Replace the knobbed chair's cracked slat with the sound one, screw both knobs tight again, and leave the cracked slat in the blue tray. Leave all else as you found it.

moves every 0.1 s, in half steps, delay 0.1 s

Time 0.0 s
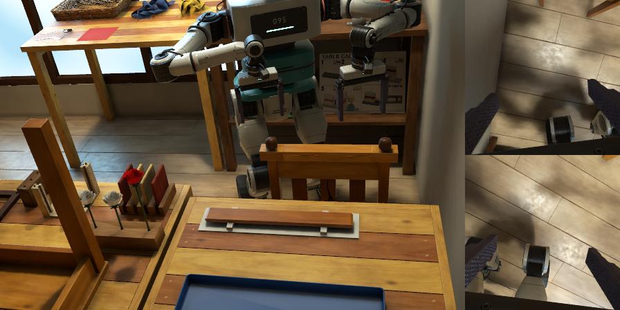C534 R500731642500600500401500486128e425673643 L580721612500600500401500486128e628662669

hold
R500496500 L500496500
R500484500e500484500 L500484500e500484500
R500468500e500468500 L500468500e500468500
R500458500e500458500 L500458500e500460500
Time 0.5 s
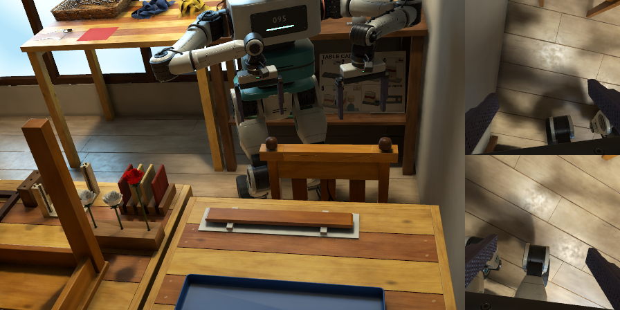C534 R500728642500600500401500486128e425671643 L580718612500600500401500486128e628661669

R500450500e502456500 L500450500e500456500
R500450500e502456500 L500450500e500454500
R500456500e500456500 L500454500e500456500
R500460500e500456500 L500460500e500458500
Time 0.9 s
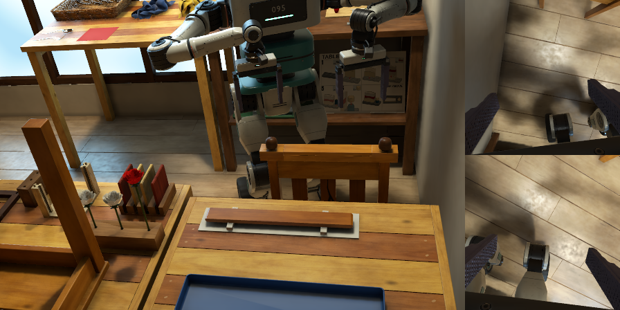C534 R500717642500600500401500486128e425661643 L580707612500600500401500486128e628651669

R500460500e500458500 L500460500e500458500
R500458500e500460500 L500458500e500458500
R500458500e500460500 L500460500e500460500
R500464500e500462500 L500464500e500462500
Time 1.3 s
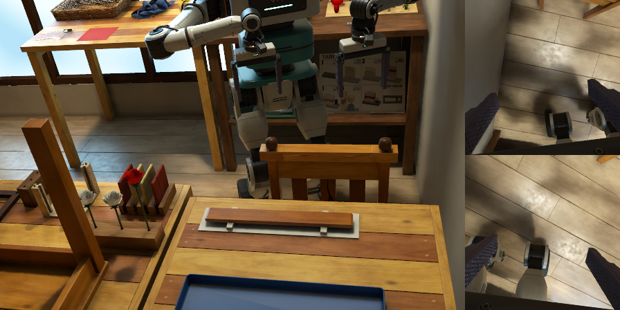C534 R500709642500600500401500486128e425652643 L580699612500600500401500486128e628642669

R500476500e500468500 L500474500e502466501
R500488500e498482500
R500498500e500494500 Le500496500
hold
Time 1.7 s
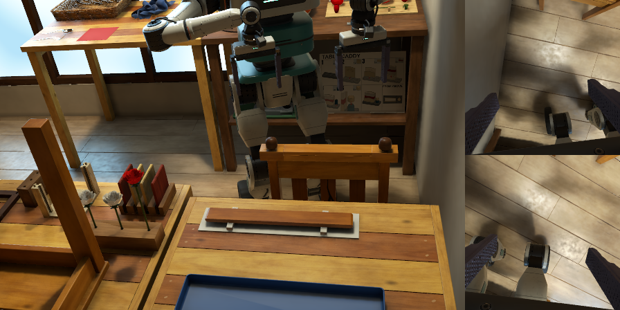C534 R500703642500600500401500486128e425645643 L580694612500600500401500486128e628635669

hold
hold
R500496502500510500460 L500498502500510500460
R501494504500524500460 L499496504500524500460
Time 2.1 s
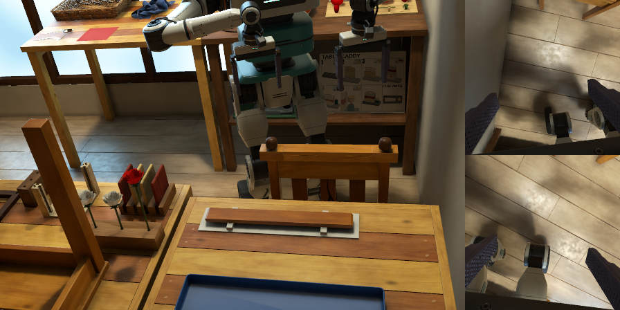C534 R500703642500600500401500487128e425645643 L580693612500600500401500487128e628635669

R504492507500544500460 L498496507500542500460
R505488511500560500500 L496496509500558500500
R505484513500574500460 L495494512500572500460
R505482513500584500474 L493490514500582500463
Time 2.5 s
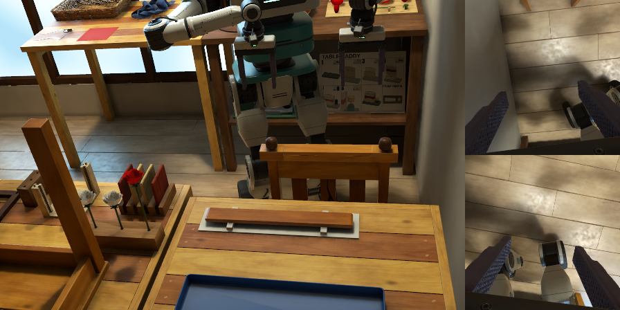C534 R501701644500600500403500525088e426644643 L579693614500600500403500524090e629635669

R506482515500588500500 L493490514500586500500e505494505
R506482515500588500500 L495492514500586500500e505492505
R506484515500588500500 L495492514500586500500e505496505
R506484515500588500500 L495494514500588500500e505500505
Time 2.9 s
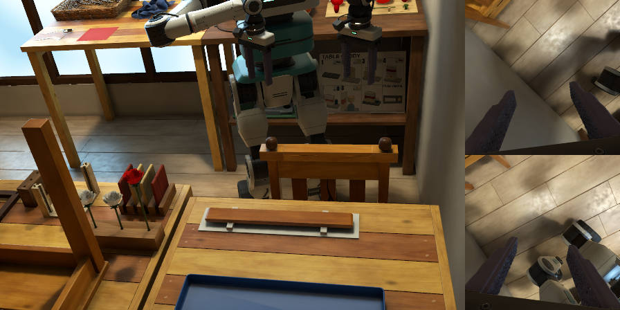C534 R502697647500600500440500580064e428641642 L578690617500600500438500579067e630635670

R506482515500588500500 L495492514500588500500
R508482514502588500500 L495490514500586500500
R508482514501588498500 L495492514500586500500
R505482513500588500500 L495494514500586498500
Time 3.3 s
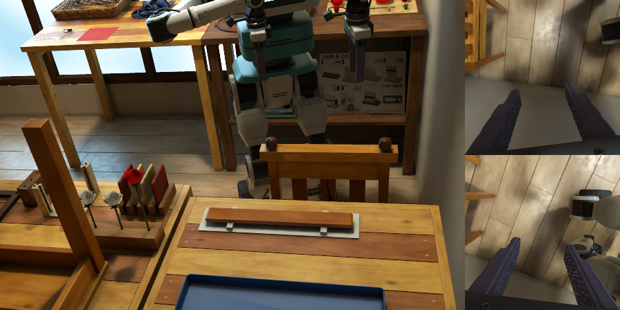C534 R504693650500600500504500600064e430638641 L577689620499600500501500600064e631635671

R506482515500588500500 L495492514500578498500
R506482515500588500500 L495494512500566500500e503494503
R505484513500580500500 L496496507500546502500
R505488511500568500500e504476501 L499496504500528500500
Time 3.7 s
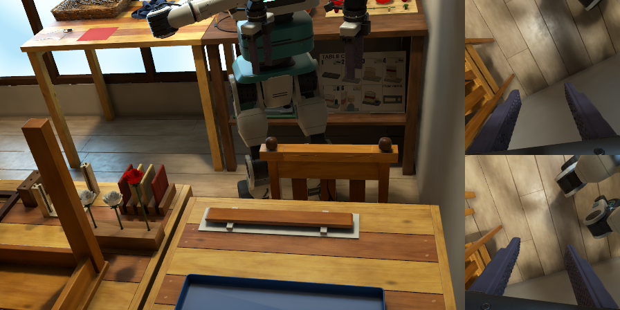C534 R505689653500600500560500580064e431634641 L576688623500600500551500586064e632635672

R504492507500550500500 L500498502502514500500
R501494506500530500500
R500496502500514500500 L498500500500500500500
hold
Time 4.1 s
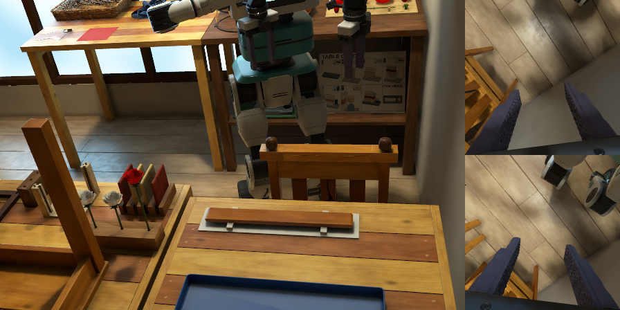C534 R505687655500600500587500550064e432630641 L576687623500600500562500579064e631634672

L500500500
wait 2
B505500494
B515500482
B525499470
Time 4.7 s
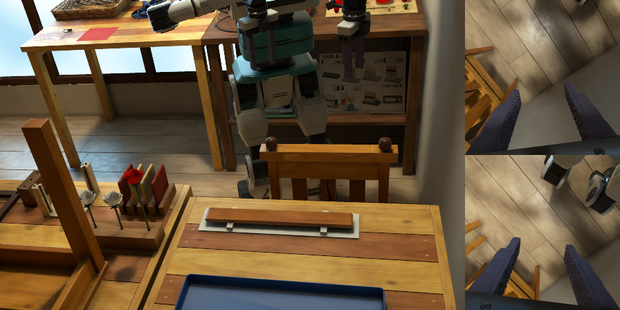C534 R505687655500600499587500549064e432630641 L575687623500600500562500578064e631634670

R499502496 B534499459
L498502499 B542498449
L498500499 B549497440
R498502499 B555497434
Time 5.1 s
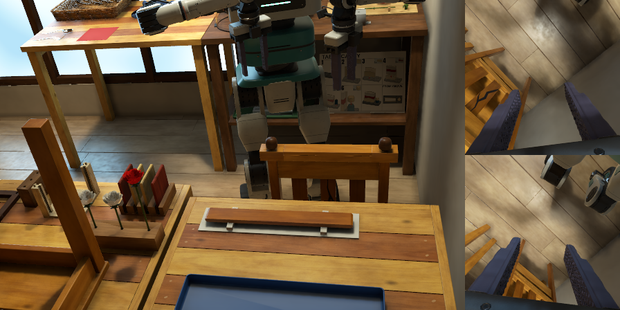C534 R497687643500600499593500538064e422629638 L563687602500600500571500570064e624635642

R498502499502502500500 B558497429
R500500500 L500500498 B560496426
R498500500500500500500 B560495426
R498500500 B559496428
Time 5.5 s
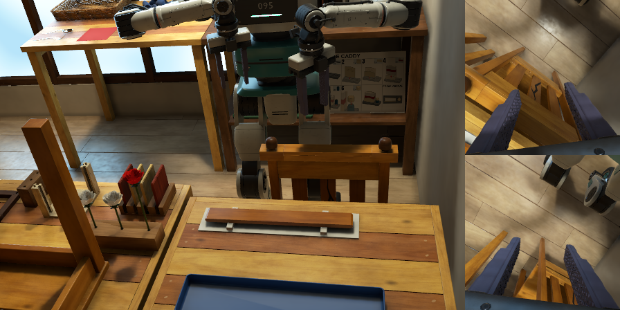C534 R479687624500600500599500516064e405630635 L534687570500600500585500553064e602634596

B556496432
L500500502 B551497438
B544498446
B536498455
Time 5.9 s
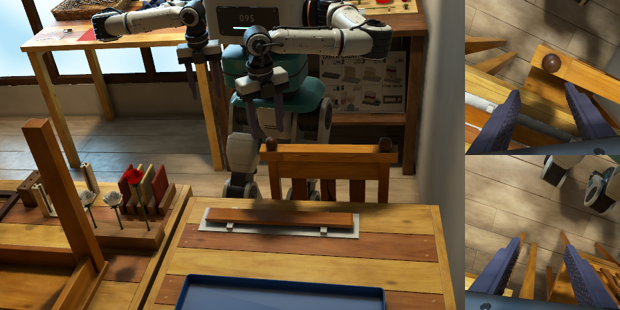C534 R457687610500600500600500495064e387630637 L499687545500600500594500534064e572634556

L502498501 B528499465
L502498501 B519500477
B509500489
R504498499 L504498501 B502500501
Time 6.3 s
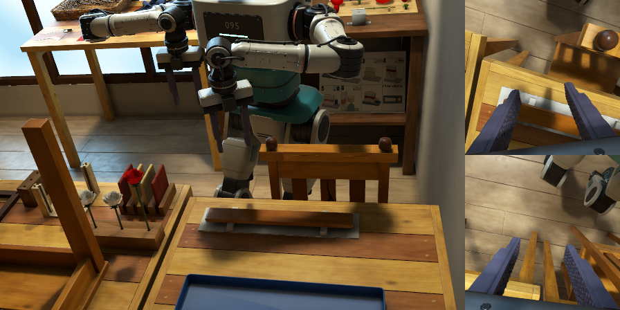C534 R445687605500600500599500484064e378630639 L480687536501600500597499523064e553634538

B501500512
B503500522
L501502498 B506500532
R500500500500498500500 B508500541
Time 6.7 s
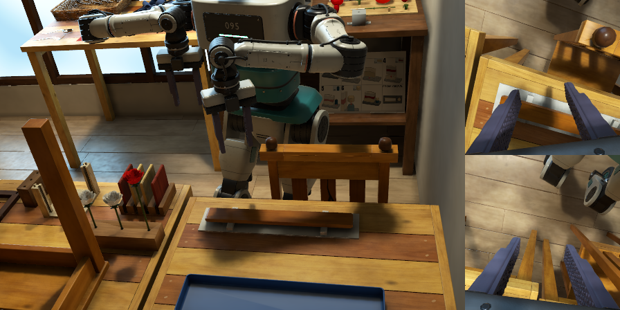C534 R445687602500600500599500486064e379630634 L482687534500600500597500525064e556634539

B509500549
B510501557
L502500500 B511501564
R501500498 B512501569
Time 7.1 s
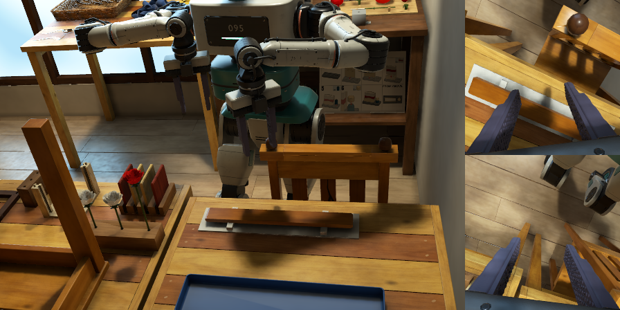C534 R453687590500600500600500503064e382630612 L500687529500600500592500540064e572635545

B512501573
B513501575
B513501577
B513501577
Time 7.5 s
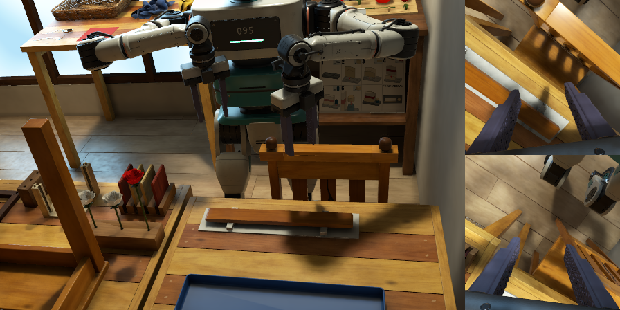C534 R465687577500600500598500522064e393630581 L523687526500600500582500557064e593635558

B512501575
B512500572
B512500569
B511501563
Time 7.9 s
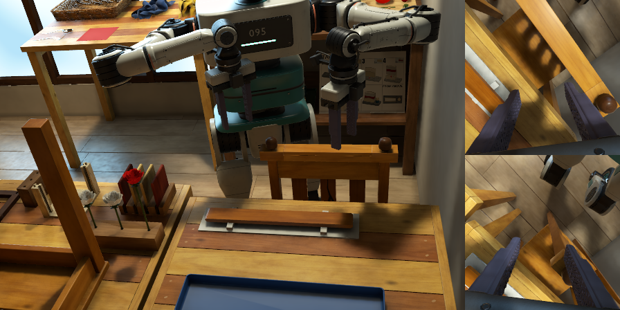C534 R483687565500600500590500544064e411630552 L551687529500600500566500575064e611635576

B509501556
R500500502 B508500549
B507500541
L498500499 B505500531
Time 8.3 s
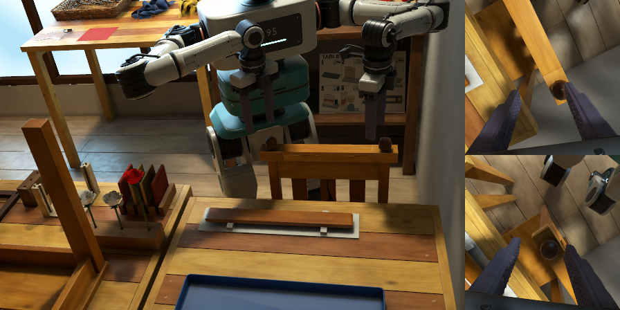C534 R500687558500600500578500562064e430630533 L574687537500600500549500587064e622635593

B504500521
R498500500 B502500511
L498500499
R498500500
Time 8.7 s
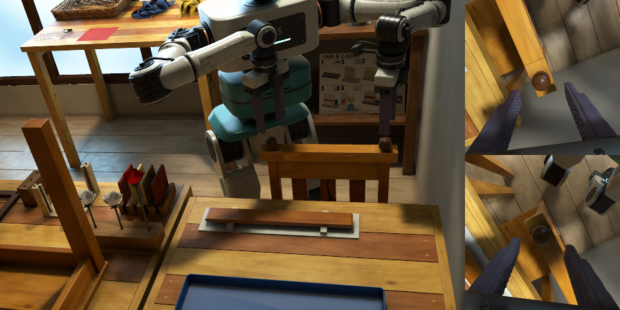C534 R506687556500600500574500567064e438630526 L582687541500600500543500590064e625635600

hold
hold
hold
R498508500 L498508500
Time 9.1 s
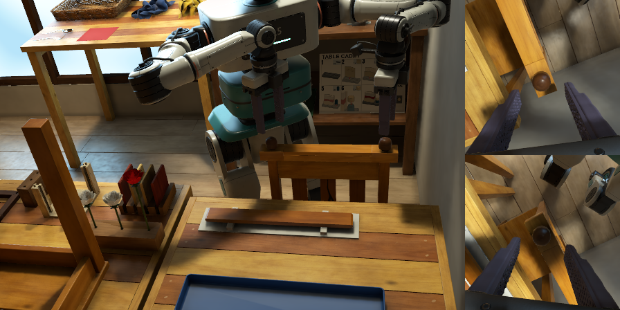C534 R506687556500600500574500567064e438630526 L581687540500600500543500590064e625635600

R498518500 L498518500500502500500
R498530500 L498530499
R498540500 L498540499500502500500
R498546500 L498546500
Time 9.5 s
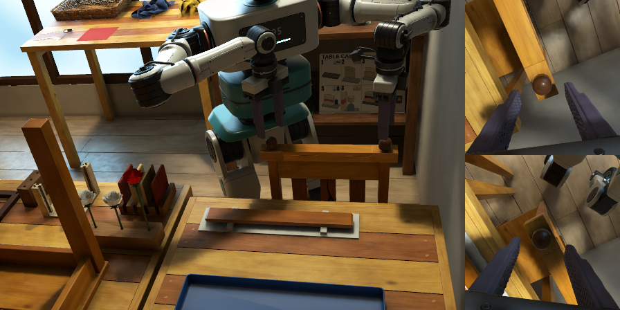C534 R505692556500600500574500567064e437632526 L581692540500600500544500590064e625636600

R498546500 L500546500500502500500
R498540500 L500540500
R500530500 L500530500
R500518500 L500518500
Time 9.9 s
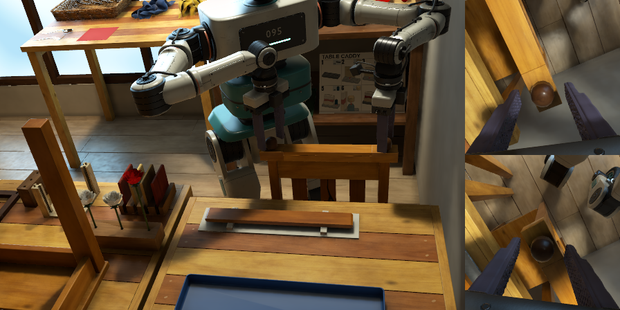C534 R505701557500600500574500567064e437637526 L581701540500600500545500589064e625641600

R500510500 L500512500
hold
R500502500
R500500500500500500460 L500500500500500500460
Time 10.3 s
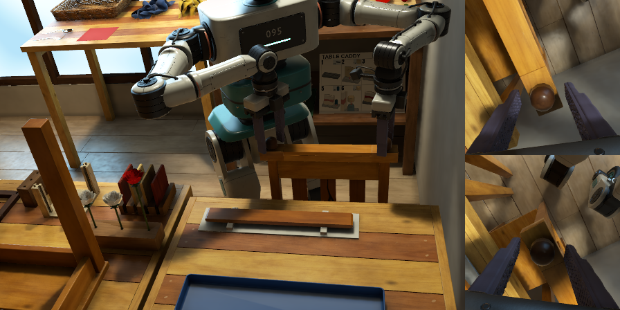C534 R505704556500600500574500567064e436639526 L581704540500600500545500589064e626643600

R500500500500500500460 L500500500500500500460
R500500500500500500460 L500500500500500500460
R500500500500500500460
R500500500500500500464
L500500500500500500460
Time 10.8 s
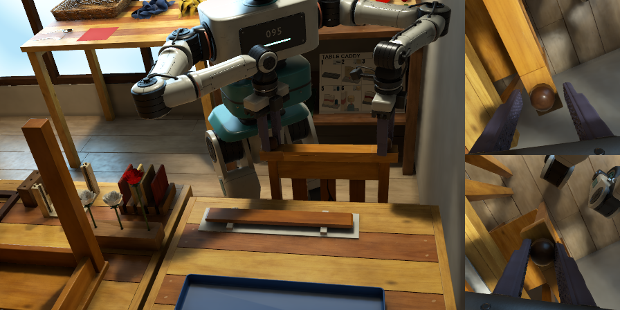C534 R505704556500600500574500567033e436639526 L581704540500600500545500589049e626643600

L500500500500500500490
L500500500500500500490
R500500500500492500500 L500500500500492500490
R500500500500456500500 L500500500500456500500
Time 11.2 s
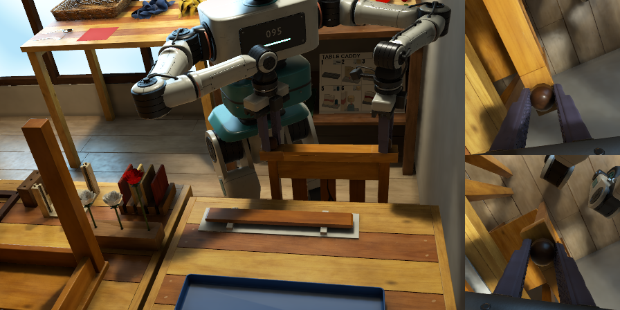C534 R505704556500600500574500567033e436639526 L581704540500600500545500589032e626643600

R500500500500416500500 L500500500500416500500e503494503
R500500500500398500500 L500500500500398500500
R500500500500396500500 L500500500500396500500
R500500500500396500500e500500500 L500500500500396500500
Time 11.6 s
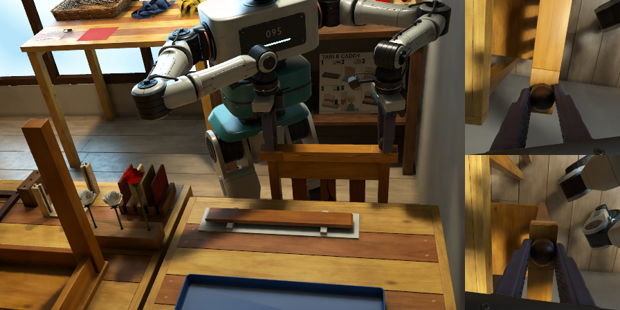C534 R505704556500600500519500598033e437640526 L581704540500600500483500598032e626642600

R500500500500396500500 L500500500500396500500
R500500500500396500500 L500500500500396498500
R500500500500396500500 L500500500500396498500e500494498
R500500500500396500500 L500498500500396500500
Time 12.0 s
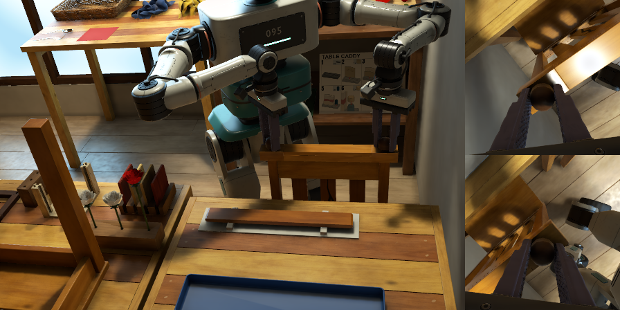C534 R505704557500600500442500582033e437641526 L581704540500600500417500556032e626643600

R500500500500396500500e500498500 L500498500500396500500
R500500500500396500500 L500500500500396500500
R500500500500396500500 L500500500500396500500
R500500500500396500500 L500500500500396500500
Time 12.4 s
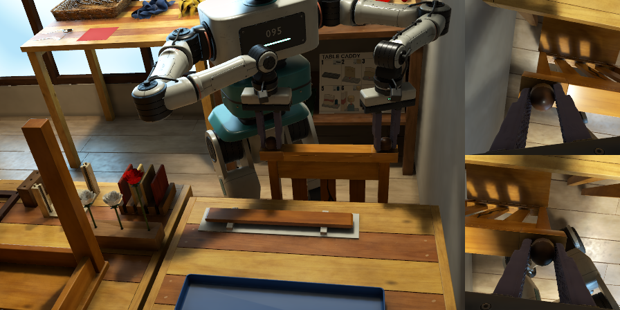C534 R505704557500600500401500515033e437641526 L581704540500600500402500479032e626642600

R500500500500394500500 L500500500500396500500
R500500500500394500500 L500500500500396500500e500494498
R500500500500396500500e500498500 L500500500500396500500
R502500500500396500500 L500500500502396500500
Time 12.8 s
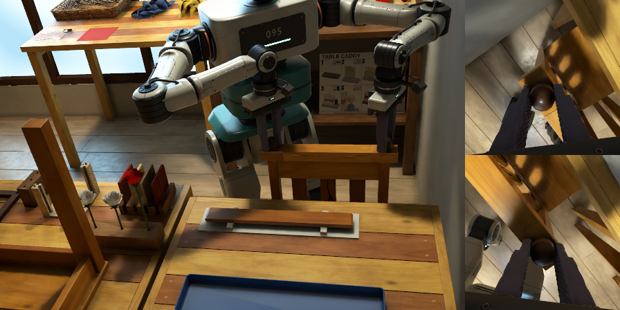C534 R505704557500600500415500447033e437642526 L581704540500600500439500421032e626642600

R502500500500396500500 L500500500502396500500
R502500500500396500500 L500498500500396500500
R502500500500404500500 L500498500500402500500
R500500500500440500500 L500500500500440500500
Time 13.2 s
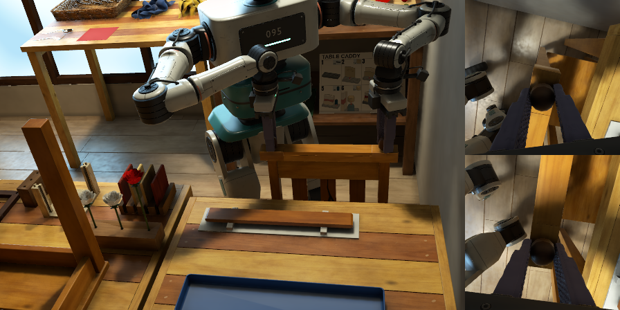C534 R505704556500600500480500402033e437643526 L581704540500600500515500401032e626643600

L500500500500480500500
hold
hold
R502500500500500500513 L500500500500500500513
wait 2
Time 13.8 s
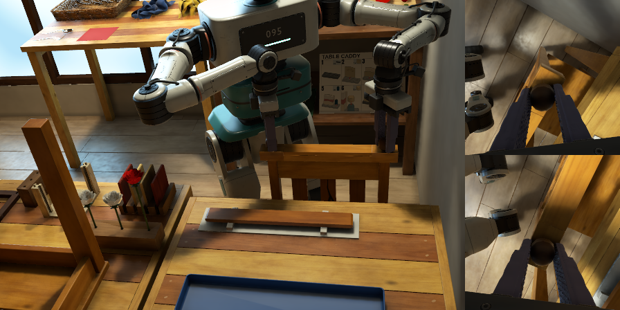C534 R505704556500600500506500400033e437643526 L581704540500600500541500409032e626643600

R500500500
hold
hold
R500500500500508500500 L500500500500508500500
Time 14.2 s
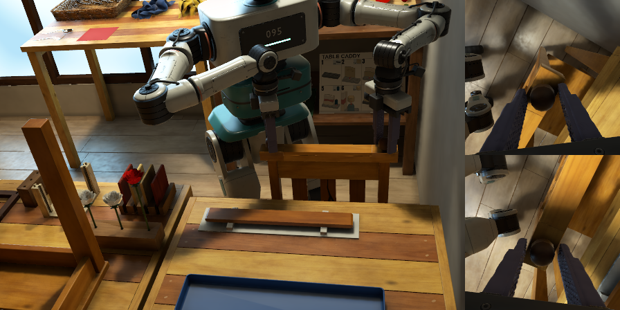C534 R505704556500600500506500400046e437643526 L581704540500600500541500409045e626643600

R500500500500546500500 L500500500500546500500
R500500500500588500500e498492500 L500500500500588500500e502494501
R500500500500604500500 L500500500500606500500
R500500500500606500500 L500498500500608500500
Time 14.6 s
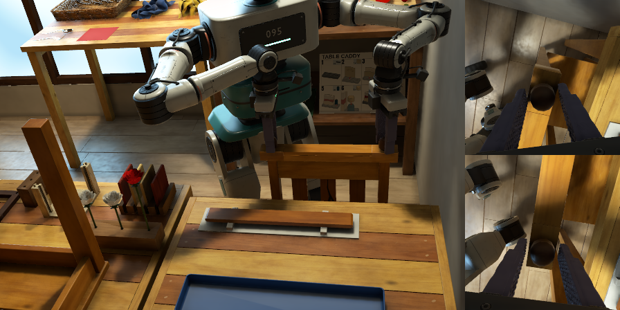C534 R505704556500600500471500404046e437642526 L581704540500600500507500400045e626642600

R500500500500608500500 L500500500502608500500
R500500500500608500500 L500500500500608500500
R500500500500608500500e496490501 L500500500500606500500e502494501
R500500502500608500500 L502500500500606500500
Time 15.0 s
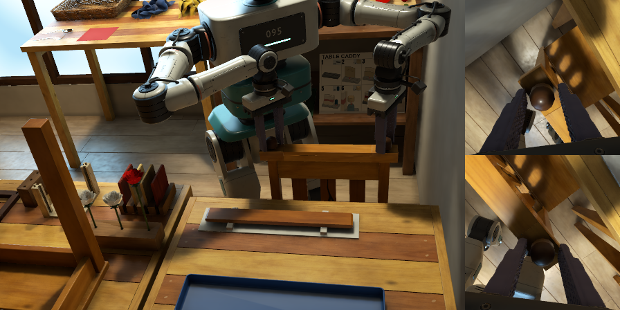C534 R505704556500600500410500457046e437642526 L580703540500600500431500428045e626643600

R500500500500608500500 L500500500500608500500
R500500500500608500500 L500502502500608500500
R500500500500608500500 L500500500500608500500
R500500500500608500500 L500500500500608500500e500492498
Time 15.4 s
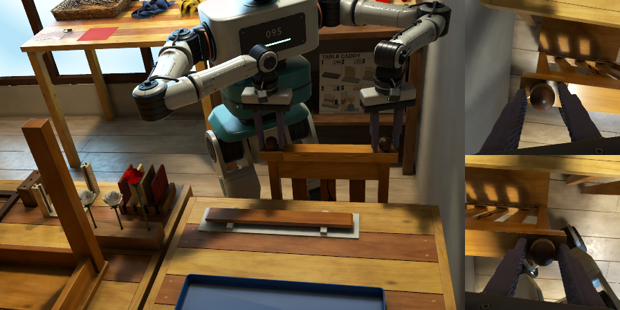C534 R505704556500600500404500528046e437641526 L581704540500600500400500492045e626643600

R500500500500608500500 L500500500500608500500
R500500500500608500500 L500498500500608500500
R500498500500608498500e496492501 L500500500500608500500
R500500500500608500500 L500502500500608500500
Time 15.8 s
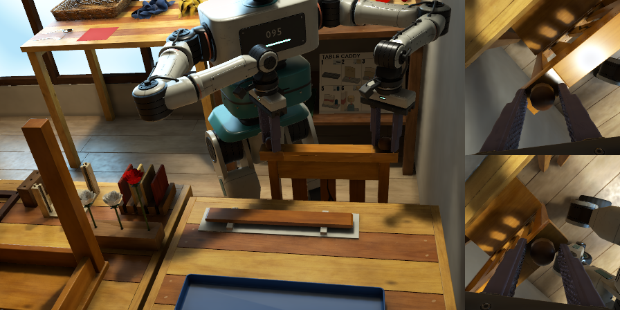C534 R505704556500600500466500594046e437641526 L581703540500600500435500576045e626642600

R500500500500606500500 L500500500498606500500
R500502500500606500500 L500500500498606500500
R500500500500608500500e498492500 L500500500500608500500
R500500500500608500500 L500500500500608500500
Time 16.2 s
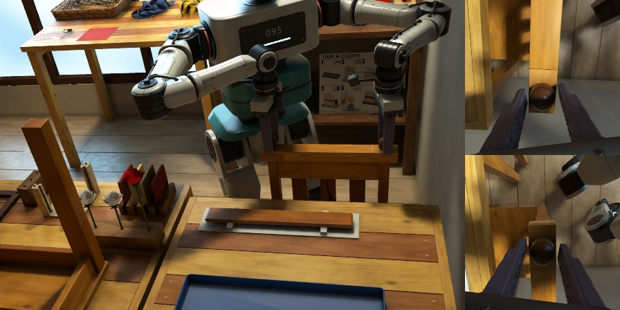C534 R505704556500600500547500588046e436640526 L581704540500600500512500599045e626643600

R500500500500608500500 L500500500500608500500
R500500500500608500500 L500500500500608500500
R500500500500608500500e502488501 L500500500500608500500e502494500
R500500500500608500500 L500500500500608500500
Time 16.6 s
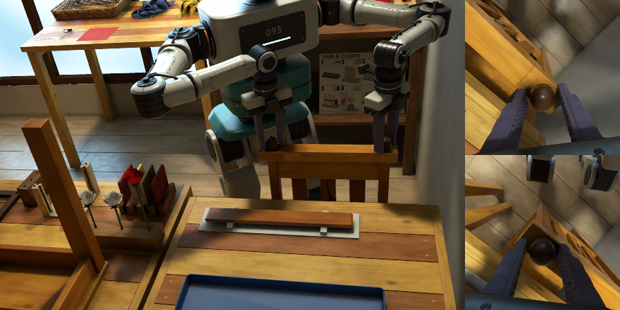C534 R505704557500600500597500524046e436639526 L581704540500600500582500557045e626643600

R500498500500608500500 L502498500498608500500
R500498500500600500500 L500500500500600502500
R500500500500560502500 L500502500500560500500
R500500500500520502500 L500500498500520500500
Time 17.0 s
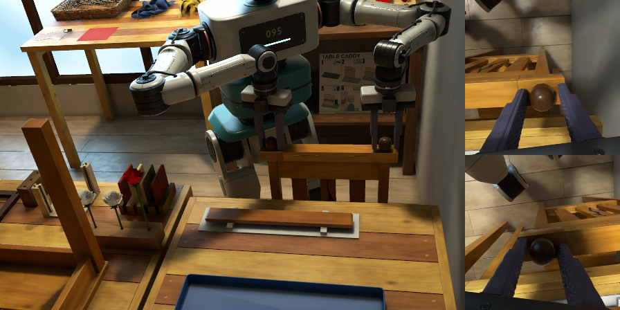C534 R505703556501600500584499446046e436637526 L581704540500600500598500480045e626643600

hold
R500500500500500500460 L500500500500500500460
R500500500500498500460 L500500500500500500460
R500500500500498500460 L500500500500500500460
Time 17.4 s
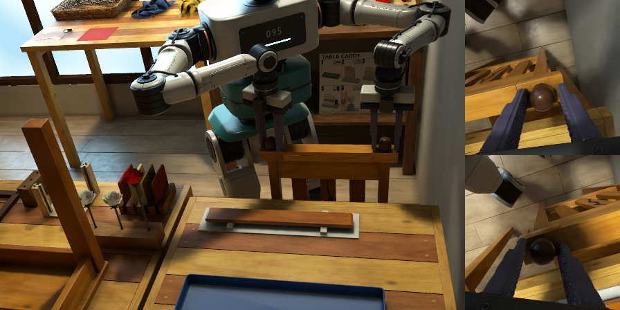C534 R505703556500600500579500439046e437637526 L581704540500600500596500471045e626643600

hold
R500500500500500500460 L500500500500498500467
R500500500500500500490
R500500500500494500490 L500500500500492500500
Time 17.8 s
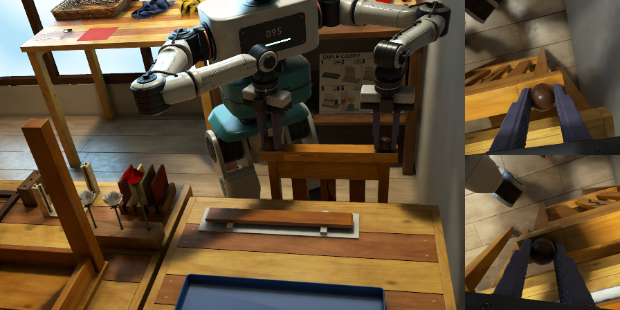C534 R505703557500600500579500439033e437637526 L581704540500600500596500471033e626643600

R500500500500454500490 L500500500500454500500e503494503
R500500500500412498500 L500500500500414500500
R500500500500396498500 L500500500500396500500
R500500500500392500500 L500500500500392500500
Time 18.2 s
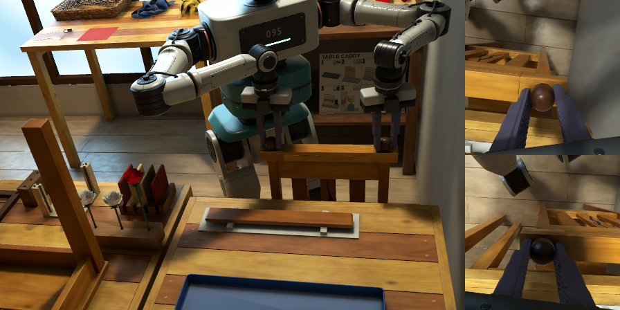C534 R505703557500600500598500480032e436638526 L581704540500600500599500516033e626642600

R500500500500392500500e500498500 L500500500500392500500e500494500
R502500500500392500500 L500500500500392500500
R500500500500392500500 L500500500500392500500
R500500500500392500500 L500500500500392500500
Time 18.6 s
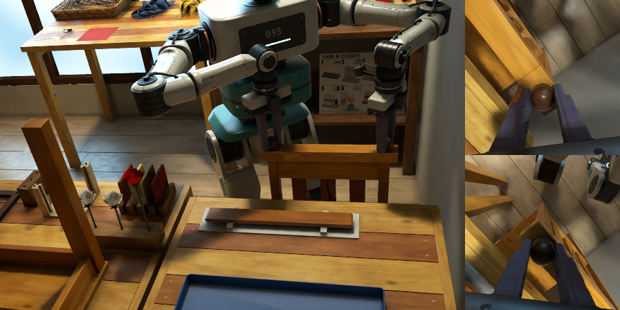C534 R505703556500600500580500559032e437638526 L581704540500600500554500584033e626642600

R500500500500392500500 L500500500500392500500
R500500500500392500500 L500500500500392500500e500498500
R500500500500392500500 L500500500502392500500
R502500500500392500500 L500500500502392500500
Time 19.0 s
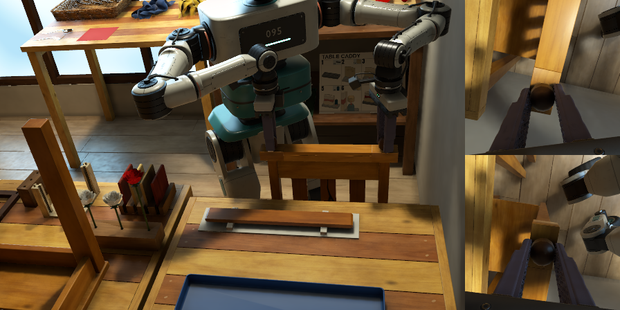C534 R505703556500600500510500599032e437640526 L581703540500600500474500597033e626642600

R502500500500392500500 L500500500500392500500e500494498
R500500500500392500500e502498501 L500500500500392500500
R500500500500392500500 L500500500500392500500
R500500500500392500500 L500500500500392500500
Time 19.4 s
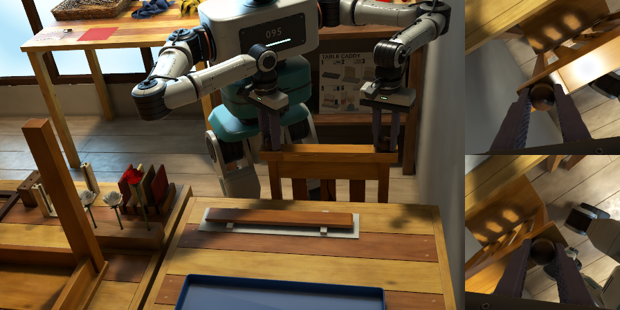C534 R505703556500600500433500574032e437640526 L581703540500600500411500545033e626642600

R500500500500392500500 L500500500500392500500
R500500500500392500500 L500500500500392500500
R500500500500392500500e502498500 L500500500500392500500e500496500
R500500500500392500500 L500500500500392500500
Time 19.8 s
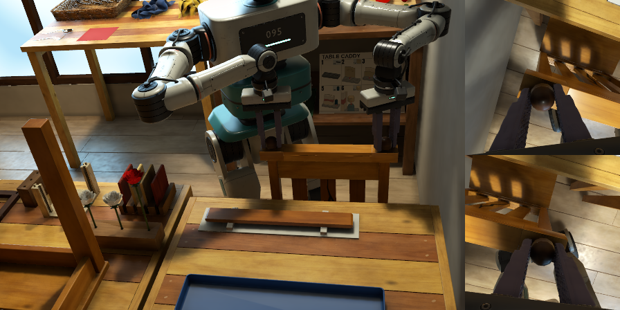C534 R505703556500600500400500500032e437642526 L581703540500600500407500464033e626643600

R500500500500392500500 L500500500500392500500
R500500500500392500500 L500500500500392500500
R500500500500392500500 L500500500500392500500e500494498
R500500500500392500500 L500500500500392500500
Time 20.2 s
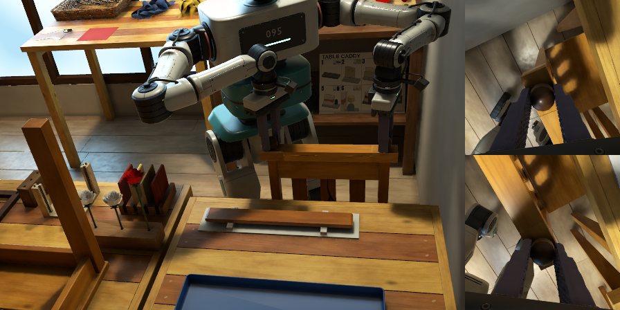C534 R505703556500600500433500426032e436642526 L581703540500600500464500407033e626643600

R500500500500392500500e500498500 L500500500500392500500
R500500500500400500500 L500500500500400500500
R500500500500440500500 L500500500500440500500
R500500500500480500500 L500500500500480500500
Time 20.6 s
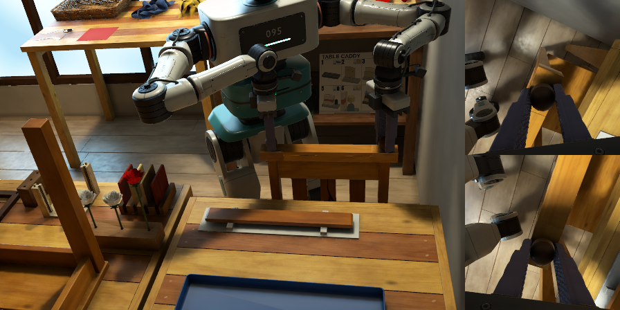C534 R505703556500600500497500400032e437642526 L581703540500600500533500406033e626642600

hold
hold
R500500500500500500513 L500500500500500500513
hold
hold
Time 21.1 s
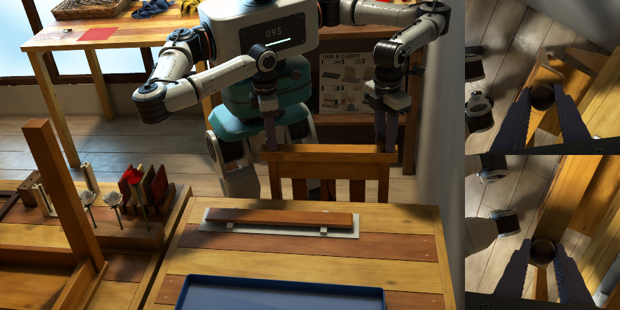C534 R505703556500600500506500400032e437643526 L581703540500600500541500409033e626642600

hold
R500500500500508500500 L500500500500508500500
R500500500500546500500 L500500500500546500500
R500500500500588500500 L500500500500588500500
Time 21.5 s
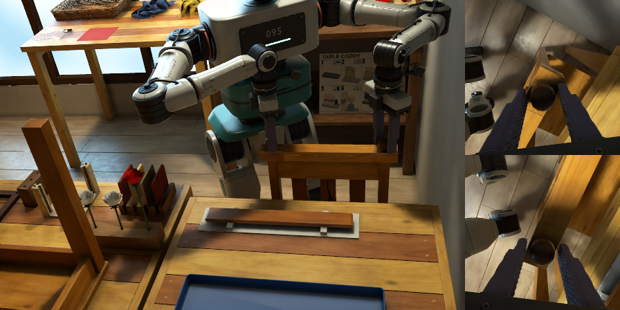C534 R505703556500600500504500400045e437643526 L581703540500600500539500408046e626642600

R500500500500604500500 L500500500500604500500
R500500500500608500500 L500500500500608500500e500498500
R500502500500608500500 L500500500500608500500
R500500500500608500500e502490500 L500498500500608500500
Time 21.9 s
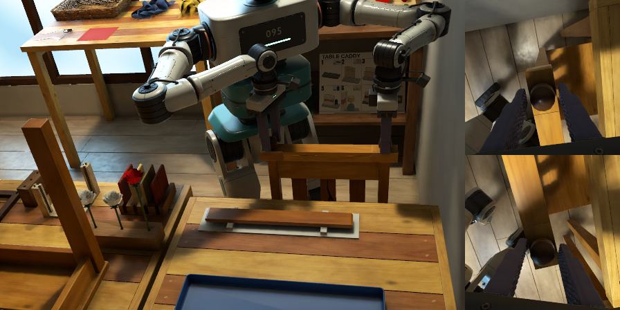C534 R505703556500600500435500424045e437642526 L581703540500600500466500406046e626643600

R500500502500608500500 L500500500500608500500
R502500500500608500500 L500498500500608500500e500492498
R500500500502608500500 L500500500500608500500
R500500500502608500500 L500500500500606500500
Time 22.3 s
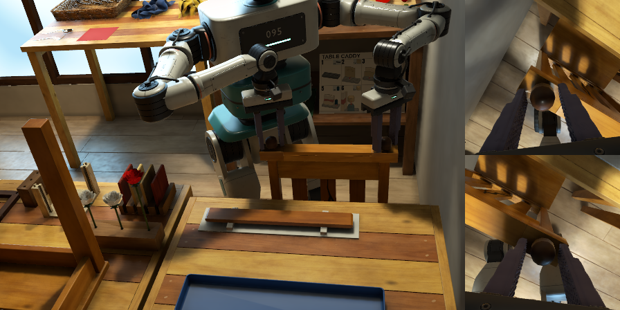C534 R505703557500600499401500487045e437641526 L581703540500600500412500453046e626642600

R500500500500606500500 L500500500502606500500
R500500500500606500500 L500500500500608500500
R500500500500608500500e498490500 L500502500500608500500e500496500
R500500500500608500500 L500500500500608500500
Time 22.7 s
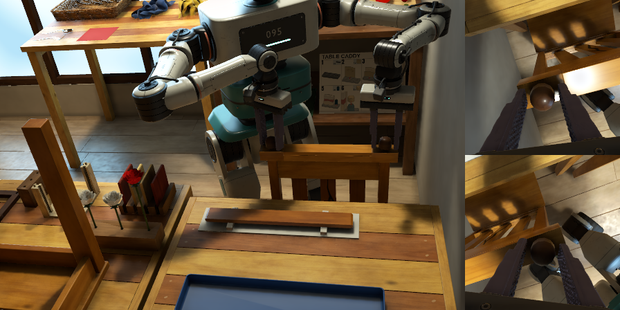C534 R505703556500600500431500572045e437641526 L581703540500600500410500543046e626643600

R500500500500608500500 L500498500500608500500
R500500500500608500500 L500502500500608500500
R500500500500608500500 L500500500498608500500e500498500
R500500500500608500500 L500500500498608500500
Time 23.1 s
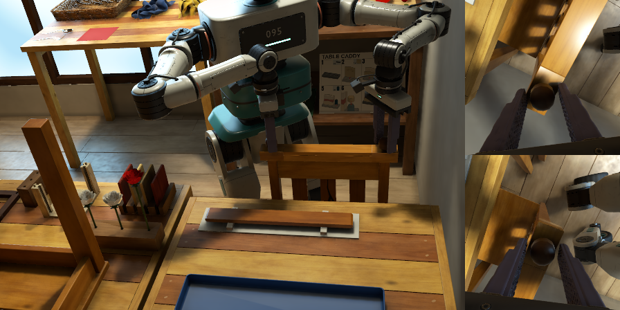C534 R505703556500600500497500600045e437640526 L581703540500600500461500592046e626643600

R500500500500608500500 L500500500500608500500
R500500500500608500500e500490500 L500500500500608500500e501496496
R500500500500608500500 L500500500500608500500
R500500500500606500500 L502500500500606500500
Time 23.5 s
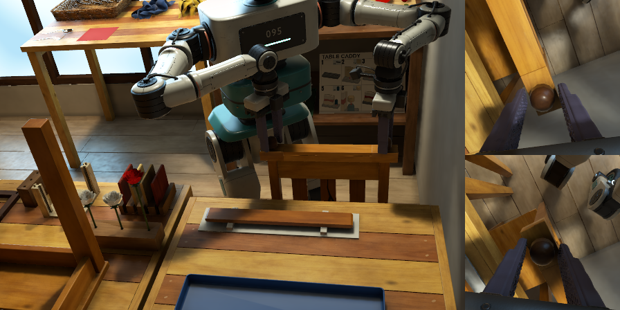C534 R505703556500600500579500561045e436639526 L580703540500600500552500585046e626642600

R500500500500606500500 L500500500500606500500
R500500500500608500500 L500500500500608500500e503496503
R500500500500608502500 L500500500498608500500
R500500500500600502500e502490500 L500500500500600500500
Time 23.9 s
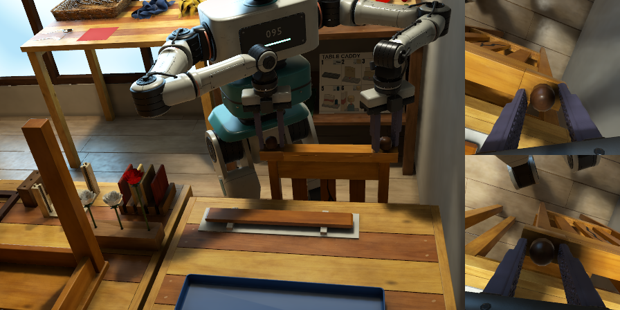C534 R505703556501600500599500483045e436638526 L581703540500600500598500519046e626642600

R500500500500562500500 L500500500500562500500
L500500500
R500500500500502500500 L500500500500502500500
R500500500500500500460 L500500500500500500460
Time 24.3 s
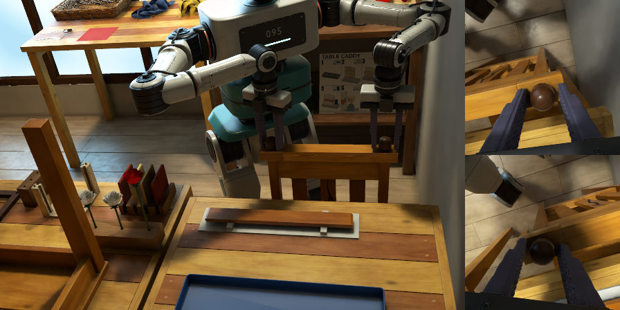C534 R505703556500600500579500439045e436637526 L581703540500600500596500471046e626642600

R500500500500500500460 L500500500500500500460
R500500500500500500460 L500500500500500500460
R500500500500500500460
R500500500500500500490
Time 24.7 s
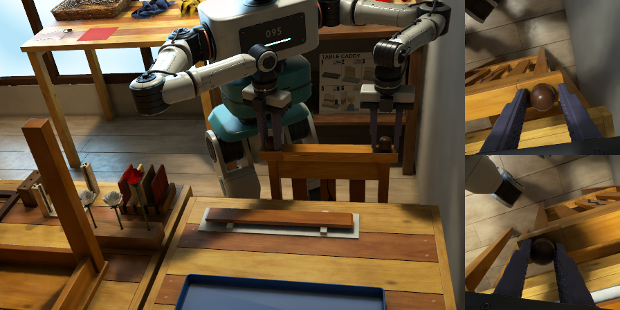C534 R505703557500600500579500439032e436637526 L581703540500600500596500471037e626642600

R500500500500500500490 L500500500500500500490
R500500500500492500490 L500500500500492500490
R500500500500454500500 L500500500500454500490
R500500500500412500500 L500500500500412500500
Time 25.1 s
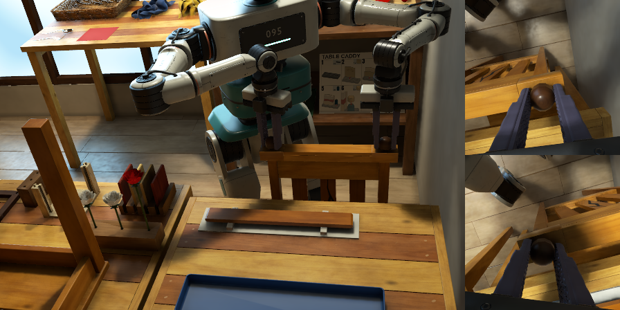C534 R505703557500600500583500445032e436637526 L581703540500600500598500478033e626642600

R500500500500394500500 L500500500500394500500e500500500
R500500500500392500500 L500500500500392500500
R500500500500392500500 L500500500500392500500e500494498
R500500500500392500500 L500500500500392500500
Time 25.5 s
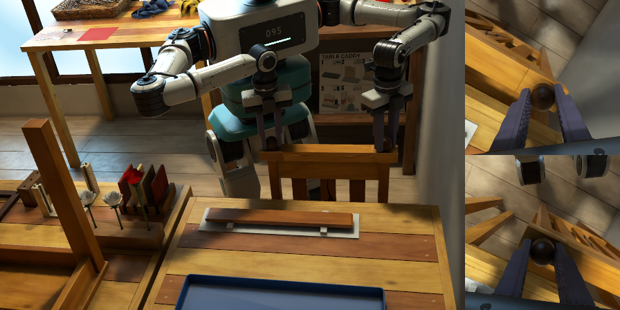C534 R505703557500600500599500511032e436638526 L581703540500600500589500546033e626642600

R502500500500392500500e502498500 L500500500500392500500
R502500500500392500500 L500500500500392500500
R502500500500392498500 L500500500500392500500
R502500500500392498500 L500500500500392500500e500498500
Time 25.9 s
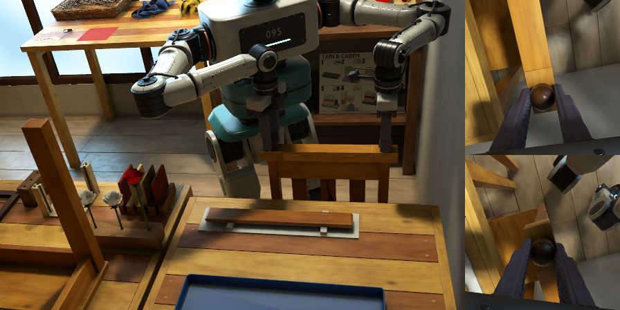C534 R505703557500600500558500581032e437639526 L581703540500600500525500597033e626642600

R502500500500392500500 L500500500500392500500
R502500500500392500500 L500500500500392500500
R502500500500392500500 L500500500500392500500e500496498
R502500500500392500500 L500500500500394500500
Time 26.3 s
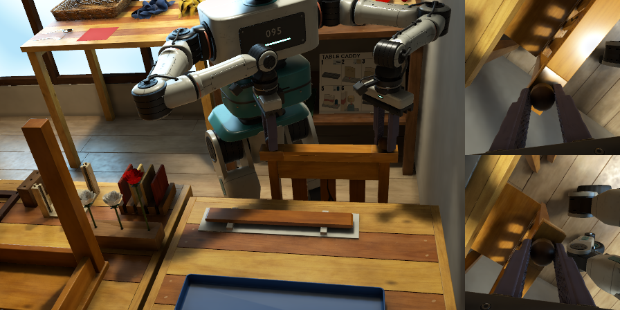C534 R505703556500600500469500595032e437640526 L581703540500600500437500578033e626642600

R502500500502394500500 L500500500500392500500
R502500500500392500500e498500499 L500500500500392500500
R500500500500392500500 L500500500500392500500
R500500500500392500500 L500500500500392500500
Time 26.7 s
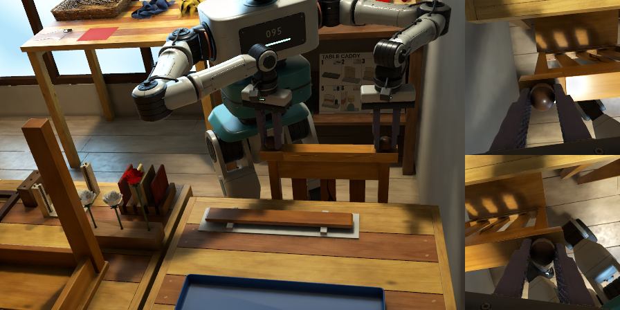C534 R505703556500600500409500541032e437641526 L581703540500600500400500506033e626642600

R500500500500392500500 L500500500500392500500
R500500500500392500500 L500500500500392500500e500494498
R500500500500392500500e500498500 L500500500500392500500
R500500500500392500500 L500500500500392500500
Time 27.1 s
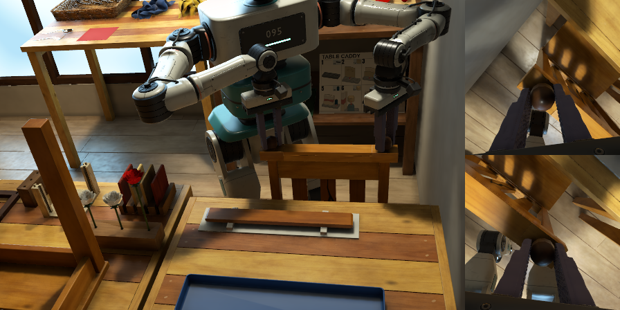C534 R505703556500600500405500469032e437642526 L581703540500600500422500437033e626642600

R500500500500392500500 L500500500500392500500
R500500500500392500500 L500500500500392500500
R500500500500392500500 L500500500500392500500
R500500500500400500500 L500500500500400500500e500498500
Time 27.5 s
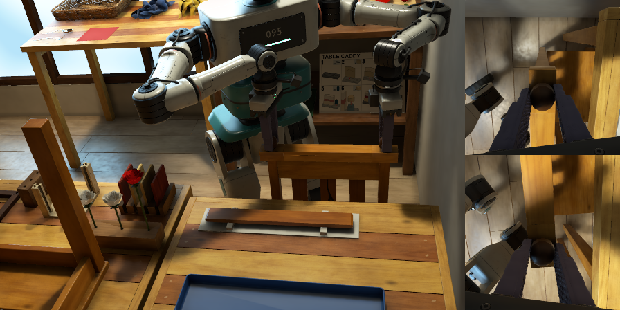C534 R505703556500600500469500405032e437643526 L581703540500600500504500400033e626642600

R500500500500438500500 L500500500500438500500
hold
hold
R500500500500500500500
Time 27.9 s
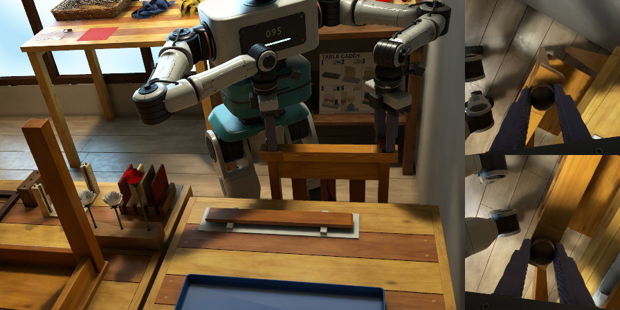C534 R505703556500600500506500400032e437643526 L581703540500600500541500409033e626642600

R500500500500500500513 L500500500500500500513
hold
hold
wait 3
R500500500500508500500 L500500500500508500500
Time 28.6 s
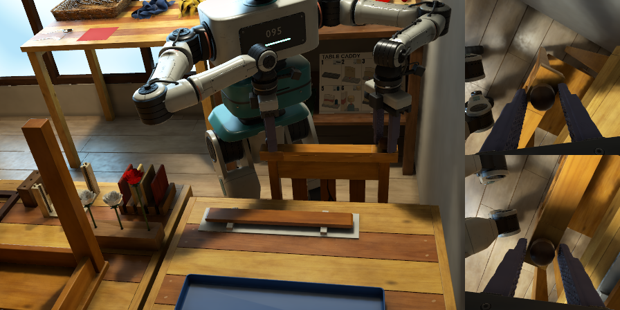C534 R505703556500600500506500400045e437643526 L581703540500600500541500409046e626642600

R500500500500546500500 L500500500500546500500
R500500500500586500500 L500500500500586500500
R500500500500604500500e500492500 L500500500500604500500e500494498
R500500500500608500500 L500500500500608500500
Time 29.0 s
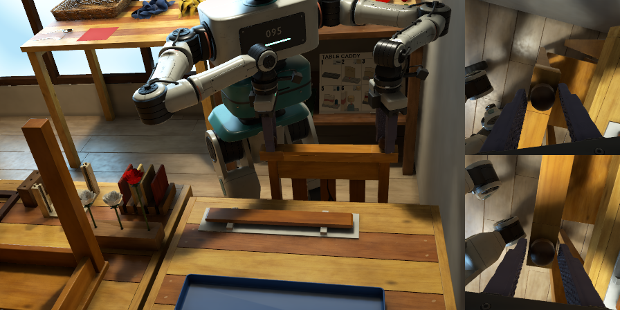C534 R505703556500600500471500404045e437643526 L581703540500600500507500400046e626643600

R500500500500608500500 L500500500500608500500
R500500500500608500500 L500500502502608500500
R500500500500608500500 L500500500500608500500
R500500500502608500500e498492500 L500500498500608500500e500498500
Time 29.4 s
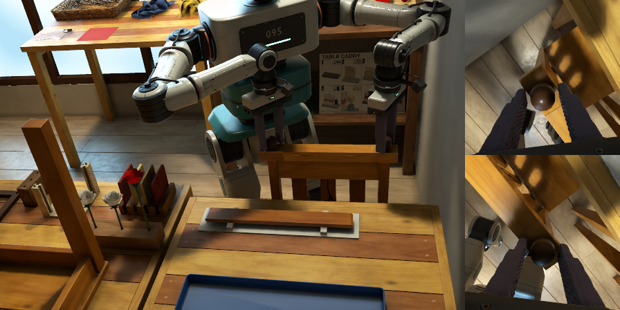C534 R505703556500600500415500448045e437642526 L581703540500600500439500421046e626642600

R500500500502608500500 L500500500500608500500
R500500500500608500500 L500500500500608500500
R500500500500608500500 L500502500500608500500e500494498
R500500500500608500500 L500500500500608500500
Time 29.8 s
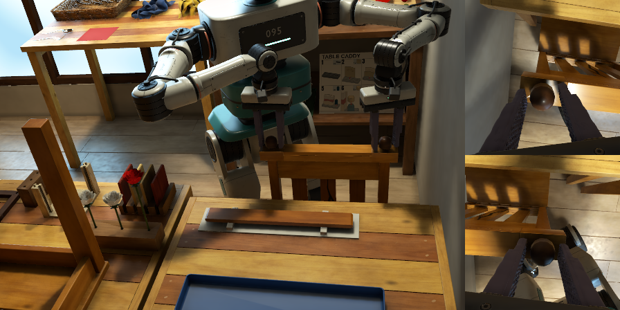C534 R505703556500600500408500538045e437641526 L581703540500600500400500503046e626643600

R500500500500608500500e500494500 L500498500500608500500
R500500500500606500500 L500500500500606500500
R500500500500606500500 L500502500500606500500
R500500500500608500500e502492501 L500502500500608500500
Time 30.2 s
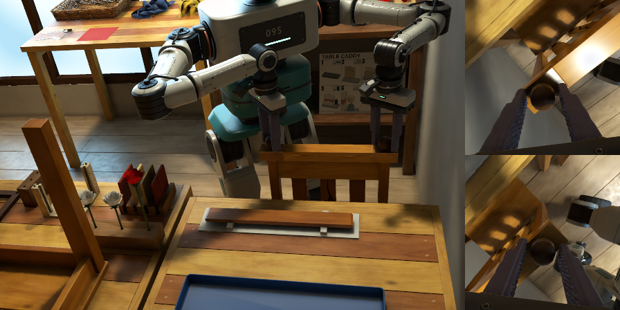C534 R505703556500600500466500594045e437640526 L581703540500600500435500576046e626642600

R500500500500608500500 L500500500500608500500
R500500502500608500500 L500498500498608500500
R500498500500608500500 L500498500498608500500e503494503
R500500500500608500500 L502500500500608500500
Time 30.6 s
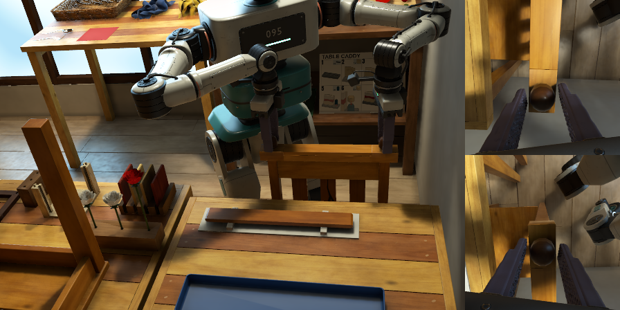C534 R505703557500600500547500588045e437639526 L580703540500600500513500599046e626643600

R500500500500608500500 L500500500500608500500
R500500500500608500500e502490501 L500500500500608500500
R500500500500608500500 L500500500500608500500
R500500500500606500500 L500500500500606500500
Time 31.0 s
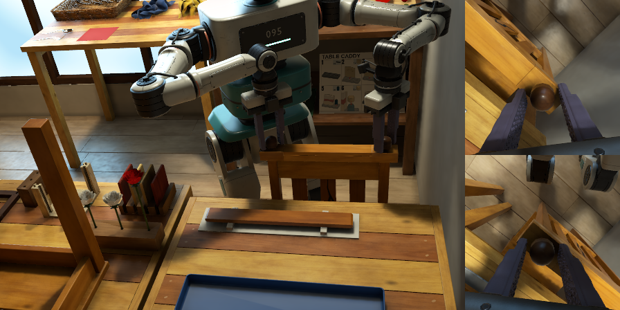C534 R505703557500600500597500524045e436638526 L581703540500600500582500557046e626642600

R500500500500606500500 L500500500500606500500e503496503
R500500500500600502500 L500500500500600500500
R500500500500562502500 L500500500500562500500
R500500500500520500500
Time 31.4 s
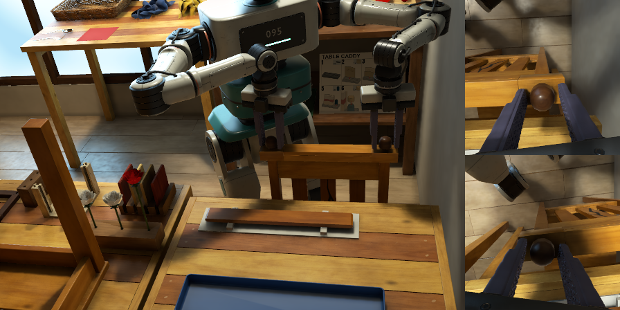C534 R505703557500600500585500447045e436637526 L581703540500600500598500480046e626642600

R500500500 L500500500500502500500
R500500500500500500460 L500500500500500500460
R500500500500500500460 L500500500500500500460
R500500500500500500460 L500500500500500500460
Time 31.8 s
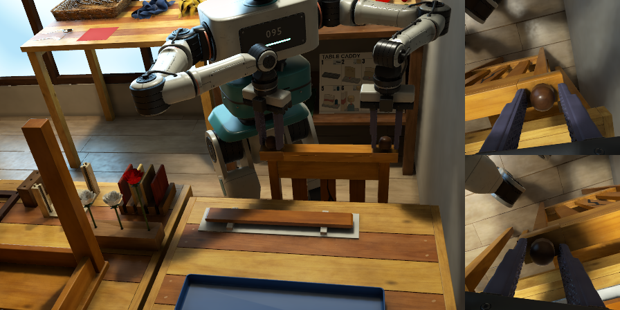C534 R505703556500600500579500439045e436637526 L581703540500600500596500471046e626642600

R500500500500500500460
R500500500500500500490 L500500500500500500466
R500500500500500500490
R500500500500492500490 L500500500500492500500
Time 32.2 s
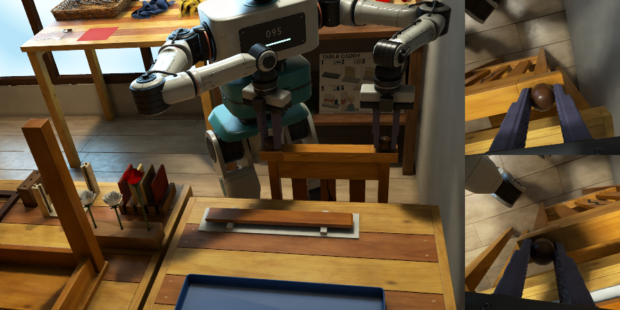C534 R505703557500600500579500439032e436637526 L581703540500600500596500471033e626642600

R500500500500454500500 L500500500500454500500
R500500500500412500500e504498501 L500500500500412500500
R500500500500394500500 L500500500500396500500
R500500500500392500500 L500500500500392500500e503496503
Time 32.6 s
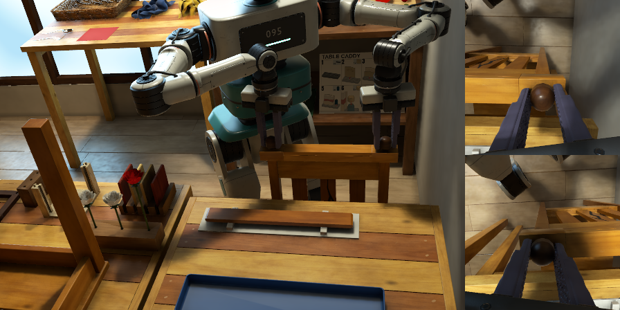C534 R505703557500600500595500470032e436637526 L581703540500600500600500506033e626642600

R500500500500392500500 L500500500500392500500
R502500500500392500500 L500500500500392500500
R502500500500392500500 L500500500500392500500
R502500500500392500500 L500500500500392500500e500494498
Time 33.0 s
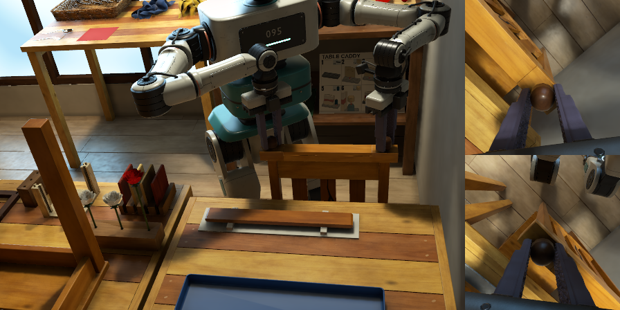C534 R505703557500600500586500551032e437638526 L581703540500600500563500578033e626642600

R502500500500392500500e498500499 L500500500500392500500
R502500500500394500500 L500500500500392500500
R502500500500392500500 L500500500500392500500
R502500500500392500500 L500500500500392500500
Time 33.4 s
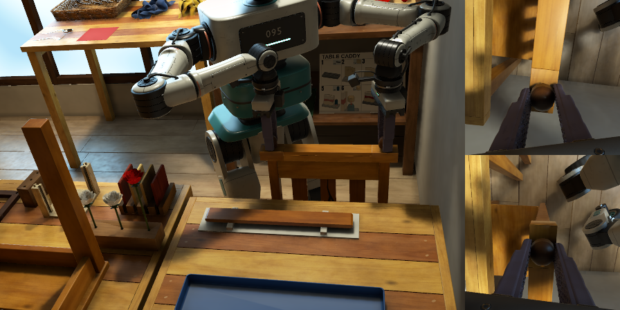C534 R505703557500600500530500595032e437639526 L581703540500600500495500600033e626642600

R502500500500392500500 L500500500500392500500
R502500500502392500500e498500500 L500500500502392500500e500494498
R502500500502392500500 L500500500502392500500
R502500500500392500500 L500500500500392500500
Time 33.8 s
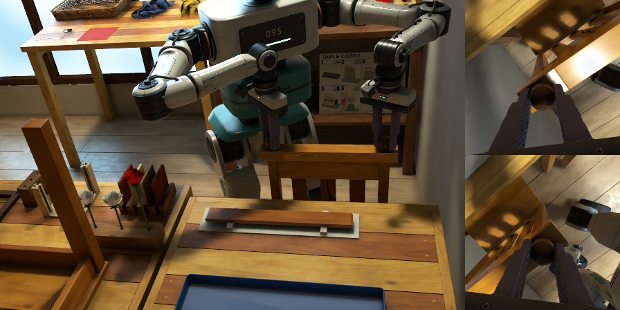C534 R505703556500600500441500581032e437640526 L581703540500600500416500554033e626642600

R500500500500392500500 L500500500500392500500
R500500502502392500500 L500500500500392500500
R500500500500392500500 L500500500500392500500e500498500
R500500500500392500500 L500500500500392500500
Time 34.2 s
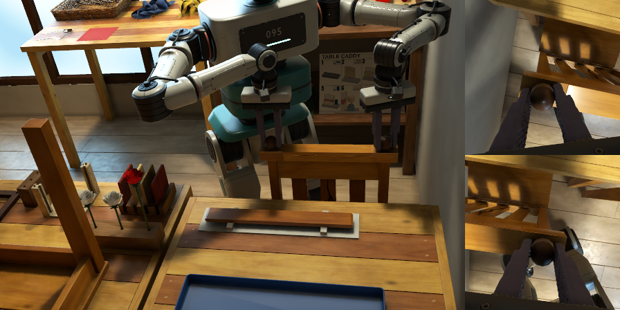C534 R505703556500600500401500510032e437642526 L581703540500600500403500474033e626642600

R500500500500392500500 L500500500500392500500
R500500500500392500500e502498500 L500500500502392500500e500496502
R500500500500392500500 L500500500500392500500
R500500500500392500500 L500500500500392500500
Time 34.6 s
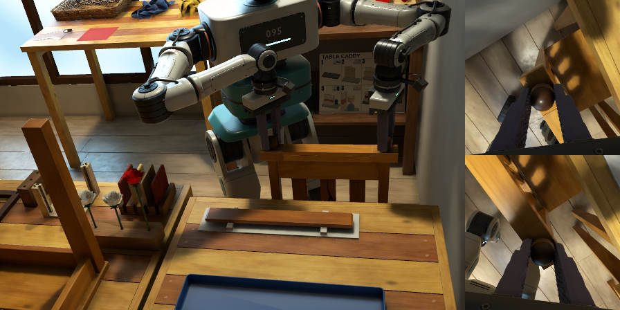C534 R505703556500600500426500433032e437642526 L581703540500600500454500411033e626642600

R500500500500392500500 L500500500500392500500
R500500500500400500500 L500500500500400500500
R500500500500438500500 L500500500500440500500
L500500500500480500500
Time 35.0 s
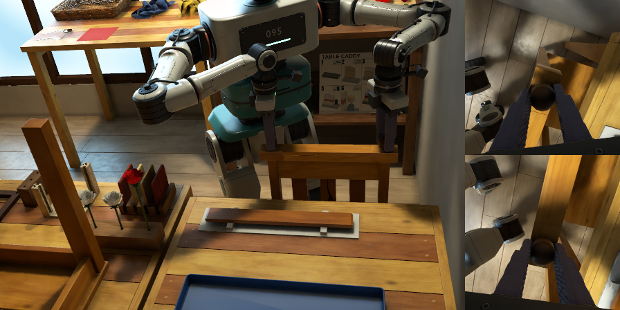C534 R505703556500600500497500400032e437643526 L581703540500600500533500406033e626643600

Le500490498
hold
hold
R500500500500500500513 L500500500500500500512
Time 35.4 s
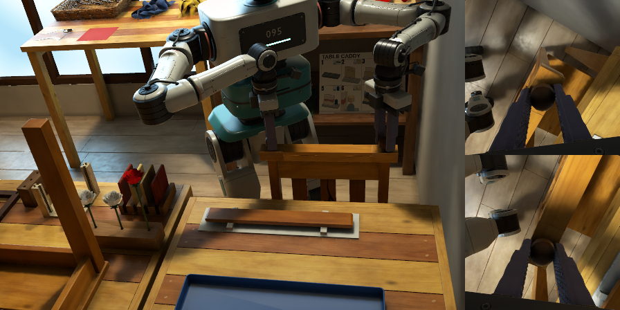C534 R505703556500600500506500400032e437643526 L581703540500600500541500409033e626641600

hold
hold
hold
hold
hold
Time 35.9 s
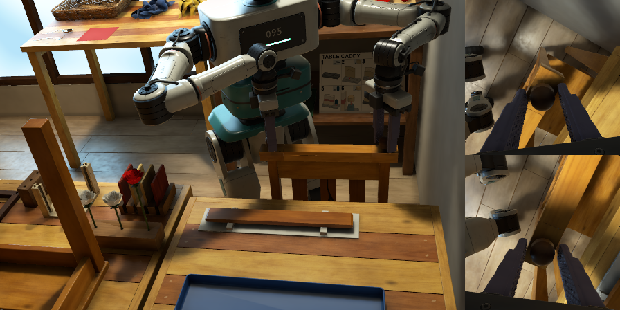C534 R505703556500600500506500400045e437643526 L581703540500600500541500409045e626641600

R500500500500508500500 L500500500500508500500
R500500500500546500500 L500500500500546500500
R500500500500586500500e500488500 L500500500500586500500
R500500500500604500500 L500500500500604500500
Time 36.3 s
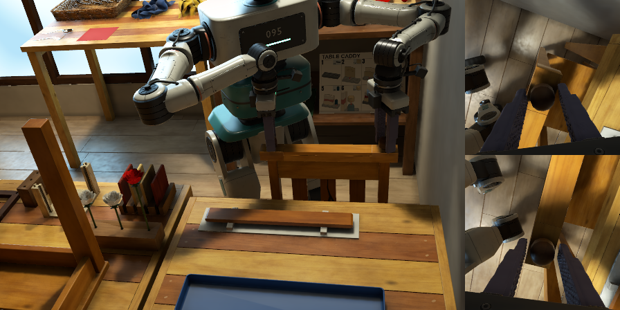C534 R505703557500600500481500402045e437643526 L581703540500600500517500402045e626642600

R500500500500608500500 L500500500500608500500
R500500500500608500500 L500500500500608500500
R500500500500608500500 L500500500500608500500e500498500
R500500500500608500500 L500500500500608500500
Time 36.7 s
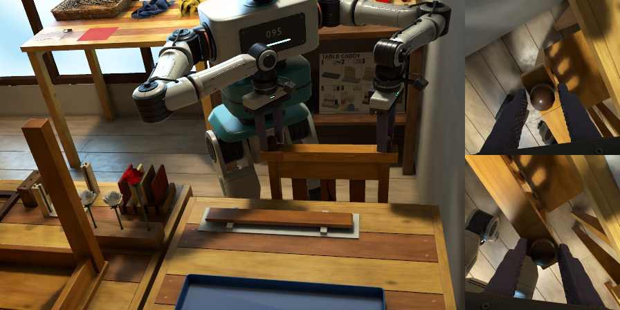C534 R505703556500600500415500448045e437642526 L581703540500600500439500421045e626643600

R500500500500608500500 L500500500500608500500
R500500500502608500500 L500502500500608500500e500494498
R500500500502608500500 L500500500500608500500
R500500500500608500500e500494500 L500498500500608500500
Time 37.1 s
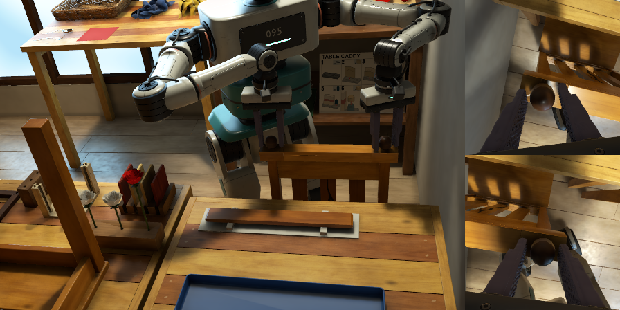C534 R505703556500600500402500518045e437641526 L581703540500600500402500482045e626642600

R500500500500608500500 L500500500500608500500
R500500500500608500500 L500502500500608498500
R500500500500608500500e502492501 L500502500500608498500
R500500500500606500500 L500500500500606500500
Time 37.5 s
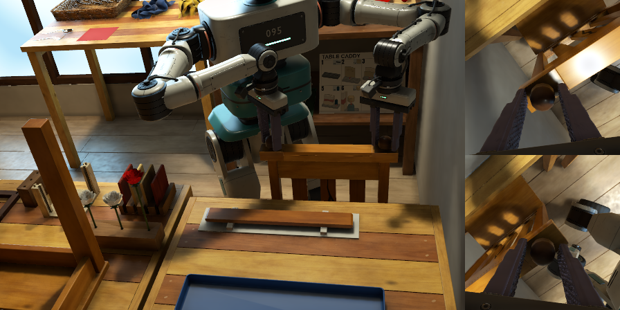C534 R505703556500600500457500590045e437640526 L581703540500600500428500569045e626642600

R500500500500606500500 L500498500500606500500e500496500
R500500500500608500500 L500498500500608500500
R500500500500608500500 L500500500500608500500
R500500500500608500500 L500502500500608500500
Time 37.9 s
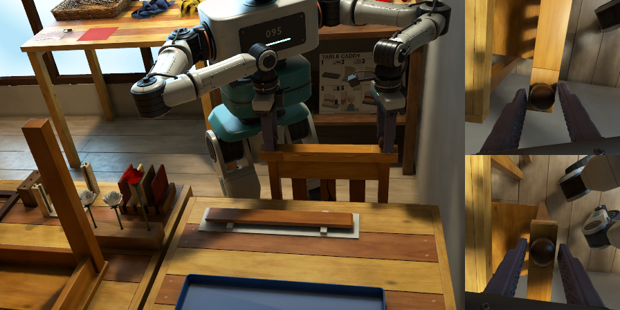C534 R505703556500600500538500593045e436639526 L581703540500600500502500600045e626642600

R500500500500608500500 L500500500500608500500e503496503
R500500500500608500500 L500500500500608500500
R500500500500608500500e502490501 L500500500500608500500
R500500500500608500500 L500500500500608500500
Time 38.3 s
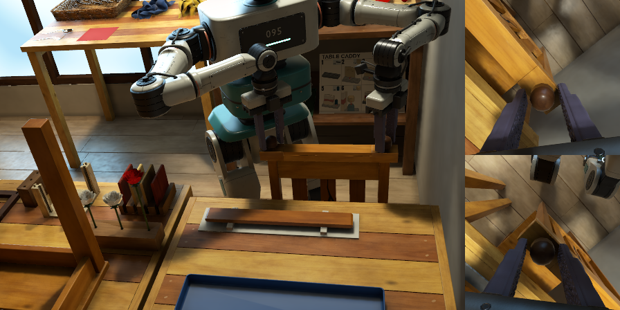C534 R505703556500600500594500534045e436638526 L581703540500600500576500565045e626642600

R500500500500608500500 L500500500500608500500
R500500500500608502500 L500500500500608502500e503498503
R500500500500600502500 L500500500500600502500
R500500500500560500500 L502500500500560500500
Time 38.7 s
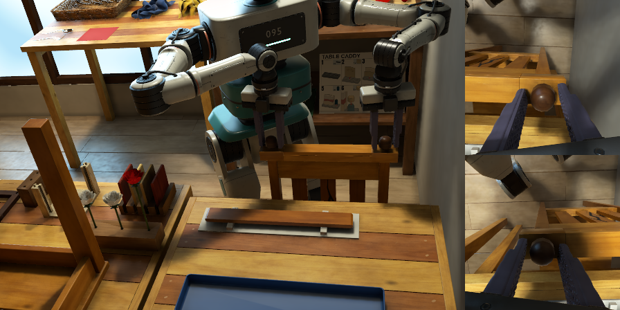C534 R505703556500600500589500454045e436637526 L581703540500600500599500488045e626642600

R500500500500520500500 L500500500500520500500
hold
R500500502500498500460 L500500500500500500460
R500500502500498500460 L500500500500498500460
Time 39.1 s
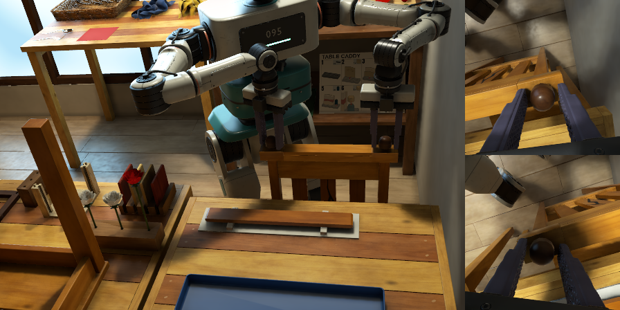C534 R505703556500600500579500439045e436637526 L581703540500600500596500471045e626642600

R500500500500500500460 L500500500500498500460
L500500500500500500460
hold
R500500500500500500467
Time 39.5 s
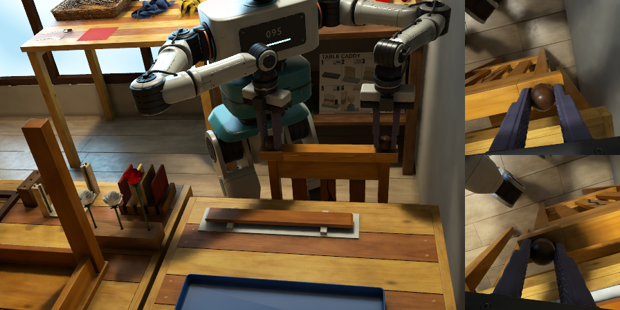C534 R505703557500600500579500439032e436637526 L581703540500600500596500471033e626642600

R500500500500492500500 L500500500500492500500
R500500500500454500500e500498500 L500500500500454500500
R500500500500412500500 L500500500500412500500
R500500500500396500500 L500500500500396500500
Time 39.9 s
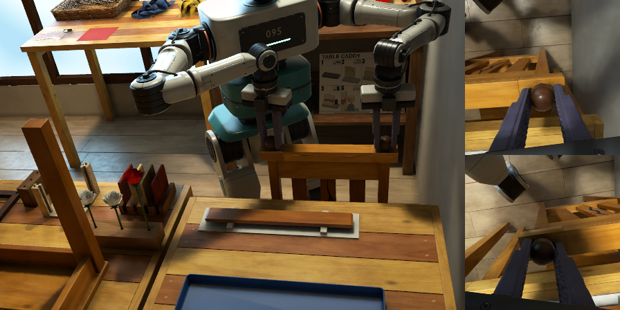C534 R505703557500600500592500461032e436637526 L581703540500600500600500496033e626642600

R500500500500392500500 L500500500500392500500e500494498
R500500500500392500500 L500500500500392500500
R502500500500392500500e502500500 L500500500500392500500
R502500500500392500500 L500500500500392498500
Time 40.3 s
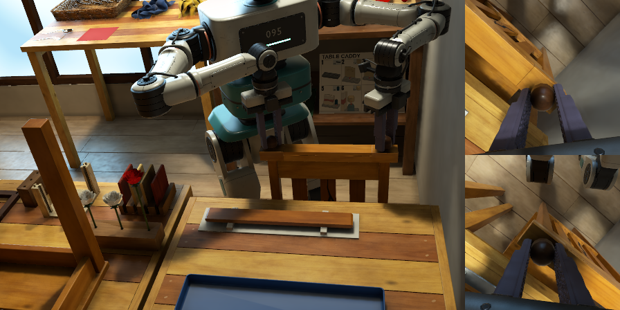C534 R505703557500600500591500541032e437638526 L581703540500600500570500571033e626642600

R502500500500392500500 L500500500500392500500
R502500500500392500500 L500500500500392500500
R502500500500392500500 L500500500500392500500e500494498
R502500500500392500500 L500500500500392500500
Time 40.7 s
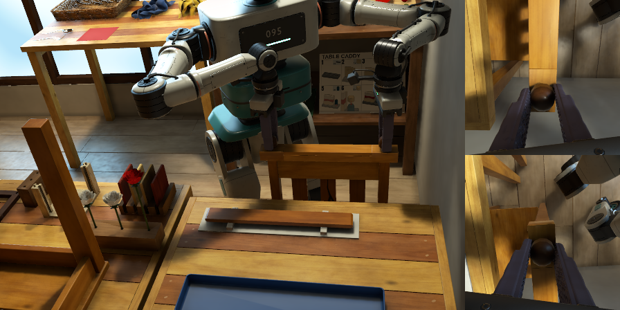C534 R505703557500600500531500595032e437639526 L581703540500600500494500600033e626642600

R502500500502392500500e500502500 L500500500500392500500
R502500500502392500500 L500500500500392500500
R502500500500392498500 L500500500500392500500
R502500500500392500500 L500500500500392500500
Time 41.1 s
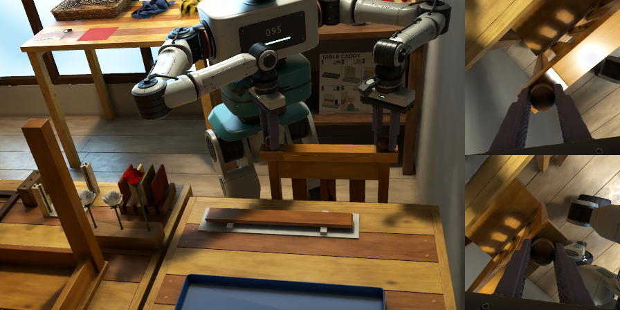C534 R505703556500600500450500587032e437640526 L581703540500600500422500563033e626641600

R502500501500392500500 L500500500500392500500
R502500501502392500500 L500500500500392500500e500498498
R502500501502392500500e498502499 L500500500500392500500
R500500502500392500500 L500500500500392500500
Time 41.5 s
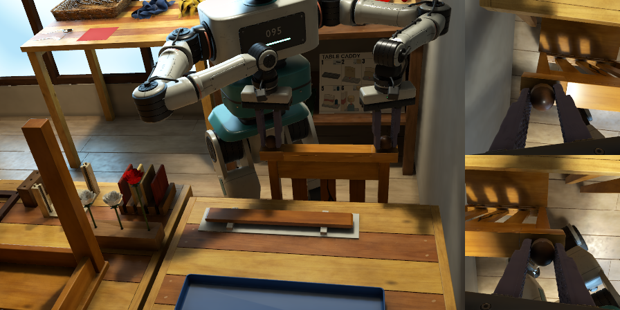C534 R505702556500600500405500531032e437641526 L581703540500600500400500495033e626642600

R500500502500392500500 L500500500500394500500
R500500502500392500500 L500500500500394500500
R500500500500392500500 L500500500500392500500e500494498
R500500500500392500500 L500500500500392500500
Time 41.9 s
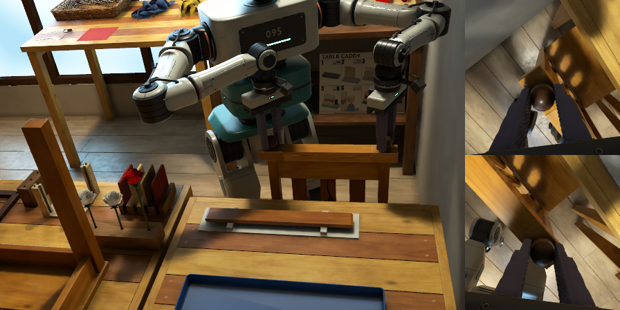C534 R505702556500600500419500442032e437642526 L581702540500600500445500417033e626642600

R500500500500392500500e500500500 L500500500500392500500
R500500500500392500500 L500500500500392500500
R500500500500400500500 L500500500500398500500
R500498500500438500500 L500498500500438500500
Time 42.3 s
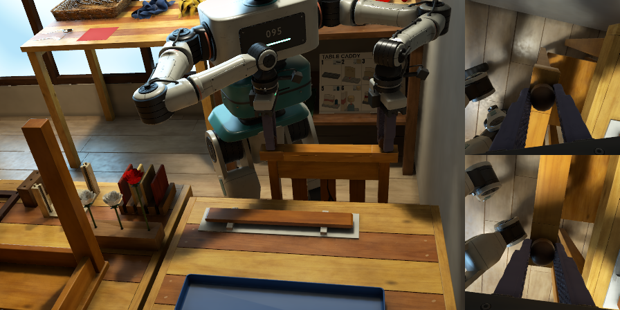C534 R505702556500600500488500401032e437643526 L581702540500600500524500403033e626642600

R500496500 L500496500500480500500
hold
R500500500500500500500
R500500500
hold
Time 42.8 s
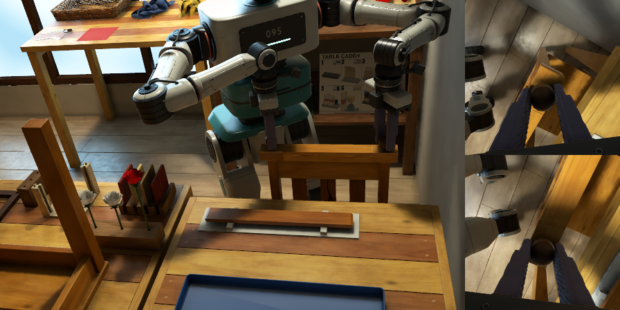C534 R505702557500600500506500400032e437643526 L581702540500600500541500409033e626642600

hold
R500494500 L500494500
R500486500 L500488500
R500478498500504500500 L500478498
R498474492500510500500 L498472492500504500500
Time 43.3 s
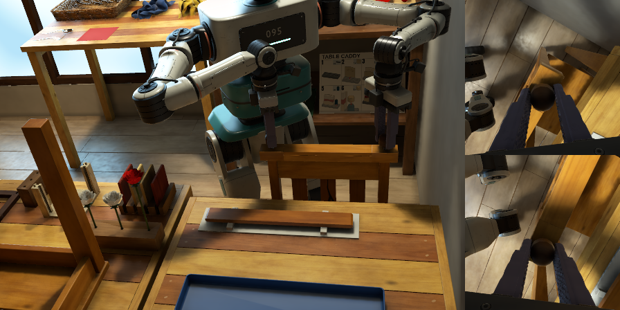C534 R505700556500600500506500400032e437642526 L581701540500600500541500409033e626641600

R493478479500524500500 L495478474500510500500
R489486464500542502500 L492490454500518500500
R485502448500562502500e465490507 L489506433500526500500e461492454
R482514439500578500500e455500510 L487522419498534500500
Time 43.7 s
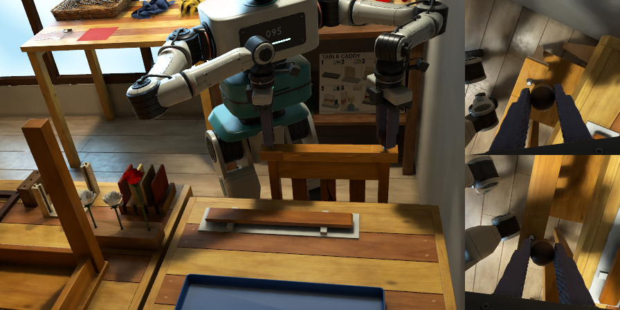C534 R503696550500600500480500402032e434640526 L579696533500600501531501405033e622639595

R479524435500584498500e455514511 L486538413498538499500
R479534435498586500500e461514510 L486550415498538499500
R480542439498588500500 L485558419498538500500
R483544442498588500500 L488562422498536499500
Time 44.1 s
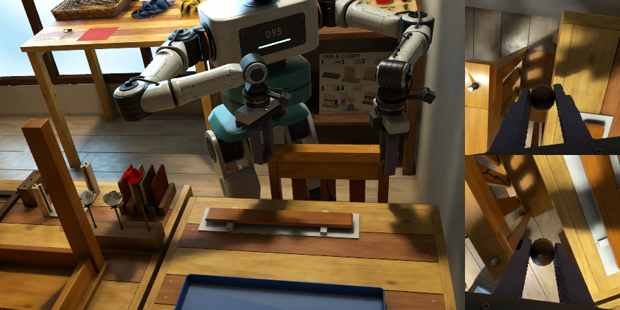C534 R499702536500600500424500435032e425641529 L576705514500600501503501400033e609641583

R483548442500586500500 L489564435496532499500
R484550444500584498500 L491562451496526499500
R484550455498572499500 L496556468498516499500
R489550464498558500500 L497546482498508499500
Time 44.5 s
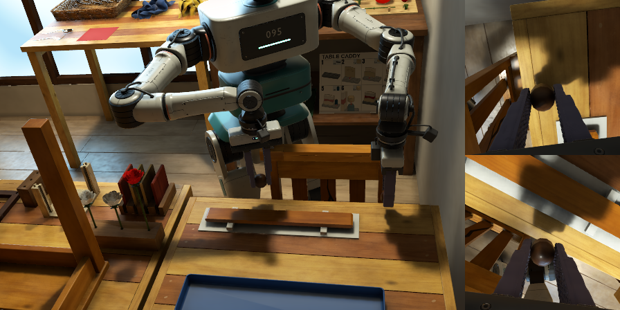C534 R495713524500600501400500495032e420646531 L574719501500600501481501402033e594647574

R494548475498538500500 L499534494
R497544488500520500500 L501524498
R499532496 L502514500
R500522498 L500508500
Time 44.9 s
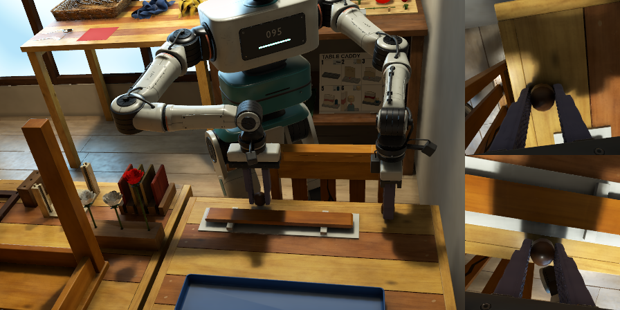C534 R493723519500600500402500519032e419651531 L574725500500600500479500402033e590651573

R500514500
R500508500
R500504500
hold
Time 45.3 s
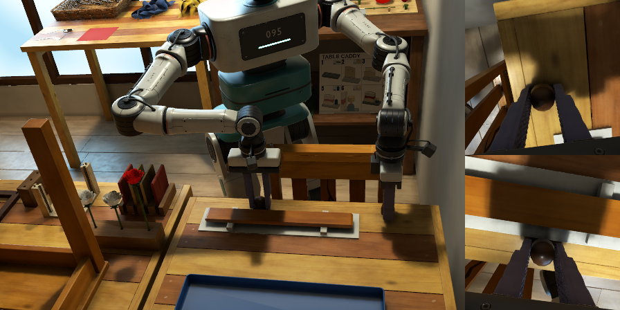C534 R493726519500600500402500520032e419653532 L573726500500600500479500402033e590652573

hold
R500502500500500500520 L500502500500500500519
hold
hold
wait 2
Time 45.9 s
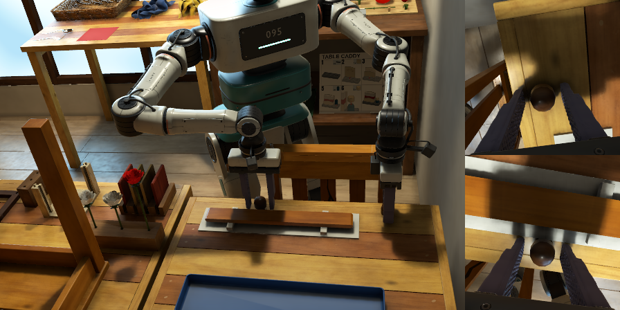C534 R493726519500600500402500520052e419653532 L574726500500600500479500402052e590652573

hold
R500496500 L500494500
R500488500 L500486500
R500476500 L498472500
R500464500 L499458502
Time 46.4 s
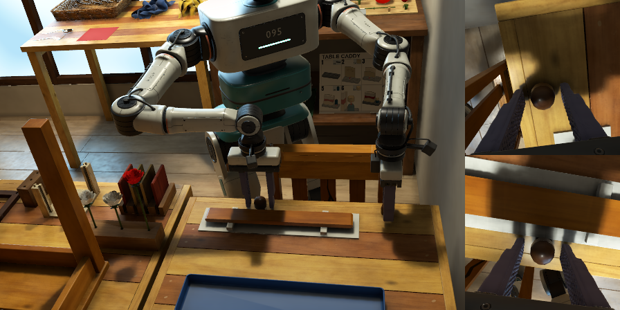C534 R493725519500600500402500520052e419652532 L574725500500600500479500402052e590651573

R500454500500500500512 L494444510e515466500
R500446500 L488434519e524464506
R500440502 L479430532500500500520e535468514
R500440500500502500500e501486498 L471432549e540468519
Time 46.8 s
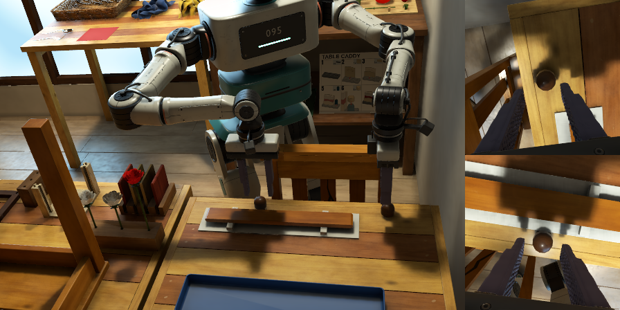C534 R493714519500600500402500520052e419648531 L571711503500600499479499402052e594645574

R500442500e500470498 L462436559
R500450500 L456450569502500501500
R500460500 L450464577
R500476500 L447480584
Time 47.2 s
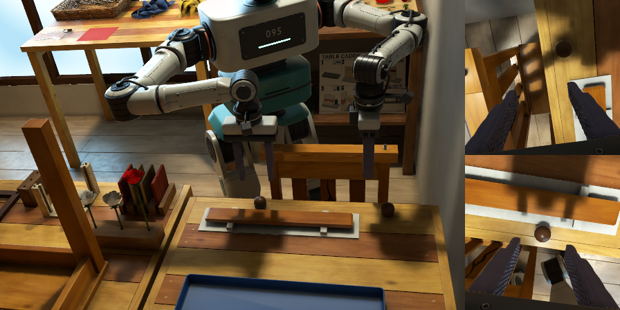C534 R493701519500600500402501521064e419642531 L563698517500600499479499402072e603639579

R500486500 L444490587
L442496589
L445498584e510498508
L451498575
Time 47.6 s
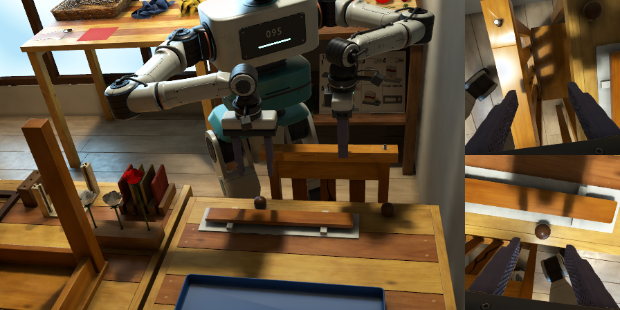C534 R493699519500600500402500521064e419640531 L551696536500600499479499402072e609639583

L462498559
L473500540
L485500522
hold
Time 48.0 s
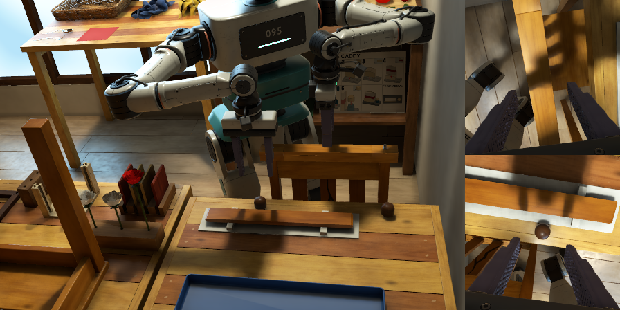C534 R493699519500600500402500521064e419640531 L543696548500600499479499402072e609638583

hold
L498500500
hold
L500504500
L500510500
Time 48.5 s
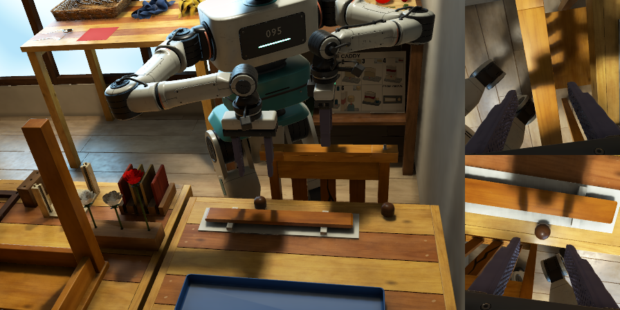C534 R493699519500600500402500521064e419640531 L543696548500600500479500402072e609638583

L500520500
L498530499
L498540500
L498544500
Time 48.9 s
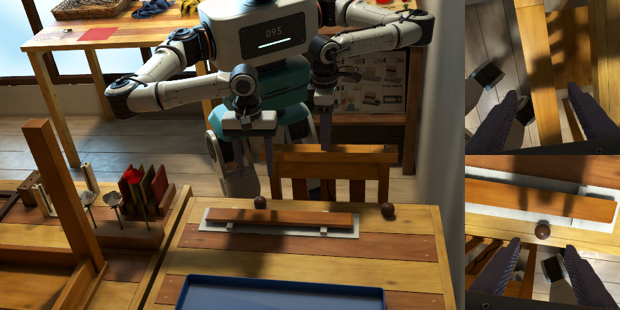C534 R493699519500600500402500521064e419640531 L543700548500600500479500402072e609641583

L500540500
L502534500
L500526500
L500516500
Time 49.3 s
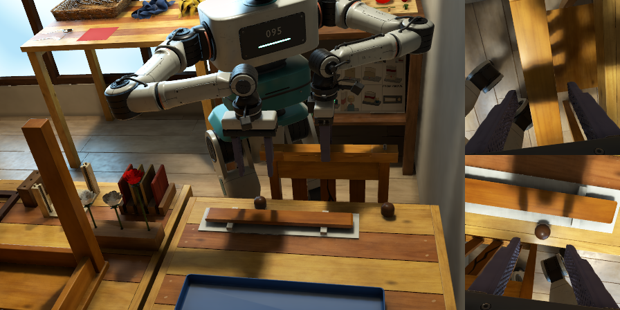C534 R493699519500600500402500521064e419640531 L543709548500600500479500402072e609645583

L500508500
hold
hold
L500500500500500500460
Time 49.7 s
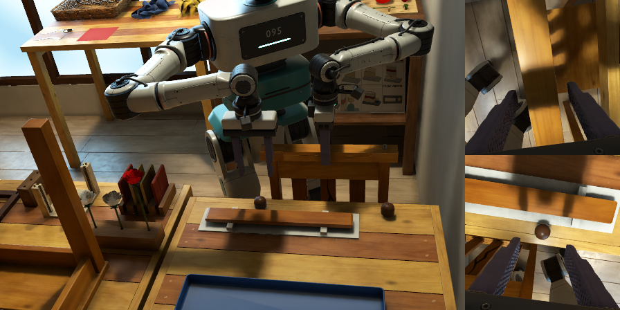C534 R493699519500600500402500521064e419640531 L543711548500600500479500402072e609647583

L500500500500500500460
L500500500500500500460
hold
L500500500500500500460
L500500500500500500490
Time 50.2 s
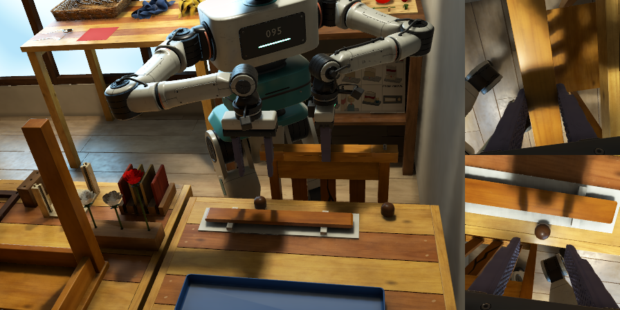C534 R493699519500600500402500521064e419640531 L543711548500600500479500402040e609647583

L500500500500500500490
L500500500500500500490
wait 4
L500494500
L500488500
L500478500
L500470500
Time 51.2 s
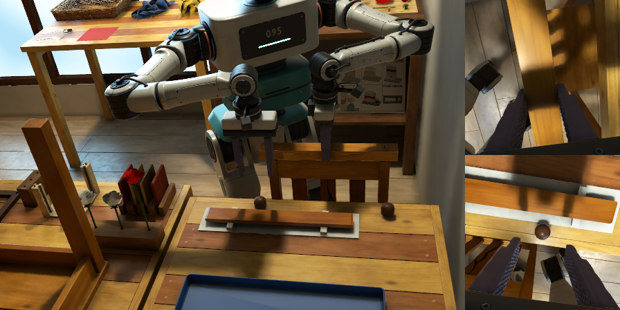C534 R493699519500600500402500521064e419640531 L543710548500600500479500402040e609646583

L500462500e497474497
L498460500e497472497
L498460499
L500462500
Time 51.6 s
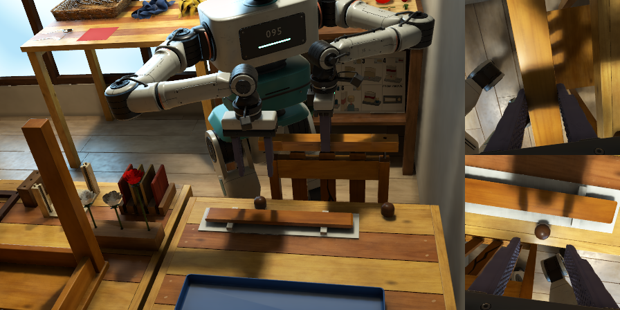C534 R493699519500600500402500521064e419641531 L542702549500600500479500402040e609642583

L506468499500502500500
R502500501 L514474497500506500500
R512498507 L529480493500514500500
R524494514 L545488490500520500500
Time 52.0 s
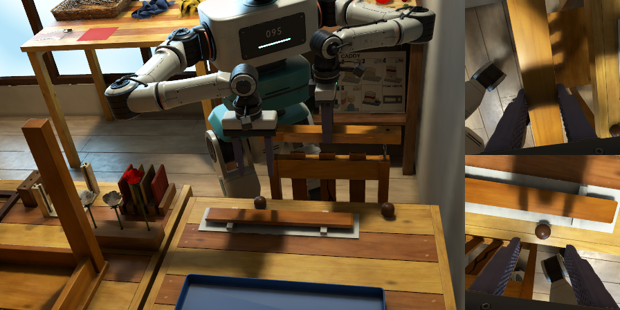C534 R494699520500600500402500521064e419640531 L545695548500600500475500403040e610638583

R544490526 L561494486500526500500
R561488536 L568500484500532498500
R574488545 L572502483500532498500
R581488549 L572500483500532500500
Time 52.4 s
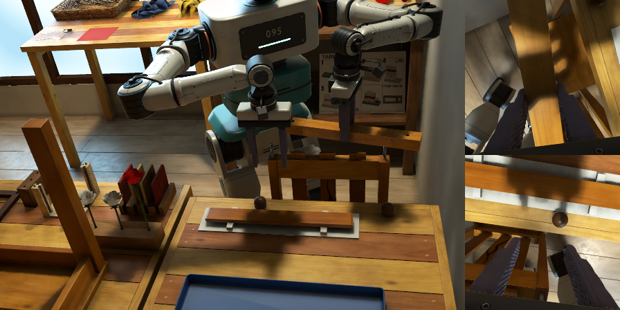C534 R505697526500600500402500521064e428640528 L558694545500600500454500411040e616638589

R585492550 L572500483500534500500
R585498550 L570500484500534498500
R583504551 L570500484500532498500
R583504551 L570500484500532500500
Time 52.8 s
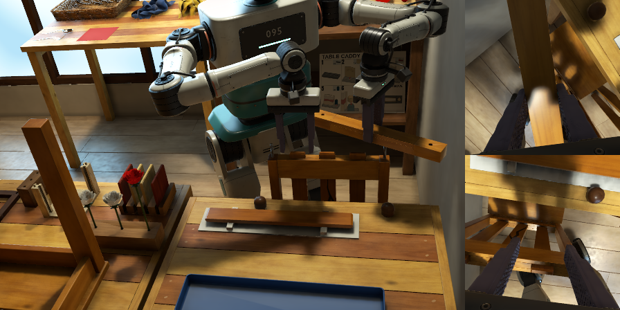C534 R524695537500600500402500521064e448638525 L574694541500600500433500426040e622640596

R578504546 L564500485500530500500e516494523
R568504540 L556500486500526498500
R549504531 L539498490500520498500
R530504519 L523500494500512498500
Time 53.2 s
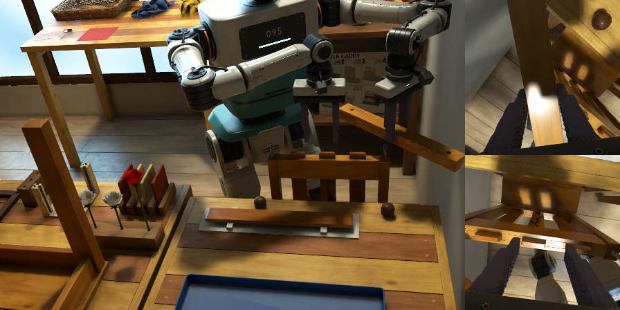C534 R539696546499600500402500521064e467638526 L587695538500600500419500441040e626639600

R515502509 L512500497
hold
L500498500500500500500
hold
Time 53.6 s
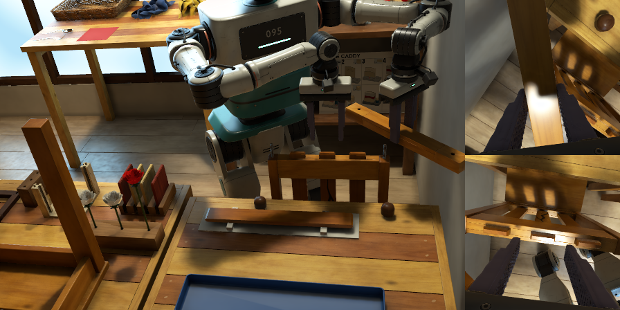C534 R543697548500600500402500521064e471638528 L590695537501600500416500445040e627639601

hold
R500506500
R500516500
R498528499
R498538500
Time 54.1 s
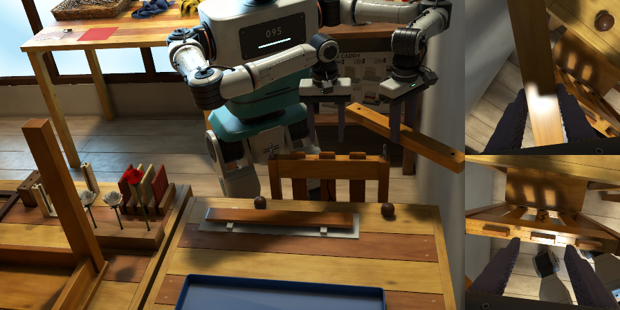C534 R543699548500600500402500521064e471639528 L590695537500600500416500445040e627639601

R500542500
R500542500
R500536500
R500528500
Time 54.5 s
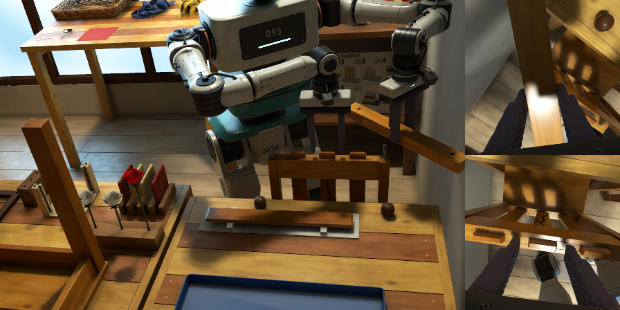C534 R543707548500600500402500521064e471643527 L590695537500600500416500445040e627639601

R500518500
R500510500
R500504500
R500502500
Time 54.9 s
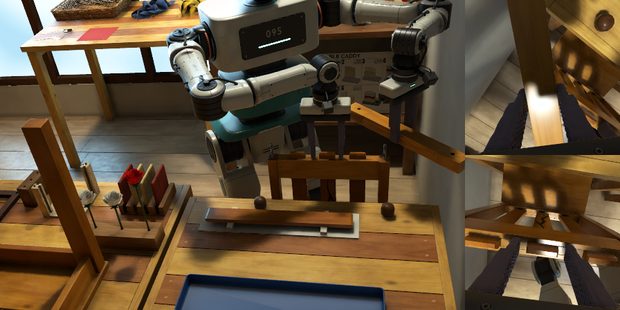C534 R543712548500600500402500521064e470646527 L590695537500600500416500445040e627639601

R500500500500500500460
R500500500500500500460
R500500500500500500460
hold
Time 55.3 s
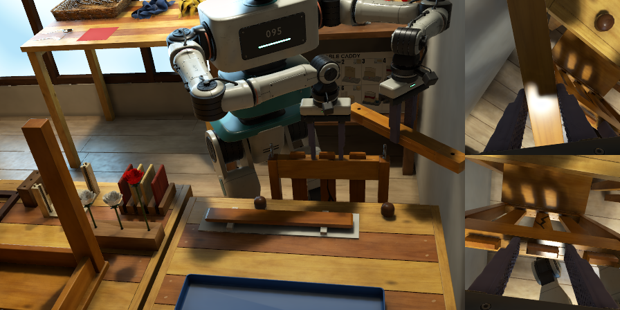C534 R543712548500600500402500521056e470646527 L590695537500600500416500445040e627639601

R500500500500500500460
R500500500500500500490
R500500500500500500490
R500500500500500500490
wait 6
R498494500
R498486500
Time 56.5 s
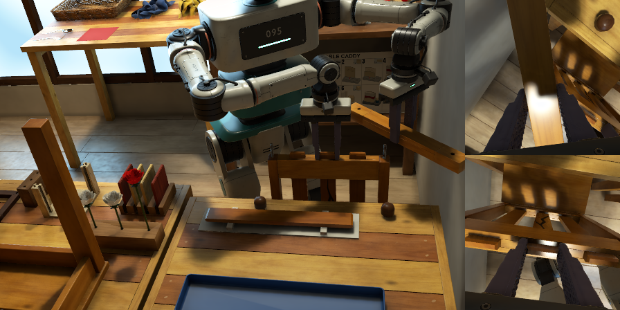C534 R543712548500600500402500521043e470646527 L590695537500600500416500445040e627639601

R500472500
R500458500
R500440500
R500424500
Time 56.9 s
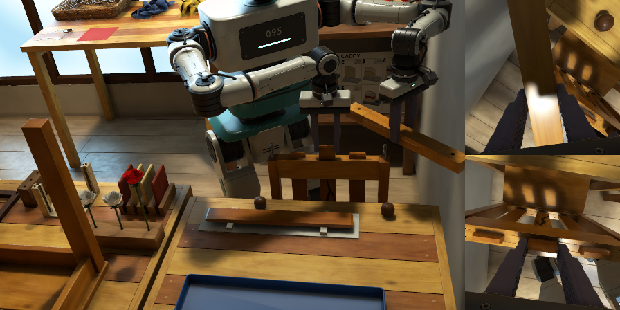C534 R543705548500600500402500521043e470643527 L590695537500600500416500445040e627639601

R500412500
R500404502
R500402502e502430510
R500402500e498414515
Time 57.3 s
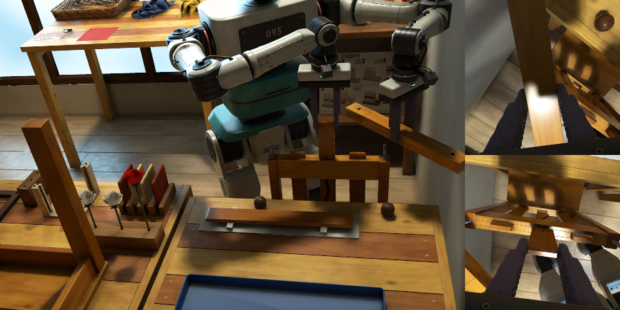C534 R543687548500600500402500521043e471633528 L590695537500600500416500445040e627639601

R500400500e495408522
R500400500e495410528
R500400500e496418532
R500400500e495420538
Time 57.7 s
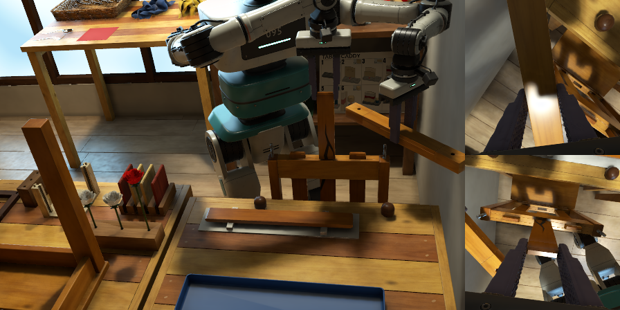C534 R543665548500600500402500521043e471613533 L590695537500600500416500445040e627639601

R500402500500500500500e497420544
R500402500e500428548
R500400500e504432555
R500402500e508434562
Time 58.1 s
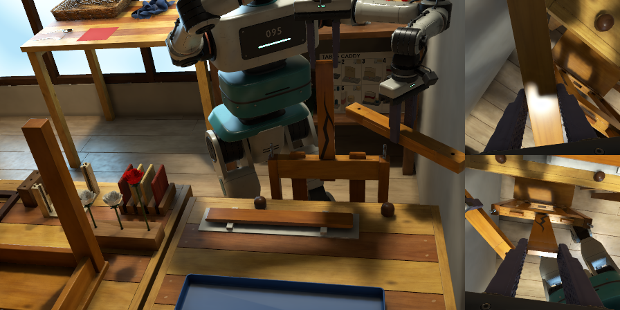C534 R543643548500600501402500521043e471596542 L590695537500600500416500445040e627639601

R500410500e511448557
R500424500e514462548
R500446498e513476534
R499466496e507490521
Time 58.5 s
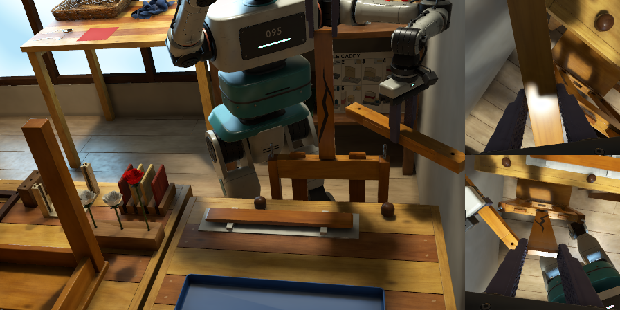C534 R543621548500600501402500521043e474584555 L590695537500600500416500445040e627639601

R493484487497506497500
R483496473497512495500
R468502448497522488500
R454504427498532484500
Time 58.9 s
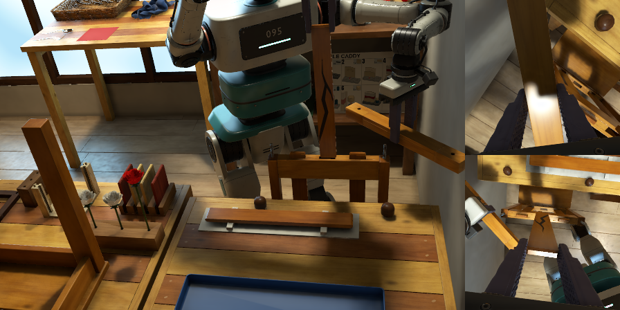C534 R540618544503600498404503527043e472583556 L590695537500600500416500445040e627639601

R444506411497538480500
R440508404496542478500
R439512400500542477500
R439514400502542477500e412524479
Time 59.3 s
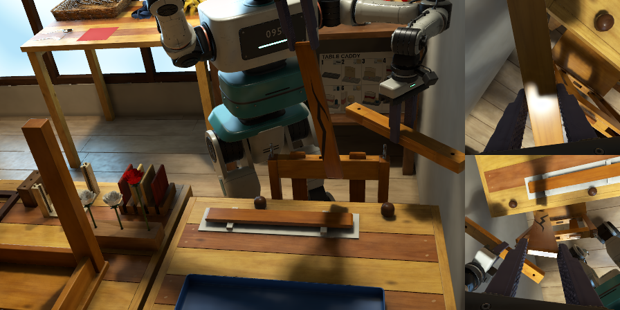C534 R527620524518598493418519554043e452585548 L590695537500600500416500445040e627639601

R439518398502542475500e415528485
R441520400502542475500e423538483
R441526400506540476500e433548480
R443528399508540473500
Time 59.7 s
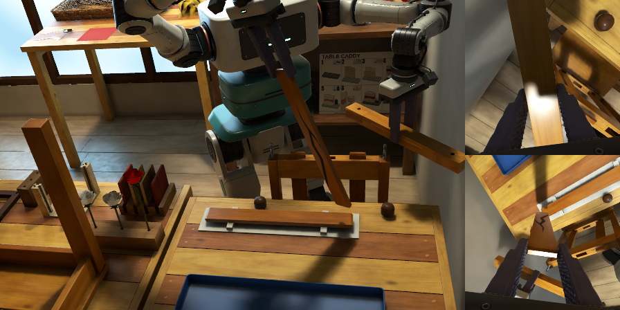C534 R514625501534593486445531577043e433592544 L590695537500600500416500445040e627639601

R445530399510540473500
R447530398510538473500
R449534399511536472500
R452538403511534472500
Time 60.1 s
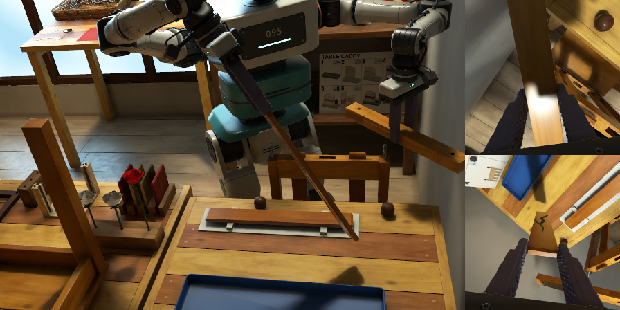C534 R501632478548585481478533592043e422603540 L590695537500600500416500445040e627639601

R455542406512532474500
R458542410512530474500
R462538417512528476500
R469534427511524479500
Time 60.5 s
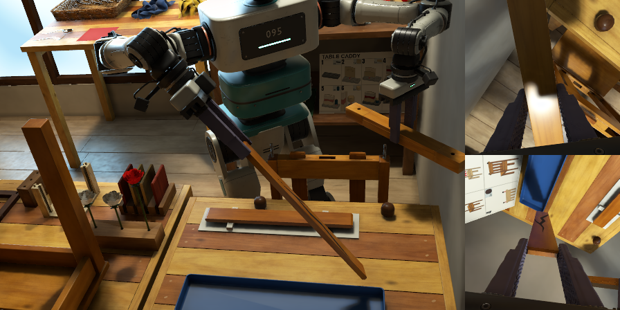C534 R492640460559577477504526596043e418614537 L590695537500600500416500445040e627639601

R478526448508516483500
R488516468504510491500
R494506485501506496500
hold
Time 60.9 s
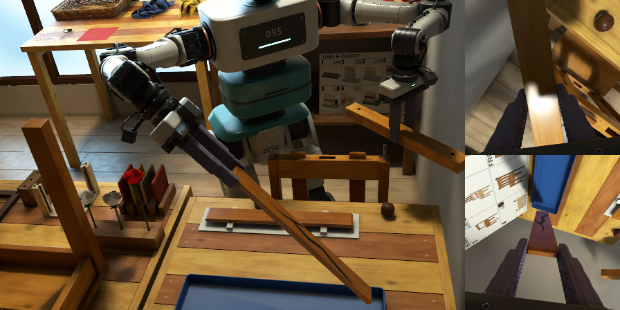C534 R487646447565571474520517596043e420619534 L590695537500600500416500445040e627639601

hold
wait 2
R500506500
R500514500
R500526500e488506503
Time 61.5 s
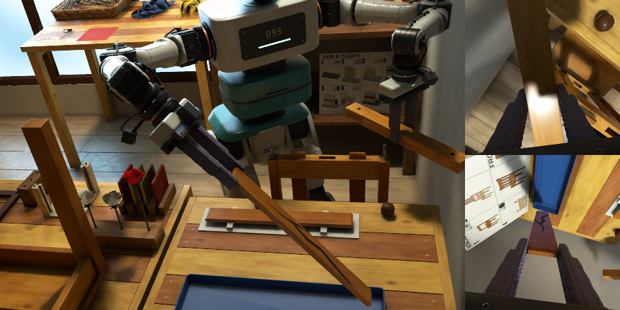C534 R487647447565571473520517596043e420620534 L590695537500600500416500445040e627639601

R498538500e486510502
R494548500500500502500
R485556500501502504500
R471562501502502510500
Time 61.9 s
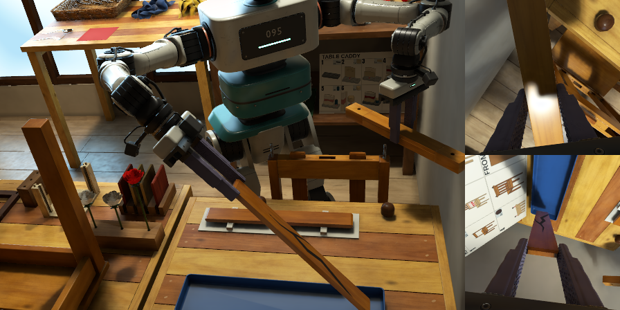C534 R486655447565572473520517596043e418622534 L590695537500600500416500445040e627639601

R457568503504502517500
R446578499506504525500
R444580498507504529500
R442584498507506533500
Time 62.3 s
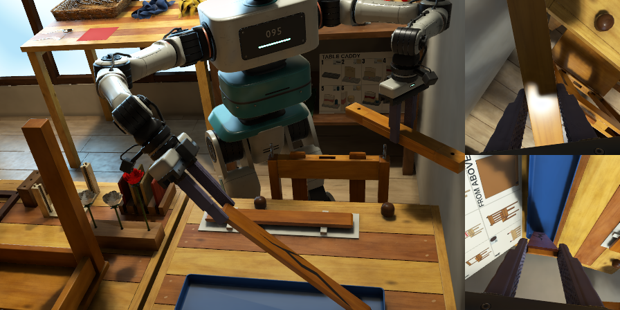C534 R479668447558577474521517596044e414626535 L590695537500600500416500445040e627639601

R446586497507506533500
R453588494506504531500e526504487
R457590493506504531500
R461592492506506531500
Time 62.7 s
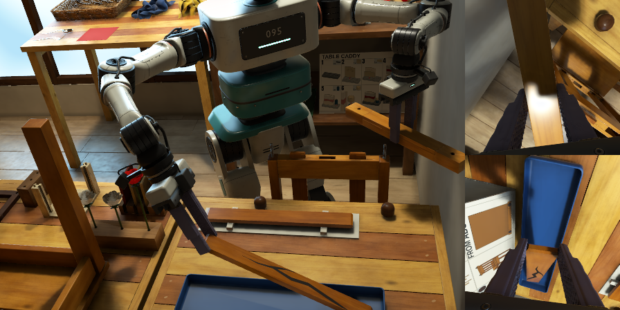C534 R465690446535591476521517596044e417628533 L590695537500600500416500445040e627639601

R466592490506506531500
R475586490506504530500
R481574490505504526500
R485560491504504522500
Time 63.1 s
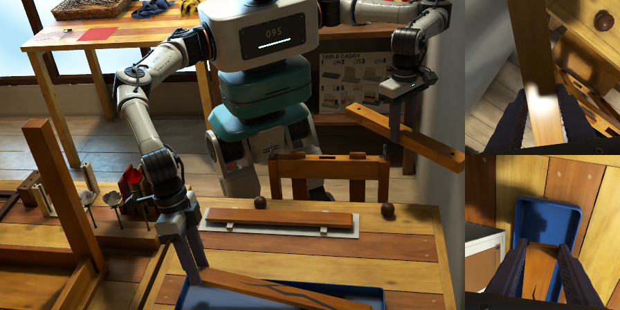C534 R458710444513597480521517596044e427633528 L590695537501600500416500445040e627639601

R490548492502502516500
R494536493501502512500
R497528495501502510500
R497518497500500508500
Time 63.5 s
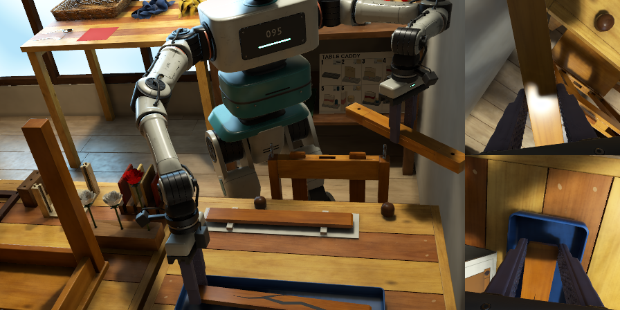C534 R456721442501598482521517596044e437640526 L590695537500600500416500445040e627639601

R498512499501500506511
hold
hold
hold
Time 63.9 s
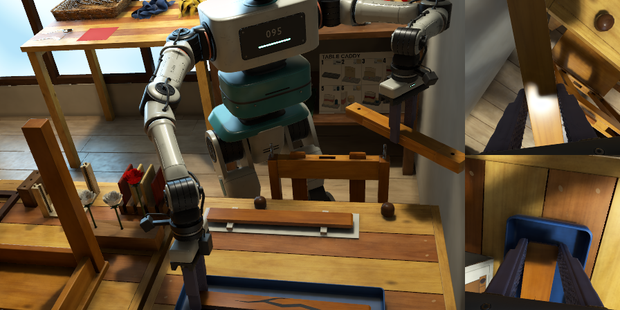C534 R455724442497599483521517596043e441643525 L590695537500600500416500445040e627639601

hold
hold
hold
hold
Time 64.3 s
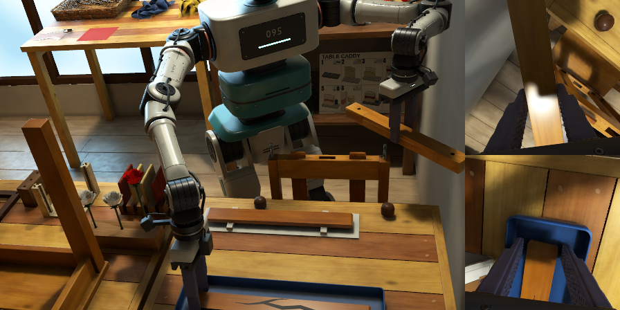C534 R455724442497599483520517596055e441642525 L590695537500600500416500445040e627639601

R500492502
R501482504
R500468506
R501458510
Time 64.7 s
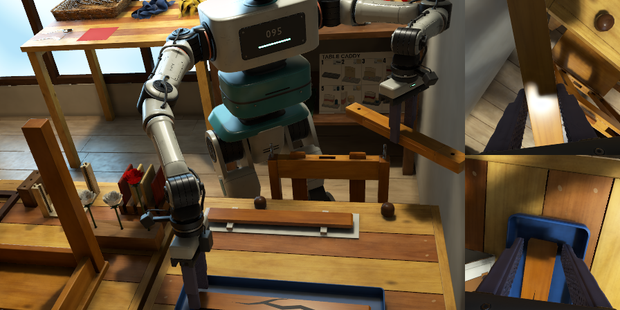C534 R456721443497599483520517596055e440641525 L590695537500600500416500445040e627639601

R503454520
R503456534502500500500
R501468553504500499500
R502480574506500499500
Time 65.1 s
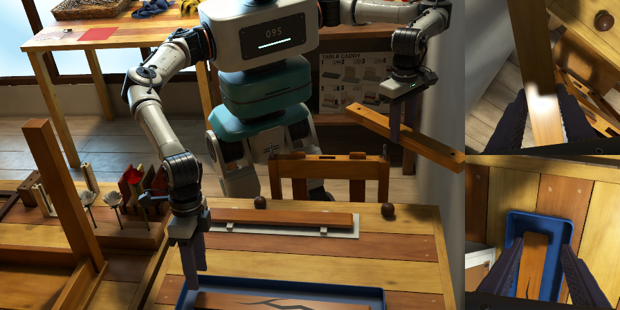C534 R456712448497599484520517596055e432632527 L590695537500600500416500445040e627639601

R504490586508500498500
R503496592510500499513
R504496596510502499500
R504496596510502498500
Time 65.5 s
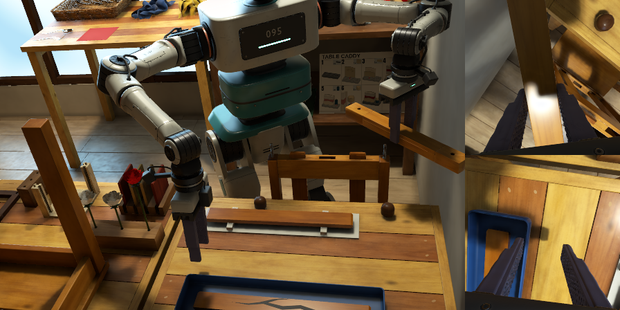C534 R457709468497599488520512597055e417626534 L590695537500600500416500445040e627639601

R502498597510500498500
R503498598510500498500
R505498598510500499500
R504498594510500499500e459520527
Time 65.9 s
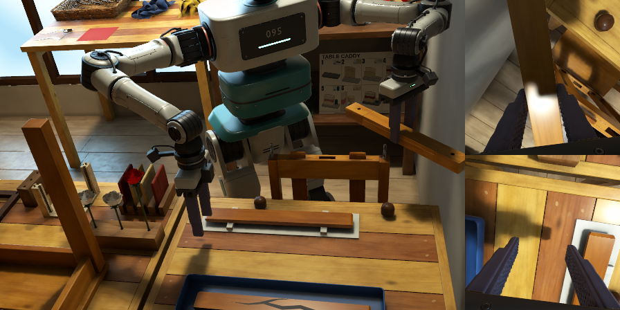C534 R458709489499600494521506598068e405625541 L590695537500600500416500445040e627639601

R504498586508500498500
R503498576508500498500
R501496553
R500498533504500501500
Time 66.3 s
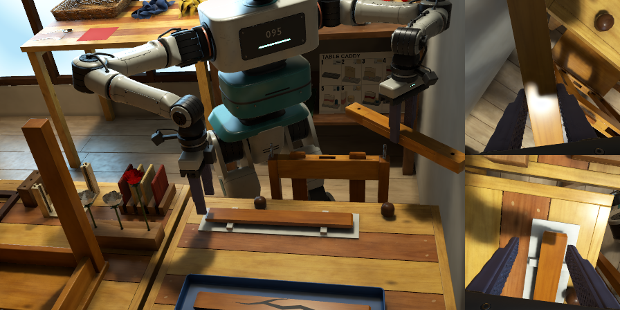C534 R459708506500600498521502598068e397628547 L590695537500600500416500445040e627640601

R502500516
hold
R500502500502500500500
R498502500
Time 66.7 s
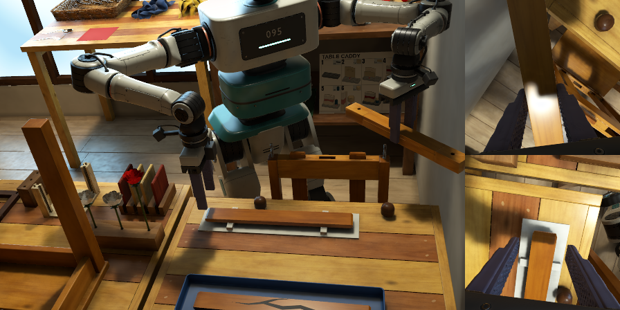C534 R459708510500600499521501598068e396628548 L590695537500600500416500445040e627640601

hold
R500506500
R500516500
R500530502
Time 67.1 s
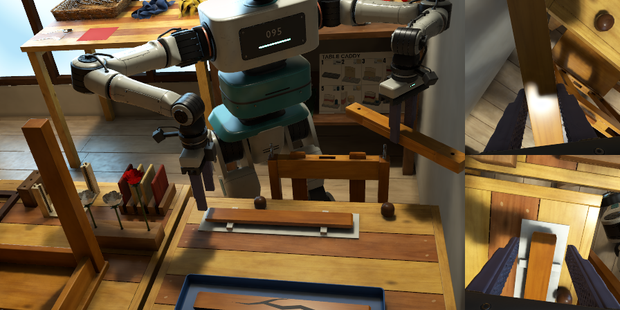C534 R459709510500600500521500598068e395629548 L590695537500600500416500445040e627640601

R499540504
R499544504
R500544502
R500536500
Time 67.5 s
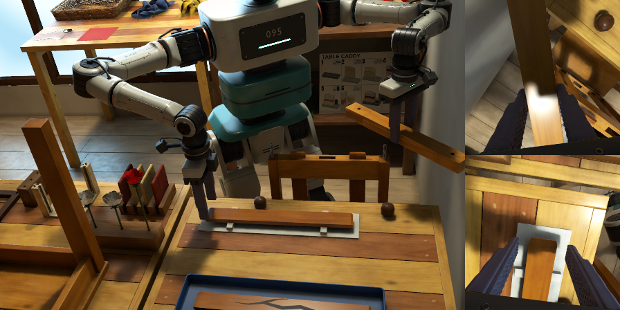C534 R459718511500600500521500598068e396631547 L590695537500600500416500445040e627640601

R500526500
R500516500
R500510500
hold
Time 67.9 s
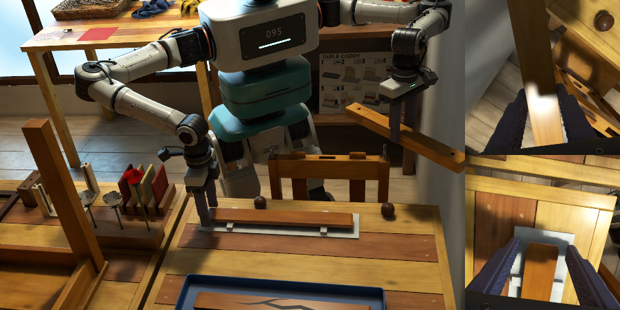C534 R459723511500600500521500598068e397633546 L590695537500600500416500445040e627640601

hold
R500500500500500500497
hold
hold
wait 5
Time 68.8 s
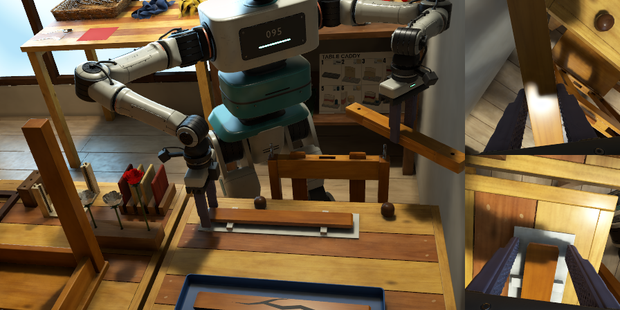C534 R459724511500600500521500598068e397633546 L590695537500600500416500445040e627640601

R500500500500500500497
hold
R500500500500500500497
hold
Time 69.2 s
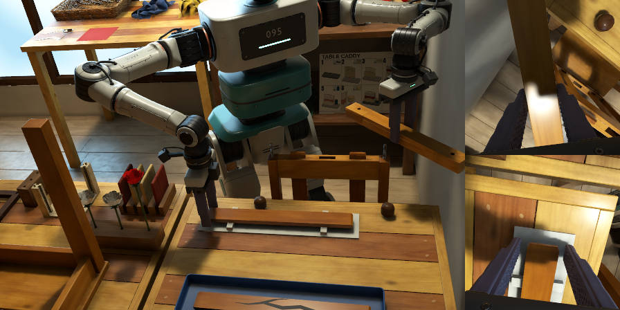C534 R459724511500600500521500598062e397633546 L590695537500600500416500445040e627640601

R500500500500500500497
hold
R500500500500500500497
hold
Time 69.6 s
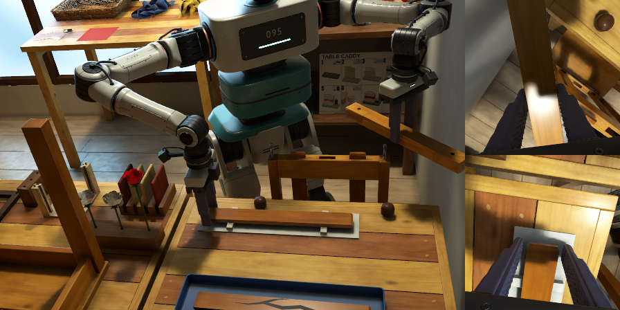C534 R459724511500600500521500598053e397633546 L590695537500600500416500445040e627640601

R500500500500500500497
hold
R500500500500500500497
hold
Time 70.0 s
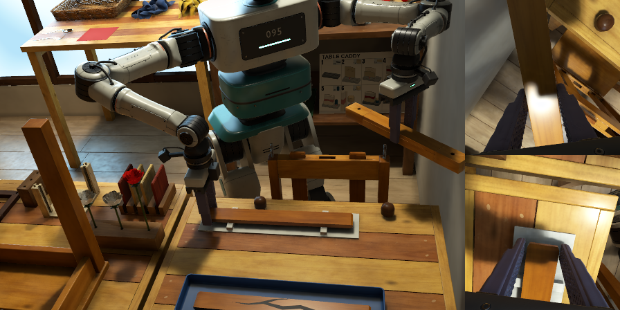C534 R459724511500600500521500598047e397633546 L590695537500600500416500445040e627640601

R500500500500500500497
hold
R500500500500500500497
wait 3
R500494500500500498500
R500484500499500494500
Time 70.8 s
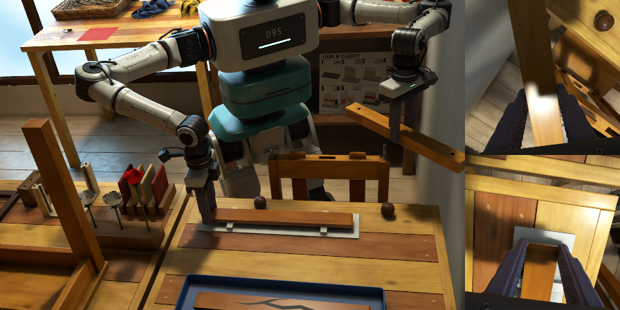C534 R459724511500600500521500598044e397633546 L590695537500600500416500445040e627640601

R502468500498500490500
R506452499497500486500e474494527
R514434498497500480500e468492535
R518418497496500476500
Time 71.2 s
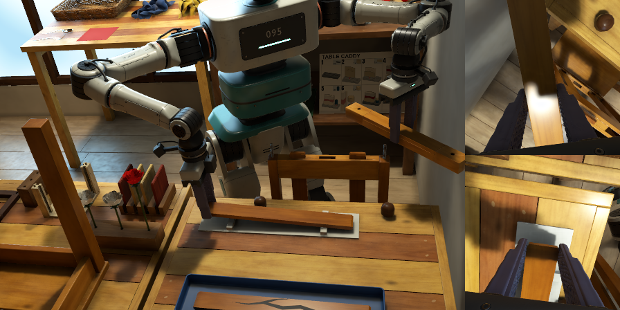C534 R460717511507600498521500598044e393633550 L590695537500600500416500445040e627639601

R524408496495500474500
R530406494495500474500
R535404493495500474500
R541406490495500474500
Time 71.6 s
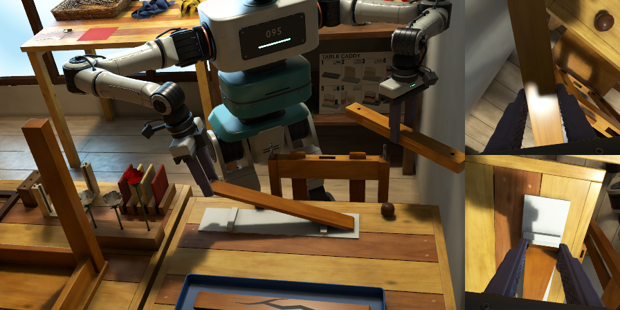C534 R465697510525597494521500598044e387633557 L590695537500600500416500445040e627639601

R549408489495500472500
R553410490495500472500
R559412487495500474500e507478494
R562418486495500474500
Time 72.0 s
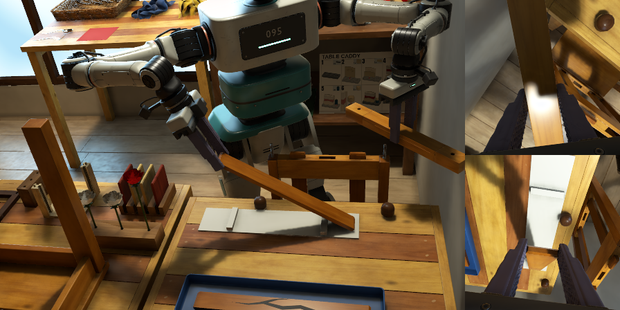C534 R475676508544589491521500598044e387631558 L590695537500600500416500445040e627639601

R562426486494500477500
R555440490495500479500
R541456491496502483500
R526472495497500488500
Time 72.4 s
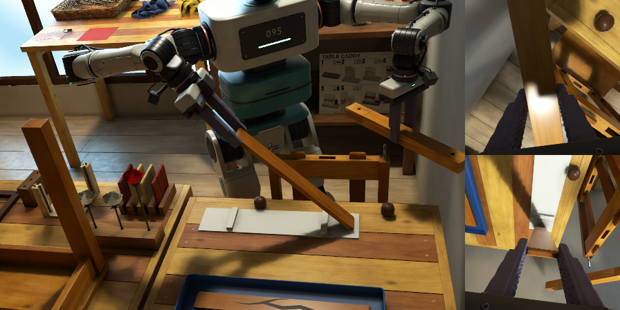C534 R489660505559580488521500598044e390626555 L590695537500600500416500445040e627639601

R512488497
hold
R500498500500500498500
hold
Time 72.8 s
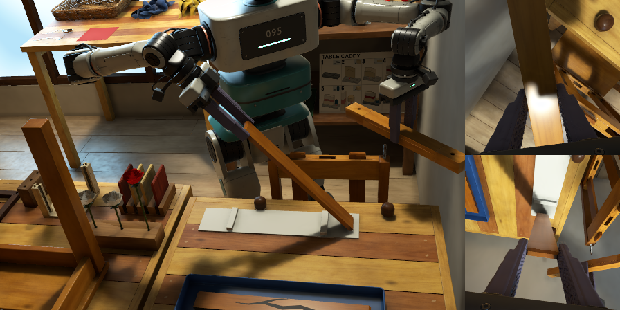C534 R492656504562577487521500598044e391625554 L590695537500600500416500445040e627639601

hold
R500500500
R500500500500500500490
R500500500500502500490
R500500500500502500490
R500500500500500500500
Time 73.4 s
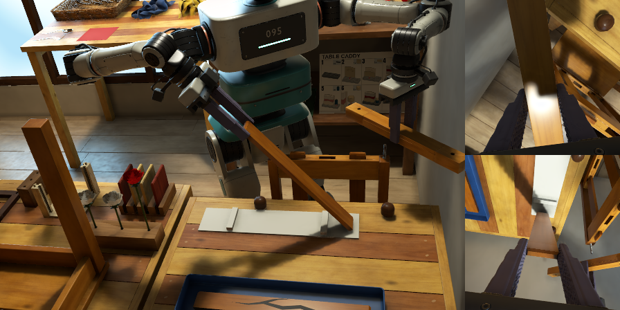C534 R492656504563577486521500598044e391625554 L590695537500600500416500445040e627639601

hold
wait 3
R500494500
R500484500
R502466501498498500500
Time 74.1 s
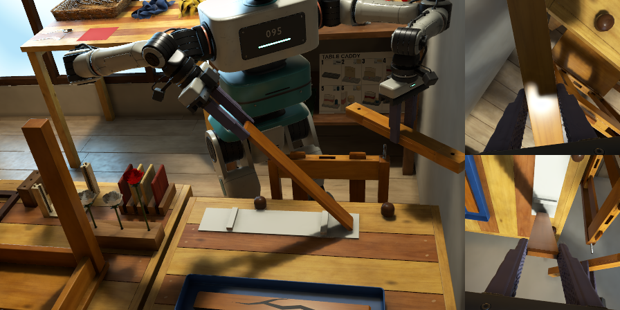C534 R492656504563577486521500598043e391625554 L590695537500600500416500445040e627639601

R505452505497494503500
R516436512491488506500e526456489
R526424520485480512500e539442484
R537424532480470520500
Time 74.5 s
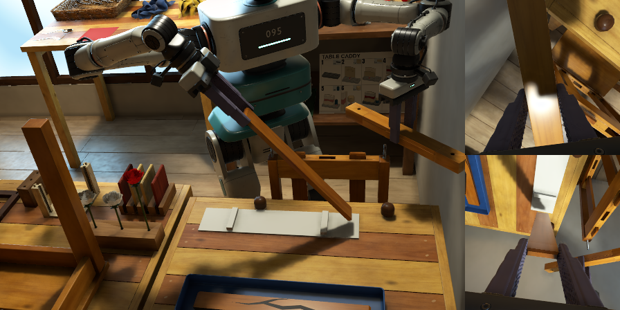C534 R494646505561579488516504599043e395619552 L590695537500600500416501445040e627639601

R546432542479462524500
R554444548477458524500
R555454554478454526500
R556464556482452525500
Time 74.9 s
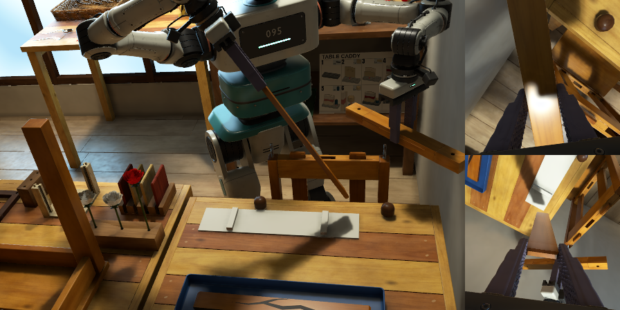C534 R504631514548587490486519597043e409605547 L590695537501600500416501445040e627639601

R560468557484450525500e590444497
R560472555486450524500e596448502
R562476556488450524500e600456505
R562480556489448523500
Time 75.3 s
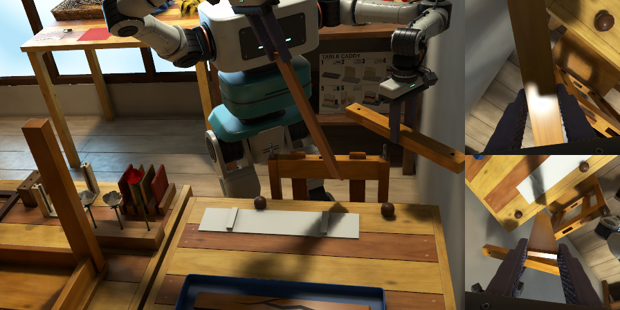C534 R517623526531595494446523581043e430592546 L590695537500600500416501445040e626640601

R562484554491448523500
R563486554495448522500
R563490552497448521500
R555494546499454519500e597482539
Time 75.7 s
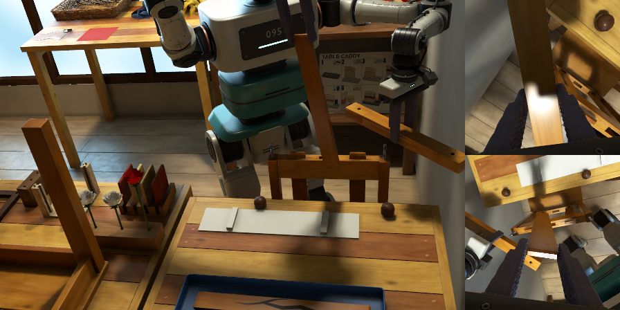C534 R531619539514599498415513551043e455586548 L590695537501600500416501445040e626639601

R543498538500464515500e577482542
R530498527501474510500e554492532
R519500516500484506500e534498520
R508500508e515498511
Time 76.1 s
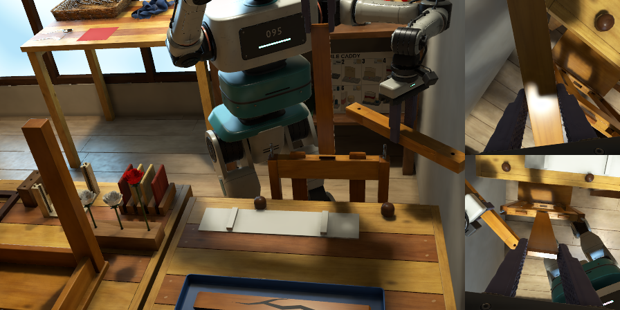C534 R541619547502600501403502526043e473583556 L590695537500600500416500445040e627639601

R502498501500498500500e503498503
R500498500
hold
hold
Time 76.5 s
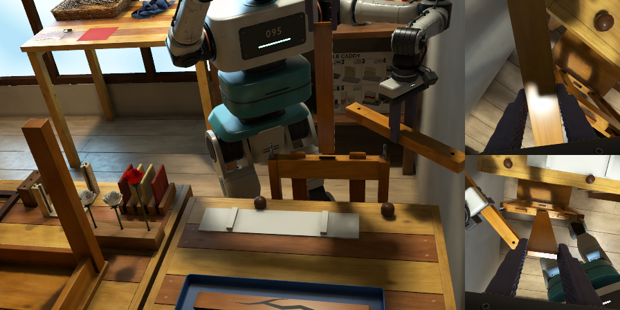C534 R542618548500600501402500520043e475583557 L590695537500600500416500445040e627639601

R500504500
R500508500
R500512500
R500516500
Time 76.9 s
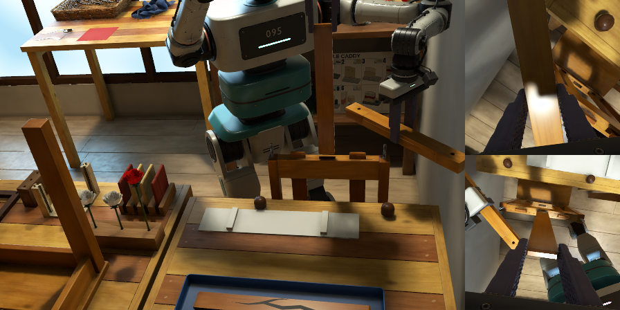C534 R543619548500600501402500521043e475583557 L590695537500600500416500445040e627639601

R500518500
R500518500
R500512500
R500508500
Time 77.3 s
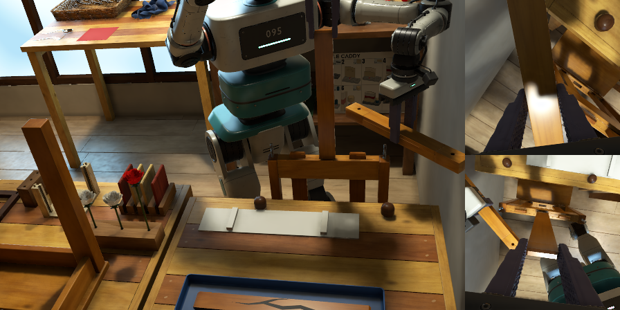C534 R543623548500600501402500521043e473584555 L590695537500600500416500445040e627639601

hold
hold
hold
R498510500
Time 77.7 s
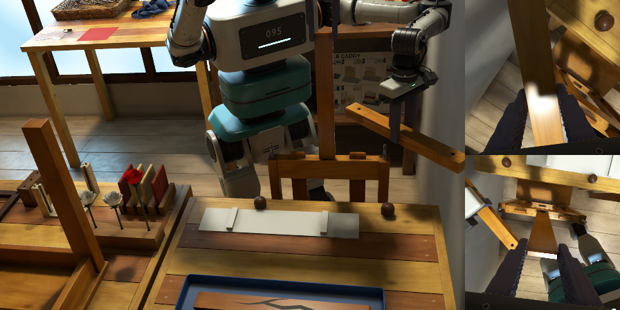C534 R543625548500600501402500521043e473584554 L590695537500600500416500445040e627639601

R498524500
R500544500
R500562500
R500576500e484518477
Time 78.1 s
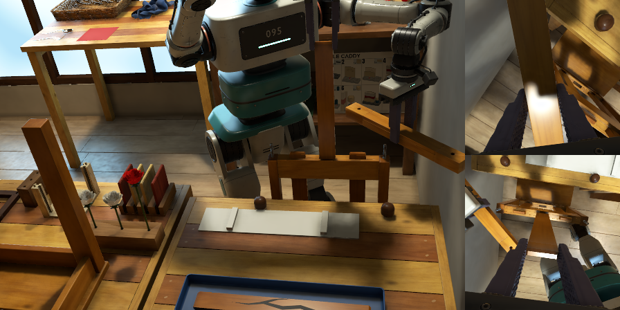C534 R543632548500600500402500521043e471586552 L590695537500600500416500445040e627639601

R500586500e486520477
R498588500e491524473
R498588500e494526475
R500590500e498526476
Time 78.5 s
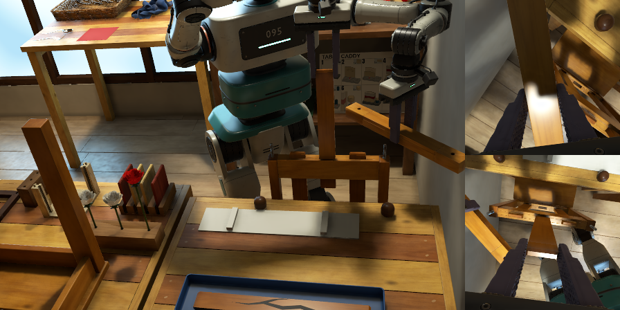C534 R543652548500600500402500521043e468590546 L590695537500600500416500445040e627639601

R500588500e502528477
R498588500e505528480
R498588500
R500588502
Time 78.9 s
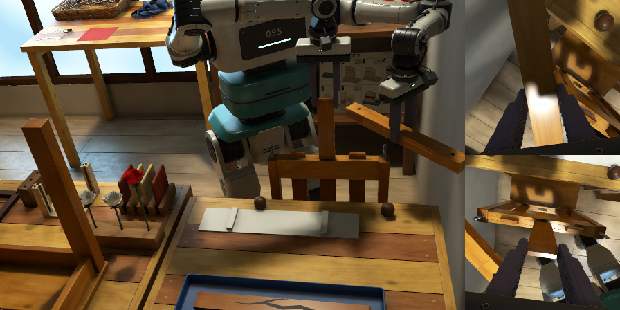C534 R543670548500600500402500521043e468597541 L590695537500600500416500445040e627639601

R500588502
R500590500
R500588500e517532487
R498582500e518530489
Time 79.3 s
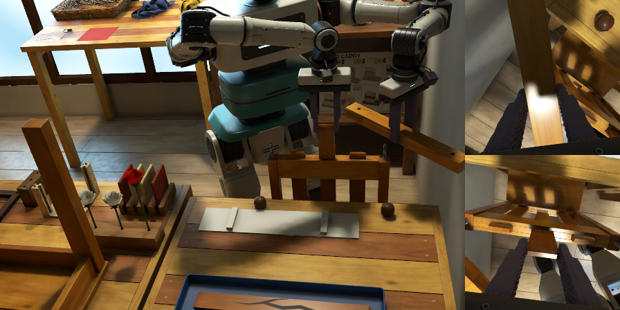C534 R543693548500600501402500521043e470605537 L590695537500600500416500445040e627639601

R498574500e516530490
R500562500
R500546500
R500530500
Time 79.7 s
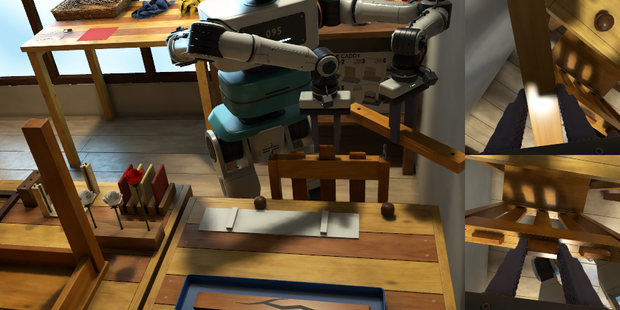C534 R543708548500600501402500521043e474611534 L590695537500600500416500445040e627639601

R498520500
R500512500
R500508500
hold
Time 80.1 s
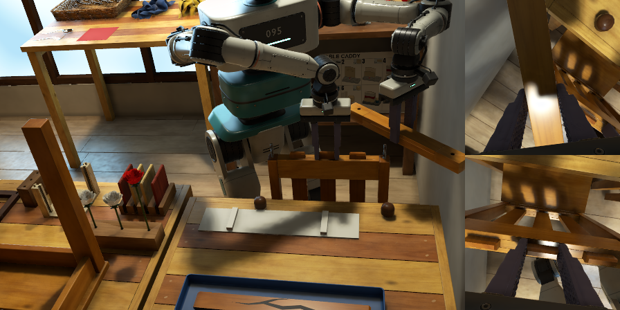C534 R543712548500600501402500521043e475614534 L590695537500600500416500445040e627639601

hold
R498500500500500500519
hold
R500500500
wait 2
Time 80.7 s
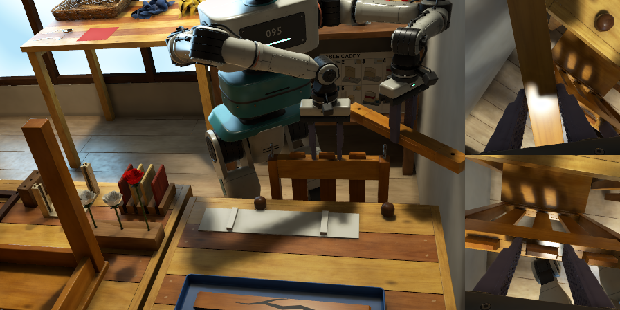C534 R542713548500600501402500521058e475614534 L590695537500600500416500445040e627639601

R500492500
R500480500
R500464500
R498452499 L498498500
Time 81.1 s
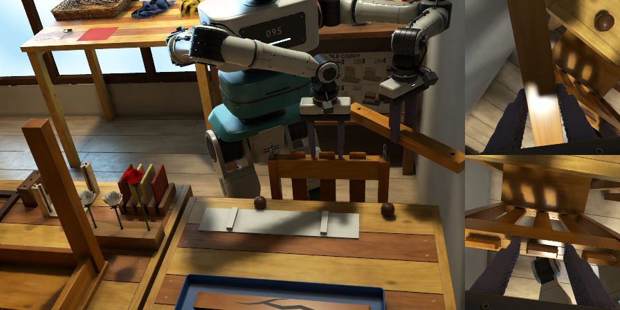C534 R542711548500600501402500521062e475613534 L590695537500600500416500445040e627639601

R485448491 L490498502500496500500
R471454483 L481498505500492500500
R451468471e445478496 L463498508500484500500
R432482462 L447498512500476500500
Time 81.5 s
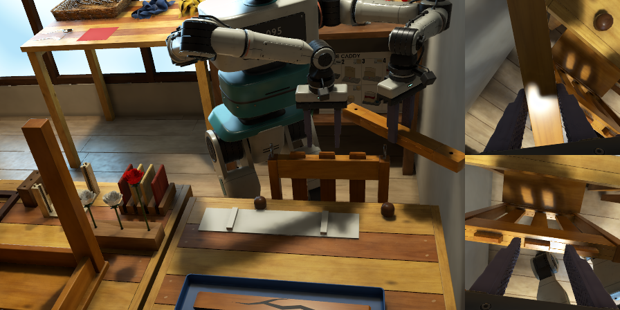C534 R539700546500600501402500521062e469608534 L588695537500600500418500443040e626639601

R420494454 L436498515500470500500
R415506450 L430498516500468502500
R415518450 L428498518500468502500
R417526451e425514499 L428496518500468502500
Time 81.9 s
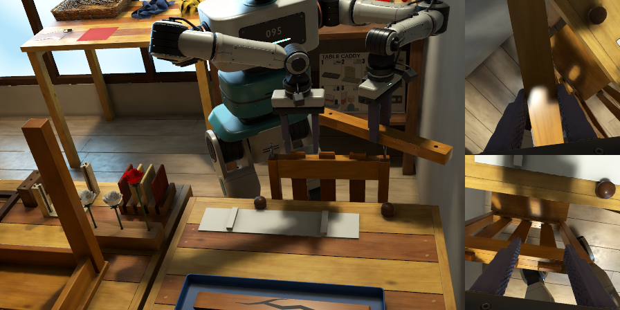C534 R525698538501600501402501521062e450608532 L576695540501600500430500428040e623639596

R420532453 L428496517500466500500
R422536452 L428496517500466500500e472490470
R427536457 L428498517500466502500e470486471
R437530465498498500500 L430498516500468502500e465494468
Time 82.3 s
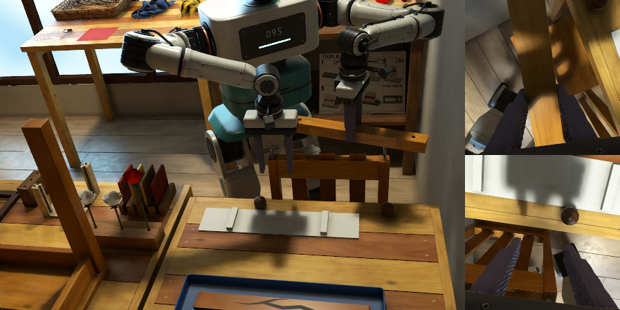C534 R504705526501600501402500521062e433613532 L558694545501600500454500411040e617638590

R456522474 L440502515500472500500e468500471
R471514483499500502500 L452508512500478500500e474504478
R485506491 L469514508500486502500e484506488
L485516504500492502500
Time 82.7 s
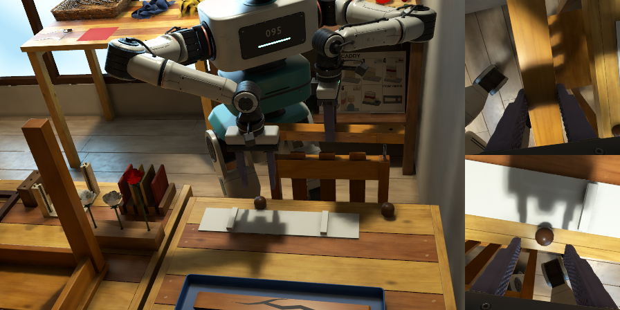C534 R494710520501600500402501520062e424616533 L546695548501600500473500404040e610638584

L492512502
L498510500
hold
hold
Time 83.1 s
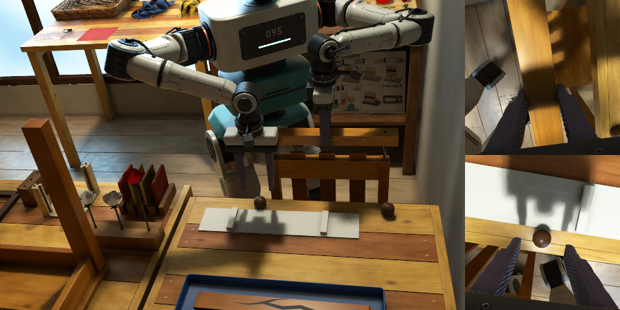C534 R493710519500600500402500520062e424616533 L542698549500600500478500402040e609639583

hold
L500500500500498500500
L500502500
L502506500
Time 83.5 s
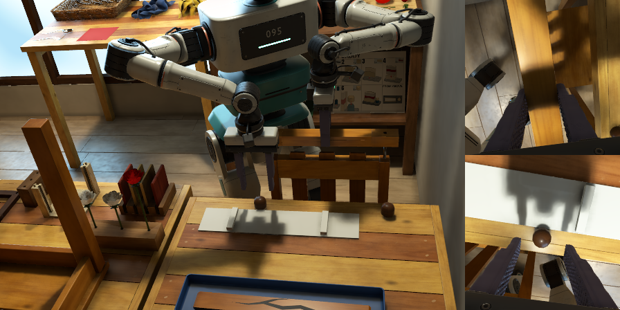C534 R493710519500600500402500520062e424616533 L542699549500600500479500402040e609640583

L502510500
L500508500
L498506500
hold
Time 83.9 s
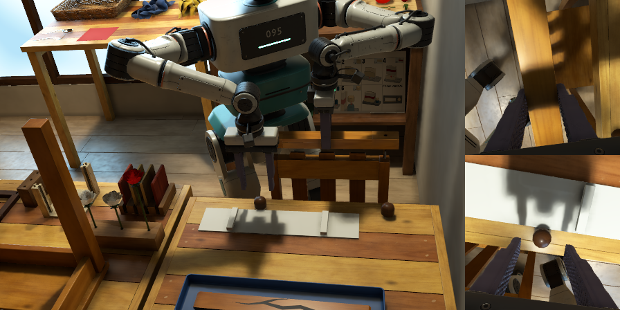C534 R493710519500600500402500520062e424616533 L543700548500600500479500402040e609641583

hold
hold
L500504500
L500510500
L500520500
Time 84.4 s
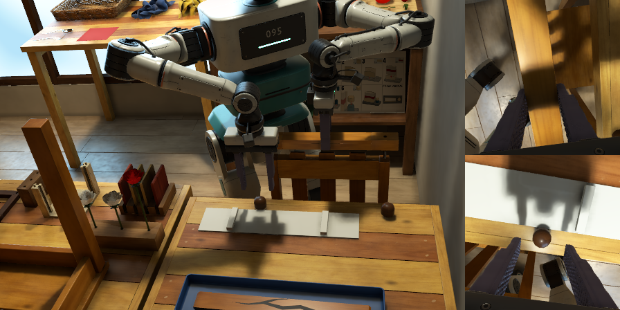C534 R493710519500600500402500520062e424616533 L542702548500600500479500402040e609641583

L500528500
L500530500
L500526500
L500522500
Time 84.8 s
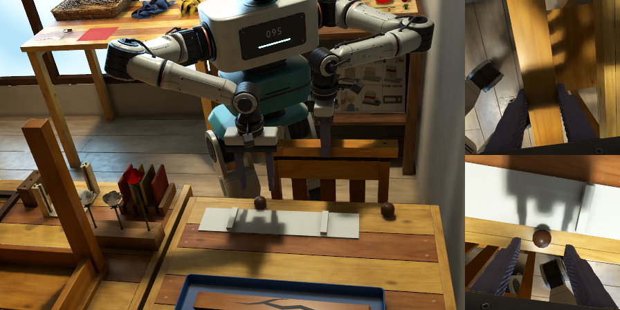C534 R493710519500600500402500520062e424616533 L542708548500600500479500402040e609644583

L500518500
L502510500
L500504500
hold
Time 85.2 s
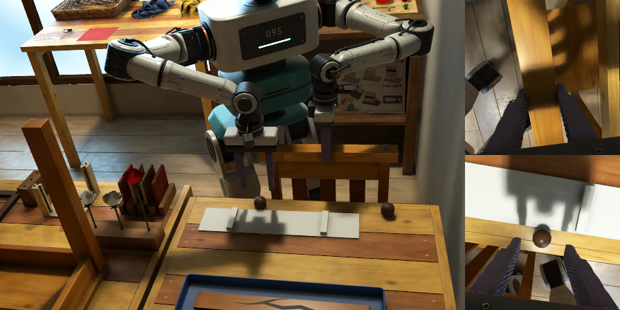C534 R493710519500600500402500520062e424616533 L543711548500600500479500402040e609647583

hold
L500502500500500500523
hold
hold
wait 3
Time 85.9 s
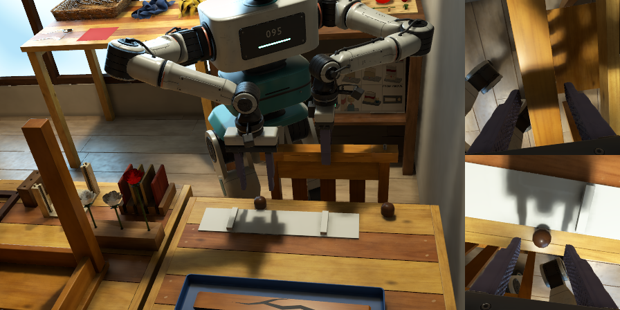C534 R493710519500600500402500520062e424616533 L543712548500600500479500402063e609647583

L498496500
L500488500
L500472500
L500456500
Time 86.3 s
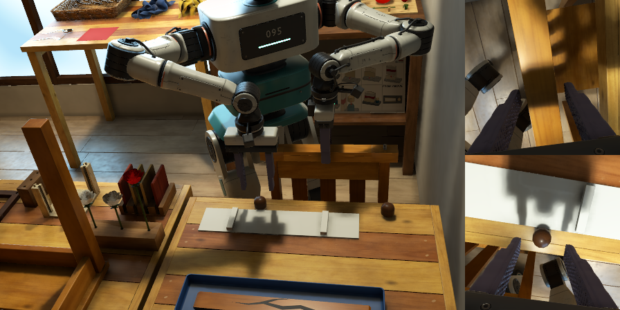C534 R493710519500600500402500520062e424616533 L543710548500600500479500402063e609646583

L504448493
L512448481
L524460463e498472499
L537476445
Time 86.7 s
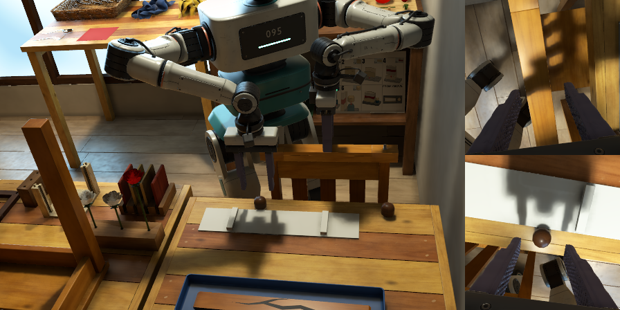C534 R493710519500600500402500520062e424616533 L544698545500600500479500402063e609641583

R500502500 L546492430
L552504421
L553516416
L553528416
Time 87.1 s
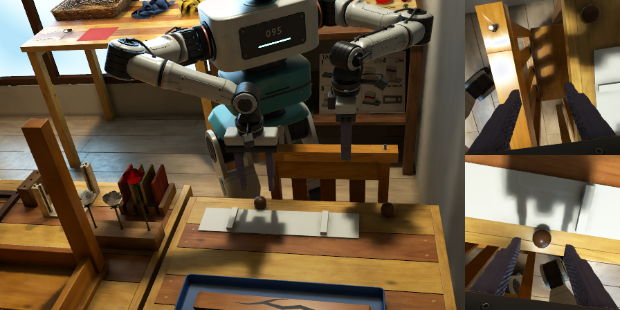C534 R493711519500600500402500520062e424616533 L555697529499600501479501402063e608639582

L551536419
L552538421
L550538423
L544536429
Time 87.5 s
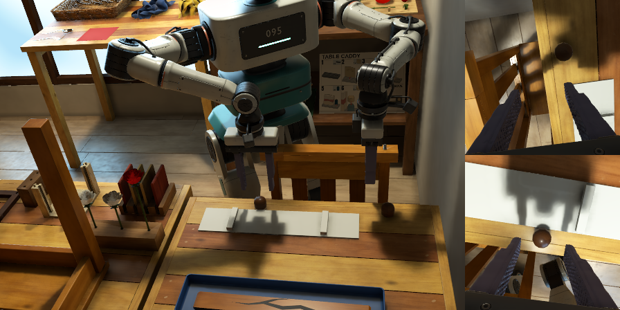C534 R493711519500600500402500520062e424616533 L566705511499600501479501402063e602642578

L535528443
L524520463
L513512478
hold
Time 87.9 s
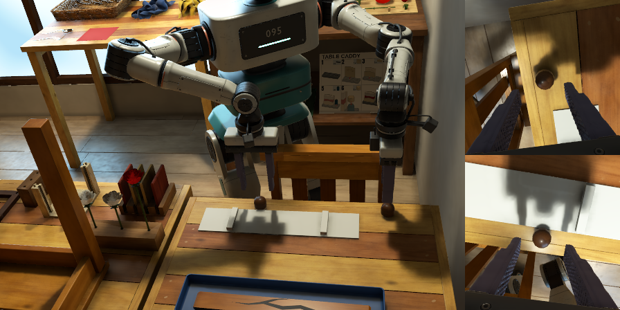C534 R493711519500600500402500520062e424616533 L573710501499600501479501402063e592644573

hold
hold
hold
R500508500 L502508500
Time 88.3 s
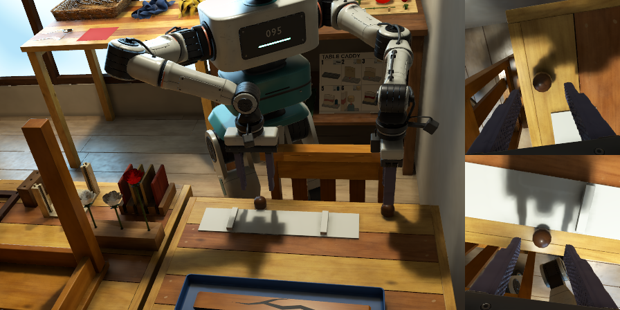C534 R493711519500600500402500520062e424616533 L573710500500600500479500402063e591644573

R502516500 L502518500
R502528500 L502530500
R502538500 L502538500e498512499
R500544498e504530491 L502544500
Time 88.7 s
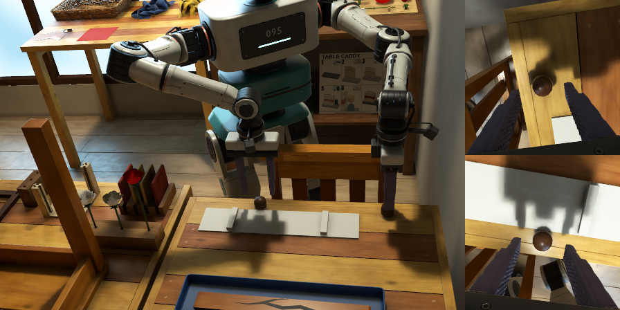C534 R493714519500600500402500520062e425617532 L573714500500600500479500402063e591646573

R500544498e499538490 L500542500
R500536500e500530492 L500536500
R500528500 L500528500
R500518500 L500520500
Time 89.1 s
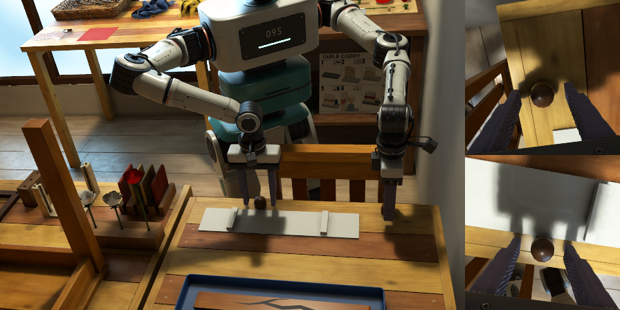C534 R493724519500600500402500520062e426624530 L574724500500600500479500402063e590650573

R500510500 L500510500
R500504500 L500504500
hold
R500500500
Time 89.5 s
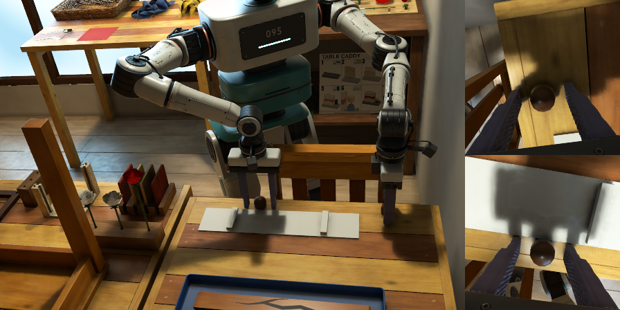C534 R493726519500600500402500520062e427626530 L574726500500600500479500402063e590651573

R500500500500500500460 L500498498500500500460
R500500500500500500460 L500498498500500500460
R500500500500500500460 L498500500500500500460
L500500500500500500460
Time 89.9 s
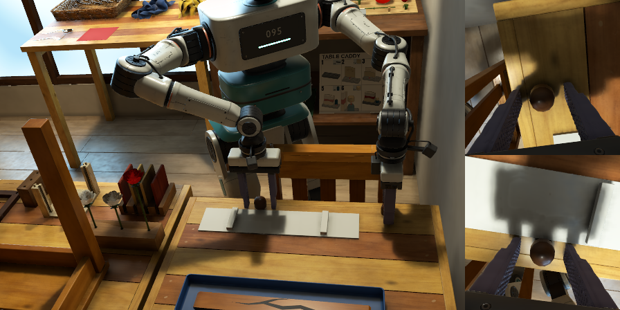C534 R493726519500600500402500520062e426626530 L574726500500600500479500402062e589651573

L500500500500500500461
R500500500500500500460 L500500500
hold
hold
hold
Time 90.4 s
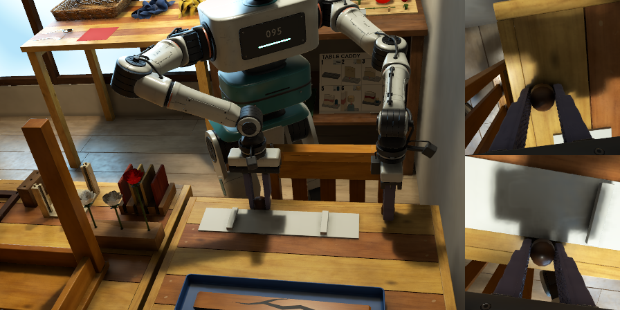C534 R493726519500600500402500520032e426626530 L574726500500600500479500402033e589651573

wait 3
R500490500 L500490500
R500478500 L500480500
R500462502500498500500 L500464502
R501450506500492500500 L500450506500498500500
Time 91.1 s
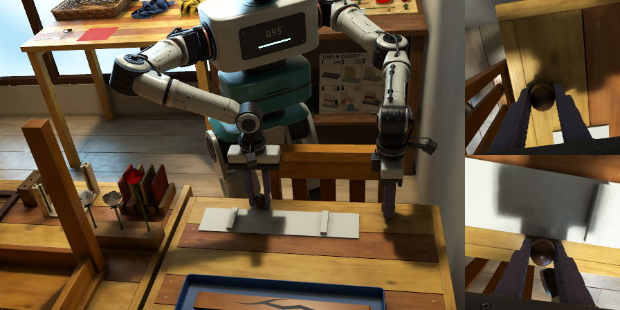C534 R493723519500600500402500520032e426625530 L574723500500600500479500402033e590650573

R505440513500476500500 L503436518500490500500
R506436523502458500500 L506428531502482500500
R511438534500440500500e497470511 L508428547502474501500e556464527
R513442544500424502500e504472507 L510432562502468501500e565464537
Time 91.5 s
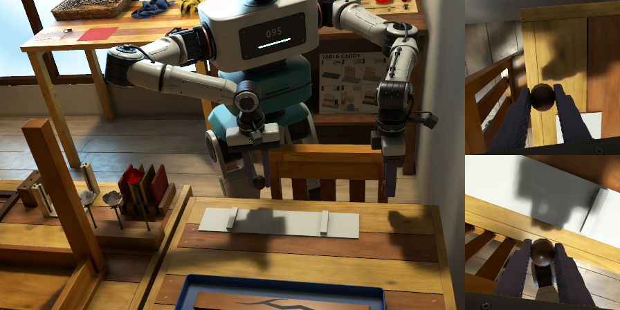C534 R494711522501600500400501501032e423620532 L574711504500600499487500401033e597645576

R515446550500416502500e507478504 L513442573502464500500
R516452554500414500500e507482504 L514454579502462501500
R519464559500414500500e515486500 L515468589502462501500
R521476565502414501500e524488496 L516482593502464501500
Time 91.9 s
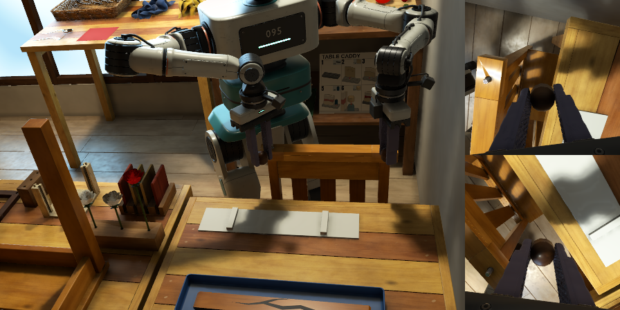C534 R498698535501600499423500436032e424614534 L577697521500600499517499401033e612638585

R522484569502414501500e530490494 L513496583502468501500
R522490569500416500500e533494493 L511506567502474501500
R518498563500426500500e535498491 L508514546502482501500
R515506552502440500500e531500492 L502518524502490500500
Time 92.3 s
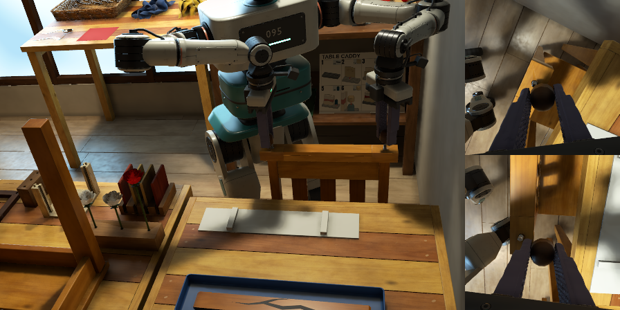C534 R503695550500600499479499402032e430612533 L581696538500600499538499408033e624638598

R511514534502460500500 L501516510502496500500
R505518519502478500500 L500512502
R502516508502490500500
R500512502
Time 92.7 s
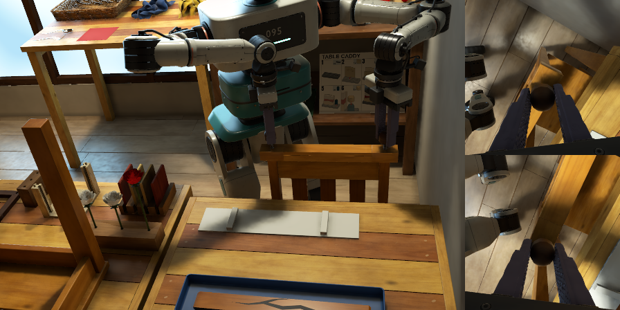C534 R505697556500600500505500400032e436613531 L581699540500600500541500409033e626640600

hold
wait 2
R501502498 L500502500
R501504498 L500504500
R500508500 L500508500
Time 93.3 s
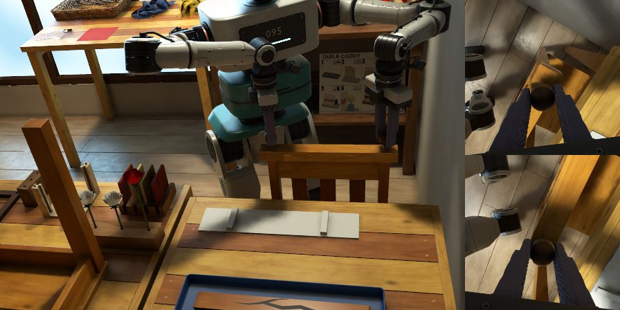C534 R505699556500600501506501400032e437614531 L581699540500600500541500409033e626640600

R500510500 L500510500
R500510500 L500510500
R500508500 L500506500
hold
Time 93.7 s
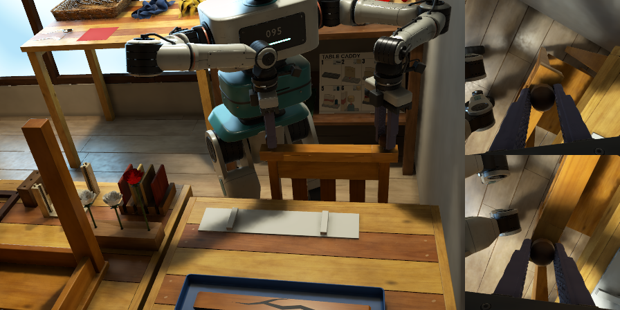C534 R505701556500600501506501400032e437615530 L581701540500600500541500409033e626641600

R500502500 L500502500
hold
hold
R500506500 L498504500
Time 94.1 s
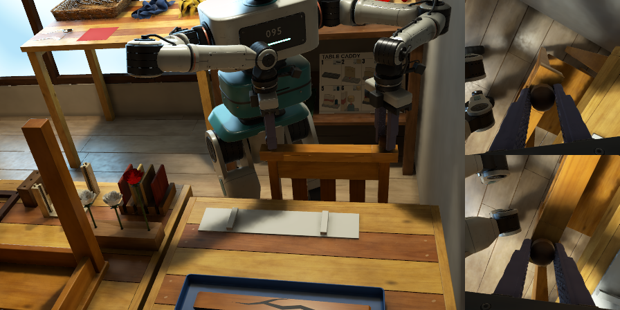C534 R505702556500600501506501400032e437615530 L581702540500600500541500409033e626641600

R500510500498508500500 L498510500500508500500
R500508500498546500500 L500508500500546500500
R502504500500586500500e501486504 L500504500500588500500
R502504500500606500500 L500504500500604500500
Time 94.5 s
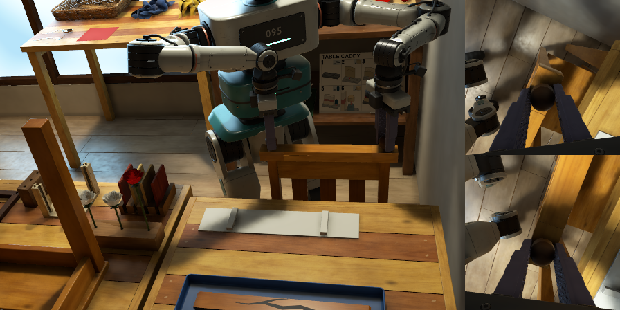C534 R505703556500600500491500400032e438615530 L581703540500600500527500404033e626642600

R502504500500610500500e503484505 L500504500500608500500
R502504500500610498500 L500504500500608500500
R502504500500608500500e504482507 L500504500500608500500e500498500
R500504500500608500500 L500504500500608500500
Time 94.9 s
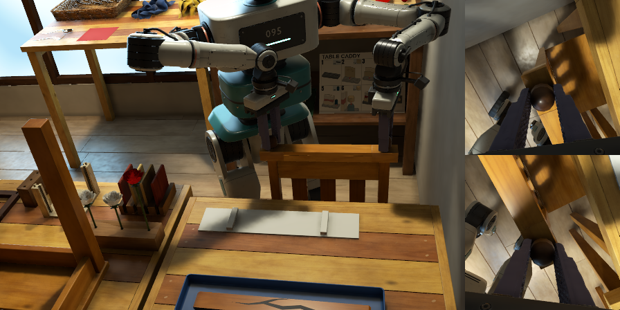C534 R505703556500600500421500439032e438611531 L581703540500600500448500415033e626642600

R502504500500610500500 L500504500500608500500
R502504500500610500500e508480508 L500504500500608500500
R502504500500608500500 L500504500500608500500
R502504500500608500500e506478509 L500504500500608500500e500496500
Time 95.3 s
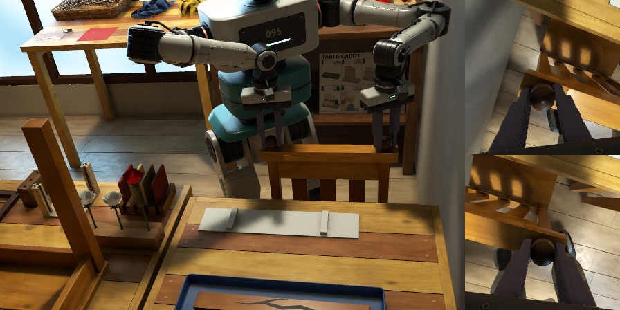C534 R505703556500600500400500507032e439607533 L581703540500600500404500471033e626642600

R502504500500610500500 L500504500502610500500
R502504500500610500500e509476512 L500504500500610500500
R502504500500610500500 L500504500500608500500
R502504500500610500500 L500504500500608500500
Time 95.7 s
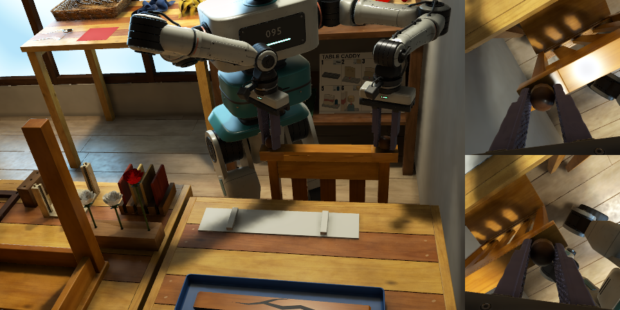C534 R505703556500600500447500585032e441602536 L581703540500600500421500561033e626642600

R502504500500608498500e513472517 L500504500500608500500e500498500
R502504500500608498500 L500504500500608500500
R502504500500610500500 L500504500500608500500
R502504500500610500500e520470522 L500504500500608500500
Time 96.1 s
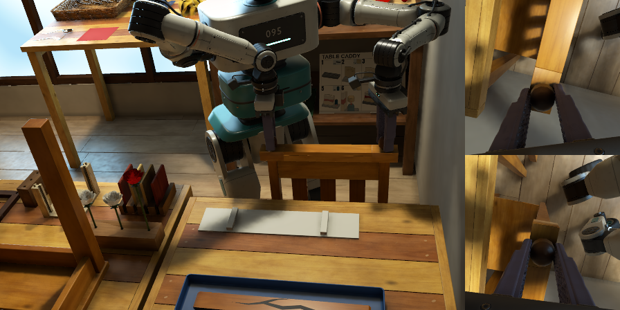C534 R505703556500600500527500596032e443596539 L581703540500600500492500600033e626642600

R502504500500608500500 L500504500500608500500
R502504500500608500500e511484512 L500504500500608500500e500496500
R502504500500610500500e524466531 L500504500500608500500
R502504500500610500500 L500504500500608500500
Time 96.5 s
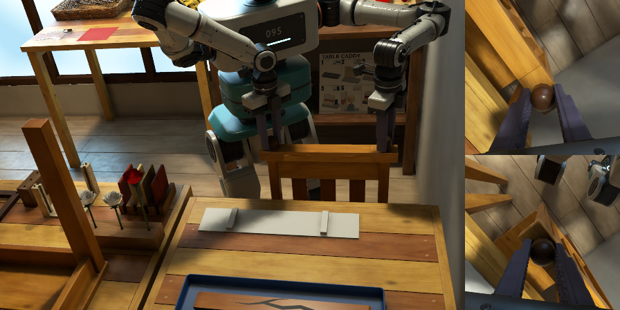C534 R505703557500600500589500545032e446591543 L581703540500600500568500573033e626642600

R502504500500610500500 L500504500500608500500
R501504498500610500500e525474526 L500504500500608500500
R501504498500602500500e521482519 L500504500500600500500
R501504498500562500500 L500504500500562500500
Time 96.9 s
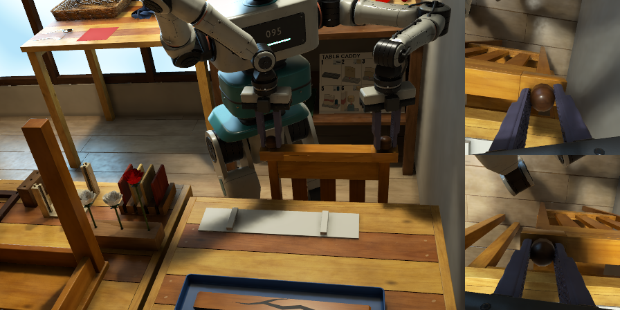C534 R505703557500600500596500473032e451583551 L581703540500600500600500509033e626642600

R501504498500522500500
hold
L500504500500500500500
R501504498500500500513 L500504500500500500512
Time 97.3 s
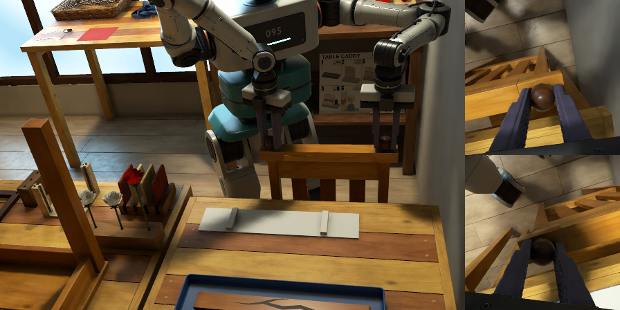C534 R505703557500600500579500439032e453581552 L581703540500600500596500471033e626642600

hold
hold
hold
hold
hold
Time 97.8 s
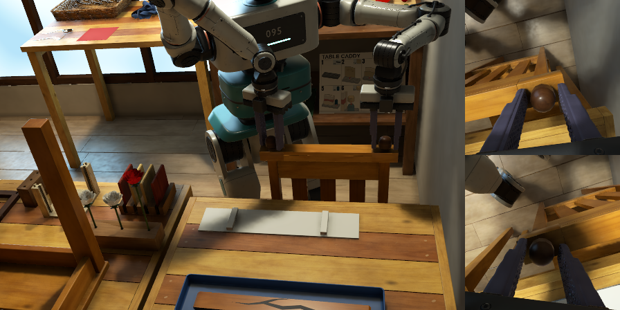C534 R505703556500600500579500439045e453582552 L581703540500600500596500471045e626642600

R500500502500492500500 L500498500500492500500
R500500502500454500500 L500498500500454500500
R500500500500412500500 L500500500500412500500e500496498
R498500500500396500500 L500500498500394500500
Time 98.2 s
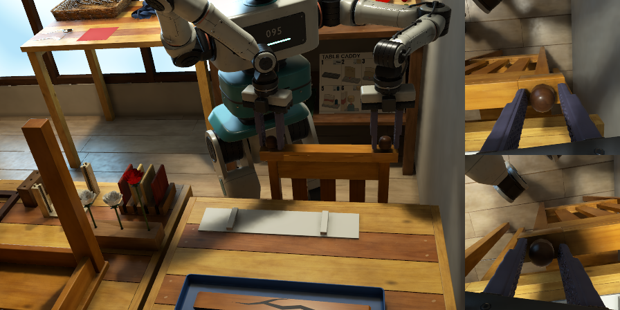C534 R505703556500600500588500452045e452583550 L581703540500600500599500486045e626643600

R500500500500394500500 L500500500500392500500
R500500500500392500500 L500502502500392500500
R500500498500392498500 L502500500500392500500e500494498
R500500500500392498500 L500500498500392500500
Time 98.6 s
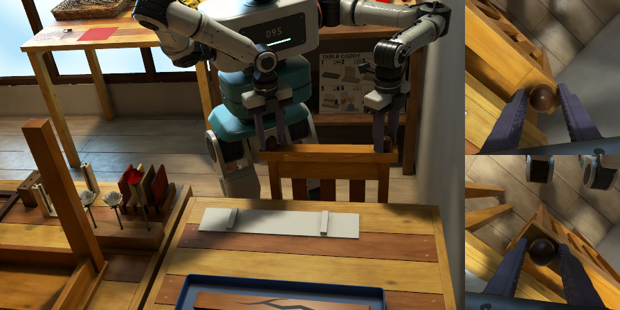C534 R505703556500600500591500541045e446591543 L581703540500600500570500571045e626643600

R500500500500392500500 L500500500500392500500
R500500500500392500500e492526484 L500500502502394500500
R500500500500394500500 L500500500502394500500
R500500500500394500500 L498500500500392500500
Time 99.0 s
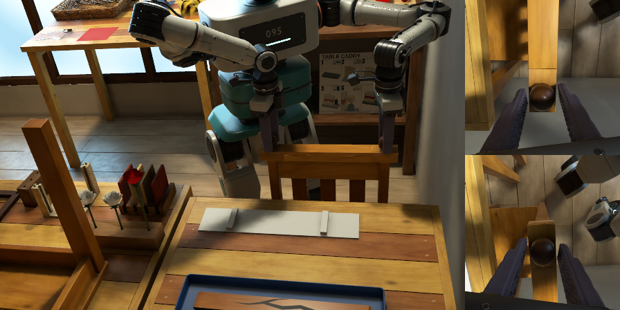C534 R505703556500600500530500595045e443598538 L581703540500600500495500600045e626642600

R500500500500392500500 L500500500500392500500e502494501
R500500500500392500500e493522489 L502500500500392500500
R500500500500392500500 L500498500500392500500
R500500500500392500500e493520489 L500500500500392500500
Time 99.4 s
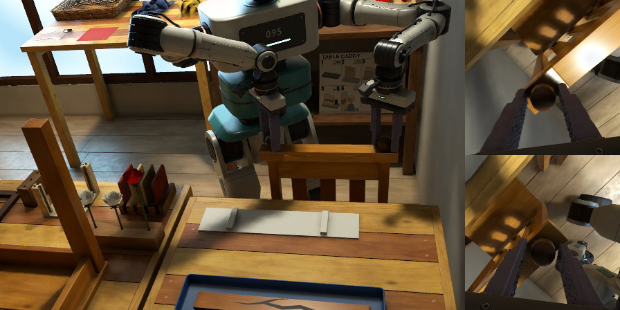C534 R505703556500600500450500586045e441603535 L581703540500600500422500563045e626642600

R500502500500392500500 L500502500500392500500
R500500502500392500500 L500500500500392500500
R500500500500394500500e496516493 L500500500500392500500
R500500498500394500500 L500500500500392500500
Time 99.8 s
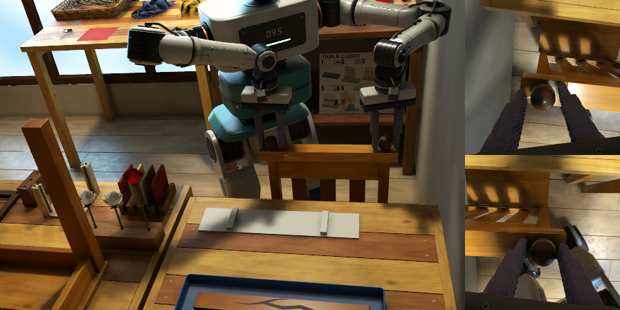C534 R505703556500600500402500521045e439609532 L581703540500600500401500484045e626642600

R500500500500392500500 L500500500500394500500e500496498
R500500500500392500500 L500500500500394500500
R500500500500392500500e499514494 L500500500500392502500
R500500500500392500500 L500500500500392502500
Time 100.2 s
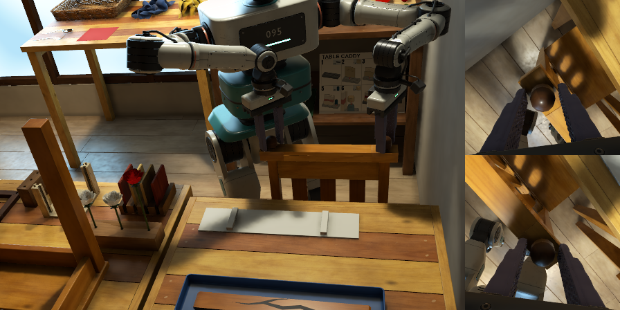C534 R505703556501600500419501441045e438613531 L581703540500600500445500417045e626642600

R500500500498392500500 L500500500500392500500
R500500500498392500500e501512496 L498500500500392500500
R500500500500400500500 L498500500500400500500
R500500500500440500500 L500500500500438500500e500492498
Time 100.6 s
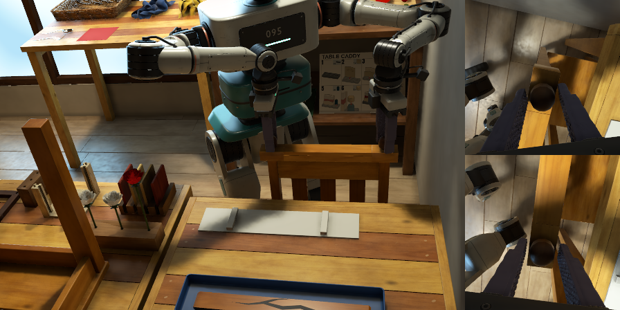C534 R505703556500600500488500401045e437616530 L581703540500600500524500403045e626643600

R500500500500480500500
R500500500
R500500500500500500460 L500500502500500500460
R500500500500502500460 L500500500500500500460
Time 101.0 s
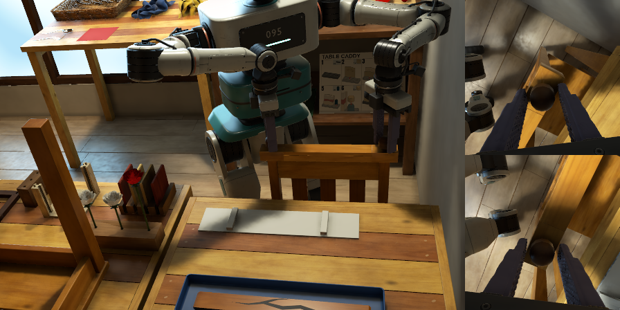C534 R505703556500600500506500400045e437618529 L581703540500600500541500409045e626642600

R500500500500502500460 L500500500500500500460
L500500500500500500460
L500500500500500500490
R500500498500500500467 L500500500500500500490
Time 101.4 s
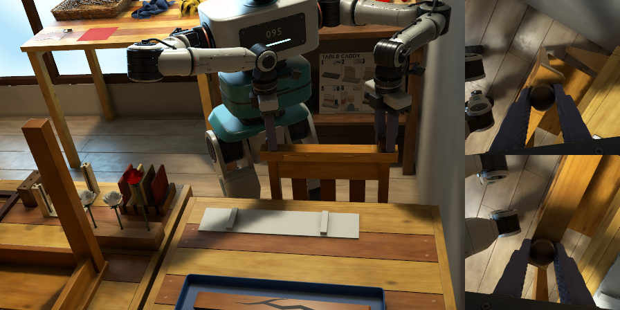C534 R505703556500600500506500400032e437618529 L581703540500600500541500409033e626642600

R500500498500506500500 L500500500500508500490
R500500498498546500500e505488503 L500500500500548500500
R500500498500588500500 L500500500500588500500
R500500500500606500500e503482505 L500500500500604500500
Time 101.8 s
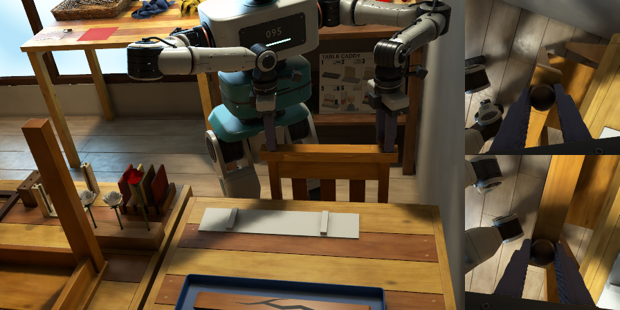C534 R505703556500600500481500402032e437617530 L581703540500600500517500401033e626642600

R500500500500608502500 L500500500500608500500
R500500500500608502500e508482506 L500500500500608500500
R500500500500608500500 L500500500500608500500
R500500500500608500500e504480507 L500500500500608500500
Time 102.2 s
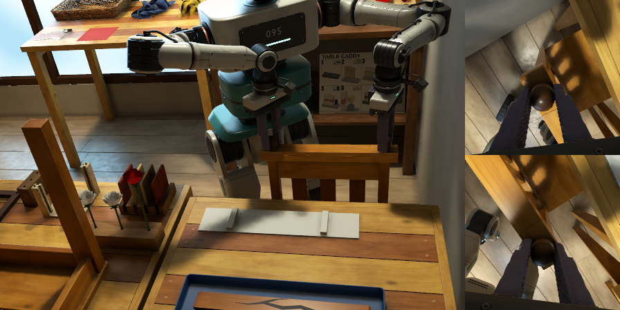C534 R505703556500600500415500448032e438613531 L581703540500600500439500421033e626642600

R500500500500608500500 L500500500500608500500
R502500500500608500500 L500500500500608500500
R502500500500606500500e509480510 L500500500500608500500e500496500
R502500500500606500500 L500500500500608500500
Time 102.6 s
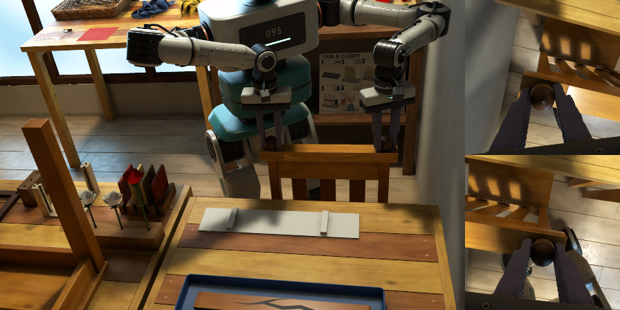C534 R505703556500600500404500528032e439609532 L581703540500600500400500492033e626643600

R502500500500608500500 L500500500500608500500
R502500500500608500500e511476512 L500500500500608500500
R502500500500608500500 L500500500500608500500
R502500500500608500500 L500500500500608500500e498494500
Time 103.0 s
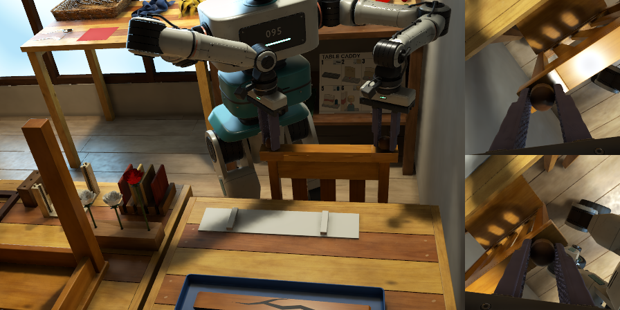C534 R505703556500600500447500585032e440604534 L581703540500600500421500561033e626642600

R502500500500608500500e512474515 L500500500500608500500
R504500499500608500500 L500500500500608500500
R504500499500608500500 L500500500500608500500
R504500499500608500500e515470519 L500500500500608500500
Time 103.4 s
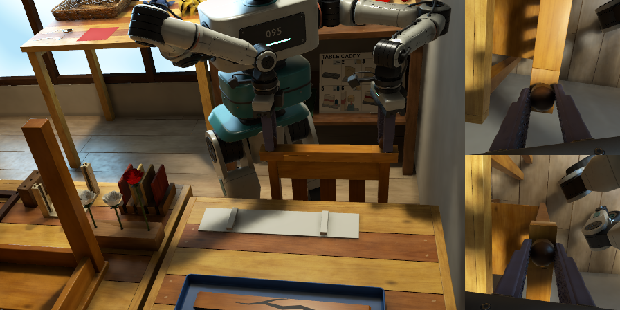C534 R505703556500600500527500596032e442599537 L581703540500600500492500600033e626642600

R504500499500608500500 L500500500500608500500
R503500497500608498500 L500500500500608500500
R503500497500608498500e505486511 L500500500500608500500e500496500
R501500498500608500500e522464529 L500500500500608500500
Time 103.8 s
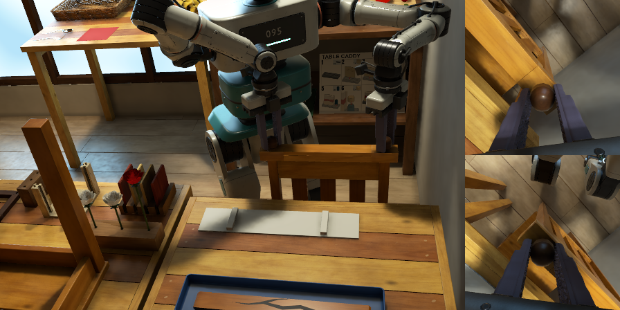C534 R505703557500600500590500544032e445593542 L581703540500600500569500573033e626643600

R501500498500608500500 L500500500500608500500
R501500498498608500500 L500500500500608500500
R501500498498600500500 L500500500502600500500
R501500498498562500500 L500500500500560500500
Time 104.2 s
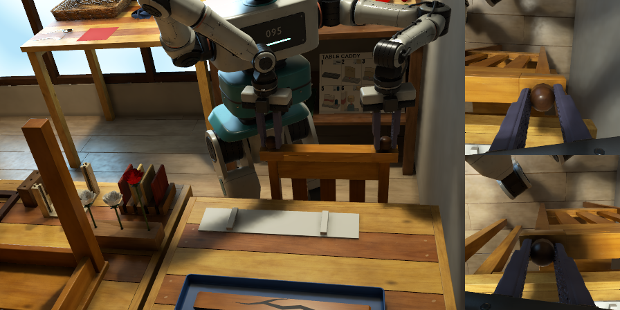C534 R505703557500600501589500454032e450585548 L581703540500600500599500488033e626642600

L500500500500520500500
hold
R501500498500500500500
hold
R501500498500500500513 L500500500500500500512
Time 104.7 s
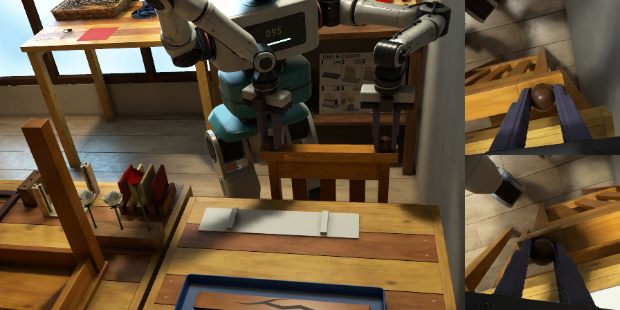C534 R505703557500600500579500439032e452583551 L581703540500600500596500471033e626643600

hold
hold
hold
hold
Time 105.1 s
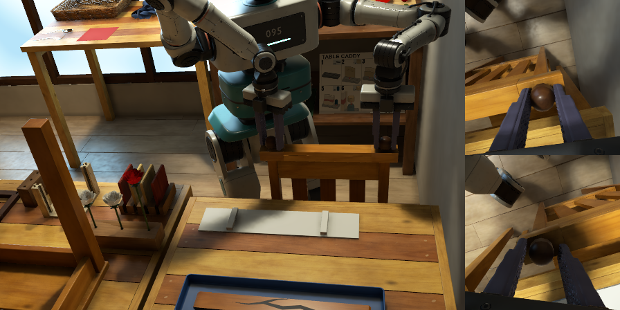C534 R505703556500600500579500438045e452583551 L581703540500600500596500471039e626643600

hold
R500500500500490500500 L500500500500492500500
R500500500500452500500 L500500500500454500500e500494498
R498500500500412500500 L500500500500412500500
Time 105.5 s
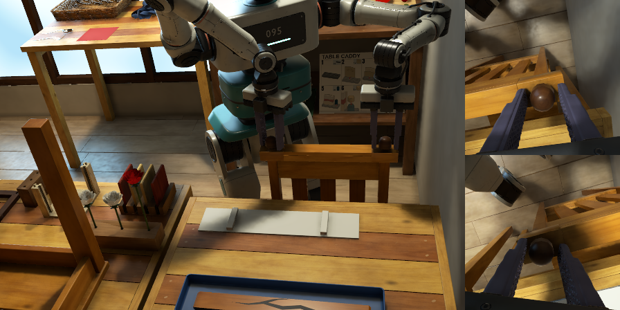C534 R505703556500600500584500445045e452583551 L581703540500600500598500478045e626643600

R498500500500396500500 L500500500500396500500
R500502500500394500500 L500500500500392500500
R500502500500392500500 L500500500500392500500e500496498
R500500500500392500500 L500500500500392500500
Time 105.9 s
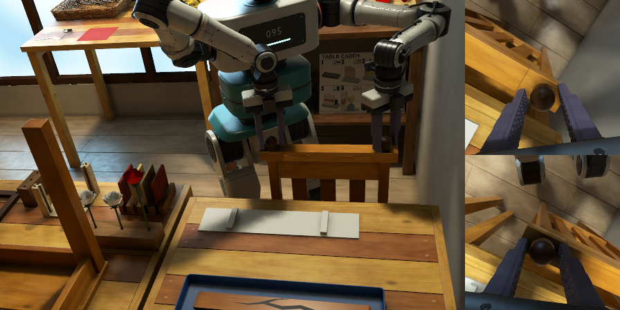C534 R505703556500600500598500522045e447590544 L581703540500600500583500555045e626643600

R500500500500394498500e487526481 L500500500502392500500
R500500500500394498500 L500502502502392500500
R500500500500392500500 L500500500500392500500
R500500500500392500500 L500500500500392500500e502496501
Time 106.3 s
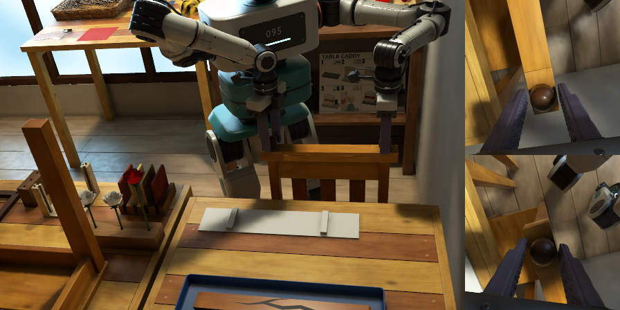C534 R505703556500600500550500587045e443597539 L581703540500600500515500599045e626642600

R500500500500392500500e493524487 L500500500500392500500
R500500500500392500500 L500500500500394500500
R500500500500392500500 L500500500500394500500
R500502500500394500500e496520491 L500500500500392500500
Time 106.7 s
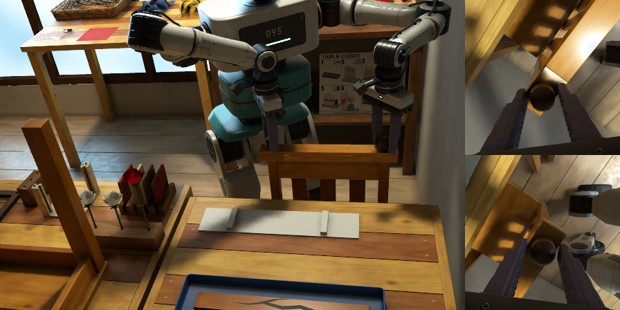C534 R505703556500600500469500595045e441603535 L581703540500600500437500578045e626642600

R500500500500394500500 L500500500500392500500
R500500502500392500500 L500500502502392500500
R500500500500392500500e496520491 L500500500502392500500
R500500498500392500500 L500500498500392500500
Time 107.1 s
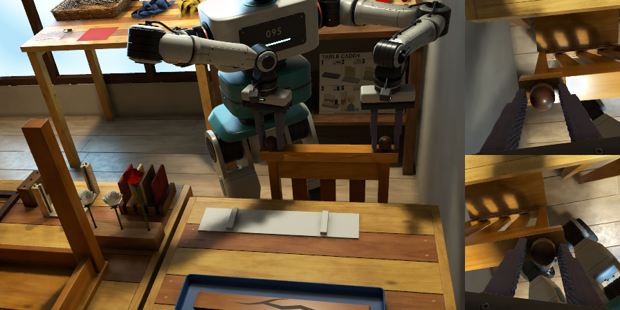C534 R505703556500600500409500541045e439608533 L581703541500600500400500505045e626643600

R500500500500392500500 L500500500498392500500e503496503
R500500502500392500500 L500500500500392500500
R500500500500392500500e499512496 L500498500500392500500
R500500500500392500500 L500500500500392500500
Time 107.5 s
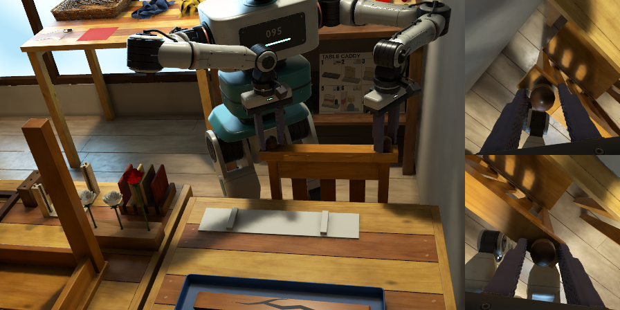C534 R505703556501600500409501459045e438612531 L581703540500600500429500429045e626642600

R500500500498394500500 L500500500500394500500
R500502500498394500500e503514495 L500500500500394500500e500496502
R500500500500392500500 L500500500500392500500
R500500500500398500500 L500500500500400500500
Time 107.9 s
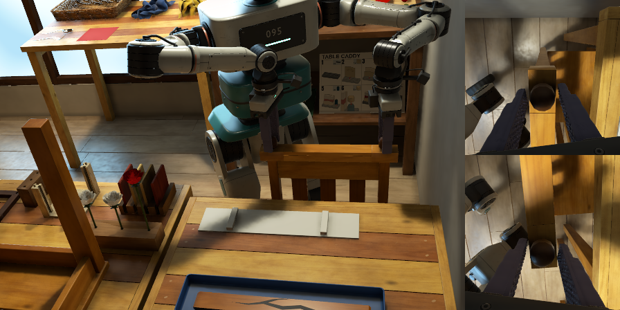C534 R505703556500600500468500405045e438615530 L581703540500600500504500400045e626642600

R500500500500438500500 L500502500500438500500
hold
hold
R500500500500500500460 L500500500500500500460
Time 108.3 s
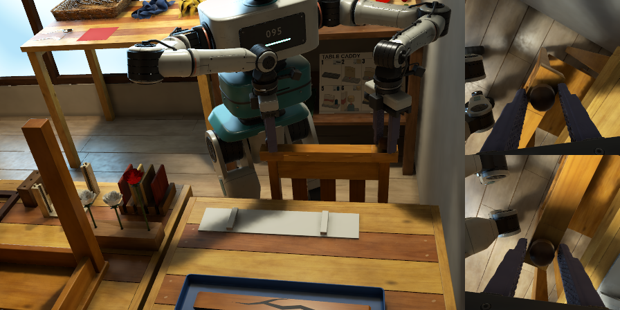C534 R505703556500600500506500400045e437618529 L581703540500600500541500409045e626643600

R500500500500500500460 L500500500500500500460
R500500500500500500460 L500500500500500500460
hold
R500500500500500500460
L500500500500500500490
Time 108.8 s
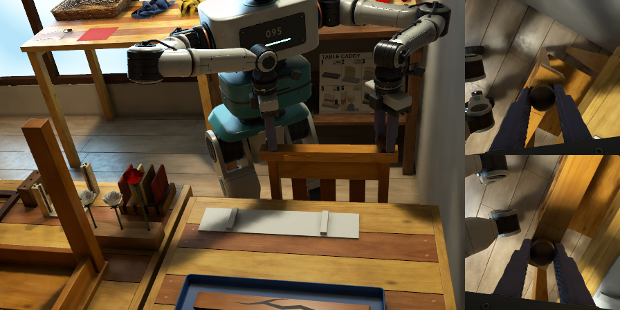C534 R505703556500600500506500400032e437618529 L581703540500600500541500409033e626643600

R500500498500508500500e503490503 L500500500500508500490
R500500498500546500500 L500500500500546500490
R500500498500588500500 L500500500500588500500
R500500500500606500500e506484507 L500500500500606500500e500494502
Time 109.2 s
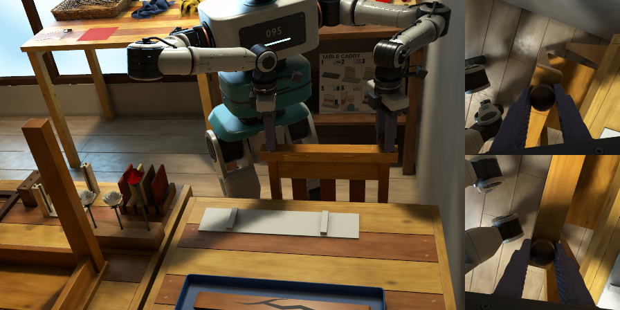C534 R505703556500600500491500400032e437617529 L581703540500600500527500404033e626643600

R500500500500608500500 L500500500500608500500
R500500500500608500500 L500500500500608500500
R500500500500608502500e508482506 L500500500500608502500
R500500500500608500500 L500500500500608502500
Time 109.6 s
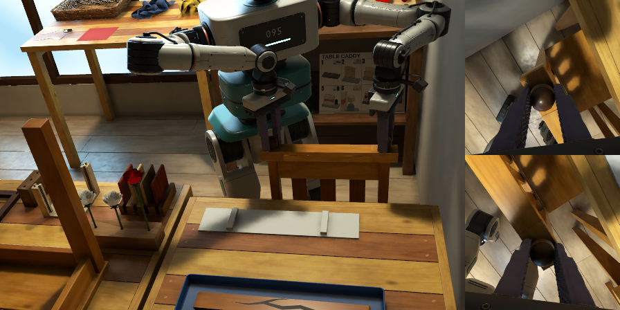C534 R505703556500600500415500448032e438614530 L581703540500600500439500421033e626642600

R500500500500608500500 L500500500500606500500e500496502
R502500500500608500500 L500500500500608500500
R502500500500608500500e506480509 L500500500500608500500
R502500500500608500500 L500500500500608500500
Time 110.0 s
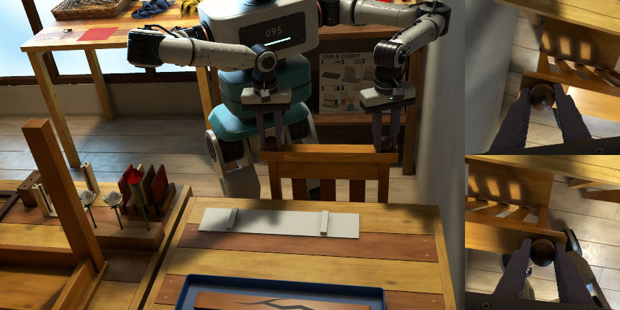C534 R505703556500600500404500528032e439610532 L581703540500600500400500492033e626642600

R502500500500608500500e507478511 L500500500500608500500e500496502
R502500500500608500500 L500500500500608500500
R502500500500608500500e509478512 L500500500500608502500
R502500500500608500500 L500500500500608500500
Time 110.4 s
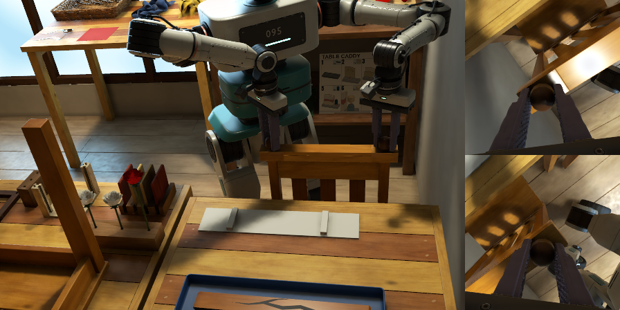C534 R505703556500600500457500590032e440605534 L581703540500600500427500569033e626642600

R502500500500608500500e509476512 L500500500500608500500
R502500500500608500500 L500500500500608502500
R504500499500608500500e512472515 L500500500500608502500e500496502
R504500499500608500500 L500500500500608500500
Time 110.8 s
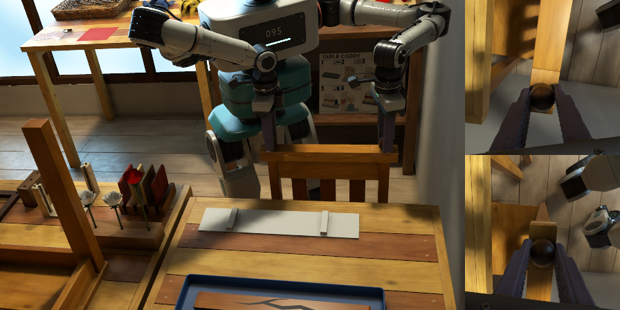C534 R505703556500600500538500593032e442600537 L581703540500600500502500600033e626643600

R504500499500608500500 L500500500500608500500
R503500497500608500500e514470521 L500500500500608500500
R503500497500608500500 L500500500500608500500
R501500498500608500500e509486512 L500500500500608500500e500494500
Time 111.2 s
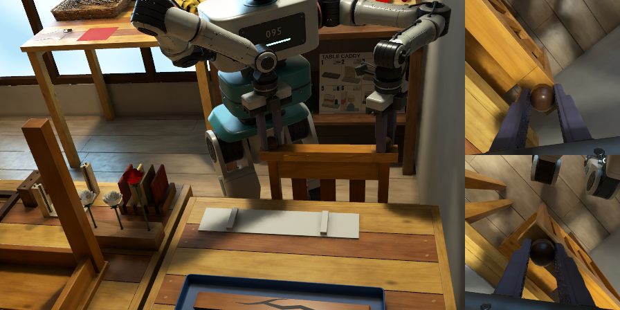C534 R505703557500600500594500534032e445594541 L581704540500600500576500565033e626643600

R501500498498608500500e522464529 L500500500500608500500
R501500498498608500500 L500500500500608500500
R501500498498600500500 L500500500500600500500
R501500498500560500500 L500500500500562500500
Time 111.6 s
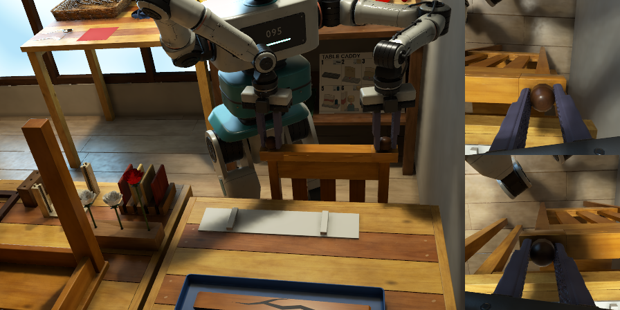C534 R505703557500600500593500463032e449586547 L581704540500600500600500498033e626642600

R501500498500520500500
hold
L500500500500500500500
R501500498500500500513 L500500500500500500513
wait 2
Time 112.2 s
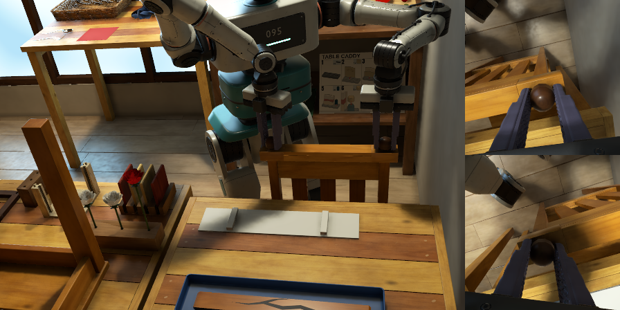C534 R505704557500600500579500438032e451584549 L581704540500600500596500471033e626643600

hold
hold
hold
R500500500500490500500 L500500500500492500500
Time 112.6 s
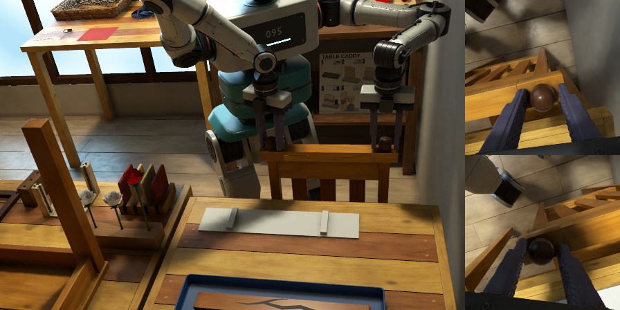C534 R505704556500600500579500438045e451584549 L581704540500600500596500471046e626643600

R500500500500452500500 L500500500500454500500
R498500500500412500500 L500500500500414500500e502494501
R500500500500396500500 L500500500500396500500
R500500500500394500500e485528473 L500498500500392500500
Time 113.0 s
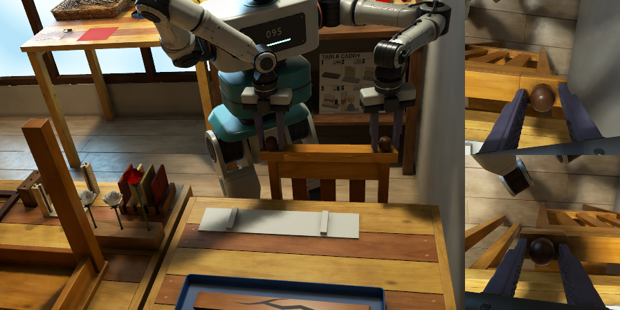C534 R505703556500600500598500480045e448588546 L581704540500600500599500516046e626642600

R500500500500392500500 L500500500500392500500
R500500500500392498500 L500502500500392500500
R500502500500392498500 L500502500500392500500
R500500500500392500500e490526484 L500500500500392500500
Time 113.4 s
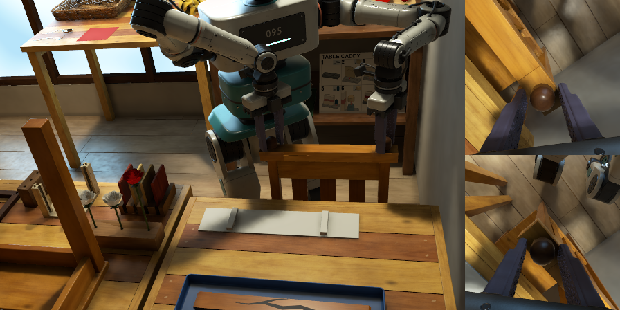C534 R505703556500600500580500559045e444595540 L581704540500600500554500584046e626642600

R500500502500392500500 L500498500502392500500e500496498
R500500500500392500500 L500498500502392500500
R500500500500394500500 L500500500500392500500
R502500500500394500500e493522487 L500502500500392500500
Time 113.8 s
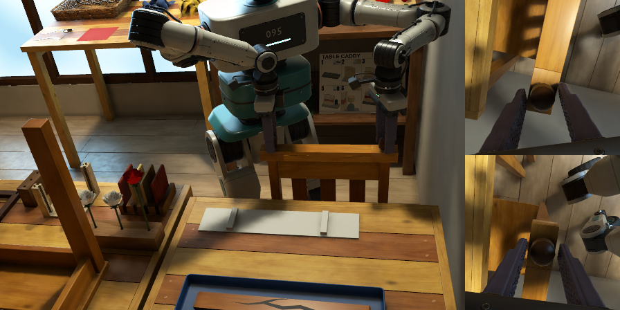C534 R505703556500600500510500600045e442601536 L581703540500600500474500597046e626642600

R500500500500392500500 L500500500500392500500e500494498
R500500500500392500500 L500500500500392500500
R500500500500392500500e495520489 L500500500500394500500
R500502500500392500500 L500500500500394500500
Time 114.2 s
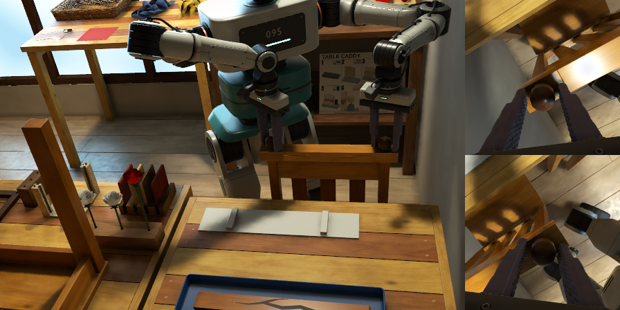C534 R505703556500600500441500581045e440606534 L581703540500600500416500554046e626642600

R500502500500392500500 L500500500500392500500
R500500500500394500500e494516493 L500500500500392500500
R500500500500394500500 L500500500500392500500
R500500502500392500500 L500500500500392500500e500494498
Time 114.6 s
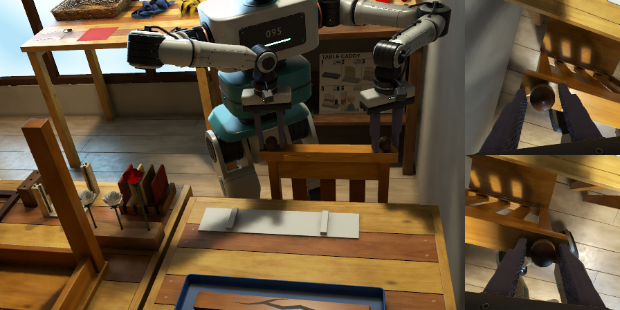C534 R505704556500600500400500500045e439610532 L581703540500600500406500465046e626643600

R500500500500392500500e497514495 L500500500500392502500
R500500500500392500500 L500498500500392500500
R500500500500392500500 L500500500500392500500
R500500498498392500500e501512496 L500502500500392500500
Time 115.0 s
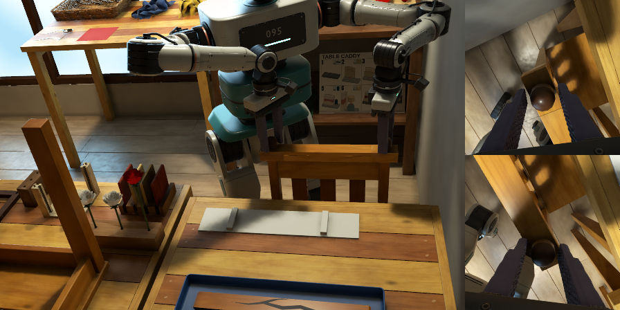C534 R505704556500600500433501426045e438614530 L581703540500600500464500407046e626642600

R500500500498392500500 L500500500500392500500
R500500502500400500500 L500500500500400500500
R500500500500440500500 L500500500500440500500
R500500498500480500500 L500500500500480500500
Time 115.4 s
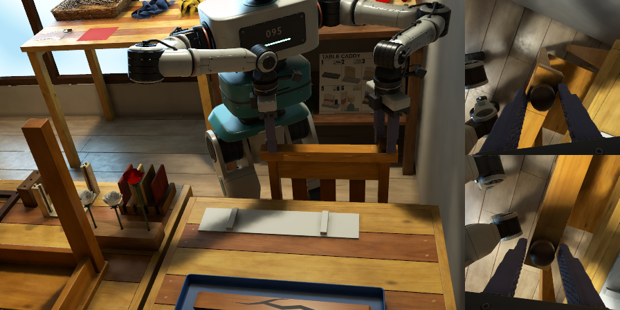C534 R505704556500600500502500400045e437618529 L581704540500600500538500407046e626643600

Re503492503
R500500500500500500460 L500500500500500500460
R500500500500500500460 L500500500500502500460
R498500500500502500460 L500500500500502500460
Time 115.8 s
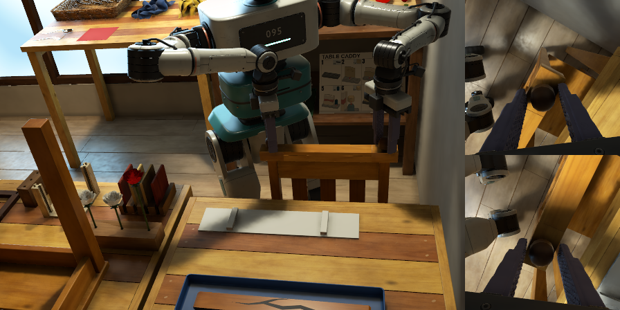C534 R505703556500600500507500400045e437617529 L581704540500600500541500409045e626643600

L500500500498500500465
R500500500500500500465
L500500500500500500500
R500500498500508500500 L500500500500508500500
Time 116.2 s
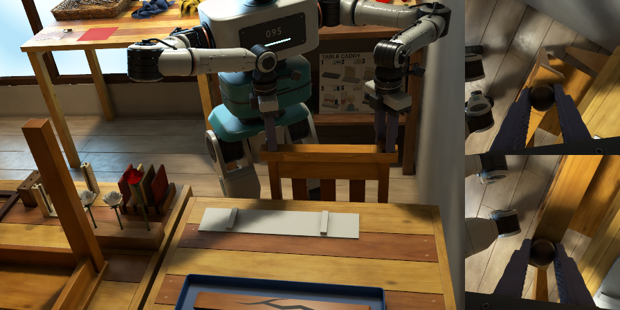C534 R505703556500600500506500400032e437617529 L581704540500600500541500409033e626643600

R500500498500546500500 L500500500500546500500e500494500
R500500500498588500500 L500500500500588500500
R500500500500606500500 L500500500500604500500
R500500500500608500500e506484507 L500500500500606500500
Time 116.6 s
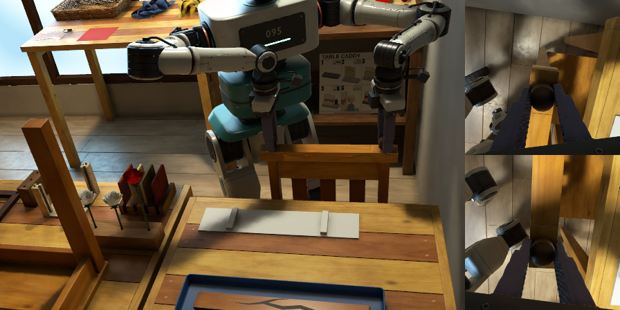C534 R505703556500600500461500408032e437616530 L581704540500600500497500400033e626643600

R500500500500606502500 L500500500500608500500e500494500
R500500500500608500500 L500500500500608500500
R500500500500608500500e506484507 L500500500500608500500
R502500500500608500500 L500500500500608500500
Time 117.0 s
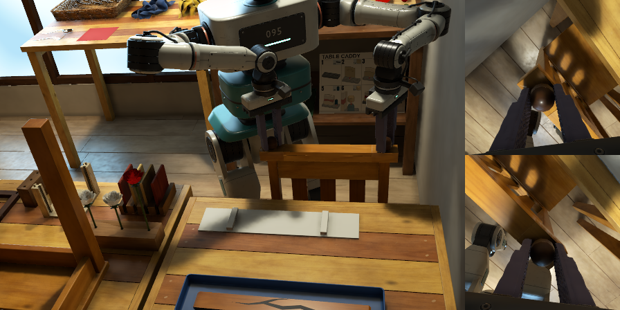C534 R505704556500600500406500467032e438613531 L581704540500600500424500435033e626642600

R502500500500608500500e506480507 L500500500500608500500
R502500500500608500500 L500500500500608500500
R502500500500608500500 L500500500500608500500
R502500500500608500500e509478510 L500500500500608500500e500496502
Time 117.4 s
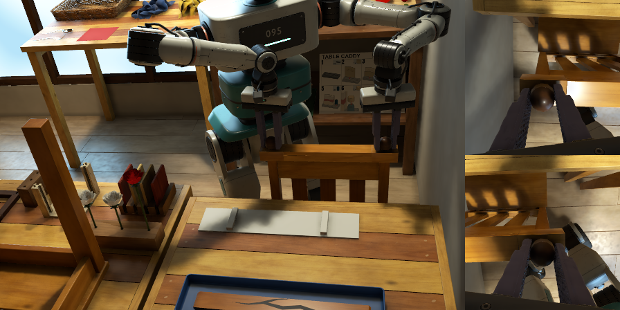C534 R505704556500600500412500548032e439609532 L581704540500600500401500513033e626643600

R502500500500608500500 L500500500500608500500
R502500500500608500500 L500500500500608500500
R502500500500608500500e509476512 L500500500500608500500
R504500499500608500500 L500500500500608500500
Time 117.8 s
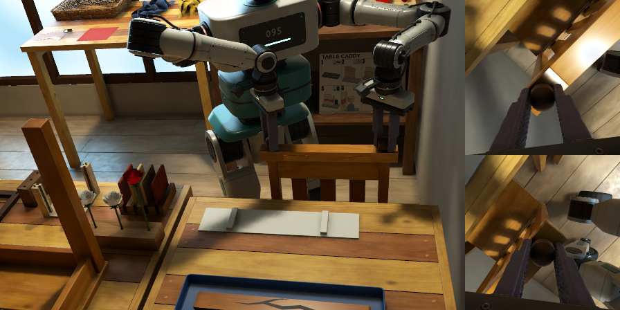C534 R505704556500600500476500597032e440605534 L581704540500600500443500582033e626643600

R504500499500608500500 L500500500500608500500e500496502
R504500499500608500500e510474514 L500500500500608500500
R504500499500606500500 L500500500500608500500
R504500499500608500500e513470517 L500500500500608500500
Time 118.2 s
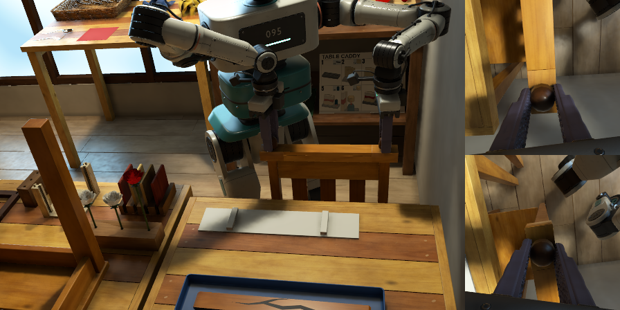C534 R505704557500600500556500583032e443599537 L581704540500600500523500597033e626642600

R504500499500608498500 L500500500500608500500
R503500497500608500500 L500500500500608500500
R503500497500608500500e508490508 L500500500500608500500e500496500
R501500498498608500500e522464529 L500500500500608500500
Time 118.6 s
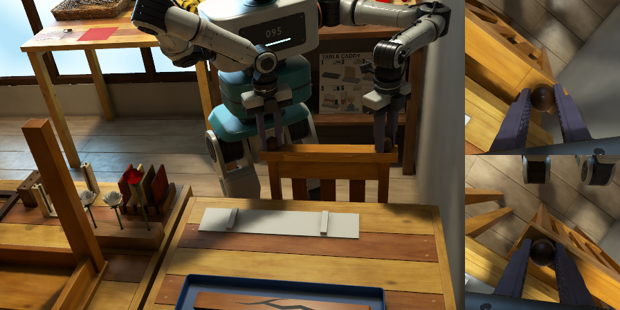C534 R505704557500600501599500514032e445593541 L581704540500600500587500549033e626643600

R501500498498608500500 L500500500500608500500
R501500498498600500500 L500500500500600500500
R501500498500562500500 L500500500502562500500
hold
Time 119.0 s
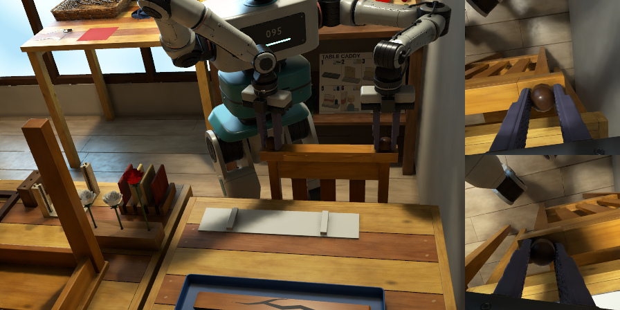C534 R505704557500600500581500442032e450586547 L581704540500600500597500475033e626643600

L500500500500504500500
hold
hold
R501500498498500500513 L500500500500500500513
hold
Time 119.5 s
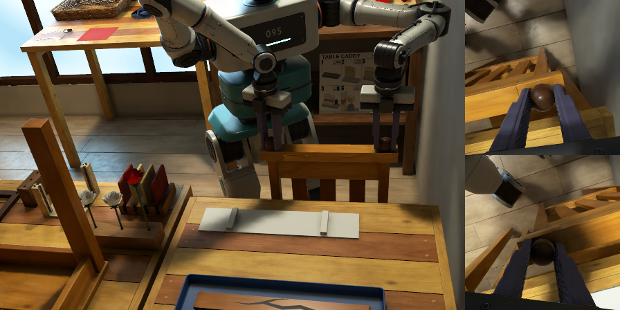C534 R505704557500600500579500439032e450585548 L581704540500600500596500471033e626643600

R501500498500498500500
hold
hold
hold
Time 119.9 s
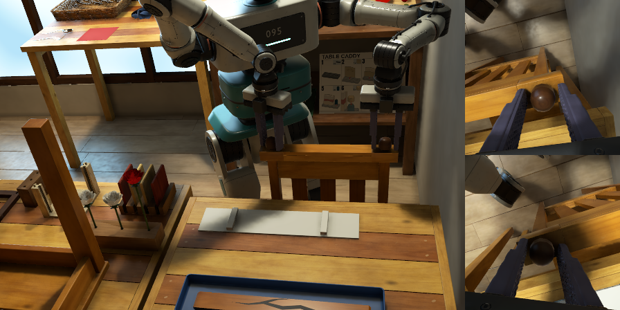C534 R505704556500600500579500439045e451585548 L581704540500600500596500471046e626643600

R500500500500492500500 L500500500500492500500
R500500500500456500500 L500500500500454500500
R500500500500416500500 L500500500500416500500e500494498
R500500500500400500500 L500500500500400500500
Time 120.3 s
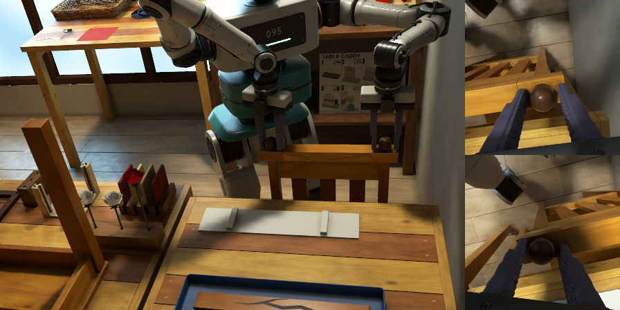C534 R505704556500600500583500445045e450587547 L581704540500600500598500478046e626643600

R500500500500398500500 L500500500500398500500
R500500500500398500500e486526479 L500500500500398500500
R500500500500398500500 L500500500500398500500
R500500500500396500500 L500500500500398500500
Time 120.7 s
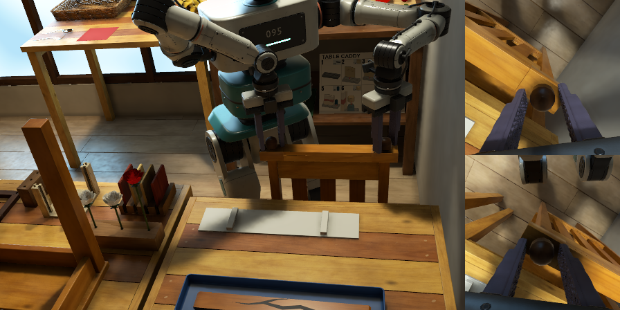C534 R505704556500600500596500527045e445593541 L581704540500600500580500560046e626643600

R500502500500396500500 L500500500502396500500e500496498
R500502500500398500500e488522485 L500500500502396500500
R500500500500398500500 L500500500500398500500
R500500500500398500500 L500500500500398500500
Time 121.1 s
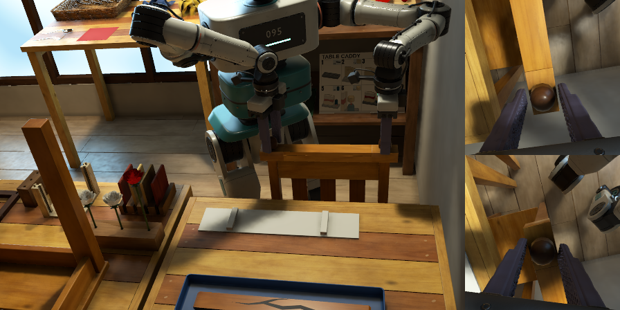C534 R505704556500600500548500588045e443599537 L581704540500600500513500599046e626642600

R500500500502398500500e489522488 L500500500500398500500
R500500500502398500500 L500500500500398500500
R500500500500398500500 L500500500500396500500e500496498
R500500500500398500500e496518491 L500500500500396500500
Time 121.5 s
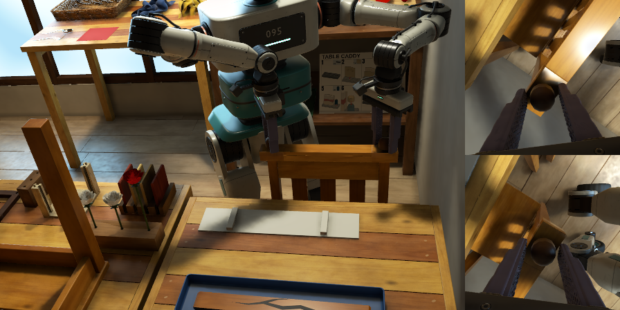C534 R505704556500600500471500596045e441605534 L581704540500600500439500579046e626643600

R498500500500396500500 L500500500500398500500
R500500500500396500500 L500500500502398500500
R500502500500398500500e499516494 L500500500502398500500
R500500500500398500500 L500500500500398500500
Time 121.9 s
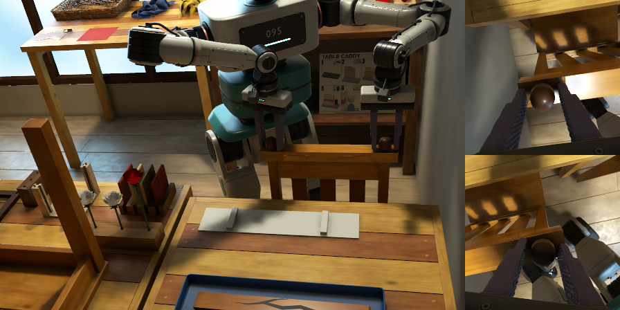C534 R505704556500600500411500545045e439610532 L581704540500600500401500511046e626642600

R500498502500398500500 L500500500498398500500
R500500500500398500500e497514495 L500500500500396500500e500498502
R500502500500404500500 L500500500500404500500
R500500500500442500500 L500500500500442500500
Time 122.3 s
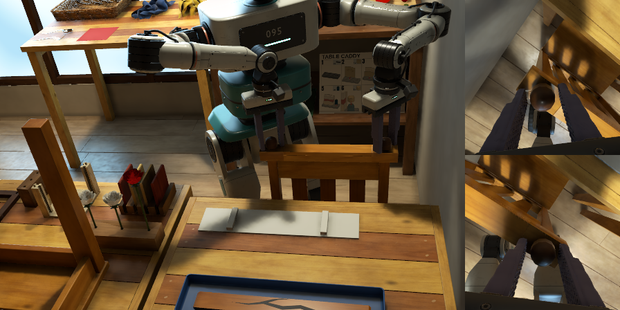C534 R505704556500600500405500469045e438613531 L581704540500600500423500437046e626643600

R500500500500480500500
L500500500500498500500
R500500500500502500460 L500500500500500500460
R500500500500502500460 L500500500500500500460
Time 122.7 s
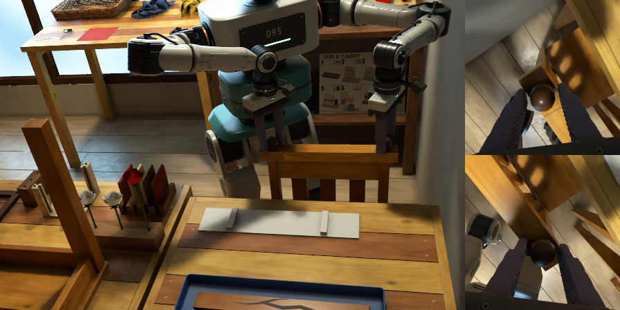C534 R505704556500600500417500444045e438614530 L581704540500600500442500419046e626643600

R500500500500500500460 L500500500500500500460
R500500500500500500467 L500500500500500500465
R500500500500508500500 L500500500500508500500
R500500500500544500500e501488504 L500500500500544500500
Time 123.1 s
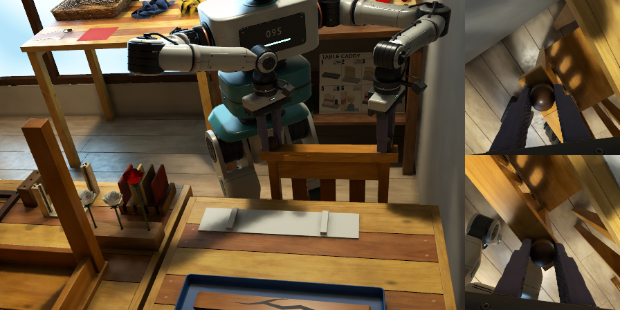C534 R505704556500600500417500445033e438614530 L581704540500600500442500419033e626643600

R500500500500582500500 L500500500500584500500
R500500500500600500500 L500500500500600500500
R502500500500604500500e506482507 L500500500500602502500e500496502
R502500500500602500500 L500500500500602502500
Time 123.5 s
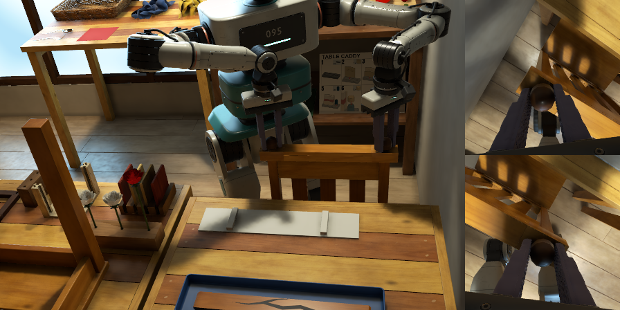C534 R505704556500600500400500495033e438612531 L581704540500600500408500460032e626643600

R502500500500602500500 L500500500500602500500
R502500500500604500500e506478509 L500500500500604500500
R502500500500604500500 L500500500500604500500
R502500500500602500500 L500500500500602502500e500494500
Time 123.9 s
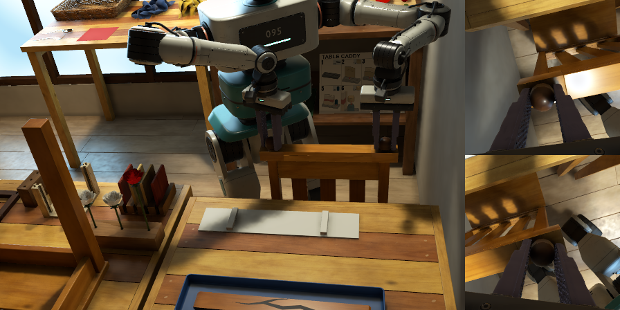C534 R505704556500600500427500568033e439608533 L581704540500600500407500537032e626643600

R502500500500602500500e509478510 L500500500500602502500
R504500499500602500500 L500500500500604500500
R504500499500602500500 L500500500500604500500
R504500499500604500500e510476514 L500500500500602500500
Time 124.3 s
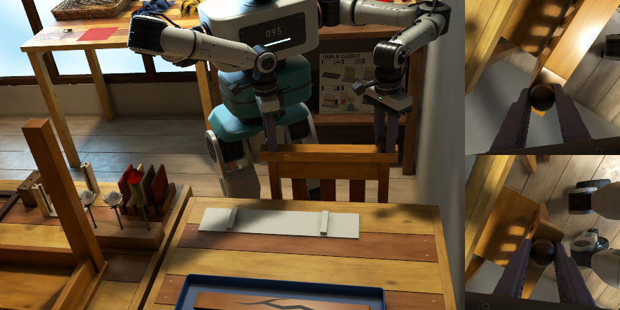C534 R505704556500600500497500600033e441603535 L581704540500600500462500592032e626642600

R504500499500604500500 L500500500500602500500
R504500499500602500500 L500500500500604500500
R503500497500602498500e513472517 L500500500500604500500
R503500497500604498500 L500500500500602500500
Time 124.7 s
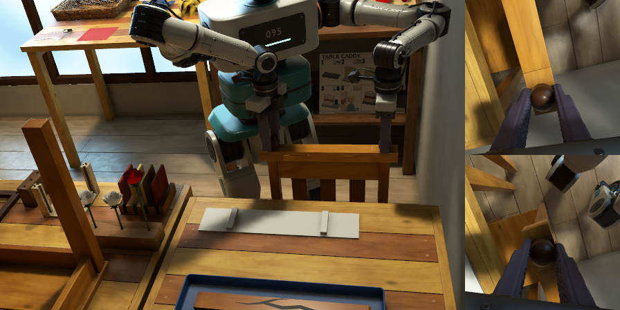C534 R505704557499600500562500578033e443598538 L581704540500600500530500595032e626643600

R503500497500604500500 L500500500500602500500e500492502
R503500497500602500500 L500500500500604500500
R502500500498604500500 L500500500500604500500
R502500501498604500500e523464531 L500500500500604500500
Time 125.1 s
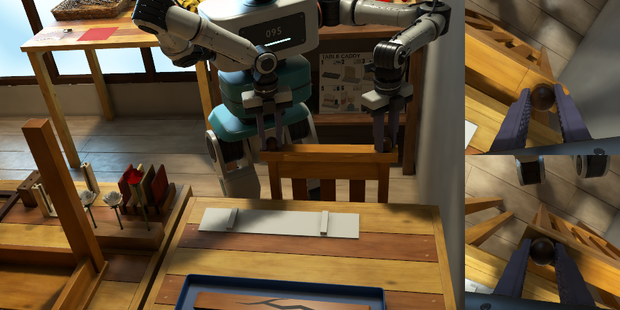C534 R505704556500600501599500511033e446592542 L581704540500600500589500546033e626642600

R502500500500598500500 L500500500500598500500
R502500500500562500500 L500500500500562500500
R502498500500524500500 L500500500500522500500
hold
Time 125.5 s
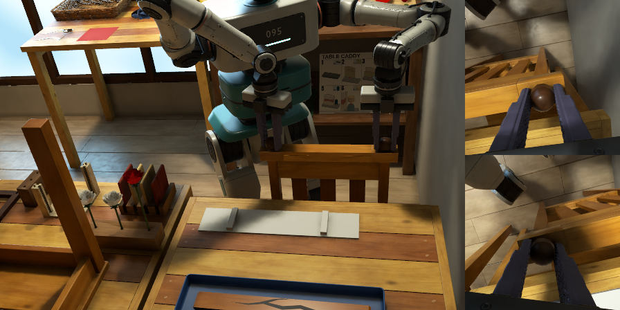C534 R505704556500600500581500442033e450586547 L581704540500600500596500473033e626643600

hold
R502498500500502500537 L500500500500502500538
hold
hold
hold
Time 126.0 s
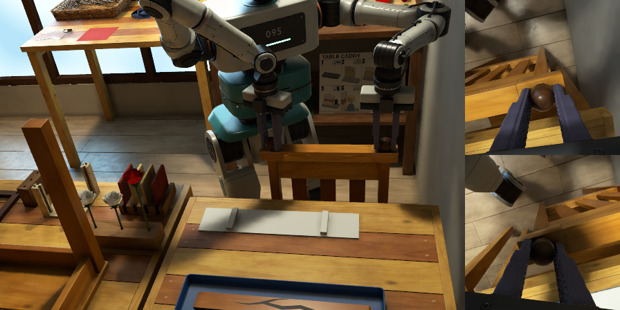C534 R505704556500600500580500440033e450586548 L581704540500600500596500472033e626643600

hold
hold
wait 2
R500498500 L500496500
R500490500 L500488500
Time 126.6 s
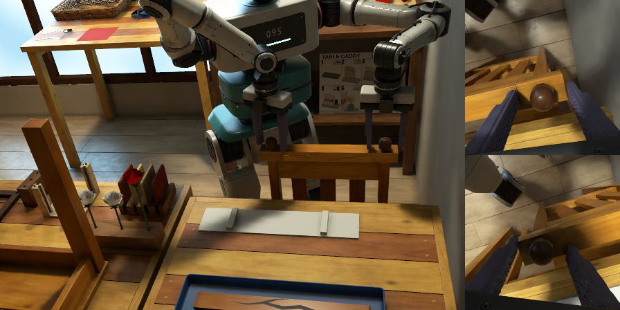C534 R505704556500600500579500439070e450586548 L581704540500600500596500471070e626643600

R500474500 L500476500
R498460500 L500462500
R500448500 L499452504
R500436500 L497444511e498468499
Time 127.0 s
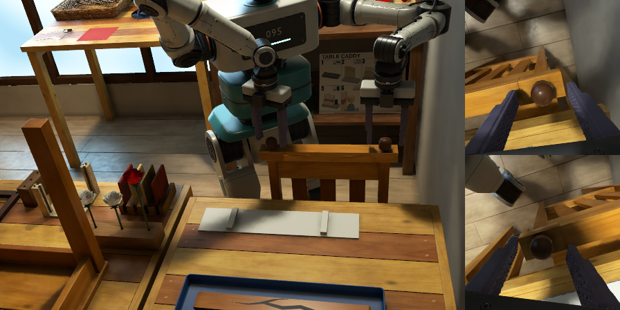C534 R505700556500600500579500439070e447584549 L581700540500600500596500471070e626641600

R500434500 L491444523
R500438500 L486446535
R500450500 L484454543
R500466500 L483460546
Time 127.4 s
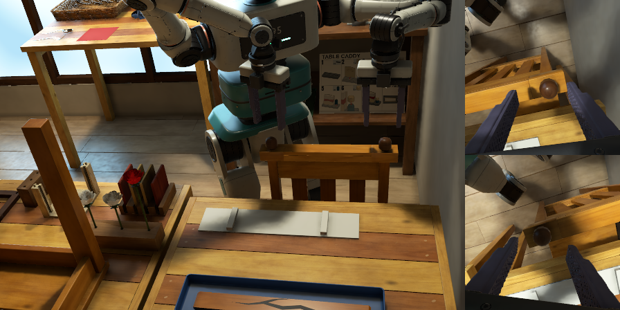C534 R505684556500600500579500439070e439581553 L579686545500600499596500471070e627635602

R500480500 L485470539
R500492500 L488480526
L493490514
hold
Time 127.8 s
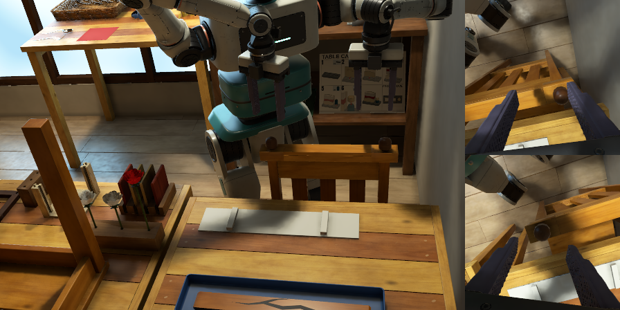C534 R505679556500600500579500439070e437581554 L576679554500600499596500471070e628632604

L500500502
hold
hold
hold
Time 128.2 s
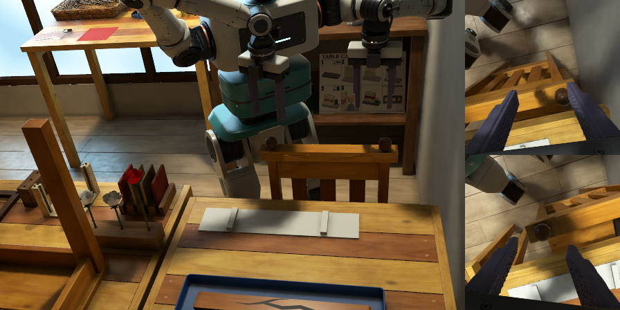C534 R505679556500600500579500439070e437581554 L575679554500600500596500471070e628632604

hold
hold
hold
hold
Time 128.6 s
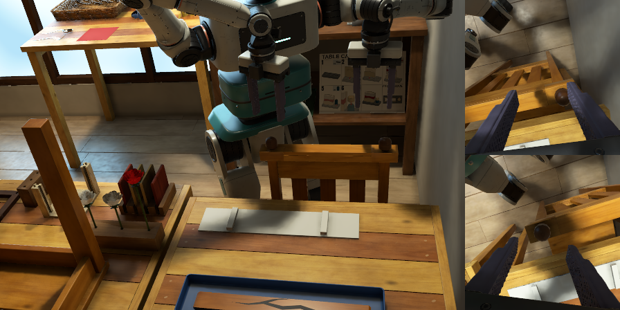C534 R505679556500600500579500439070e437581554 L575679554500600500596500471070e628632604

done
